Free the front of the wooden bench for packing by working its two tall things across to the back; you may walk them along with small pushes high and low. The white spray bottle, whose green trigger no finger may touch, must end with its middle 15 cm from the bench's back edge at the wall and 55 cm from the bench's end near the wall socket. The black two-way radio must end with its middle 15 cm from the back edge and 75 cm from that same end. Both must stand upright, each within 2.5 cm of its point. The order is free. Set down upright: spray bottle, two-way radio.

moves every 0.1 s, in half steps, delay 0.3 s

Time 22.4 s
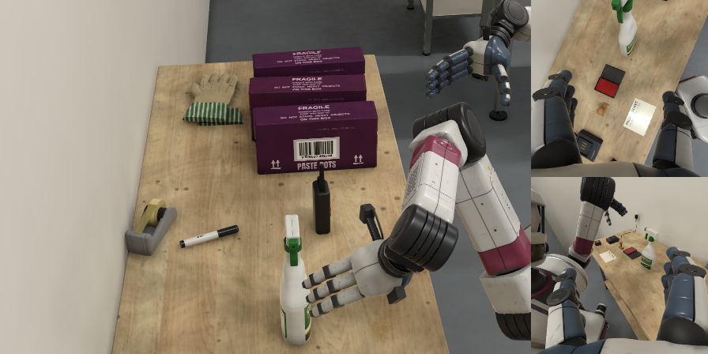C535 R584723627452521415413500549126t500425645i523574647m500574647r477574647e685741693 L519738507467582547592517535126t500576645i523426647m500426647r477426647e561702555

hold
R503494497e504490496 L501494499
R505480494501500501500e512468484 L504482496501500501500e521478489
R508464491503500503500e519446474 L508468491503500503500e546454480
R511450491e520432467 L510456490e566436474
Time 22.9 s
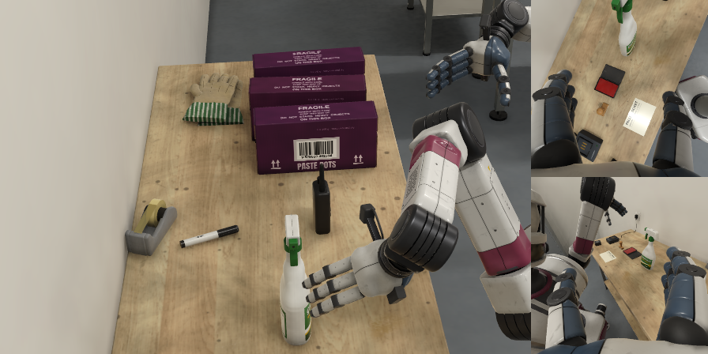C535 R584723627452521415413500549126t500425645i523574647m500574647r477574647e685740692 L519738507467582547592517535126t500576645i523426647m500426647r477426647e561702555

R507444496e517428464 L505448494e575430469
R500448500500500500500e512430464 L500446500500500500500e571434471
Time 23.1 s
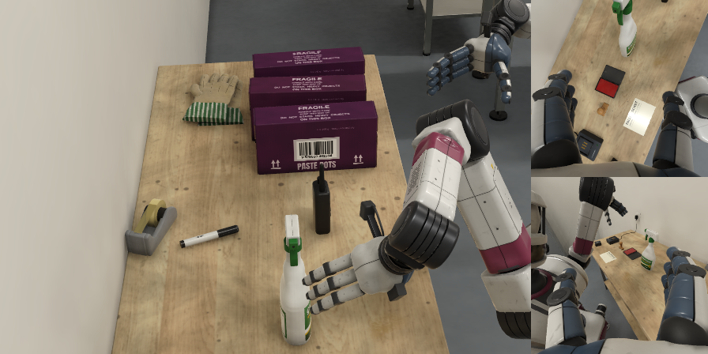C535 R585719626452521415413498549126t500425645i523574647m500574647r477574647e687734690 L520735506467581548592517535126t500576645i523426647m500426647r477426647e566697552

R496456502e509438470 L499452501e563440471
R497460500e508444471 L500458500e557442471
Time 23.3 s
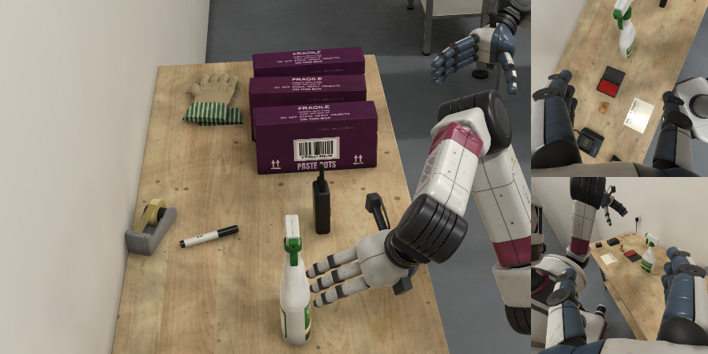C535 R587712625452521415413498549126t500425645i523574647m500574647r477574647e689726686 L521729505466581549592517535126t500576645i523426647m500426647r477426647e574689549

R499458501e506444473 L501456501e556442470
R499458501e506444473 L499458501e553444467
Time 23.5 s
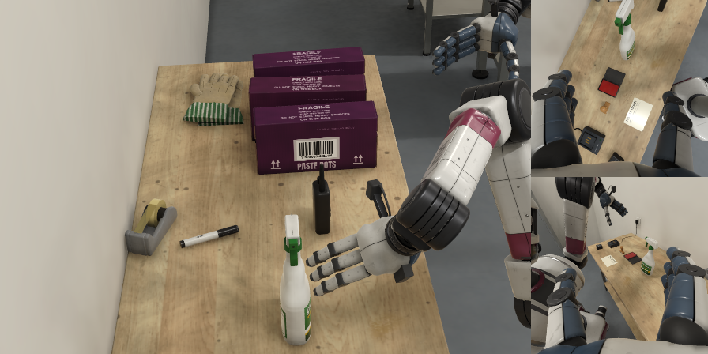C535 R586707626452521415413498549126t500425645i523574647m500574647r477574647e690720682 L521723505466581549592517535126t500576645i523426647m500426647r477426647e580683545

R497460503e505444474 L497458503e547446467
R496464504e502448477 L497460503e542448470
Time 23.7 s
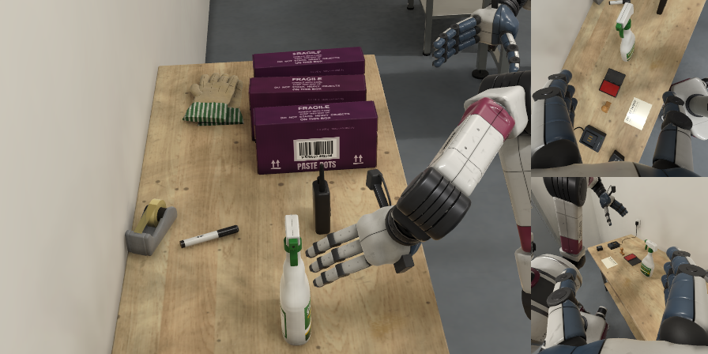C535 R586703626452521415413498549126t500425645i523574647m500574647r477574647e690713679 L521719505466581549592517535126t500576645i523426647m500426647r477426647e586677542

R496462504499502499500e502448477 L496458504497500500500e539448471
R496462504e501448479 L496460504e535450472
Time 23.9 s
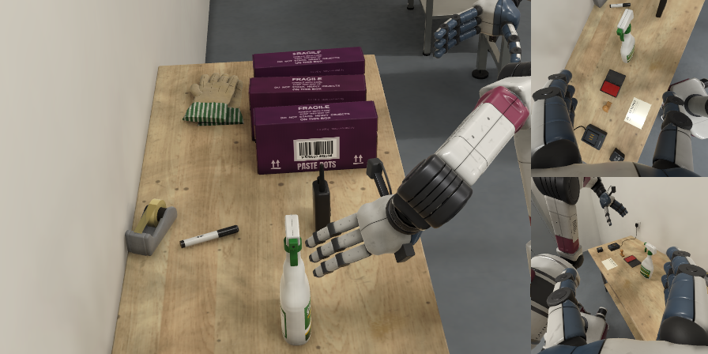C535 R586698626452521415413498549126t500425645i523574647m500574647r477574647e691707677 L521714505467581549592517535126t500576645i523426647m500426647r477426647e591671538

R494464503499500499500e498448479 L496462504e528452474
R493472504e497450483 L496470504e521454478
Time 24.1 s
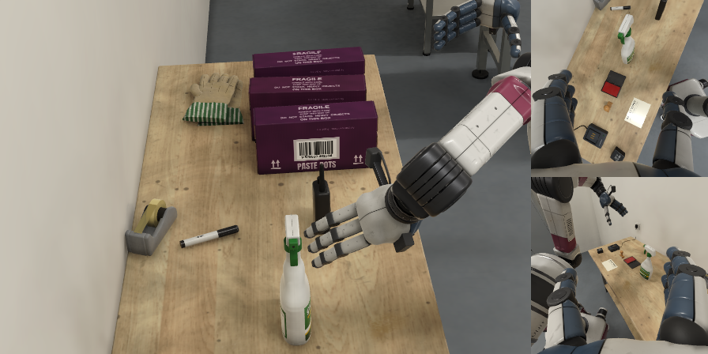C535 R586694626451521415413498549126t500425645i523574647m500574647r477574647e691702674 L520710506467581548592517535126t500576645i523426647m500426647r477426647e595665535

R495484506e500460486 L496482504499498499500e514462485
R496496504e498478493 L497494503
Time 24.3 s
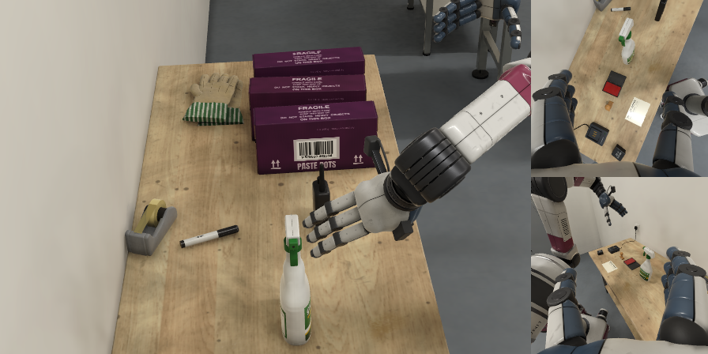C535 R585690627452521415413499549126t500425645i523574647m500574647r477574647e691696672 L520706506467581548592517535126t500576645i523426647m500426647r477426647e598660532

R497502503
hold
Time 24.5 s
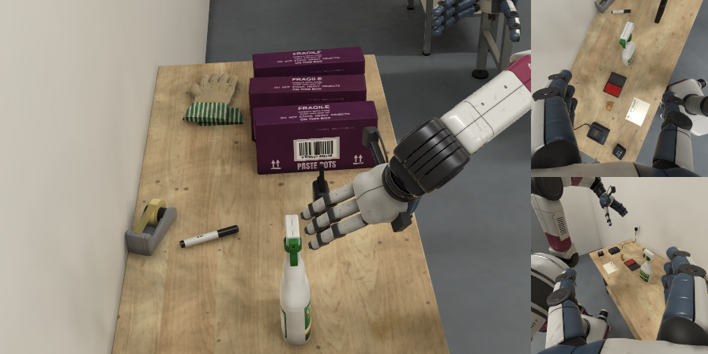C535 R585688627452521415413499549126t500425645i523574647m500574647r477574647e690694671 L520704506467581548592517535126t500576645i523426647m500426647r477426647e599658531

hold
R503496497500500500500
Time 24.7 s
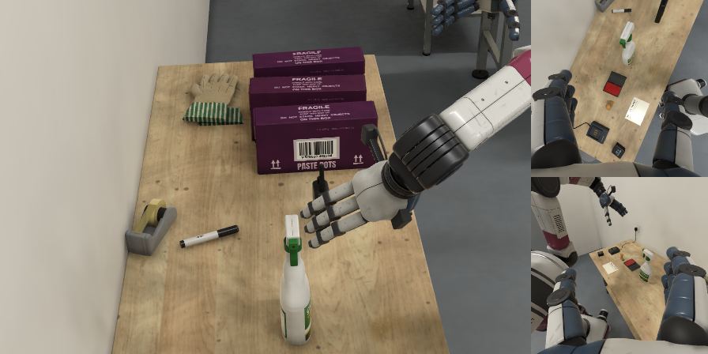C535 R584689628452521415413499549126t500425645i523574647m500574647r477574647e690691670 L519704507467582547592517535126t500576645i523426647m500426647r477426647e600655530

L500500503500502500500t500495500i500505500m500505500r500505500
L492508517497506497500t500488500i500512500m500512500r500512500e482508519
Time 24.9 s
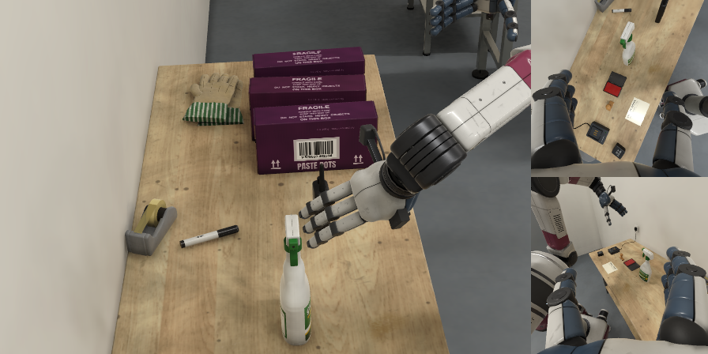C535 R584689628452521415413499549126t500425645i523574647m500574647r477574647e690691670 L519704507467582547592517535126t500576645i523426647m500426647r477426647e600655530

L484518534496510496500t500488500i500512500m500512500r500512500e463518545
L473532557493512496500t500490500i500511500m500511500r500511500e451530567
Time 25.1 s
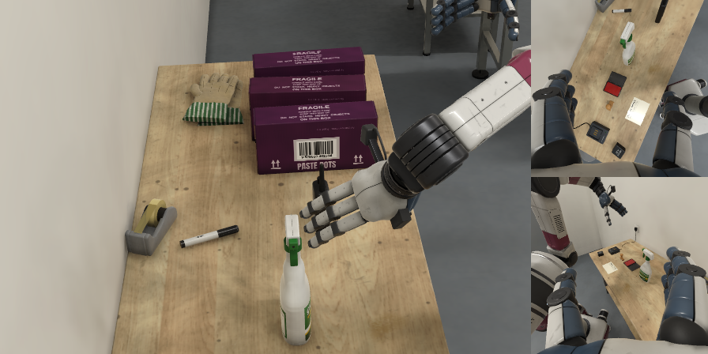C535 R584688627452521415413499549126t500425645i523574647m500574647r477574647e690691670 L519704507467582547592517535126t500575645i523427647m500427647r477427647e600655530

L467542573491512495500t500493500i500511500m500511500r500511500e458534568
L462548585493512493500t500494500i500511500m500511500r500511500e468532558
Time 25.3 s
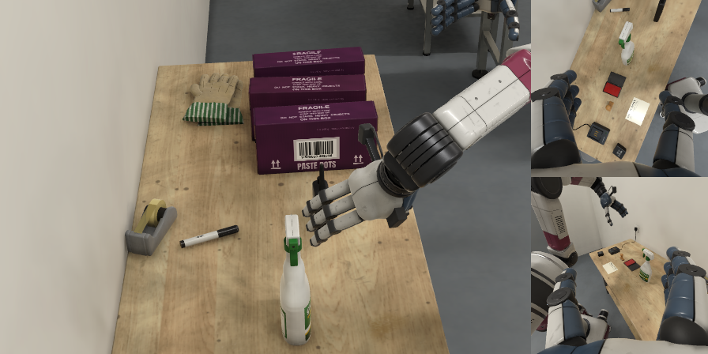C535 R584688627452521415413500549126t500425645i523574647m500574647r477574647e690691670 L518705510470583547594516531112t500566645i523437647m500437647r477437647e596657535

L460550589494514495500t500494500i500511500m500511500r500511500e472530550
L460552589491516495500t500493499i500511500m500511500r500511500e473530549
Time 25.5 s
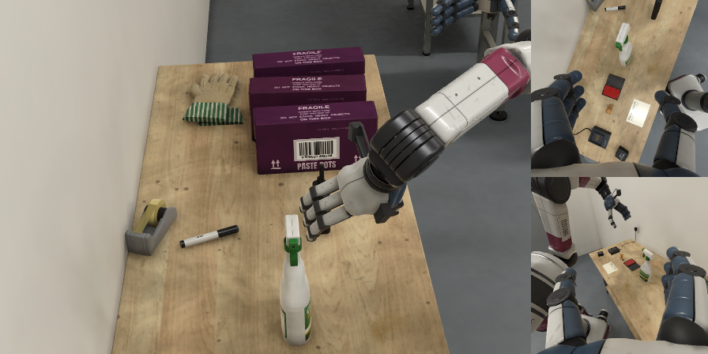C535 R584689628452521415413500549126t500425645i523574647m500574647r477574647e690691670 L514710518474585545595515526101t500562646i523443647m500443647r477443647e591661542

L459552590491516495500t500492499i500511500m500511500r500511500e472534545
L459550593491516495500t500491500i500504500m500504500r500504500e474530533
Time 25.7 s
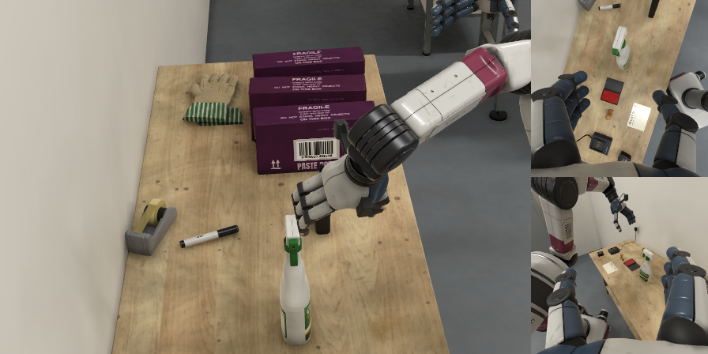C535 R584688627452521415413499549126t500425645i523574647m500574647r477574647e690691670 L510715528478587544597513521091t500558646i523450647m500450647r477450647e588664548

L459550590491516495500t500491500i500505500m500505500r500505500
L462546585491514495500t500490500
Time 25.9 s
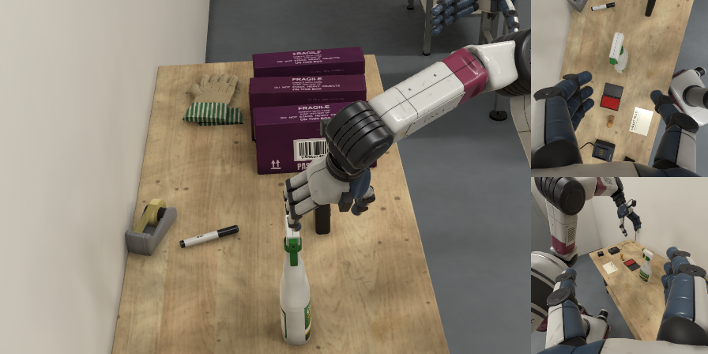C535 R584688627452521415413499549126t500425645i523574647m500574647r477574647e690691670 L506721537483589542598512515080t500554645i523456647m500456647r477456647e585668553

L467544576493512496500t500499500i500502500m500502500r500502500
L475534559496510496500t500491499i500507499m500507499r500507499
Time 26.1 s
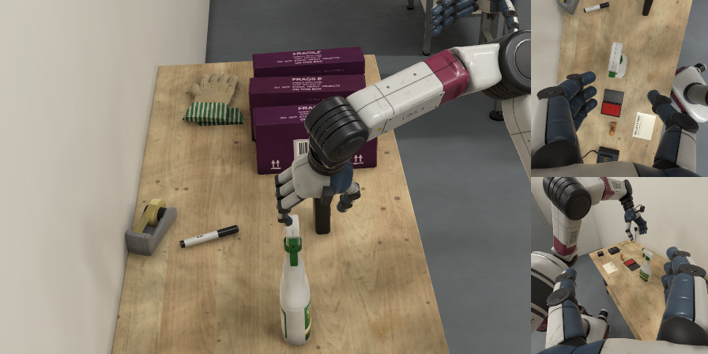C535 R584689628452521415413500549126t500425645i523574647m500574647r477574647e690691670 L503725545487591540599510510075t500551645i523458647m500458647r477458647e584669554

L483522539497508497500t500496500i500501500m500501500r500501500
L492508517
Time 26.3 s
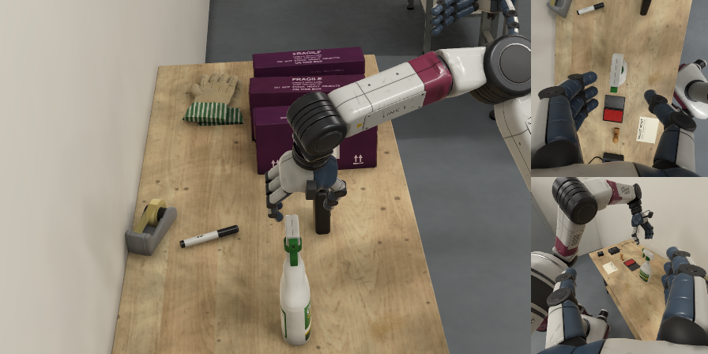C535 R584688627452521415413499549126t500425645i523574647m500574647r477574647e690691670 L498732556491593537600508503068t500545645i523460647m500460647r477460647e579674559

Lt500499500
Lt500499500
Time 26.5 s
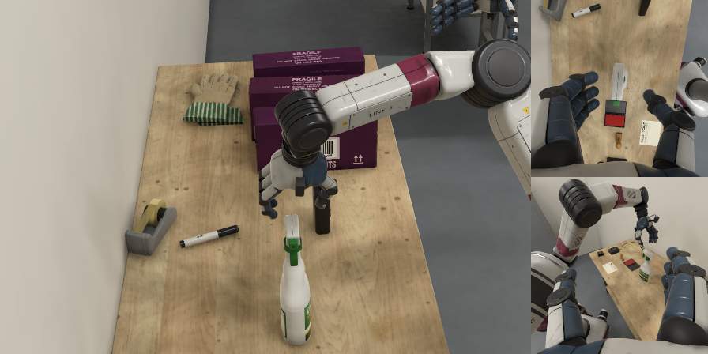C535 R584688628452521415413500549126t500425645i523574647m500574647r477574647e690691670 L496734560494593536600506500061t500542645i523463646m500463646r477463646e577676560

hold
L500502500t500496500i500502500m500502500r500502500
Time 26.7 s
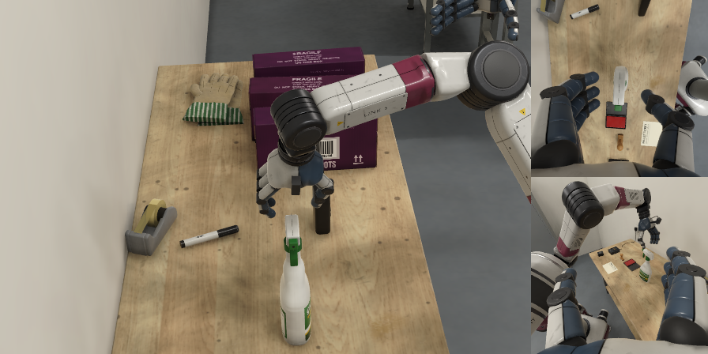C535 R584688627452521415413499549126t500425645i523574647m500574647r477574647e690691670 L496735561494593536600506500062t500542645i523462647m500462647r477462647e577677560

L499514501500498500500t500495499e499508510
L497528503500496500500t500497500e496514516
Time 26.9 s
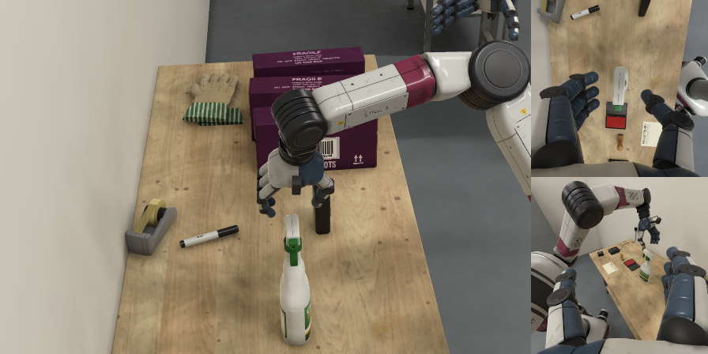C535 R584688628452521415413499549126t500425645i523574647m500574647r477574647e690691670 L496734561494593536600507500062t500541645i523462647m500462647r477462647e577677560

L495542506501494501500t500494499i500504499m500504499r500504499
L493550507501494501500t500496500i500504500m500504500r500504500
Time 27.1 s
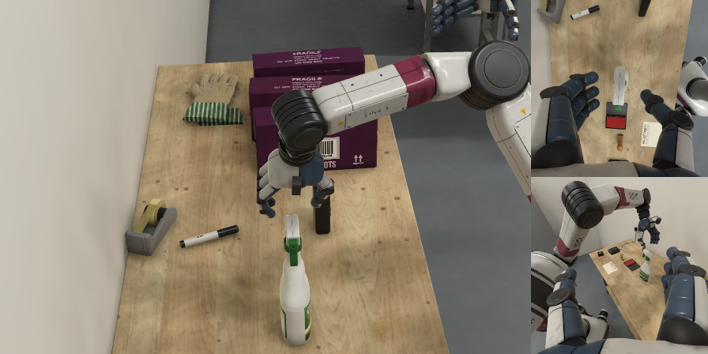C535 R584688627452521415413499549126t500425645i523574647m500574647r477574647e690691670 L496736561494593536600507500059t500539645i523463647m500463647r477463647e577677561

L495544506t500495500i500505500m500505500r500505500
L499536504t500495500i500505500m500505500r500505500
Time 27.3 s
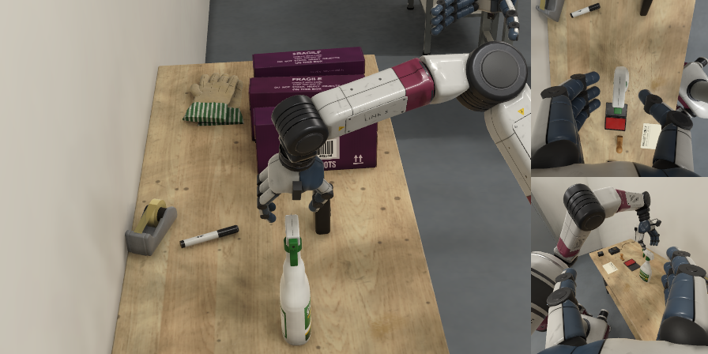C535 R584688628452521415413500549126t500425645i523574647m500574647r477574647e690691670 L496740562493593536600507502056t500537645i523464647m500464647r477464647e576679563

L499530504i500502500m500502500r500502500
L500524503t500488498i500506499m500506499r500506499
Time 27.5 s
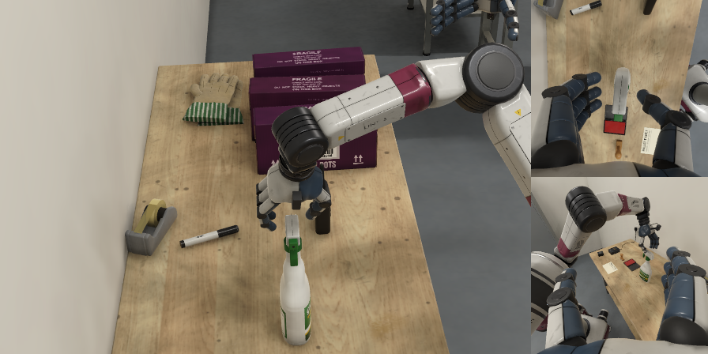C535 R584688627452521415413500549126t500425645i523574647m500574647r477574647e690691670 L495745562492593536600507504050t500534645i523467647m500467647r477467647e575680563

L500514500t500496500i500502500m500502500r500502500
Lt500491498i500506499m500506499r500506499
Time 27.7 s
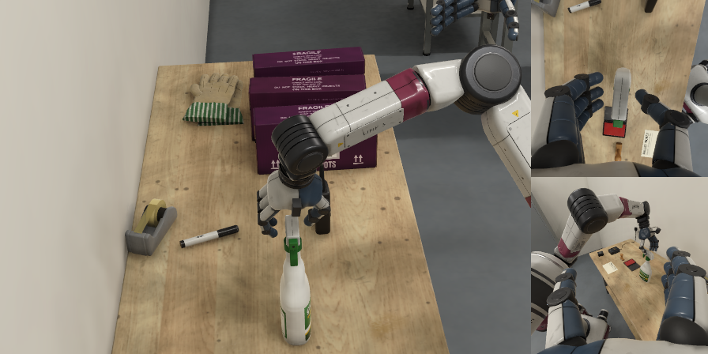C535 R584688627452521415413500549126t500425645i523574647m500574647r477574647e690691670 L495748563492593536600507504045t500532645i523469647m500469647r477469647e575681564

Lt500504501i500499500m500499500r500499500
Lt500498501i500504500m500504500r500504500
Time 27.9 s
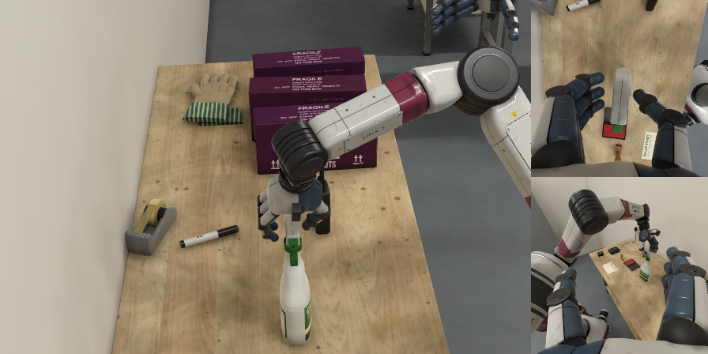C535 R584688628452521415413500549126t500425645i523574647m500574647r477574647e690691670 L495750563492593536600507504039t500527644i523471646m500471646r477471646e575681564

Lt500498502i500504501m500504501r500504501
Lt500496501
Lt500495500i500504500m500504500r500504500
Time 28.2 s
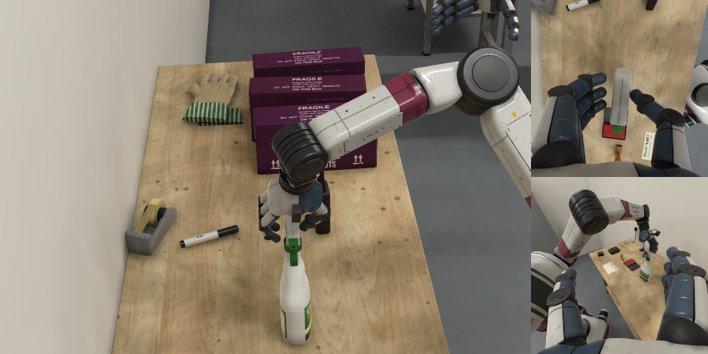C535 R584688627452521415413499549126t500425645i523574647m500574647r477574647e690691670 L495750563492593536600507504036t500526644i523473646m500473646r477473646e574681564

Lt500494500i500505500m500505500r500505500
Lt500499500i500505500m500505500r500505500
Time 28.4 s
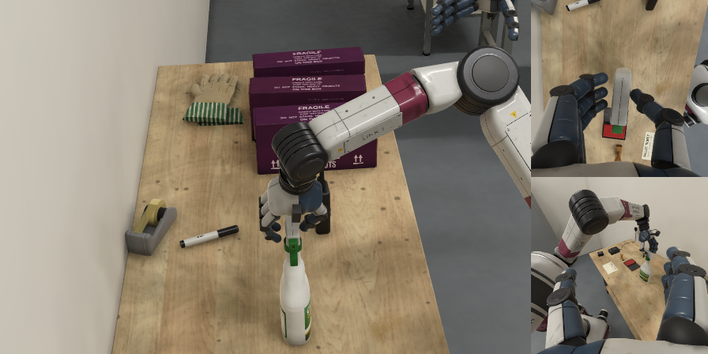C535 R584688627452521415413500549126t500425645i523574647m500574647r477574647e690691670 L495750563492593536600507504030t500524645i523476647m500476647r477476647e574681564

Li500505500m500505500r500505500
Li500505500m500505500r500505500
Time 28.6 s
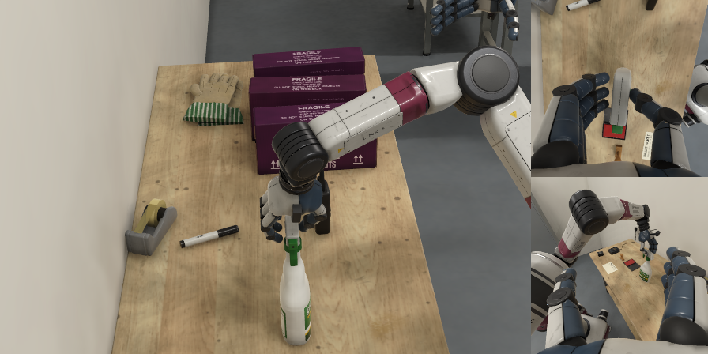C535 R584688628452521415413499549126t500425645i523574647m500574647r477574647e690691670 L495750563492593536600507504026t500522645i523478647m500478647r477478647e575681564

Li500505500m500505500r500505500
Li500506500m500505500r500505500
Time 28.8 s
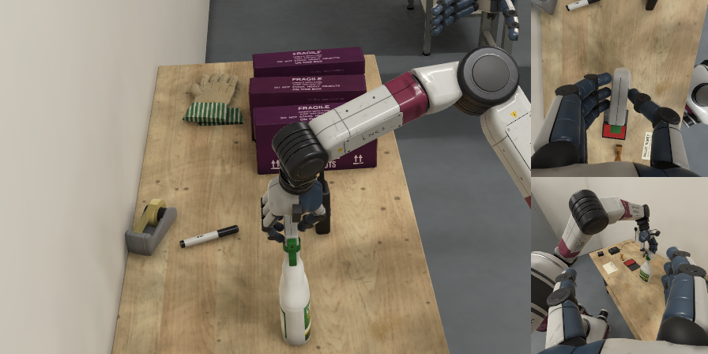C535 R584688627452521415413499549126t500425645i523574647m500574647r477574647e690691670 L495750563492593536600507504023t500522645i523481647m500481647r477481647e575681564

Lt500493498i500503499m500503499r500503499
Lt500483494i500506497m500506497r500506497
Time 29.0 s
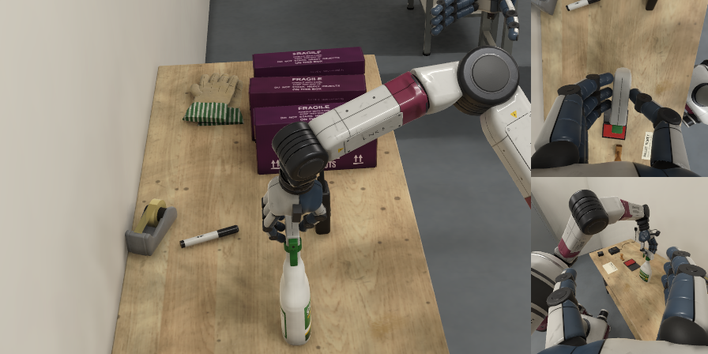C535 R584688627452521415413500549126t500425645i523574647m500574647r477574647e690691670 L495750563492593536600507504022t500523646i523484647m500484647r477484647e575681564

Lt500474489i500510495m500510495r500510495
Lt500474488i500512495m500512495r500512495
L500494500t500475489i500513495
L500480500t500476489m500513495r500513495e506502505
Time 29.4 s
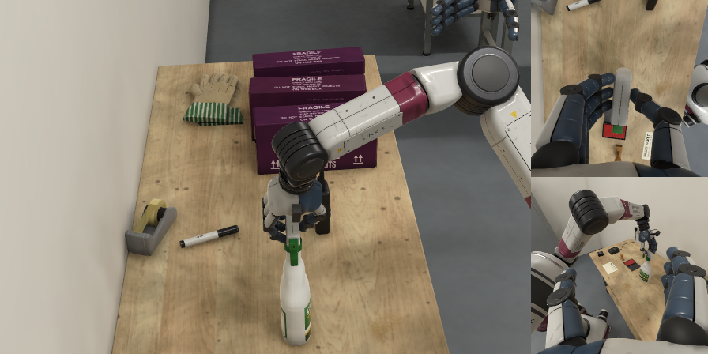C535 R584688628452521415413500549126t500425645i523574647m500574647r477574647e690691670 L495750563492593536600507504019t500521645i523484647m500484647r477485647e574681564

L500462500e506496500
L501452501
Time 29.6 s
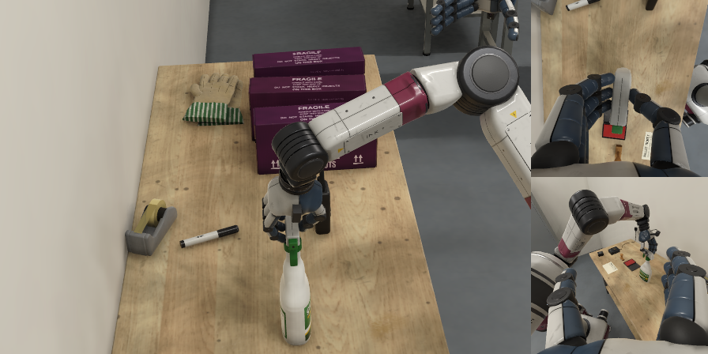C535 R584688628452521415413500549126t500425645i523574647m500574647r477574647e690691670 L495750563492593536600507504018t500520645i523484646m500485646r477485646e574681564

L501452499
L503468497
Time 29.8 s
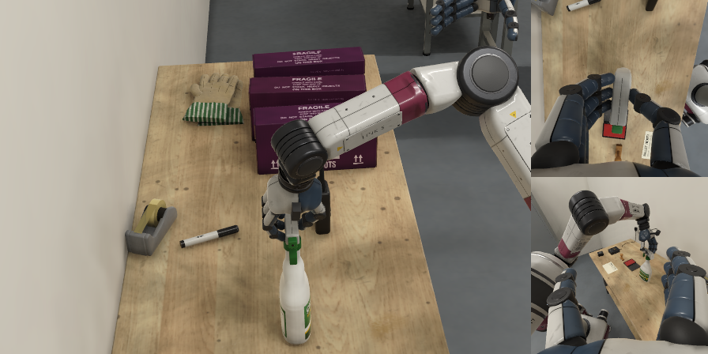C535 R584689628452521415413500549126t500425645i523574647m500574647r477574647e690691670 L495747563492593536600507504018t500521645i523485646m500485646r477485646e575681565

L501486499
hold
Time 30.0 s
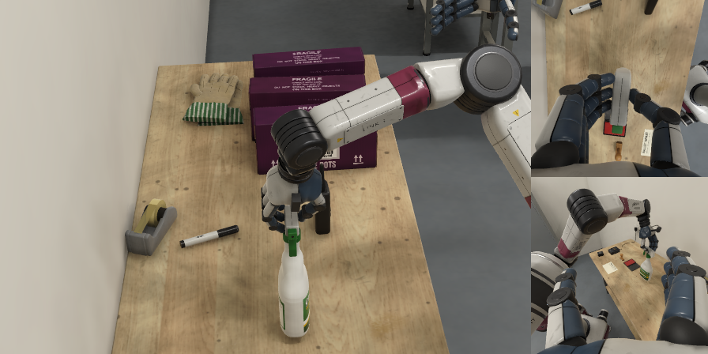C535 R584688627452521415413499549126t500425645i523574647m500574647r477574647e690691670 L495742563492593536600507504018t500521645i523485646m500485646r477485646e576680564

hold
L491494492500494500500
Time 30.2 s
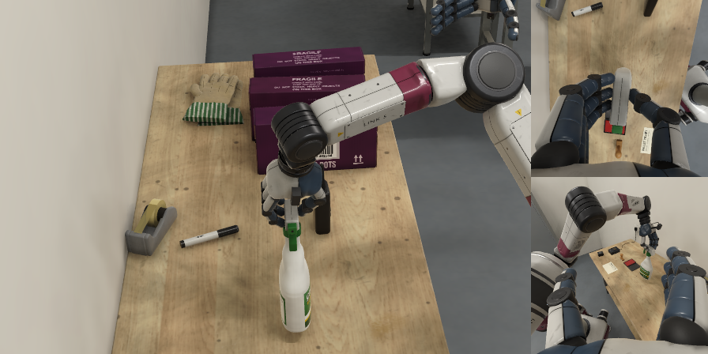C535 R584688627452521415413500549126t500425645i523574647m500574647r477574647e690691670 L495741563492593536600507504018t500521645i523485646m500485646r477485646e576679563

L475492482500488500500
L457492470500478500500
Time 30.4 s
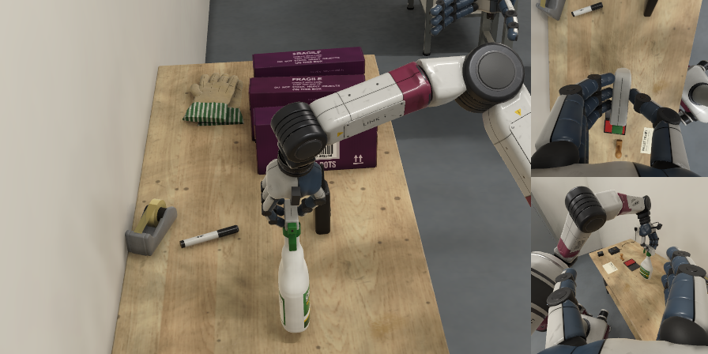C535 R584688628452521415413500549126t500425645i523574647m500574647r477574647e690691670 L495741563492593536600507504018t500521645i523485646m500485646r477485646e576679563

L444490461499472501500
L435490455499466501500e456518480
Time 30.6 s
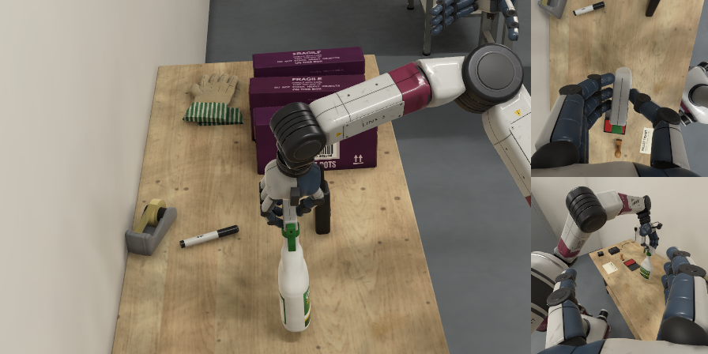C535 R584688628452521415413500549126t500425645i523574647m500574647r477574647e690691670 L492741561490593536599507508018t500520645i523484646m500485646r477485646e574680562

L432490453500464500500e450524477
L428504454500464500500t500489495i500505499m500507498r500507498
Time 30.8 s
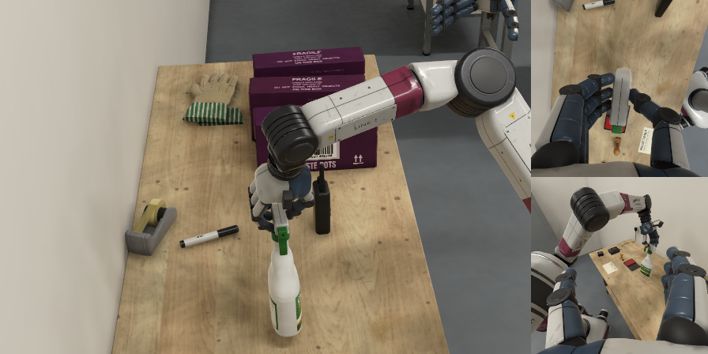C535 R584688628452521415413500549126t500425645i523574647m500574647r477574647e690691670 L486740557487593534598507518018t500520645i523485646m500484646r477485646e570681560

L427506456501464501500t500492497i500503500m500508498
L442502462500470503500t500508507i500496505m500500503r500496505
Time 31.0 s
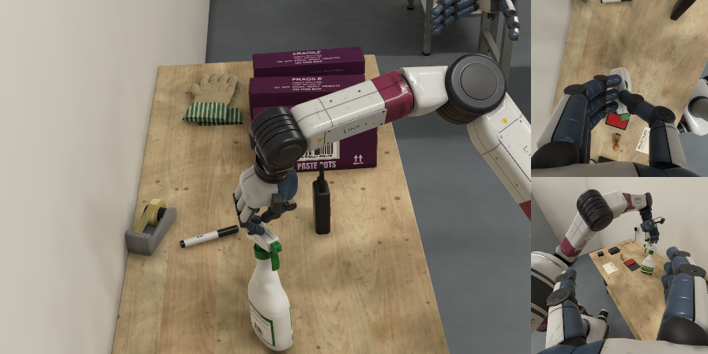C535 R585688627452521415413499549126t500425645i523574647m500574647r477574647e690691670 L481739554484593533596507528000t500505638i523495642m500492644r477494643e568682559

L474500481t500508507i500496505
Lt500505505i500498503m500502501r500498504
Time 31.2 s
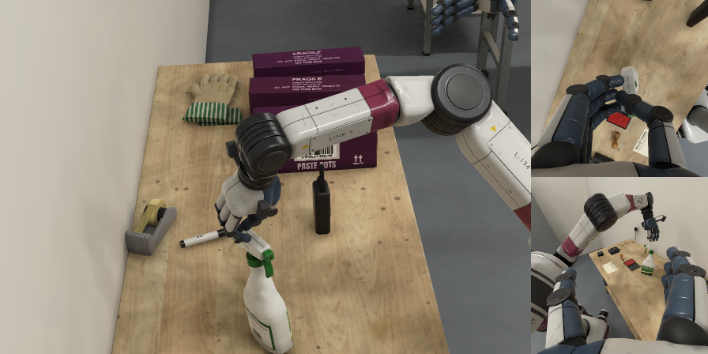C535 R584689628452521415413500549126t500425645i523574647m500574647r477574647e690691670 L470739548479593530590507543000t500503638i523498642m500491644r477498642e559686554

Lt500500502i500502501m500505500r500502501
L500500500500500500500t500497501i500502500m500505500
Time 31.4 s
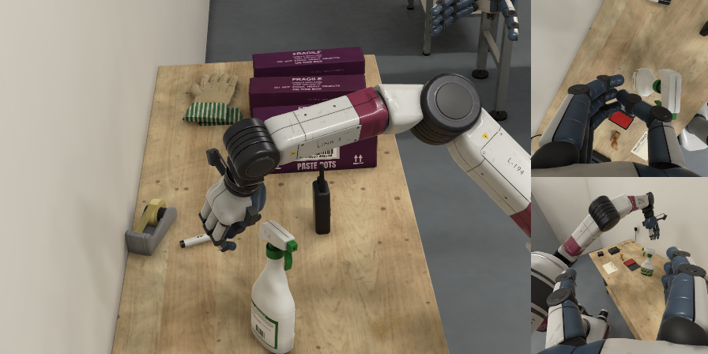C535 R584688627452521415413499549126t500425645i523574647m500574647r477574647e690691670 L467739545476593528587507549000t500507643i523494646m500490647r477494646e557687552

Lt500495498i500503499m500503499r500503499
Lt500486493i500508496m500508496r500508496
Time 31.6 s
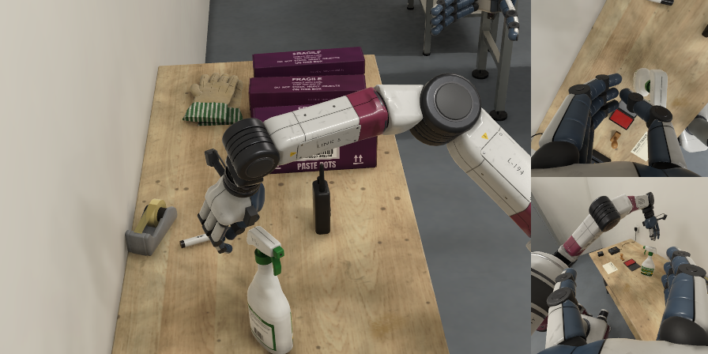C535 R584688628452521415413499549126t500425645i523574647m500574647r477574647e690691670 L467739545476593528587508549000t500509645i523495647m500492647r477495647e557687552

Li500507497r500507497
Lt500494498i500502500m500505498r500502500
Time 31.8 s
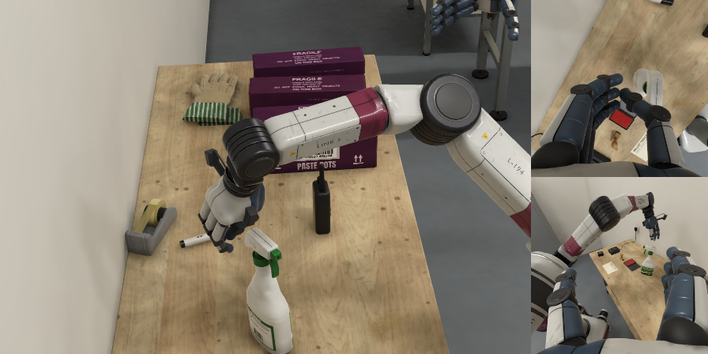C535 R584688627452521415413499549126t500425645i523574647m500574647r477574647e690691670 L467739545476593528587507549000t500508645i523496647m500493647r477496647e557687552

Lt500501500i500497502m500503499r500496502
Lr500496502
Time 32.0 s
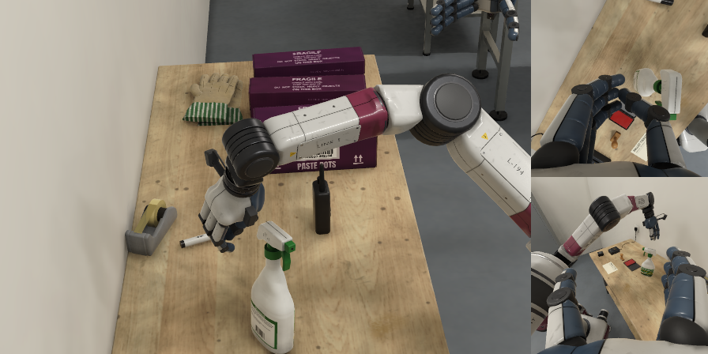C535 R584688628452521415413500549126t500425645i523574647m500574647r477574647e690691670 L467739545476593528587507549000t500505643i523501644m500492647r477501644e557687552

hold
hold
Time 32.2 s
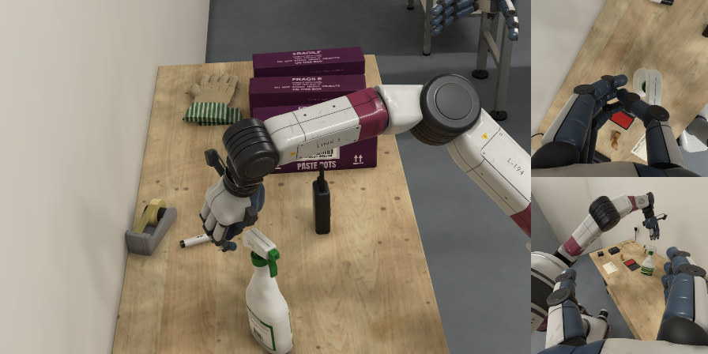C535 R584688627452521415413500549126t500425645i523574647m500574647r477574647e690691670 L467739545476593528587507549000t500505644i523500645m500492647r477500645e557687552

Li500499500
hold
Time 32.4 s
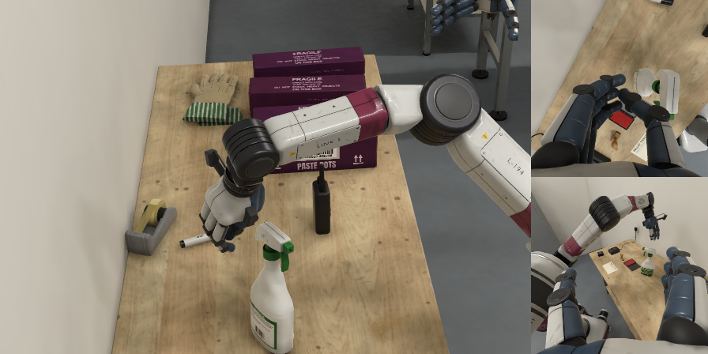C535 R584688627452521415413500549126t500425645i523574647m500574647r477574647e690691670 L467739545476593528587508549000t500507644i523499646m500492647r477498646e557687552

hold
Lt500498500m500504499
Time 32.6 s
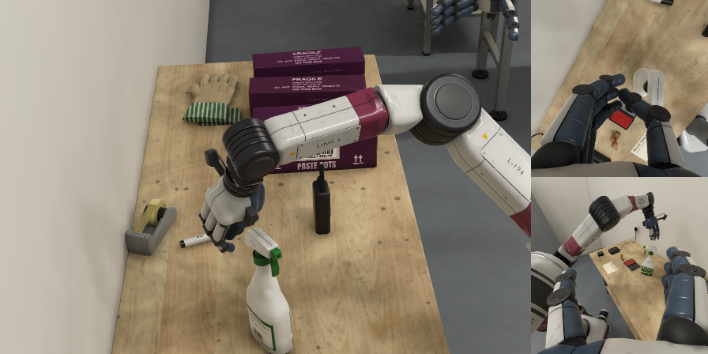C535 R584688627452521415413500549126t500425645i523574647m500574647r477574647e690691670 L467739545476593528587508549000t500507644i523498646m500492647r477498646e557687552

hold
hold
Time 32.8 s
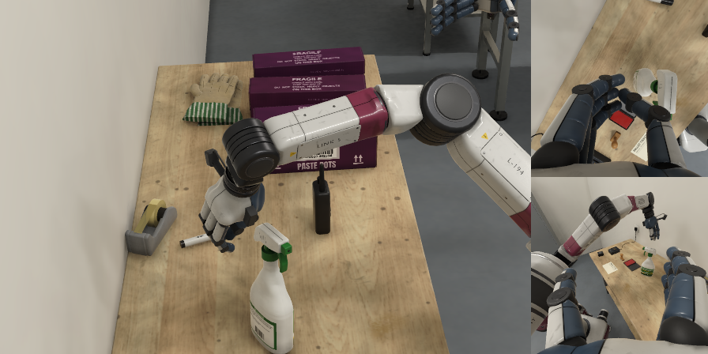C535 R584688627452521415413500549126t500425645i523574647m500574647r477574647e690691670 L467739545476593528587508549000t500507644i523498646m500492647r477498646e557687552

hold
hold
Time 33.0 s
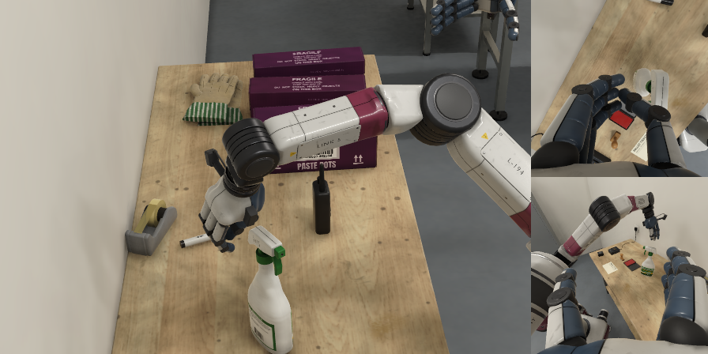C535 R584688627452521415413499549126t500425645i523574647m500574647r477574647e690691670 L467739545476593528587508549000t500507644i523498646m500493647r477498646e557687552

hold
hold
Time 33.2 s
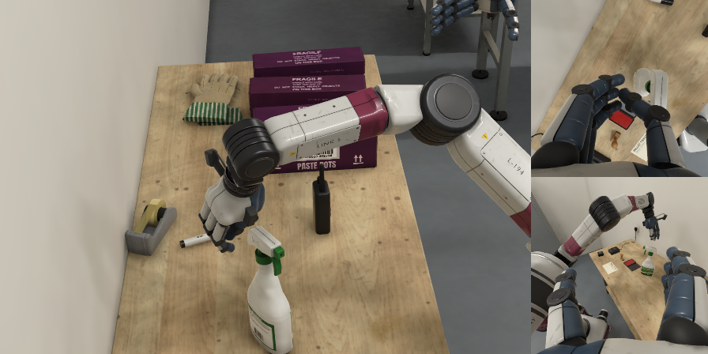C535 R584688627452521415413499549126t500425645i523574647m500574647r477574647e690691670 L467739545476593528587508549000t500507645i523498646m500493647r477498646e557687552

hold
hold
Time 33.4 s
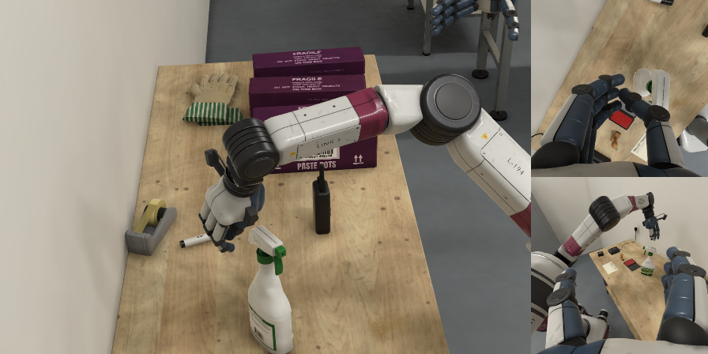C535 R584688627452521415413499549126t500425645i523574647m500574647r477574647e690691670 L467739545476593528587508549000t500507645i523498646m500493647r477498646e557687552

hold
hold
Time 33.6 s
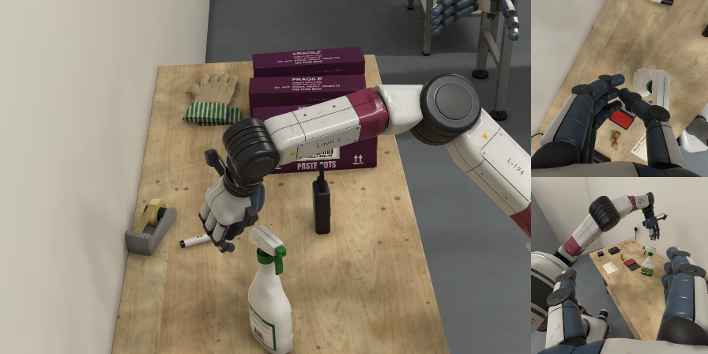C535 R584688627452521415413499549126t500425645i523574647m500574647r477574647e690691670 L467739545476593528587508549000t500507645i523498646m500493647r477498646e557687552

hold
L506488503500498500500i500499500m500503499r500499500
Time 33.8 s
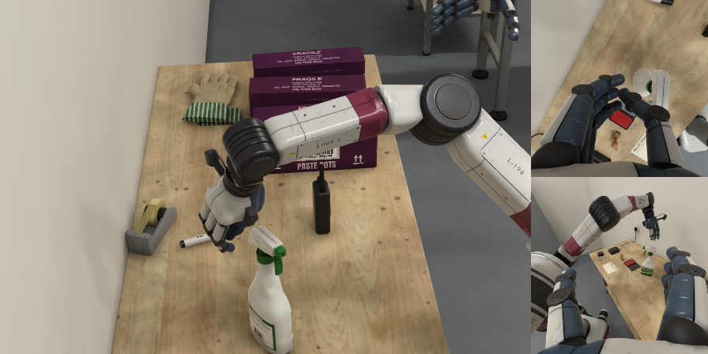C535 R584688627452521415413499549126t500425645i523574647m500574647r477574647e690691670 L467739545476593528587508549000t500507645i523498646m500493647r477498646e557687552

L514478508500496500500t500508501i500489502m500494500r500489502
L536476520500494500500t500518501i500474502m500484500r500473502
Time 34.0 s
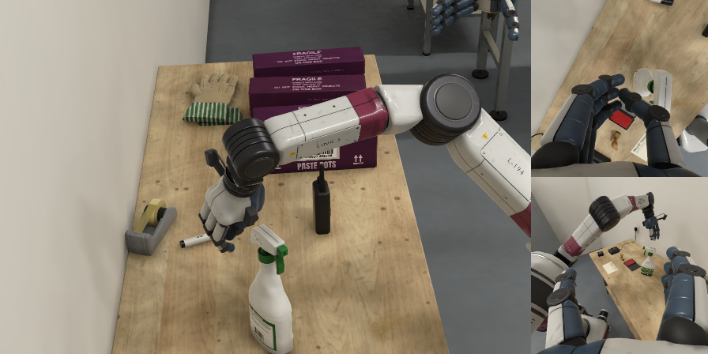C535 R584688627452521415413499549126t500425645i523574647m500574647r477574647e690691670 L467739545476593528587508549000t500507645i523498646m500493647r477498646e557687552

L553482531499494499500t500529501i500469501m500471500r500469501
L563490538499494499500t500524500i500478499m500476499r500478499e559486548
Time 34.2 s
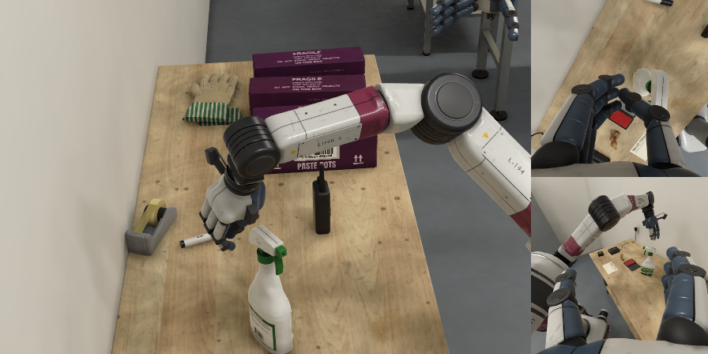C535 R584688627452521415413500549126t500425645i523574647m500574647r477574647e690691670 L468737546476593528586507550000t500508645i523495646m500492647r477496646e559685553

L562496534t500520499i500484499m500482499r500484499e558492546
L547500525501496499500t500511499r500491499
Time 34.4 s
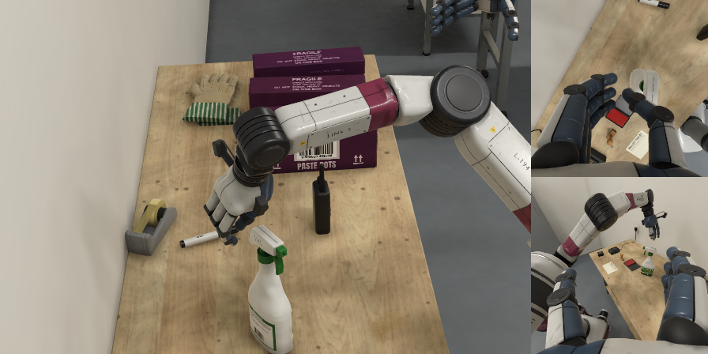C535 R584688627452521415413500549126t500425645i523574647m500574647r477574647e690691670 L474735549475593527585508552025t500521646i523477648m500479648r477477648e564683557

L530500517501496499500
L514500508
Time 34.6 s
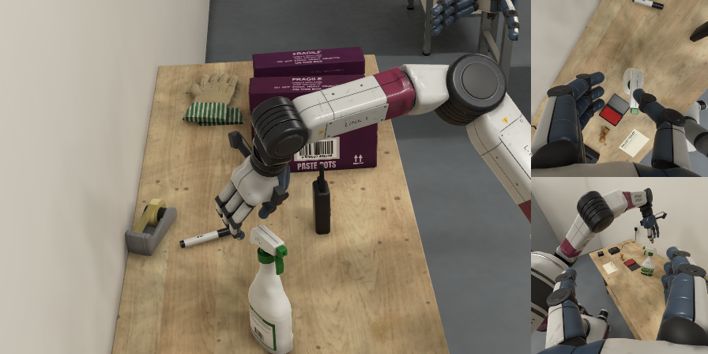C535 R584688628452521415413500549126t500425645i523574647m500574647r477574647e690691670 L481735553475593526584508554052t500534646i523466647m500465647r477466647e571682562

L504500501499500499500
L500502500
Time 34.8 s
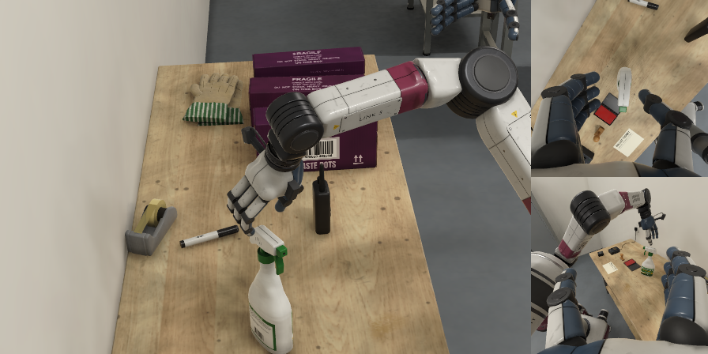C535 R584688627452521415413499549126t500425645i523574647m500574647r477574647e690691670 L484735555474593527583507555060t500539645i523462647m500461647r477462647e575682565

hold
L500502500t500497500i500503500m500503500r500503500
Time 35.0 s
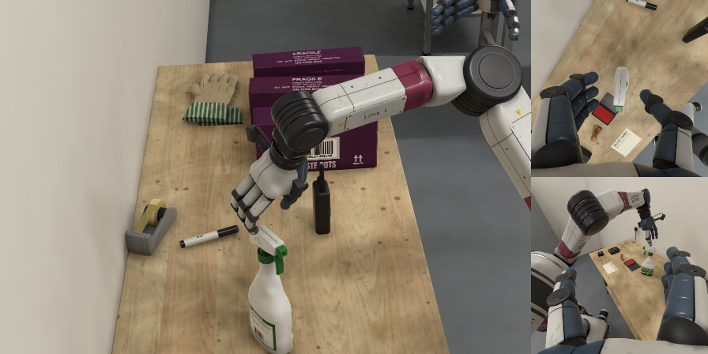C535 R584688628452521415413500549126t500425645i523574647m500574647r477574647e690691670 L485735555474593526583507555062t500540645i523461647m500461647r477461647e575682565

L499512501500498500500t500495500i500502500m500502500r500502500
L494526503t500498500i500502500m500503500r500503500
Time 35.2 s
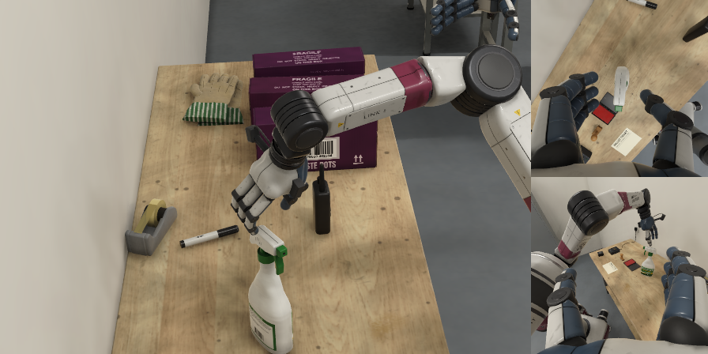C535 R584688627452521415413500549126t500425645i523574647m500574647r477574647e690691670 L485735555475593526583507555062t500540645i523461647m500461647r477461647e575682565

L493540504500496500500t500495499i500503499m500503499r500503499
L493548504t500496500i500504500m500504500r500504500e490520513
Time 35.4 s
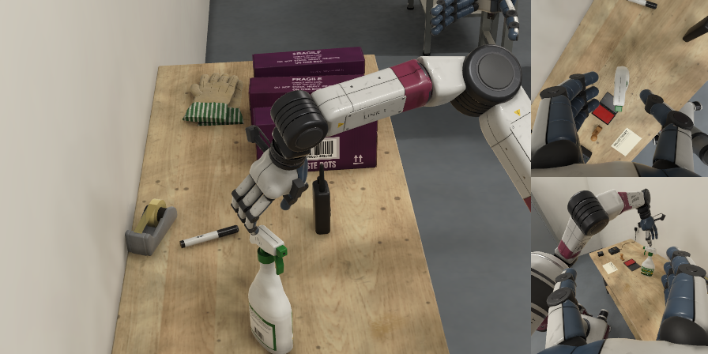C535 R584688627452521415413499549126t500425645i523574647m500574647r477574647e690691670 L485736555475593526583507556059t500539645i523463647m500462647r477462647e575682565

L496546504500498500500t500495500i500505500m500505500r500505500e490520513
L496538504t500495500i500505500m500505500r500505500e493514510
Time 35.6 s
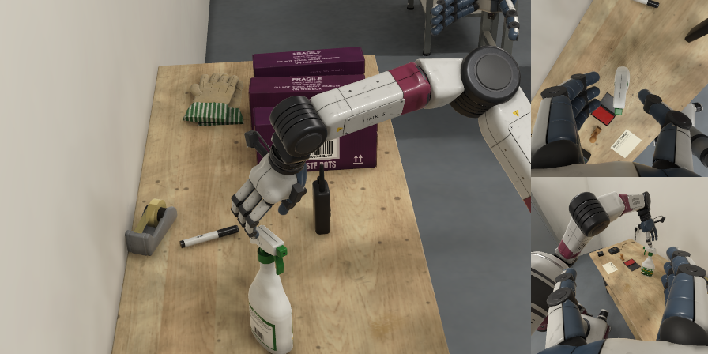C535 R584688628452521415413499549126t500425645i523574647m500574647r477574647e690691670 L484740555474593526582507557056t500537645i523464647m500464647r477464647e574683566

L497530503i500504500m500505500r500505500e495510506
L499524501t500495499m500502500r500502500e496508504
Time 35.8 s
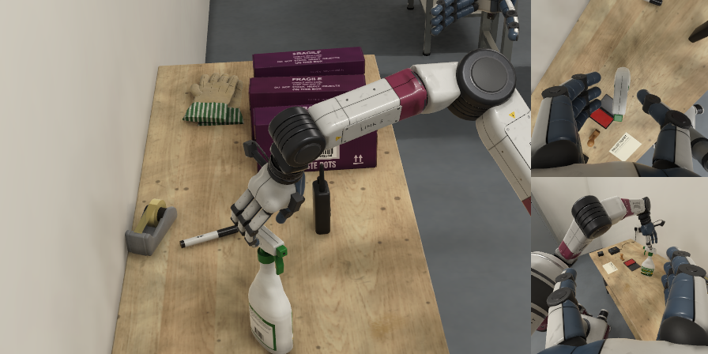C535 R584688628452521415413500549126t500425645i523574647m500574647r477574647e690691670 L483745556474593526582507557050t500534645i523467647m500466646r477466646e573686568

L499514501t500499500i500502500m500502500r500502500
L499504501t500495500i500503500m500502500r500502500
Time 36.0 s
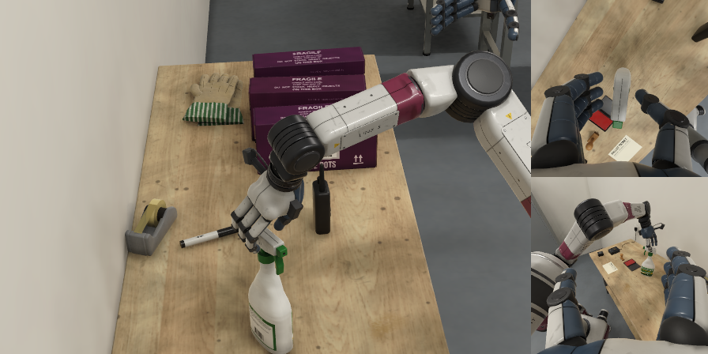C535 R584688627452521415413499549126t500425645i523574647m500574647r477574647e690691670 L483748556474593525582507557045t500532645i523469647m500469646r477469646e573687568

Lt500501500i500501500m500501500r500501500
Lt500497500i500504500m500504500r500504500
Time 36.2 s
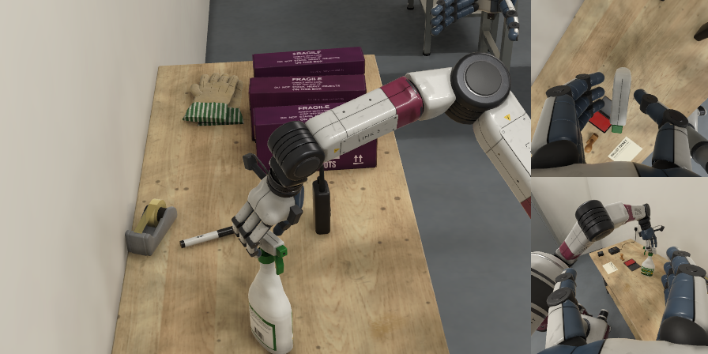C535 R584688628452521415413500549126t500425645i523574647m500574647r477574647e690691670 L483750556474593525582507557042t500530645i523470647m500470646r477470646e572687568

Lt500496500i500505500m500505500r500505500
Li500505500
Lt500496500i500505500m500505500r500505500
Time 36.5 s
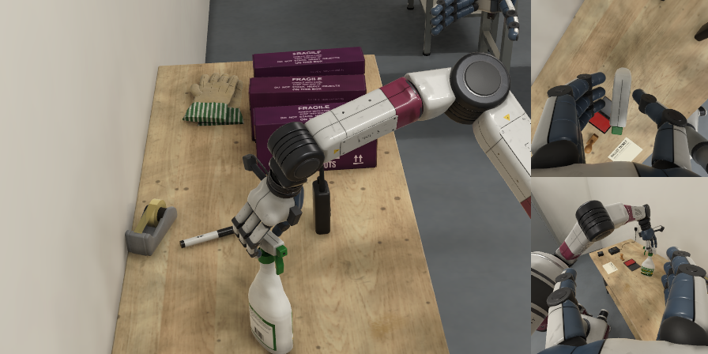C535 R584688627452521415413499549126t500425645i523574647m500574647r477574647e690691670 L483750556474593525582507557040t500529645i523472647m500472646r477472646e572687569

Lt500496500i500505500m500505500r500505500
Lt500496500i500505500m500505500r500505500
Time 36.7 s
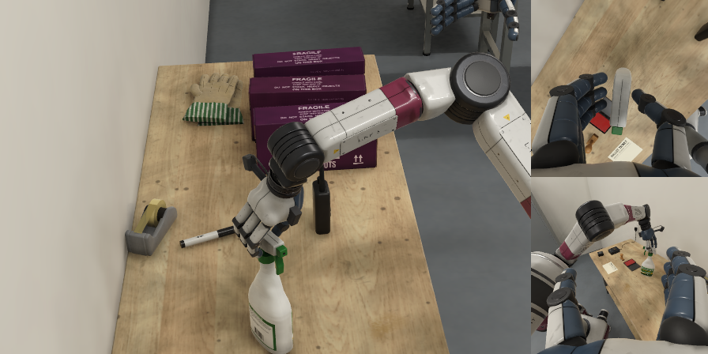C535 R584688628452521415413500549126t500425645i523574647m500574647r477574647e690691670 L483750556474593525582507557033t500526645i523476647m500475646r477475646e572687569

Lt500496500i500505500m500505500r500505500
Lt500501500i500505500m500505500r500505500
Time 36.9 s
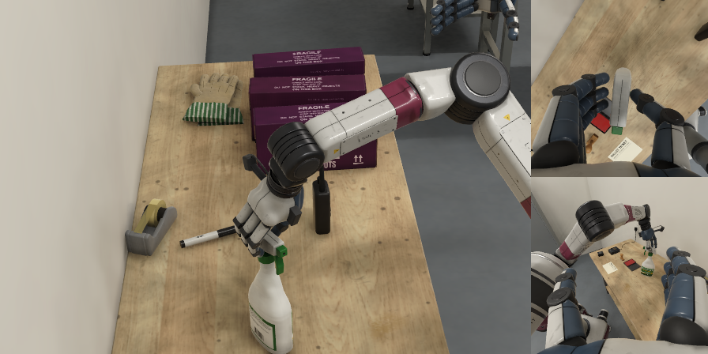C535 R584688627452521415413499549126t500425645i523574647m500574647r477574647e690691670 L483750556474593525582507557029t500524645i523478647m500478646r477478646e572687569

Li500505500m500505500r500505500
Li500505500m500505500r500505500
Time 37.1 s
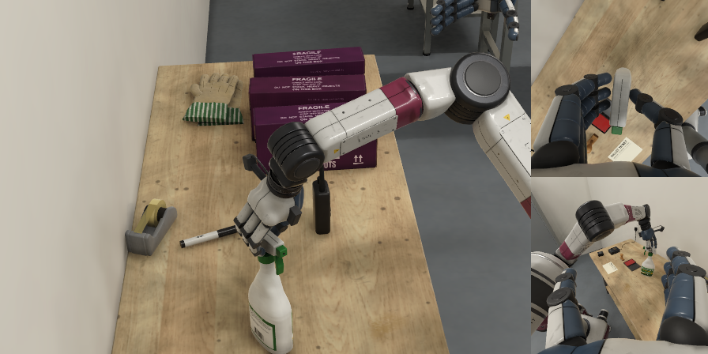C535 R584688628452521415413500549126t500425645i523574647m500574647r477574647e690691670 L483750556474593525582507557024t500522645i523481647m500481646r477481646e572687569

Li500500499m500505500r500499500
Lt500495499i500502499m500501499r500501499
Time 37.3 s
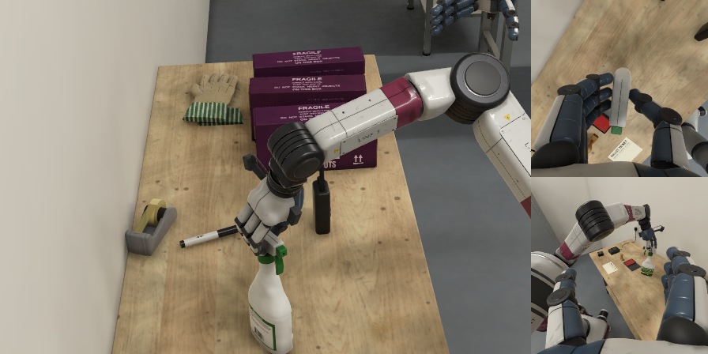C535 R584688627452521415413499549126t500425645i523574647m500574647r477574647e690691670 L483750556474593525582507557023t500523645i523483647m500483647r477483647e572687569

Lt500485496i500506498m500505498r500506498
Lt500477491i500511496m500509496r500511496
L500498500t500477490i500513495m500512495r500512495
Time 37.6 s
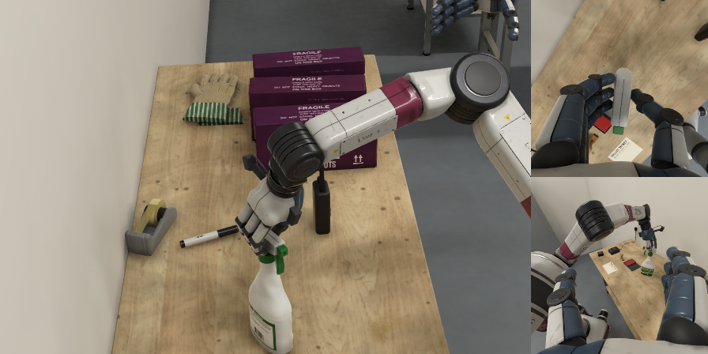C535 R584688627452521415413499549126t500425645i523574647m500574647r477574647e690691670 L483750556474593525582507557022t500524645i523485646m500485647r477484646e572687569

L500482500t500477490i500514495m500513495r500513495
L500464500
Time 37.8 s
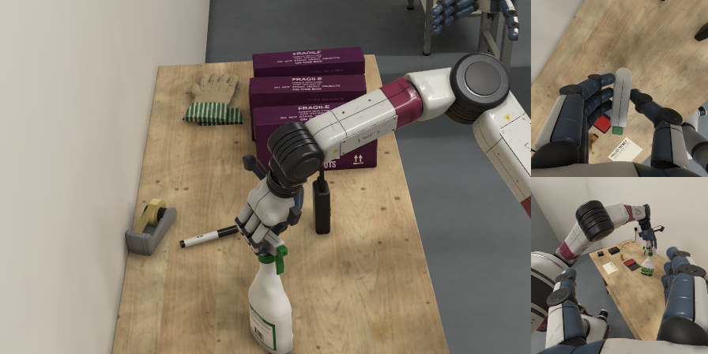C535 R584688627452521415413500549126t500425645i523574647m500574647r477574647e690691670 L483750556474593525582507557020t500522645i523485646m500485647r477485646e572687569

L500452500
L504450498
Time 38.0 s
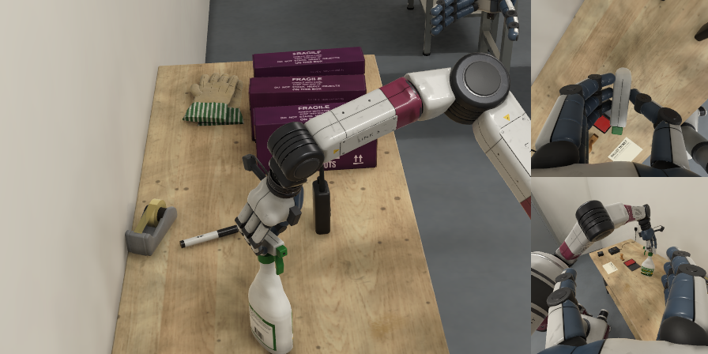C535 R584688627452521415413500549126t500425645i523574647m500574647r477574647e690691670 L483750556474593525582507557019t500521644i523485646m500485646r477485646e572687569

L503466500
hold
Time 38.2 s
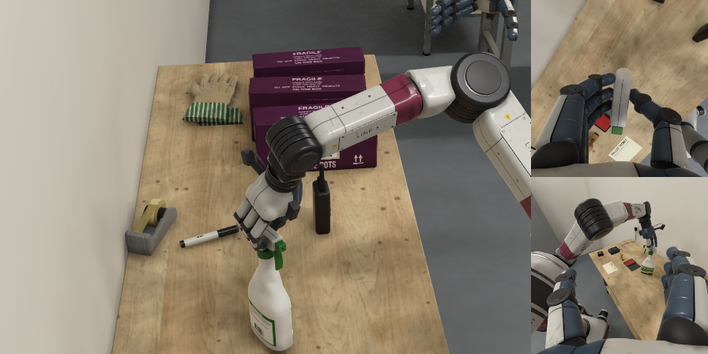C535 R584688628452521415413500549126t500425645i523574647m500574647r477574647e690691670 L483746556474593525582507557018t500521644i523485646m500485646r477485646e573686568

hold
hold
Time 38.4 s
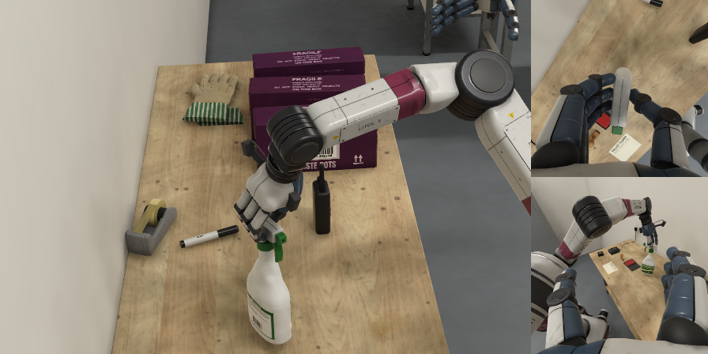C535 R584688627452521415413499549126t500425645i523574647m500574647r477574647e690691670 L483741556474593525582507557018t500521644i523485647m500485646r477485646e574684566

L488492489500496500500e486508498
L474490478500490500500
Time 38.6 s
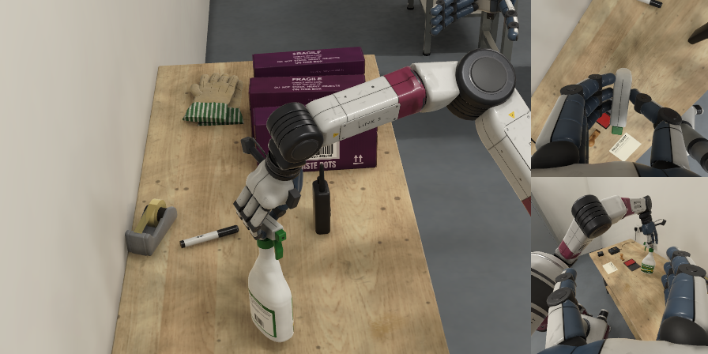C535 R584688628452521415413500549126t500425645i523574647m500574647r477574647e690691670 L483742557474593525582507557018t500521644i523485647m500485646r477485646e574684566

L452490466500484500500
L436490457500480500500
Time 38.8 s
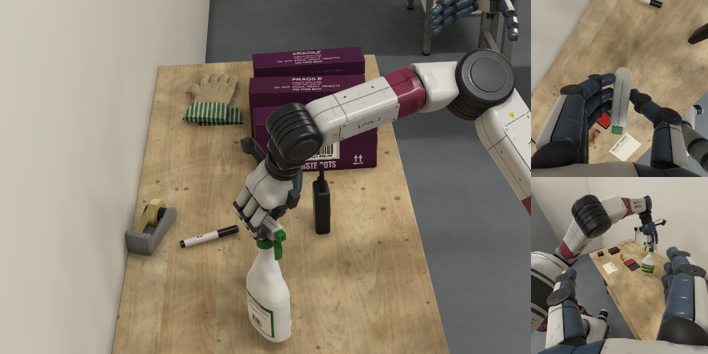C535 R584688628452521415413499549126t500425645i523574647m500574647r477574647e690691670 L482741556474593525581507558018t500521644i523485647m500485646r477485646e572685566

L429490450500476500500
L429492450500474503500e442524462
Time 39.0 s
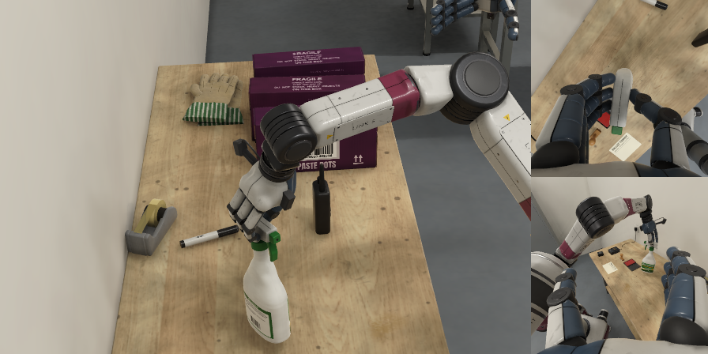C535 R584688628452521415413500549126t500425645i523574647m500574647r477574647e690691670 L477741553473593524578507563018t500521644i523485647m500485646r477485646e568686564

L429494450500472503500
L428494451500472503500
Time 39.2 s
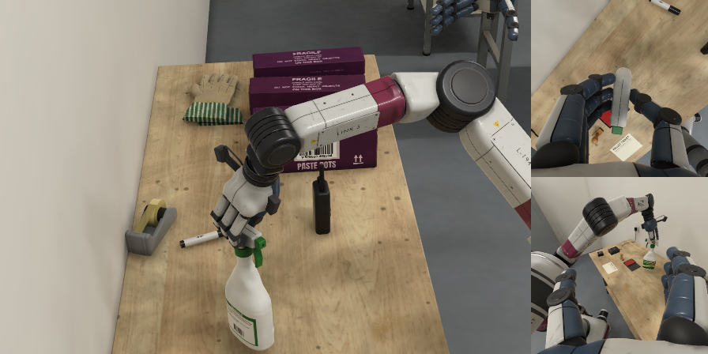C535 R584688627452521415413500549126t500425645i523574647m500574647r477574647e690691670 L469740547472594521572506569018t500521644i523486647m500485646r477485646e562687559

L428498448500470503500
L431504451500470503500
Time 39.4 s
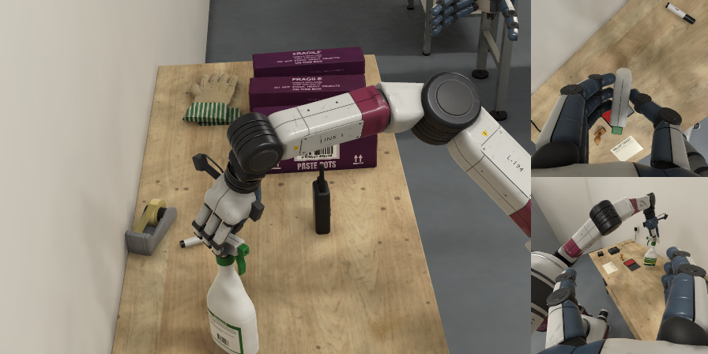C535 R584688628452521415413500549126t500425645i523574647m500574647r477574647e690691670 L461740542469593518565507576018t500521644i523485647m500485646r477485646e555691555

L438514458500472503500
L449524466500478503500
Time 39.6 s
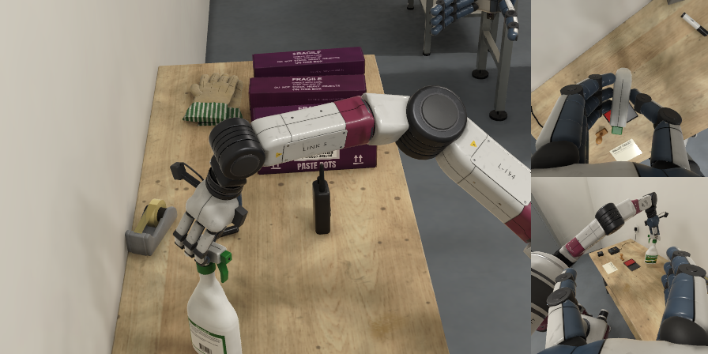C535 R584688627452521415413500549126t500425645i523574647m500574647r477574647e690691670 L453740537467593514556507583018t500521644i523486647m500485646r477485646e549694549

L468532478500488503500e474538484
L487532490e486524500
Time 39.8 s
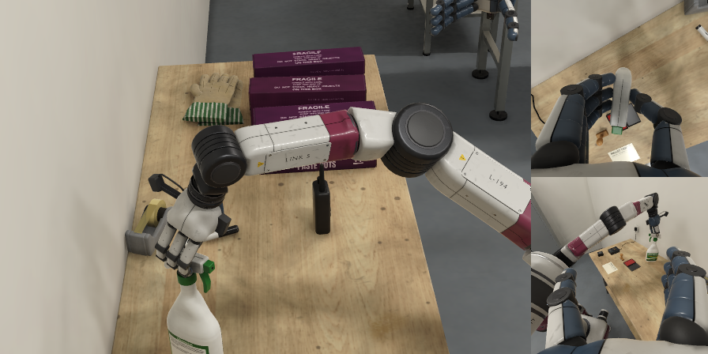C535 R584688627452521415413500549126t500425645i523574647m500574647r477574647e690691670 L446742532466593511547507588018t500521644i523486647m500485646r477485646e543698543

L499524499
L503514500500500500500
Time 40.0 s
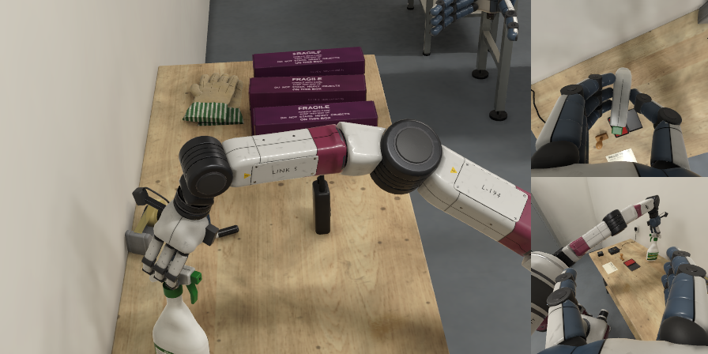C535 R584688627452521415413500549126t500425645i523574647m500574647r477574647e690691670 L442746529465593509542508590018t500521644i523486647m500485646r477485646e540703541

L503506500
hold
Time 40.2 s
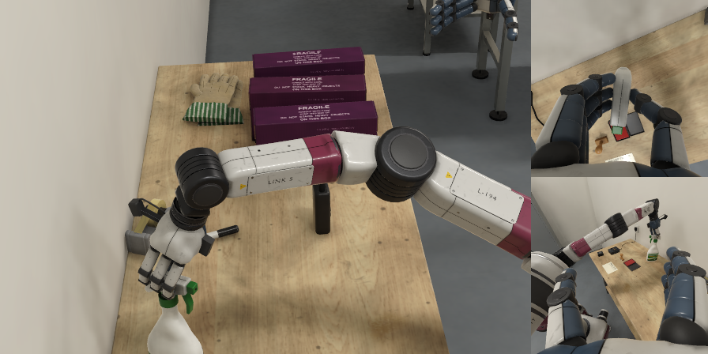C535 R584688628452521415413500549126t500425645i523574647m500574647r477574647e690691670 L441750529464593509542508590018t500521644i523486647m500485646r477485646e539704541

Lt500478491i500515494
hold
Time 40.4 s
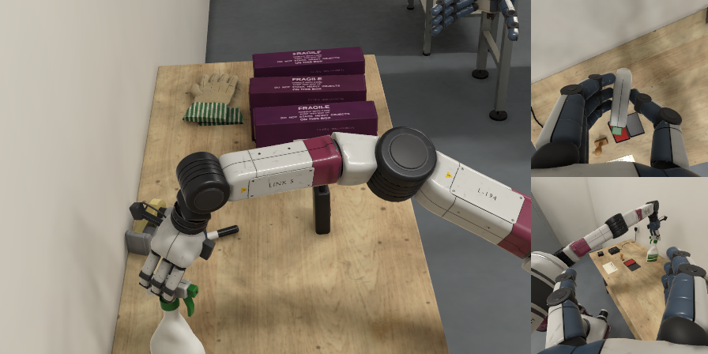C535 R584688627452521415413499549126t500425645i523574647m500574647r477574647e690691670 L441750529464593509542508590018t500521644i523486647m500485646r477485646e539704541

L500504500t500483494i500511496m500510497r500510497
Lt500494498i500504499m500503499r500503499
Lt500501500i500499500m500499500r500499500
Lt500502500i500498500m500498500r500498500
Lt500503500i500497500m500497500r500497500
Lt500504500i500496500m500496500r500496500
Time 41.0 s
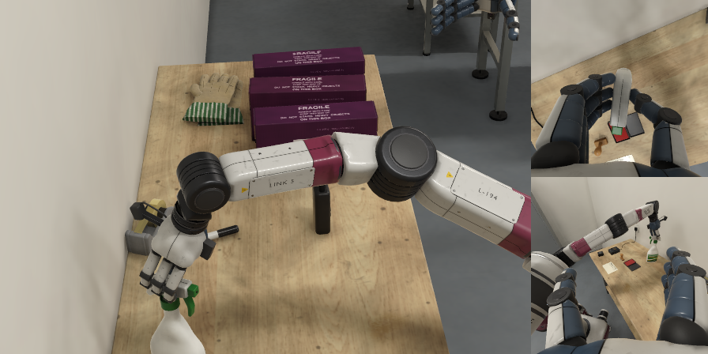C535 R584688627452521415413499549126t500425645i523574647m500574647r477574647e690691670 L441750529464593509542508590021t500523645i523484647m500484647r477484646e539705541

Lt500511500i500487500m500487500r500488500
Lt500509500
Lt500504500
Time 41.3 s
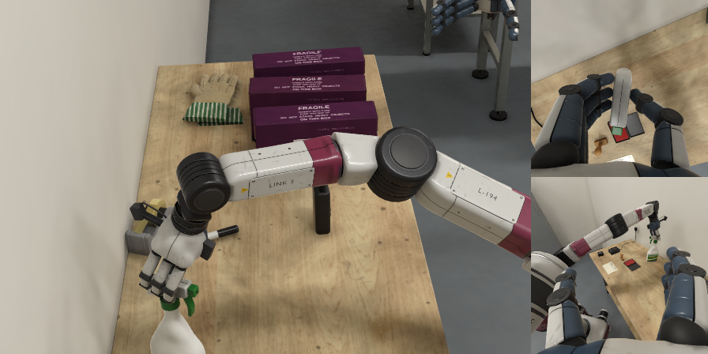C535 R584688628452521415413500549126t500425645i523574647m500574647r477574647e690691670 L441751529464593509542508590024t500524645i523483647m500482647r477482646e539705541

Lr500496500
hold
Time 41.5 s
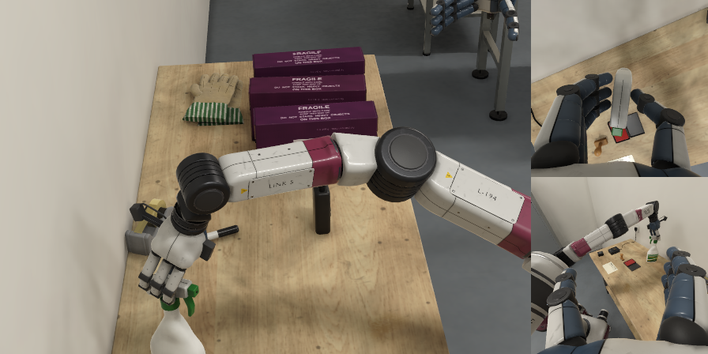C535 R584688627452521415413500549126t500425645i523574647m500574647r477574647e690691670 L441751529464593509542508590036t500529645i523476647m500476647r477476647e539705541

hold
L503482500t500508500i500491500m500492500r500491500
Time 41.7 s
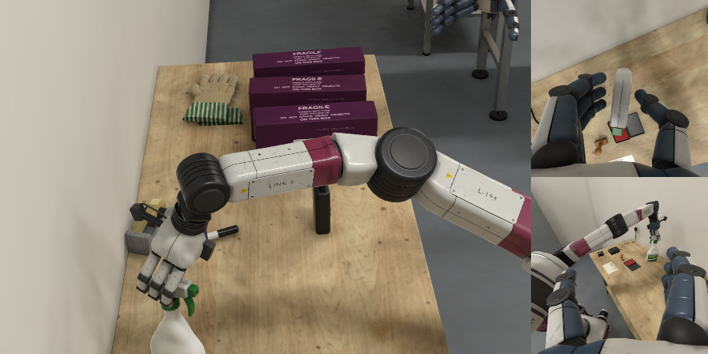C535 R584688628452521415413499549126t500425645i523574647m500574647r477574647e690691670 L441751529464593509542508590044t500532645i523471647m500471647r477471647e539705541

L504468498t500509500m500491500r500491500
L504474498i500492500r500492500e510476487
Le509466476
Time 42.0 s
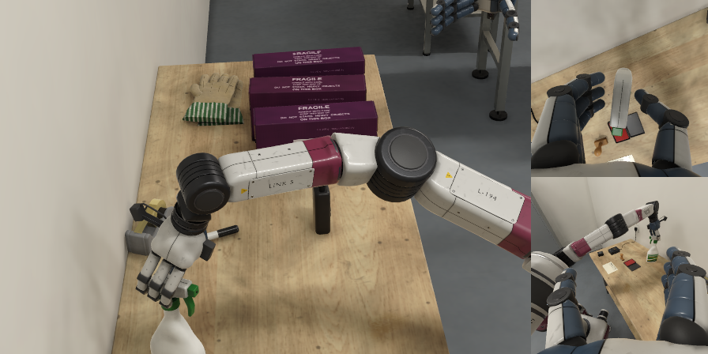C535 R584688627452521415413499549126t500425645i523574647m500574647r477574647e690691670 L441751529464593509542508590044t500532645i523470647m500470647r477470647e539705541

Le510464471
Le510468469
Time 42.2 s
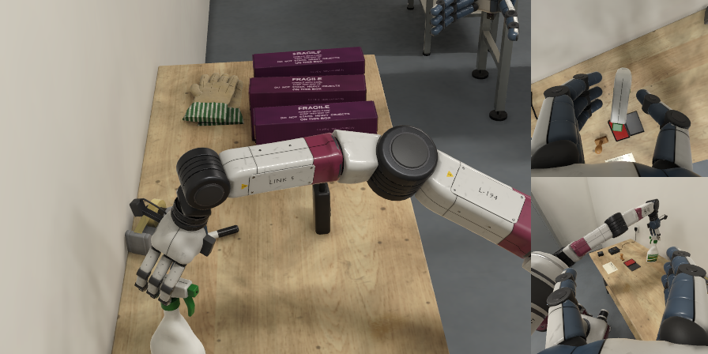C535 R584688628452521415413500549126t500425645i523574647m500574647r477574647e690691670 L442747528464593508542508590057t500538645i523464647m500464647r477464647e540702540

Le509472467
Le506476467
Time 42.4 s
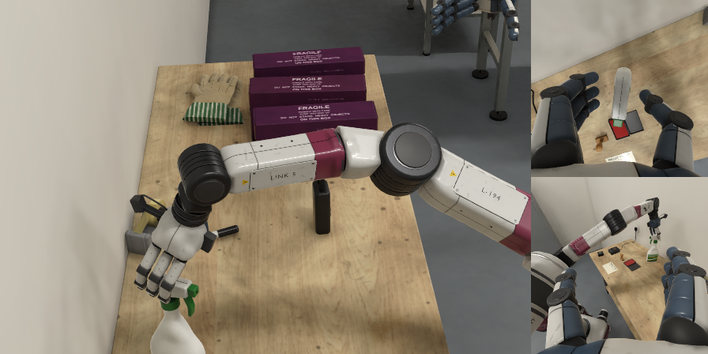C535 R584688628452521415413500549126t500425645i523574647m500574647r477574647e690691670 L442746529464593509542508590061t500540645i523461647m500462647r477461647e541698537

Le505478463
L500498500t500502500i500499500m500498500r500499500e503482462
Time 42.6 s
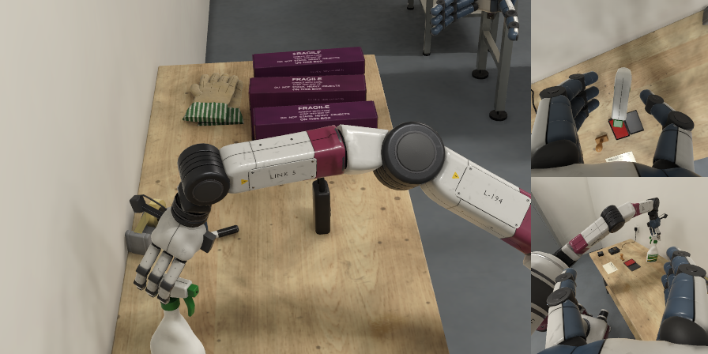C535 R584688627452521415413500549126t500425645i523574647m500574647r477574647e690691670 L442746528464593509542508590061t500540645i523461647m500461647r477461647e542695533

L507472504t500506500i500494500m500494500r500494500e509480473
L516436509m500494500
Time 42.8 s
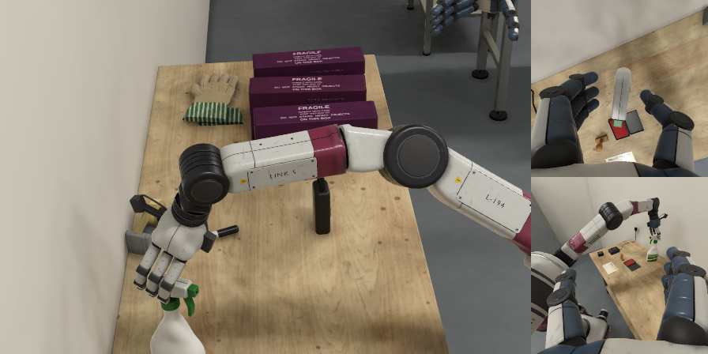C535 R584688628452521415413499549126t500425645i523574647m500574647r477574647e690691670 L442746529464593509542508590061t500540645i523461647m500461647r477461647e542693529

L532428533501508501500
L549448562501520501500
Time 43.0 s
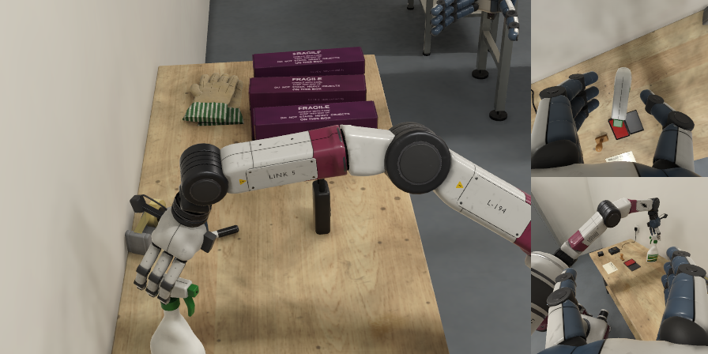C535 R584688627452521415413500549126t500425645i523574647m500574647r477574647e690691670 L442746529464593509542508590063t500541645i523461647m500461647r477461647e543691526

L558468582503524500500
L558478587503524500500
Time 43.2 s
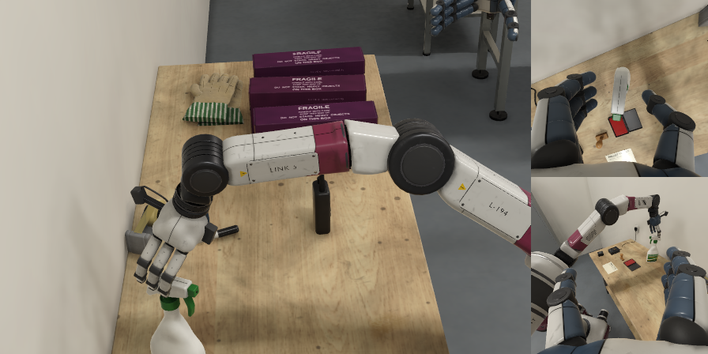C535 R584688627452521415413500549126t500425645i523574647m500574647r477574647e690691670 L444738530464593509542508590071t500545645i523456647m500456647r477456647e546686527

L559484589504526501500
L559490589504526501500
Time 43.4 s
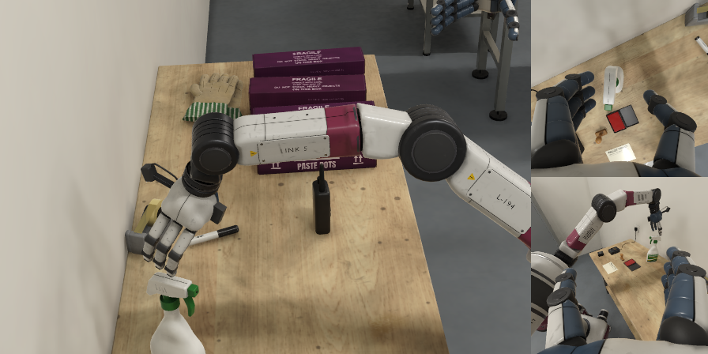C535 R584688627452521415413499549126t500425645i523574647m500574647r477574647e690691670 L450733538464592513550508586073t500546645i523456647m500456647r477456647e552681530

L559498589503526500500
L559508589503526500500
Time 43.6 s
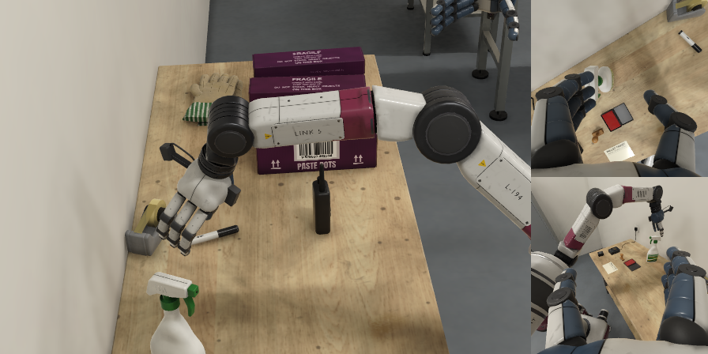C535 R584688628452521415413500549126t500425645i523574647m500574647r477574647e690691670 L456731547465592517557507582073t500546645i523456647m500456647r477456647e558676533

L558518587504524501500
L556526586504524501500
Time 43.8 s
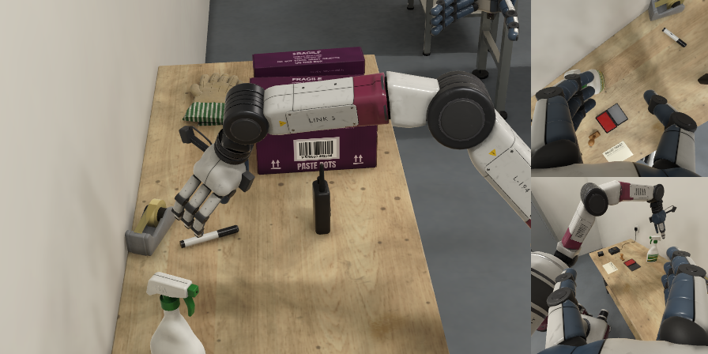C535 R584688627452521415413499549126t500425645i523574647m500574647r477574647e690691670 L463730557466592521565506576073t500546645i523456647m500455647r477456647e562673535

L555532585504526501500
L555534585503526500500
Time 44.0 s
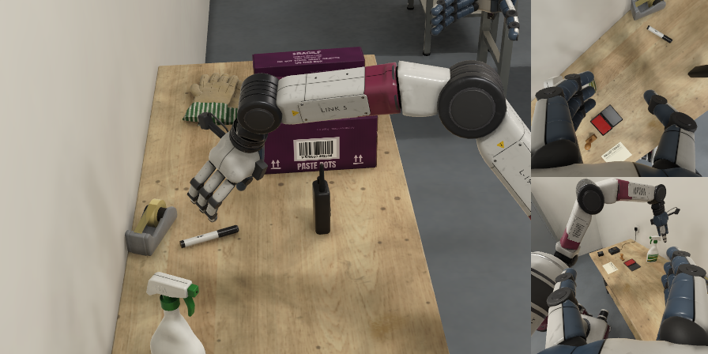C535 R584688628452521415413500549126t500425645i523574647m500574647r477574647e690691670 L469732567468591525572506569073t500546645i523456647m500455647r477456647e567670537

L555534585503524500500e522498526
L555536585504524501500
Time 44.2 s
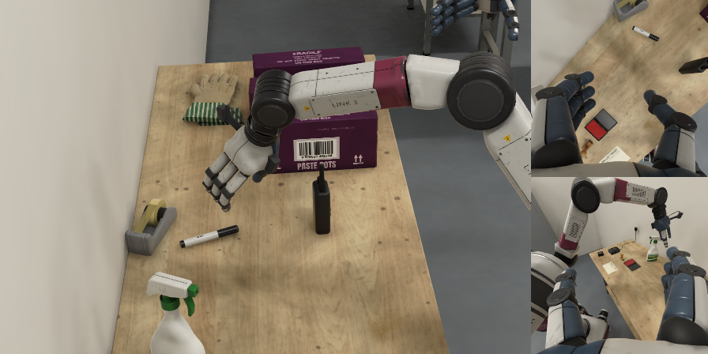C535 R584688627452521415413499549126t500425645i523574647m500574647r477574647e690691670 L476735576470591529578506563073t500546645i523456647m500455647r477456647e570669539

L555536585503524503500
L555534585503524503500
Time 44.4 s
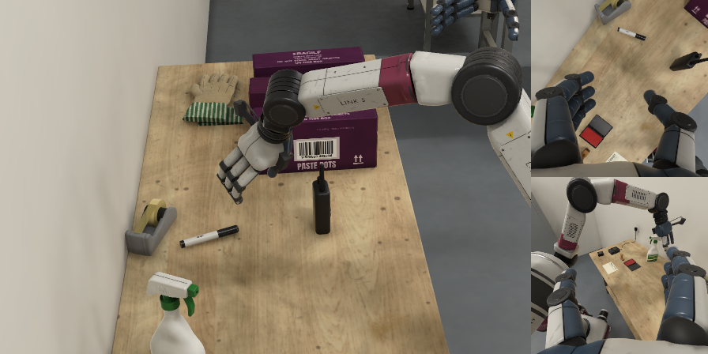C535 R584688627452521415413500549126t500425645i523574647m500574647r477574647e690691670 L482738585472590533583506555073t500546645i523456647m500455647r477456647e572669542

L555536585504526501500
L555536585504526501500
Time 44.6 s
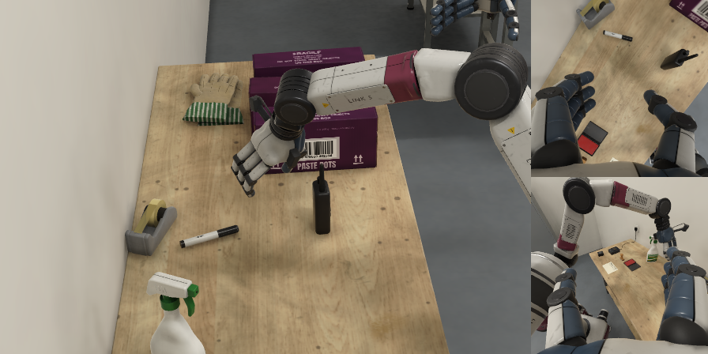C535 R584688628452521415413500549126t500425645i523574647m500574647r477574647e690691670 L488742594475590536588506548073t500546645i523456647m500455647r477456647e574669545

L555536585503524500500
L555534585503524500500
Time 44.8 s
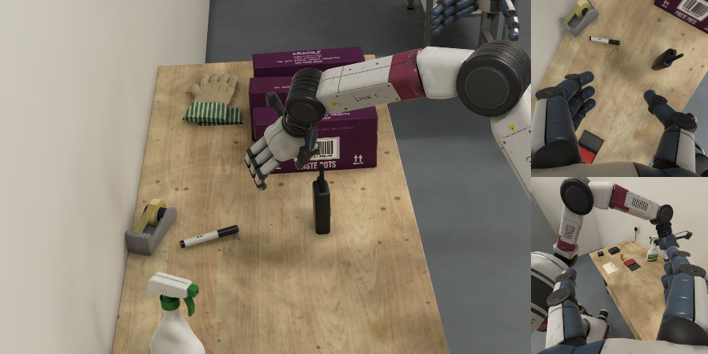C535 R584688627452521415413499549126t500425645i523574647m500574647r477574647e690691670 L494746603477589539592506540073t500546645i523456647m500455647r477456647e575670547

L552534582504524501500
L552532576504522501500
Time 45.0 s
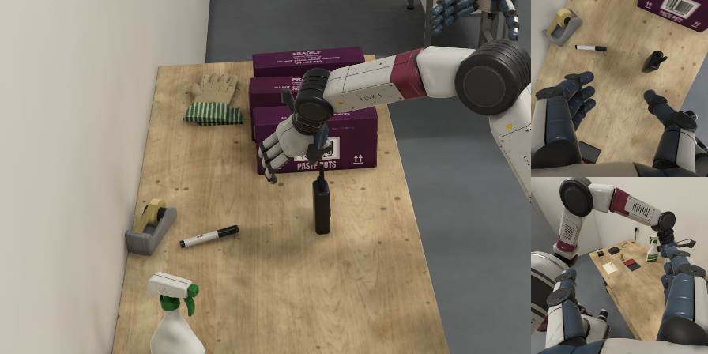C535 R584688627452521415413499549126t500425645i523574647m500574647r477574647e690691670 L500750613481589542595506531073t500546645i523456647m500455647r477456647e575671550

L541526561504518501500
L528518543503514500500
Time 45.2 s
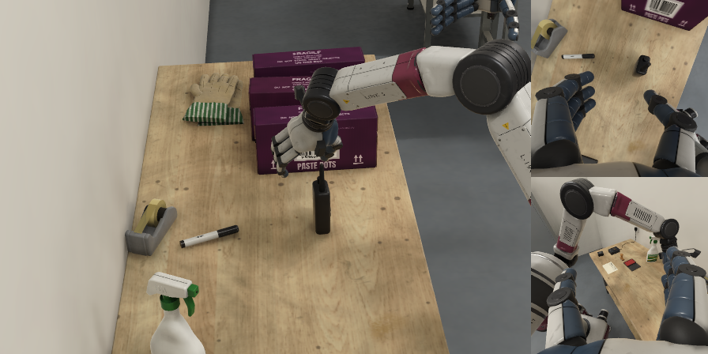C535 R584688628452521415413499549126t500425645i523574647m500574647r477574647e690691670 L504753619483588544597506524073t500546645i523456647m500455647r477456647e575672552

L513508524
L504504507
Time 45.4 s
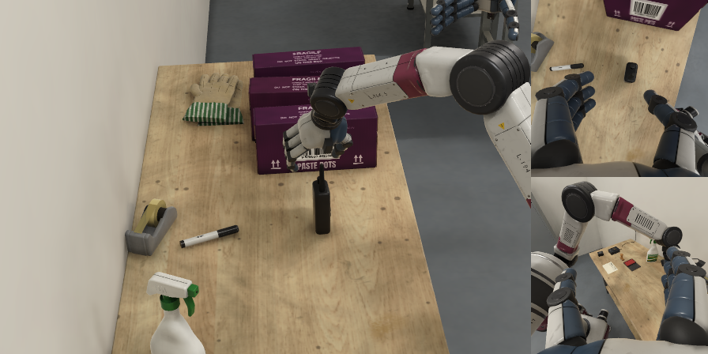C535 R584688627452521415413499549126t500425645i523574647m500574647r477574647e690691670 L511757630487588546599507515073t500546645i523456647m500455647r477456647e575675556

hold
hold
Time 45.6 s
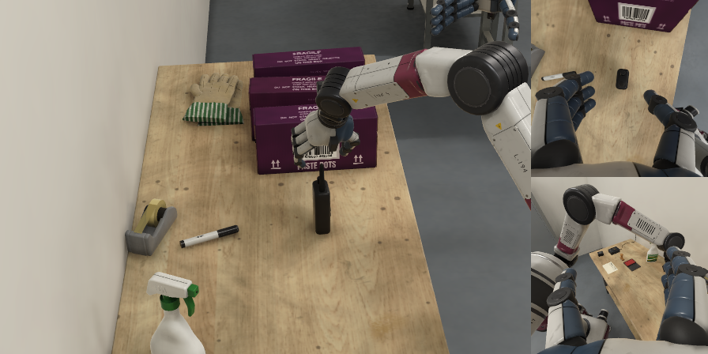C535 R584688628452521415413499549126t500425645i523574647m500574647r477574647e690691670 L514759633489587547599507510073t500546645i523456647m500455647r477456647e574676557

L497516503t500498500i500501500m500502500r500502500
L496538507t500497500m500501500r500501500
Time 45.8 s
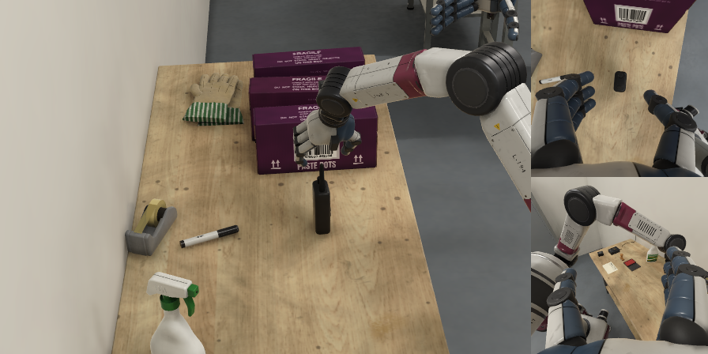C535 R584688628452521415413499549126t500425645i523574647m500574647r477574647e690691670 L514759634489587548599507510073t500546645i523456647m500455647r477456647e574676557

L495564514500502500500t500493500i500503500m500503500r500504500
L493584516t500498500i500501500m500501500r500501500
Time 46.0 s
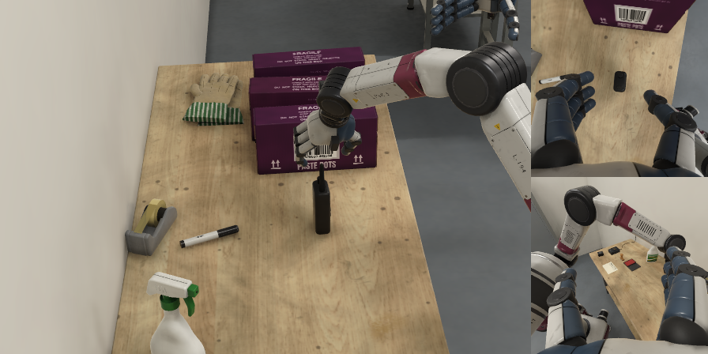C535 R584688627452521415413499549126t500425645i523574647m500574647r477574647e690691670 L514759634489587548599507510073t500546645i523456647m500455647r477456647e574677557

L493588516t500494500i500503500m500504500r500504500
L493580516501500501500t500496500i500504500m500504500r500504500
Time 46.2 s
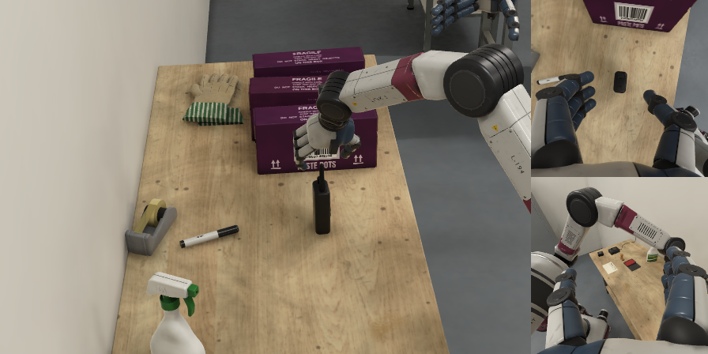C535 R584688627452521415413499549126t500425645i523574647m500574647r477574647e690691670 L514764635489587548599507510070t500544645i523456647m500456647r477456647e571680559

L496562513t500495500i500505500m500505500r500505500
L497548509t500496500i500505500m500505500r500505500
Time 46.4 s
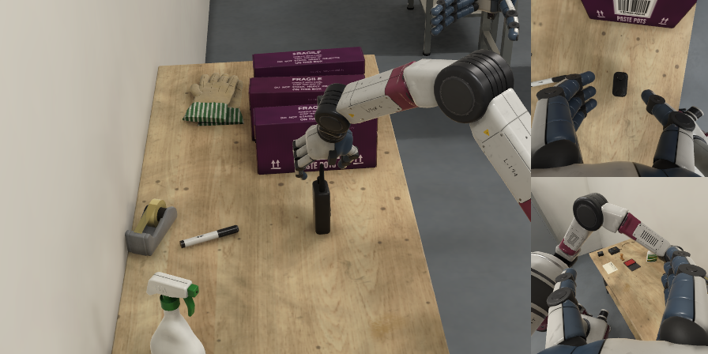C535 R584688628452521415413499549126t500425645i523574647m500574647r477574647e690691670 L513774637490587548599506509067t500542645i523457647m500457647r477458647e567685562

L499536507i500505500m500505500r500505500
L499530507i500501500m500501500r500501500
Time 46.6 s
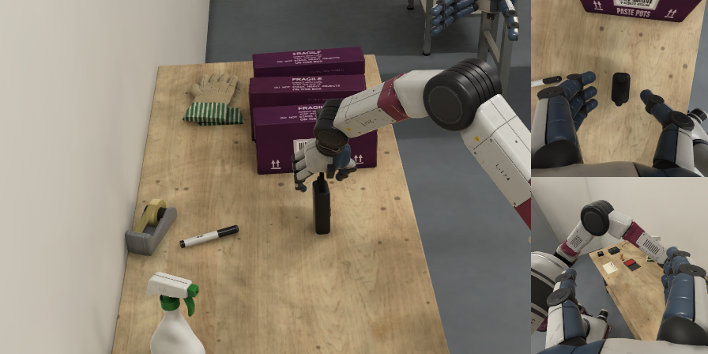C535 R584688628452521415413499549126t500425645i523574647m500574647r477574647e690691670 L512782638490587548599507509062t500539645i523460647m500460647r477460647e565689563

L499518504t500492499i500504499m500503499r500503499
Lt500498500i500502500m500502500r500501500
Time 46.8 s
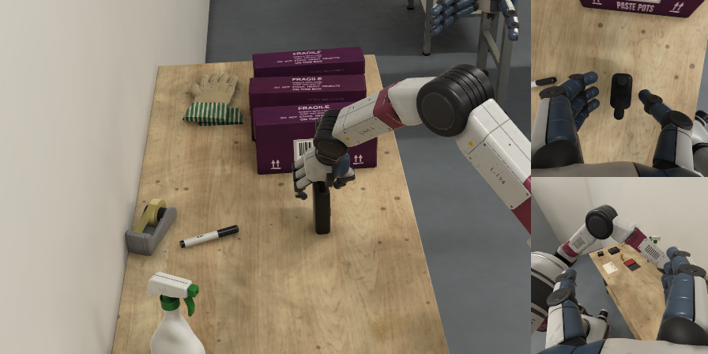C535 R584688627452521415413499549126t500425645i523574647m500574647r477574647e690691670 L512787639490587548599507509057t500537645i523462647m500463647r477463647e563691564

Lt500494499i500504499m500504499r500504499
Lt500497500i500504500m500504500r500504500
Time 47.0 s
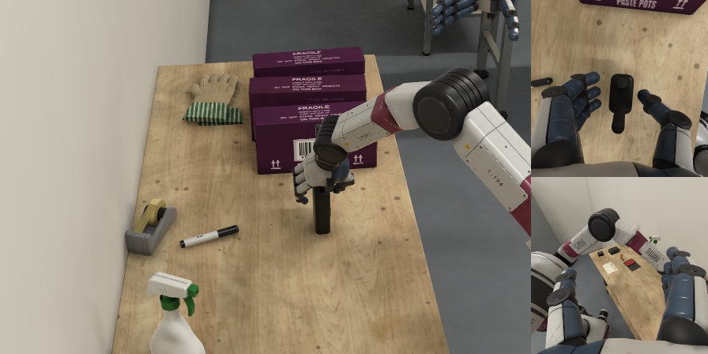C535 R584688628452521415413499549126t500425645i523574647m500574647r477574647e690691670 L512789640490587548599507509054t500536645i523464647m500464647r477465647e562693565

Lt500496500i500505500m500505500r500504500
Lt500496501i500504501r500504501
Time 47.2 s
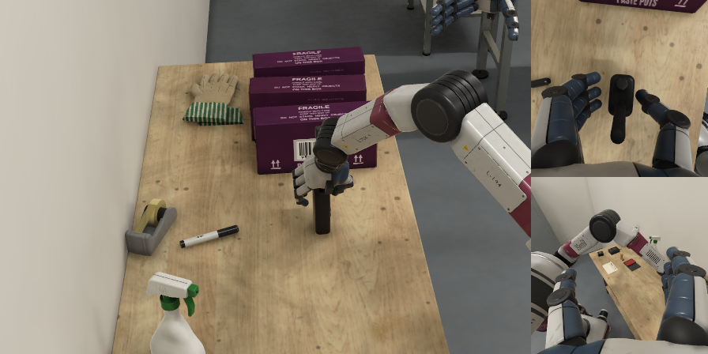C535 R584688628452521415413499549126t500425645i523574647m500574647r477574647e690691670 L512790640489587548599507509050t500533644i523466647m500466646r477466646e562693565

Li500505500m500504500r500504500
Lt500496500i500505500m500504500r500504500
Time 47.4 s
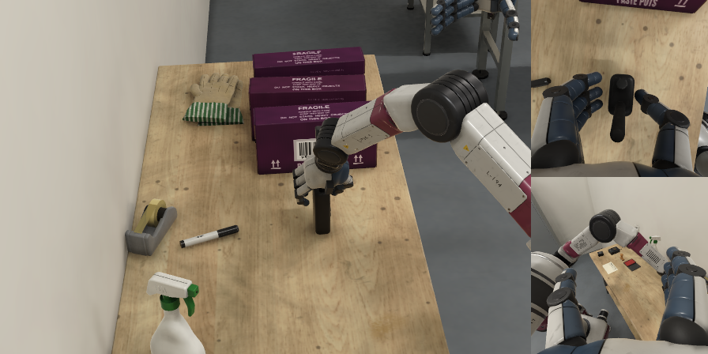C535 R584688627452521415413499549126t500425645i523574647m500574647r477574647e690691670 L512790640489587548599507509045t500531644i523468646m500468646r477468646e562693565

Lt500495500i500505500m500504500r500505500
Lt500495500i500505500m500504500
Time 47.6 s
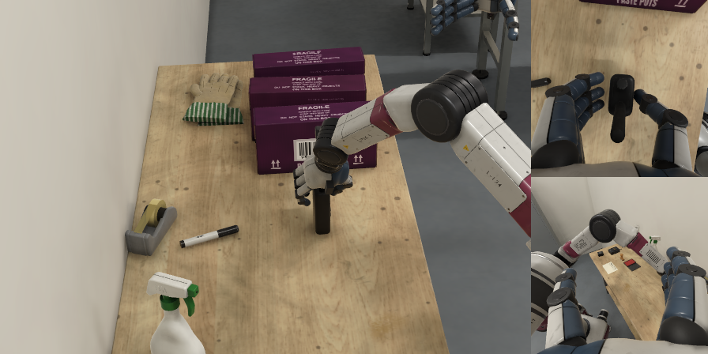C535 R584688628452521415413500549126t500425645i523574647m500574647r477574647e690691670 L512790640489587548599507509041t500529645i523470647m500471646r477470646e562693565

Lt500495500i500505500m500504500r500504500
Lt500501500i500501500m500504500r500504500
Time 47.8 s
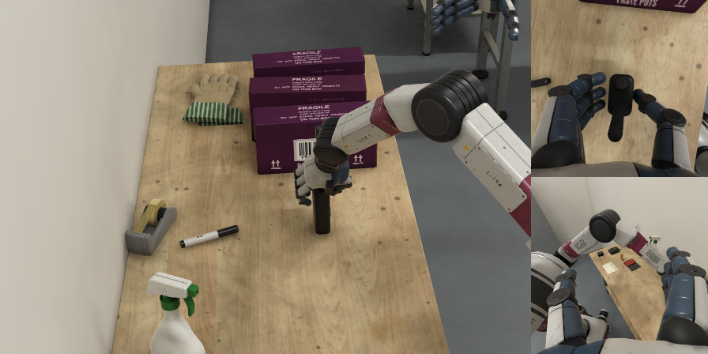C535 R584688627452521415413499549126t500425645i523574647m500574647r477574647e690691670 L512790640489587548599507509037t500527645i523474647m500473646r477473646e562693565

Lm500499500r500505500
L500500500t500498499i500501499m500499500r500499500
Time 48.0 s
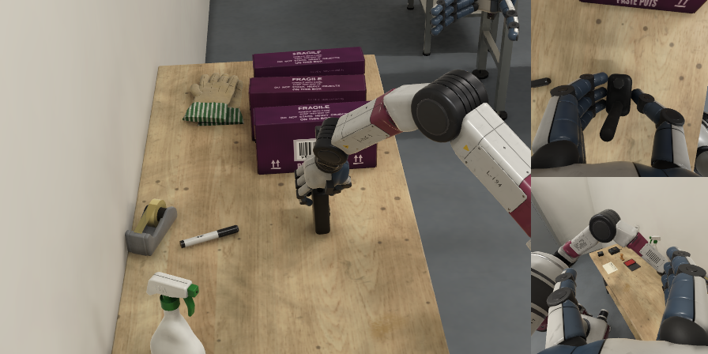C535 R584688627452521415413500549126t500425645i523574647m500574647r477574647e690691670 L512790640489587548599507509032t500525645i523476647m500475646r477475646e562693565

Lt500487496i500506498m500504499r500502499
Lt500478493i500510497m500510498r500507498
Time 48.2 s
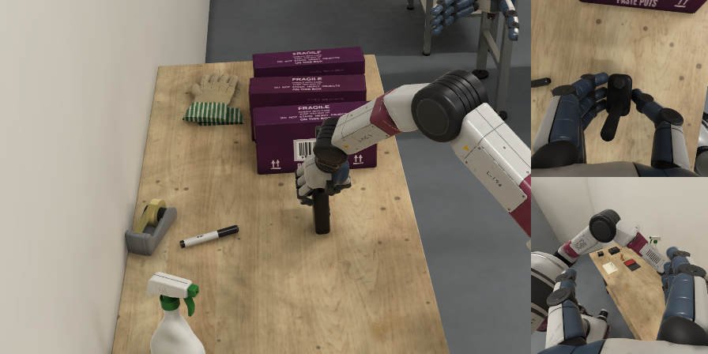C535 R584688627452521415413499549126t500425645i523574647m500574647r477574647e690691670 L512790640489587548599507509032t500526645i523476647m500476646r477477647e562693565

Lt500474489i500514496m500513496r500512496
L500496500t500476490r500513496
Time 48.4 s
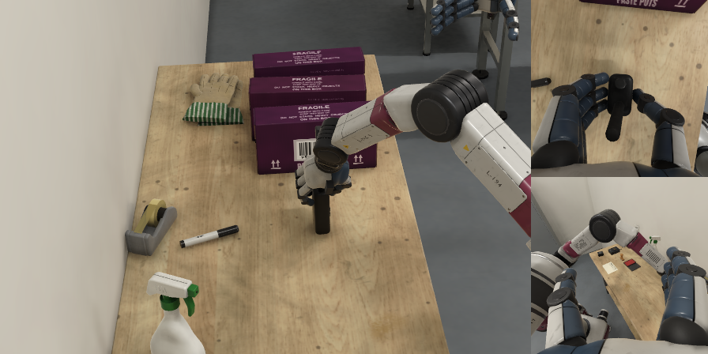C535 R584688627452521415413500549126t500425645i523574647m500574647r477574647e690691670 L512790640489587548599507509034t500527645i523476647m500476646r477478647e562693565

L500482500i500515496m500513496
L500464500
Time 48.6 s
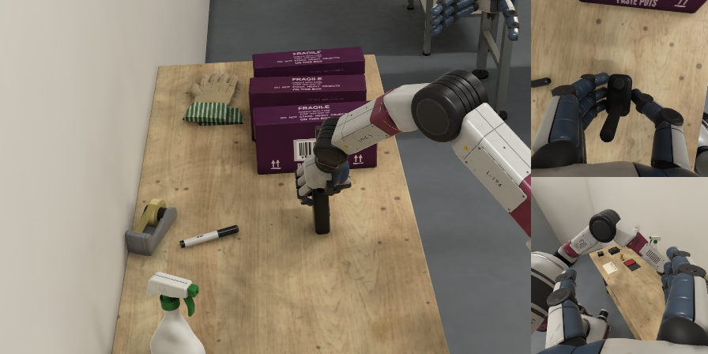C535 R584688628452521415413500549126t500425645i523574647m500574647r477574647e690691670 L512790640489587548599507509029t500523645i523477646m500476646r477477646e562693565

L500458500
L501460499e520482502
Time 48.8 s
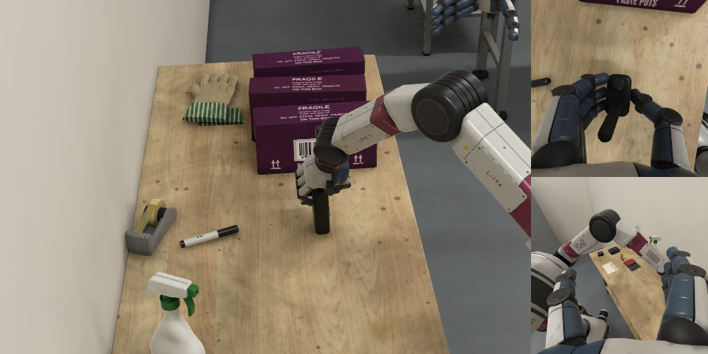C535 R584688628452521415413500549126t500425645i523574647m500574647r477574647e690691670 L512789640489587548599507509029t500522644i523477646m500476646r477477646e563692565

L500476500e516488504
L500490500e504496501
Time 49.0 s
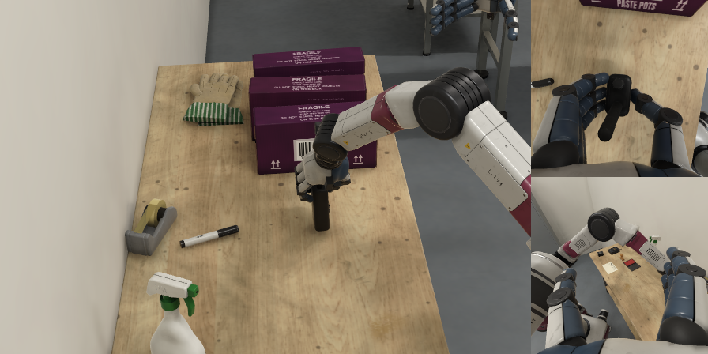C535 R584688628452521415413500549126t500425645i523574647m500574647r477574647e690691670 L512786640489587548599507509029t500523644i523477647m500476646r477477646e564691564

hold
hold
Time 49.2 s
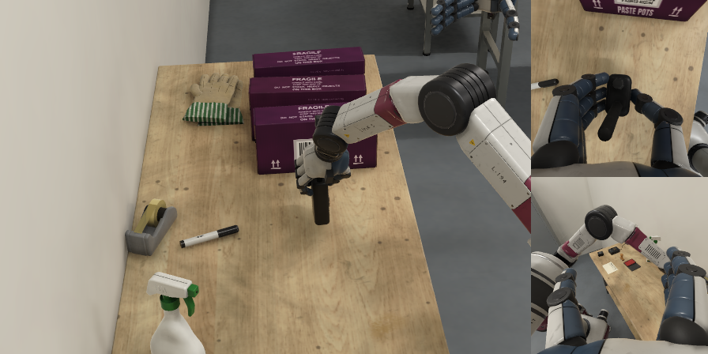C535 R584688627452521415413500549126t500425645i523574647m500574647r477574647e690691670 L512781640489587548599507509029t500523644i523477647m500476646r477477646e566688565

L488498489500496500500
L474496475499492501500
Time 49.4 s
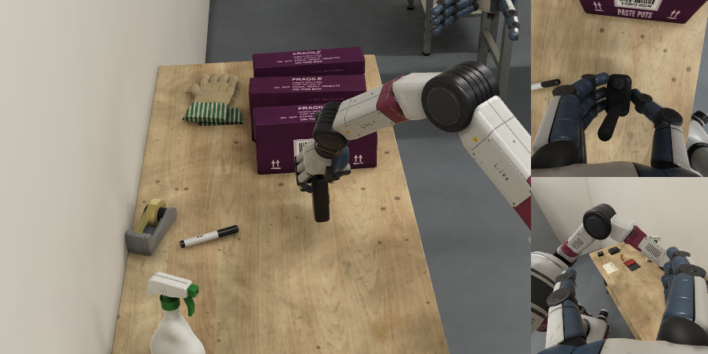C535 R584688628452521415413499549126t500425645i523574647m500574647r477574647e690691670 L512781640489587548599507509029t500523644i523477647m500476646r477477646e566688565

L452494458499484501500
L436494442500478503500
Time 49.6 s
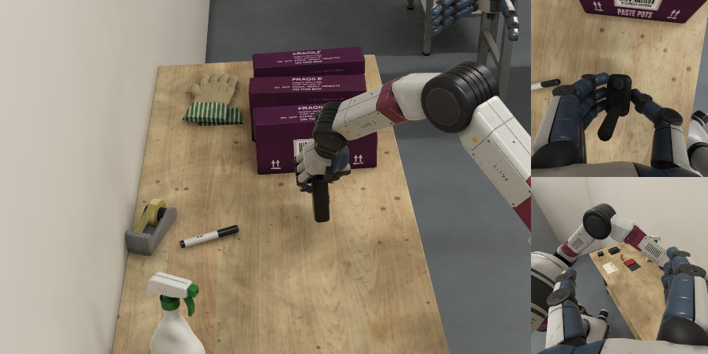C535 R584688628452521415413500549126t500425645i523574647m500574647r477574647e690691670 L512781640489587548599507509029t500523644i523477647m500476646r477477646e566688564

L427494434500476503500
L424492432499474501500
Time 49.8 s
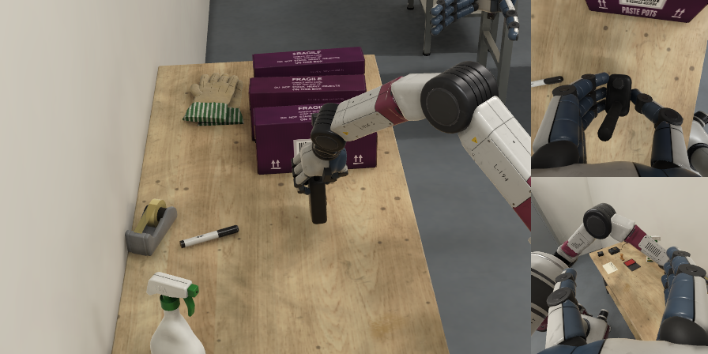C535 R584688628452521415413499549126t500425645i523574647m500574647r477574647e690691670 L508780637487587547599508513029t500523644i523477647m500476646r477477646e565688563

L423494430499472501500
L422496432500472503500
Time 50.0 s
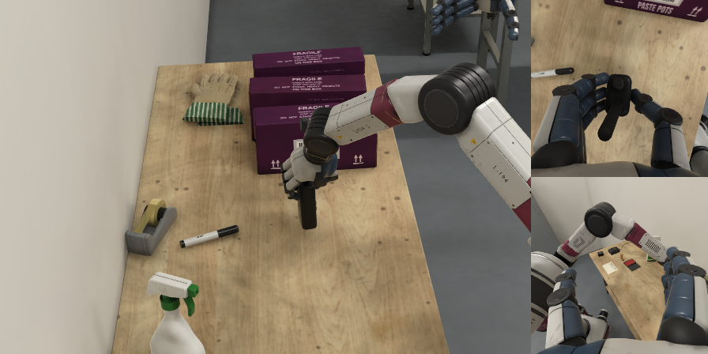C535 R584688628452521415413500549126t500425645i523574647m500574647r477574647e690691670 L500780630482587546597508522029t500523644i523477647m500476646r477477646e563687560

L420496430500472503500
L421498429499472501500
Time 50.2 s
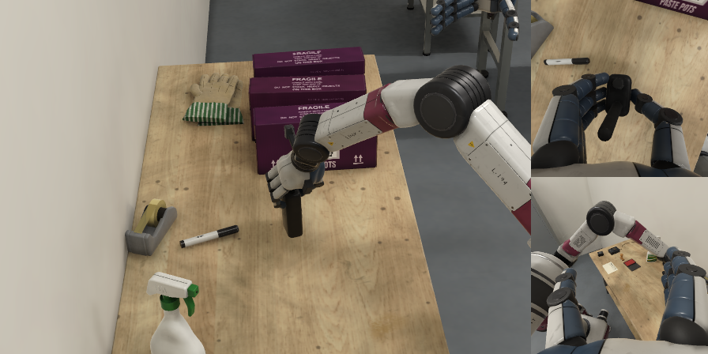C535 R584688627452521415413499549126t500425645i523574647m500574647r477574647e690691670 L492779623478587544595509531029t500523644i523477647m500476646r477477646e561688558

L423498430499472501500
L422500432500472503500
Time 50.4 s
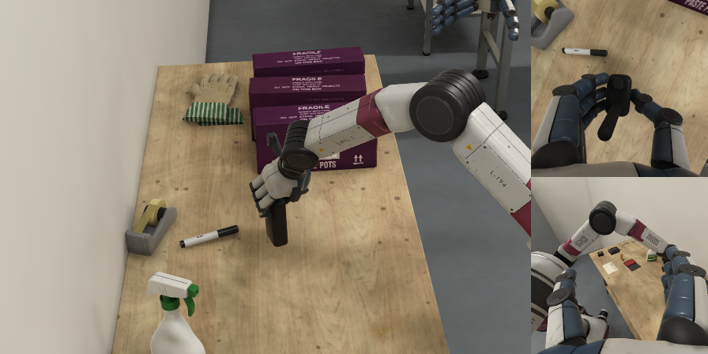C535 R584688628452521415413500549126t500425645i523574647m500574647r477574647e690691670 L483779615472587541591509541029t500523644i523477647m500476646r477477646e558689556

L422502432500474503500
L423506430499474504500
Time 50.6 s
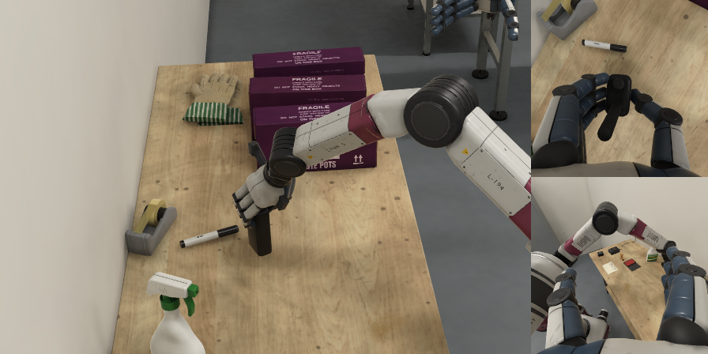C535 R584688627452521415413499549126t500425645i523574647m500574647r477574647e690691670 L474779608468587538586510550029t500523644i523477647m500476646r477477646e555691555

L422506432499472504500
L424506434500472503500
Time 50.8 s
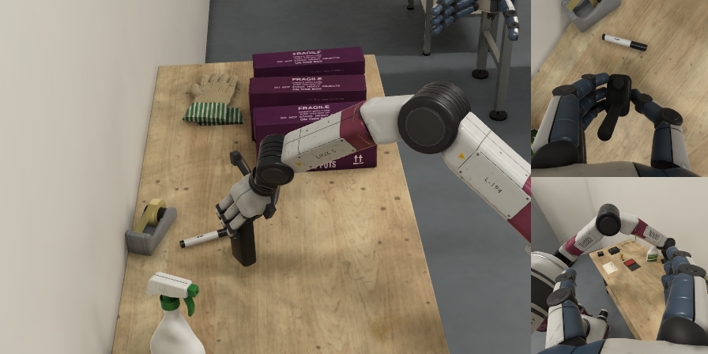C535 R584688628452521415413499549126t500425645i523574647m500574647r477574647e690691670 L466779600464587535580510559029t500523644i523477647m500476646r477477646e552694553

L432516438500474503500
L442526448500476503500
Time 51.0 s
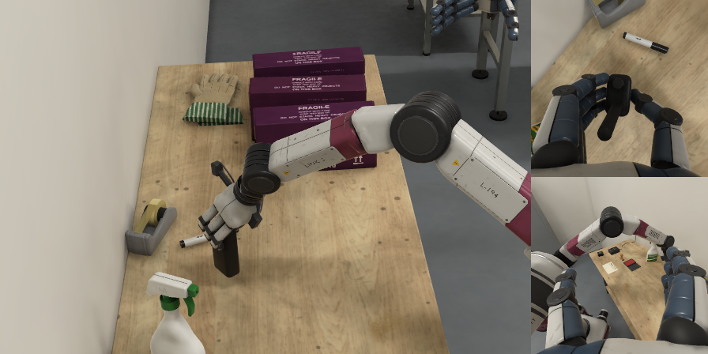C535 R584688627452521415413499549126t500425645i523574647m500574647r477574647e690691670 L457780593460586531574511566029t500523644i523477647m500477646r477477646e549698552

L462536467499486501500t500478491i500515495m500514496r500513496
L480536484
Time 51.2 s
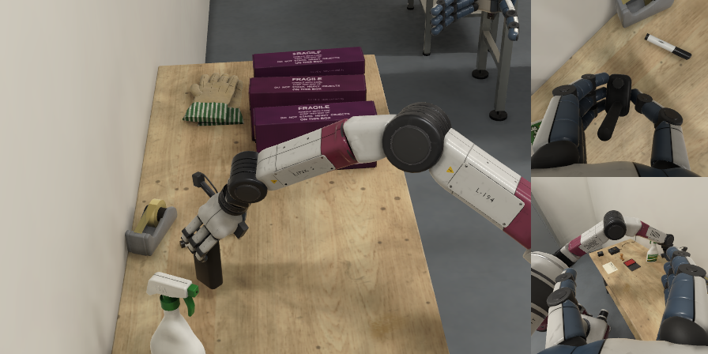C535 R584688628452521415413499549126t500425645i523574647m500574647r477574647e690691670 L449781586457586527567511573029t500523644i523477647m500476646r477477646e545703551

L494528495
L500518500
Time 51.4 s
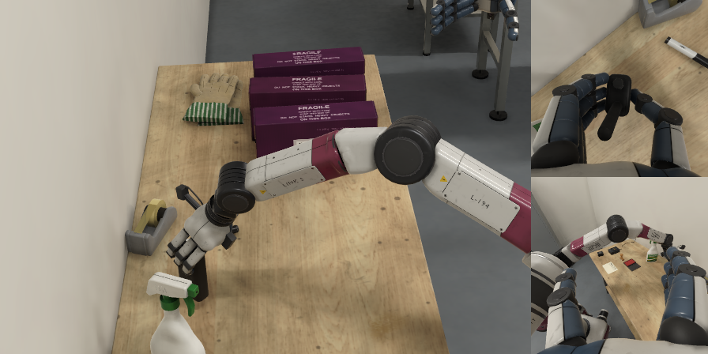C535 R584688627452521415413499549126t500425645i523574647m500574647r477574647e690691670 L443784581454586523561512578029t500523644i523477647m500477646r477477646e542708551

L503510500
hold
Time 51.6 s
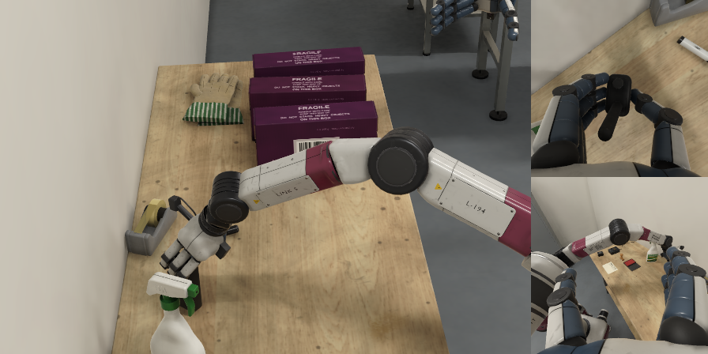C535 R584688628452521415413500549126t500425645i523574647m500574647r477574647e690691670 L441788579454586522561512579028t500523644i523477647m500477646r477477646e541710550

hold
hold
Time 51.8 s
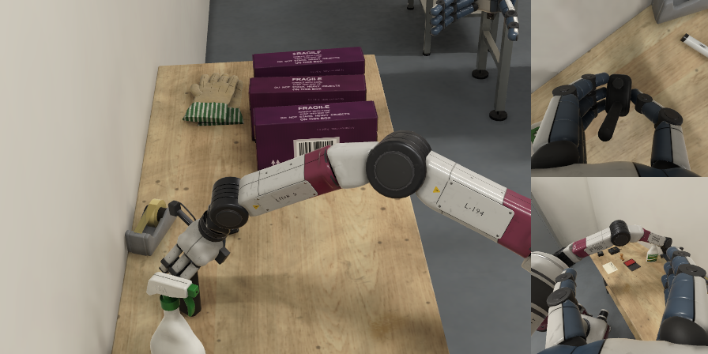C535 R584688627452521415413499549126t500425645i523574647m500574647r477574647e690691670 L442790579454586522561512579028t500523644i523477647m500477646r477477646e541711550

L500502500t500488496i500508498m500507498r500507498
Lt500501500i500501500m500501500r500501500
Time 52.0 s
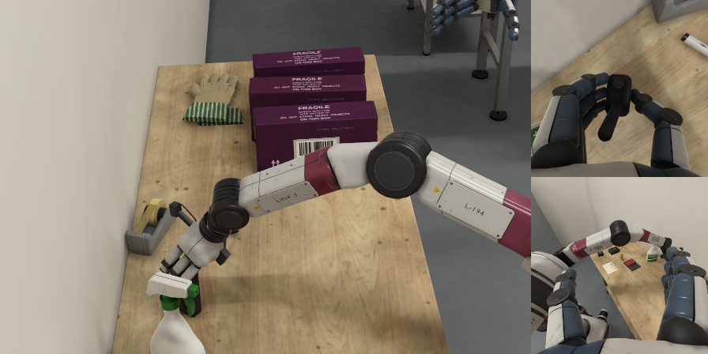C535 R584688627452521415413499549126t500425645i523574647m500574647r477574647e690691670 L442790579454586522561512579028t500523644i523477647m500477646r477477646e541710550

Lt500501500i500499500m500498500r500498500
Lt500502500i500497500m500497500r500497500
Lt500503500i500496500m500496500r500496500
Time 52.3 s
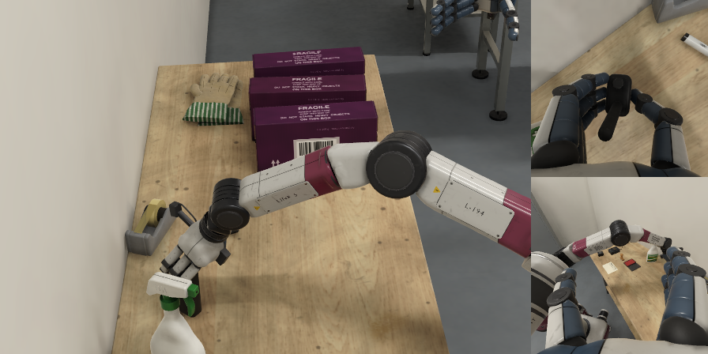C535 R584688627452521415413499549126t500425645i523574647m500574647r477574647e690691670 L442790579454586522561512579031t500525645i523476647m500476646r477477646e541710550

Lt500509500i500492500m500492500r500492500
Lt500511500i500489499m500491500r500491500
Li500492499m500494500
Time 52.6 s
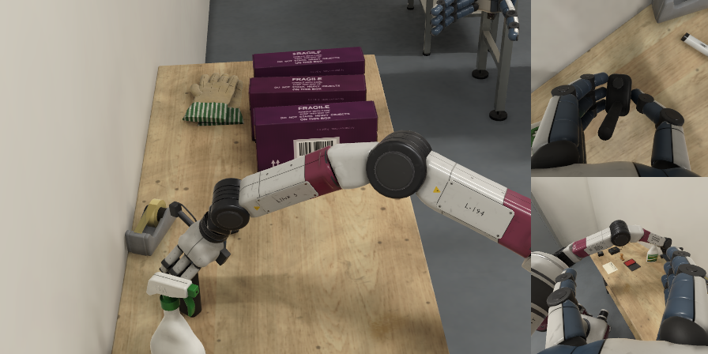C535 R584688627452521415413500549126t500425645i523574647m500574647r477574647e690691670 L442790579454586522561512579034t500525645i523474647m500474646r477475646e541711550

Li500496500m500497500
hold
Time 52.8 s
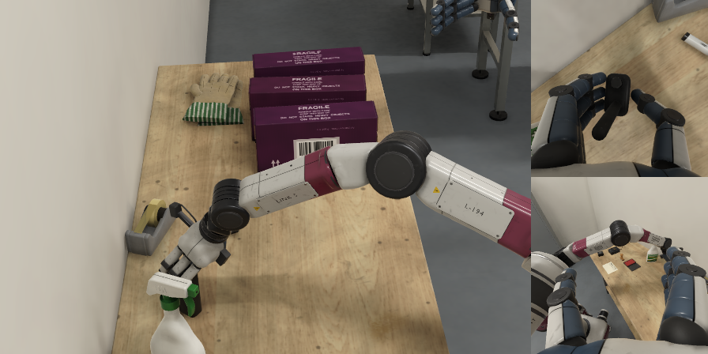C535 R584688628452521415413500549126t500425645i523574647m500574647r477574647e690691670 L442790579454586522561512579042t500529645i523470647m500470647r477471647e541711550

L501490499t500508500i500494500m500492500r500492500
L504474498t500511500i500491500m500489500r500489500
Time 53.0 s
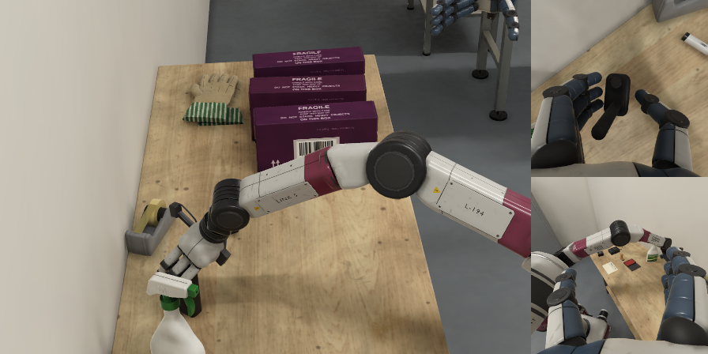C535 R584688627452521415413499549126t500425645i523574647m500574647r477574647e690691670 L442790579454586522561512579051t500535645i523465646m500466646r477466646e541711550

L510448495
L518422492
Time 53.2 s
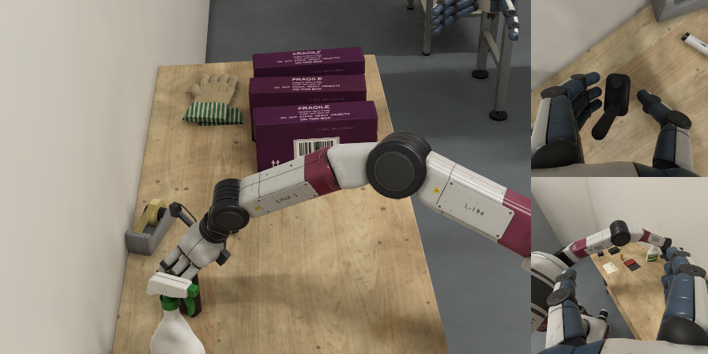C535 R584688627452521415413499549126t500425645i523574647m500574647r477574647e690691670 L442790579454586522561512579053t500536645i523464647m500465646r477465646e541710550

L522404491
L524396489e540436499
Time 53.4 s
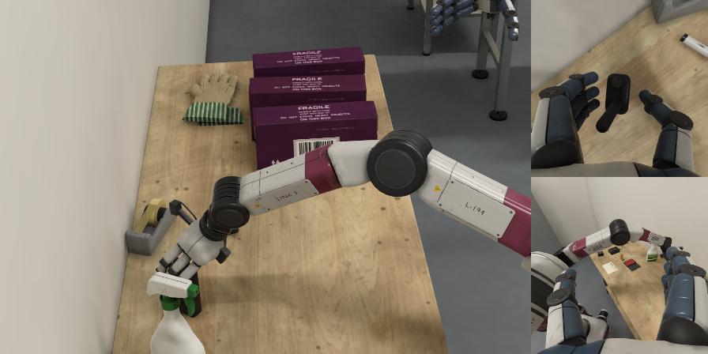C535 R584688627452521415413500549126t500425645i523574647m500574647r477574647e690691670 L442786579454586522561512579067t500542645i523458647m500458647r477458647e542706550

L536404485t500508500i500492500m500492500r500492500e547432500
L557420477t500514500i500487500m500487500r500487500
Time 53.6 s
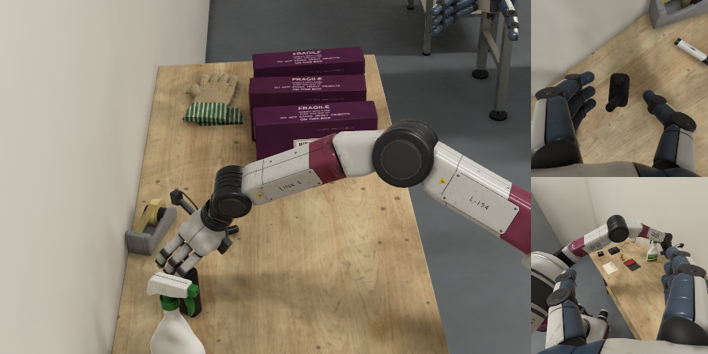C535 R584688627452521415413500549126t500425645i523574647m500574647r477574647e690691670 L444777578454586522561512579073t500546645i523456647m500455647r477455646e546699549

L577440471t500512500i500488500
L585456468
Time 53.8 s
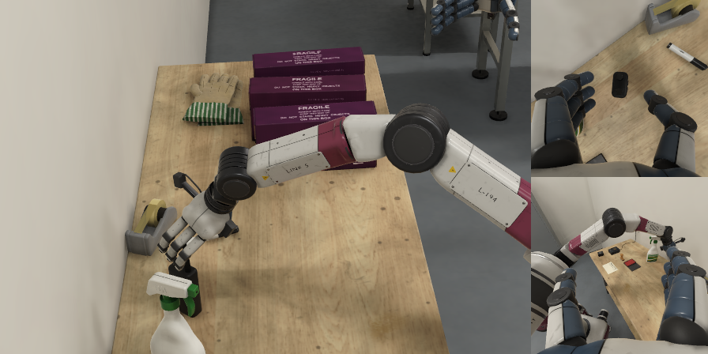C535 R584688627452521415413499549126t500425645i523574647m500574647r477574647e690691670 L446769577454586522561512579073t500546645i523455647m500455646r477455646e548695549

L576472472
L555482480
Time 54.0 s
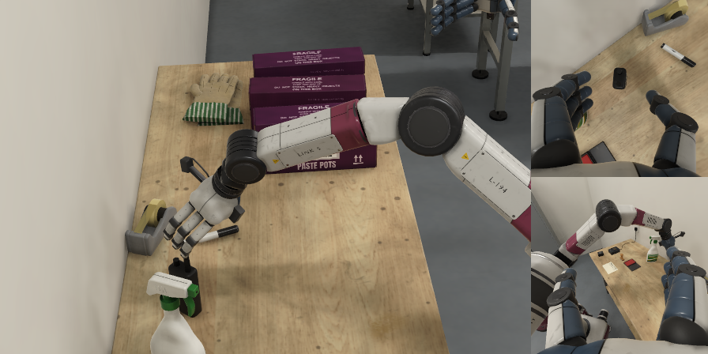C535 R584688628452521415413500549126t500425645i523574647m500574647r477574647e690691670 L454758574453586523560512579091t500554645i523446647m500446647r477446647e558682547

L531492488
L513498495
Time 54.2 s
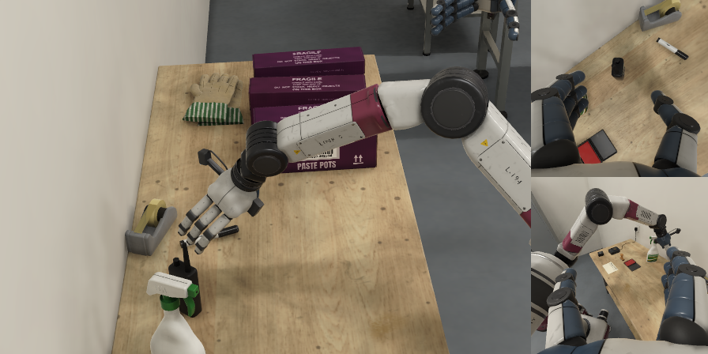C535 R585688627452521415413499549126t500425645i523574647m500574647r477574647e690691670 L463754570453585523561512579098t500558645i523443647m500443647r477443647e565675545

hold
hold
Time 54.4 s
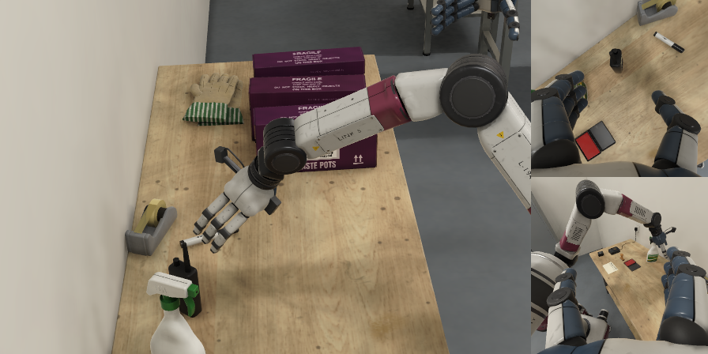C535 R584688627452521415413500549126t500425645i523574647m500574647r477574647e690691670 L468752569453585523561512579099t500559645i523442647m500443647r477443646e569672544

hold
hold
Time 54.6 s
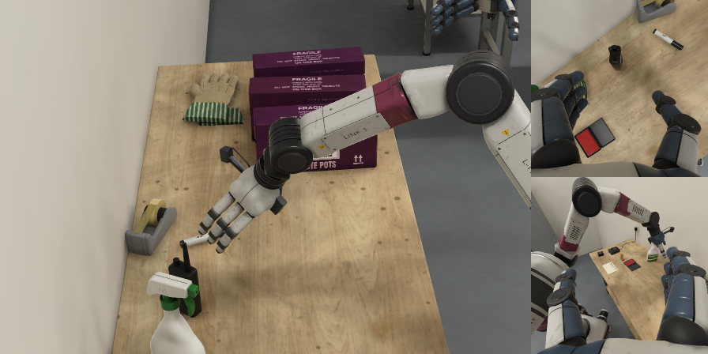C535 R584688627452521415413500549126t500425645i523574647m500574647r477574647e690691670 L469752568454586522561512579099t500559645i523442647m500443647r477443646e569672544

hold
hold
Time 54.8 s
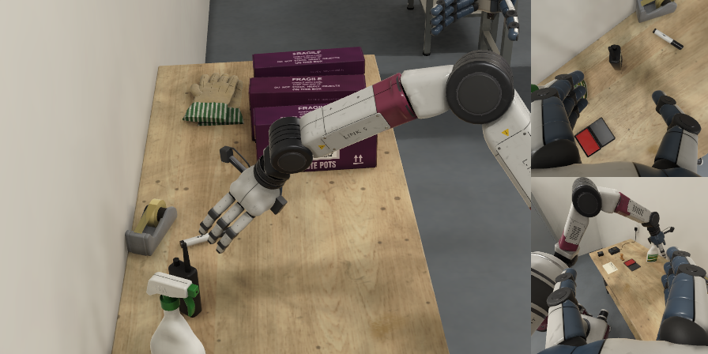C535 R584688627452521415413500549126t500425645i523574647m500574647r477574647e690691670 L469752568454586522561512579099t500559645i523442647m500443647r477443646e569672544

hold
hold
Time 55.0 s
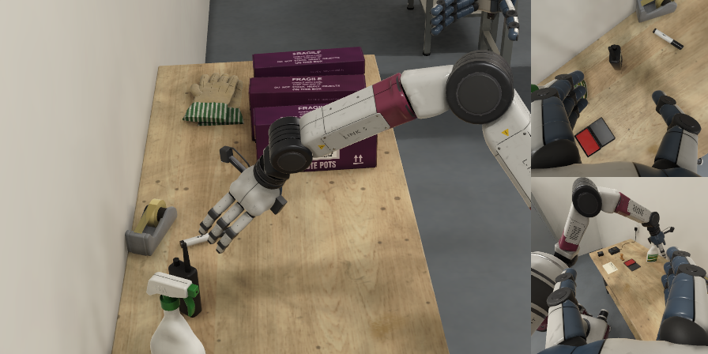C535 R584688627452521415413499549126t500425645i523574647m500574647r477574647e690691670 L469752568454586522561512579099t500559645i523442647m500443647r477443646e569672544

hold
hold
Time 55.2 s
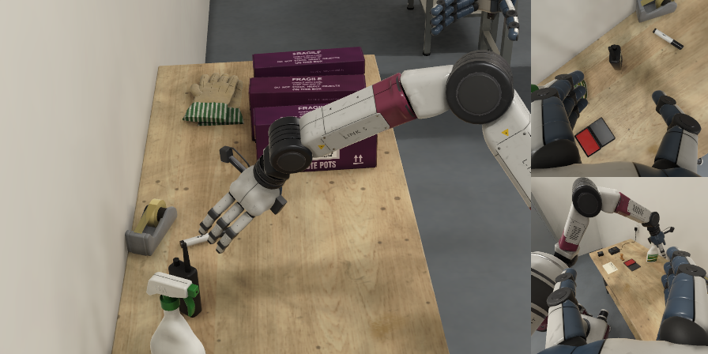C535 R584688627452521415413499549126t500425645i523574647m500574647r477574647e690691670 L469752568454586522561512579099t500559645i523442647m500443647r477443646e569672544

hold
hold
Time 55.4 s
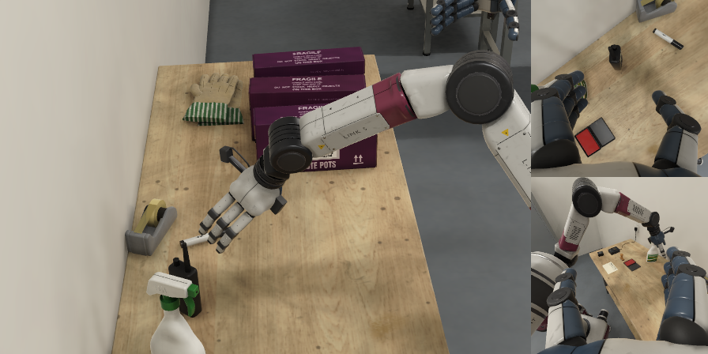C535 R584688627452521415413499549126t500425645i523574647m500574647r477574647e690691670 L469752568454586522561512579099t500559645i523442647m500443647r477443646e569672544

done
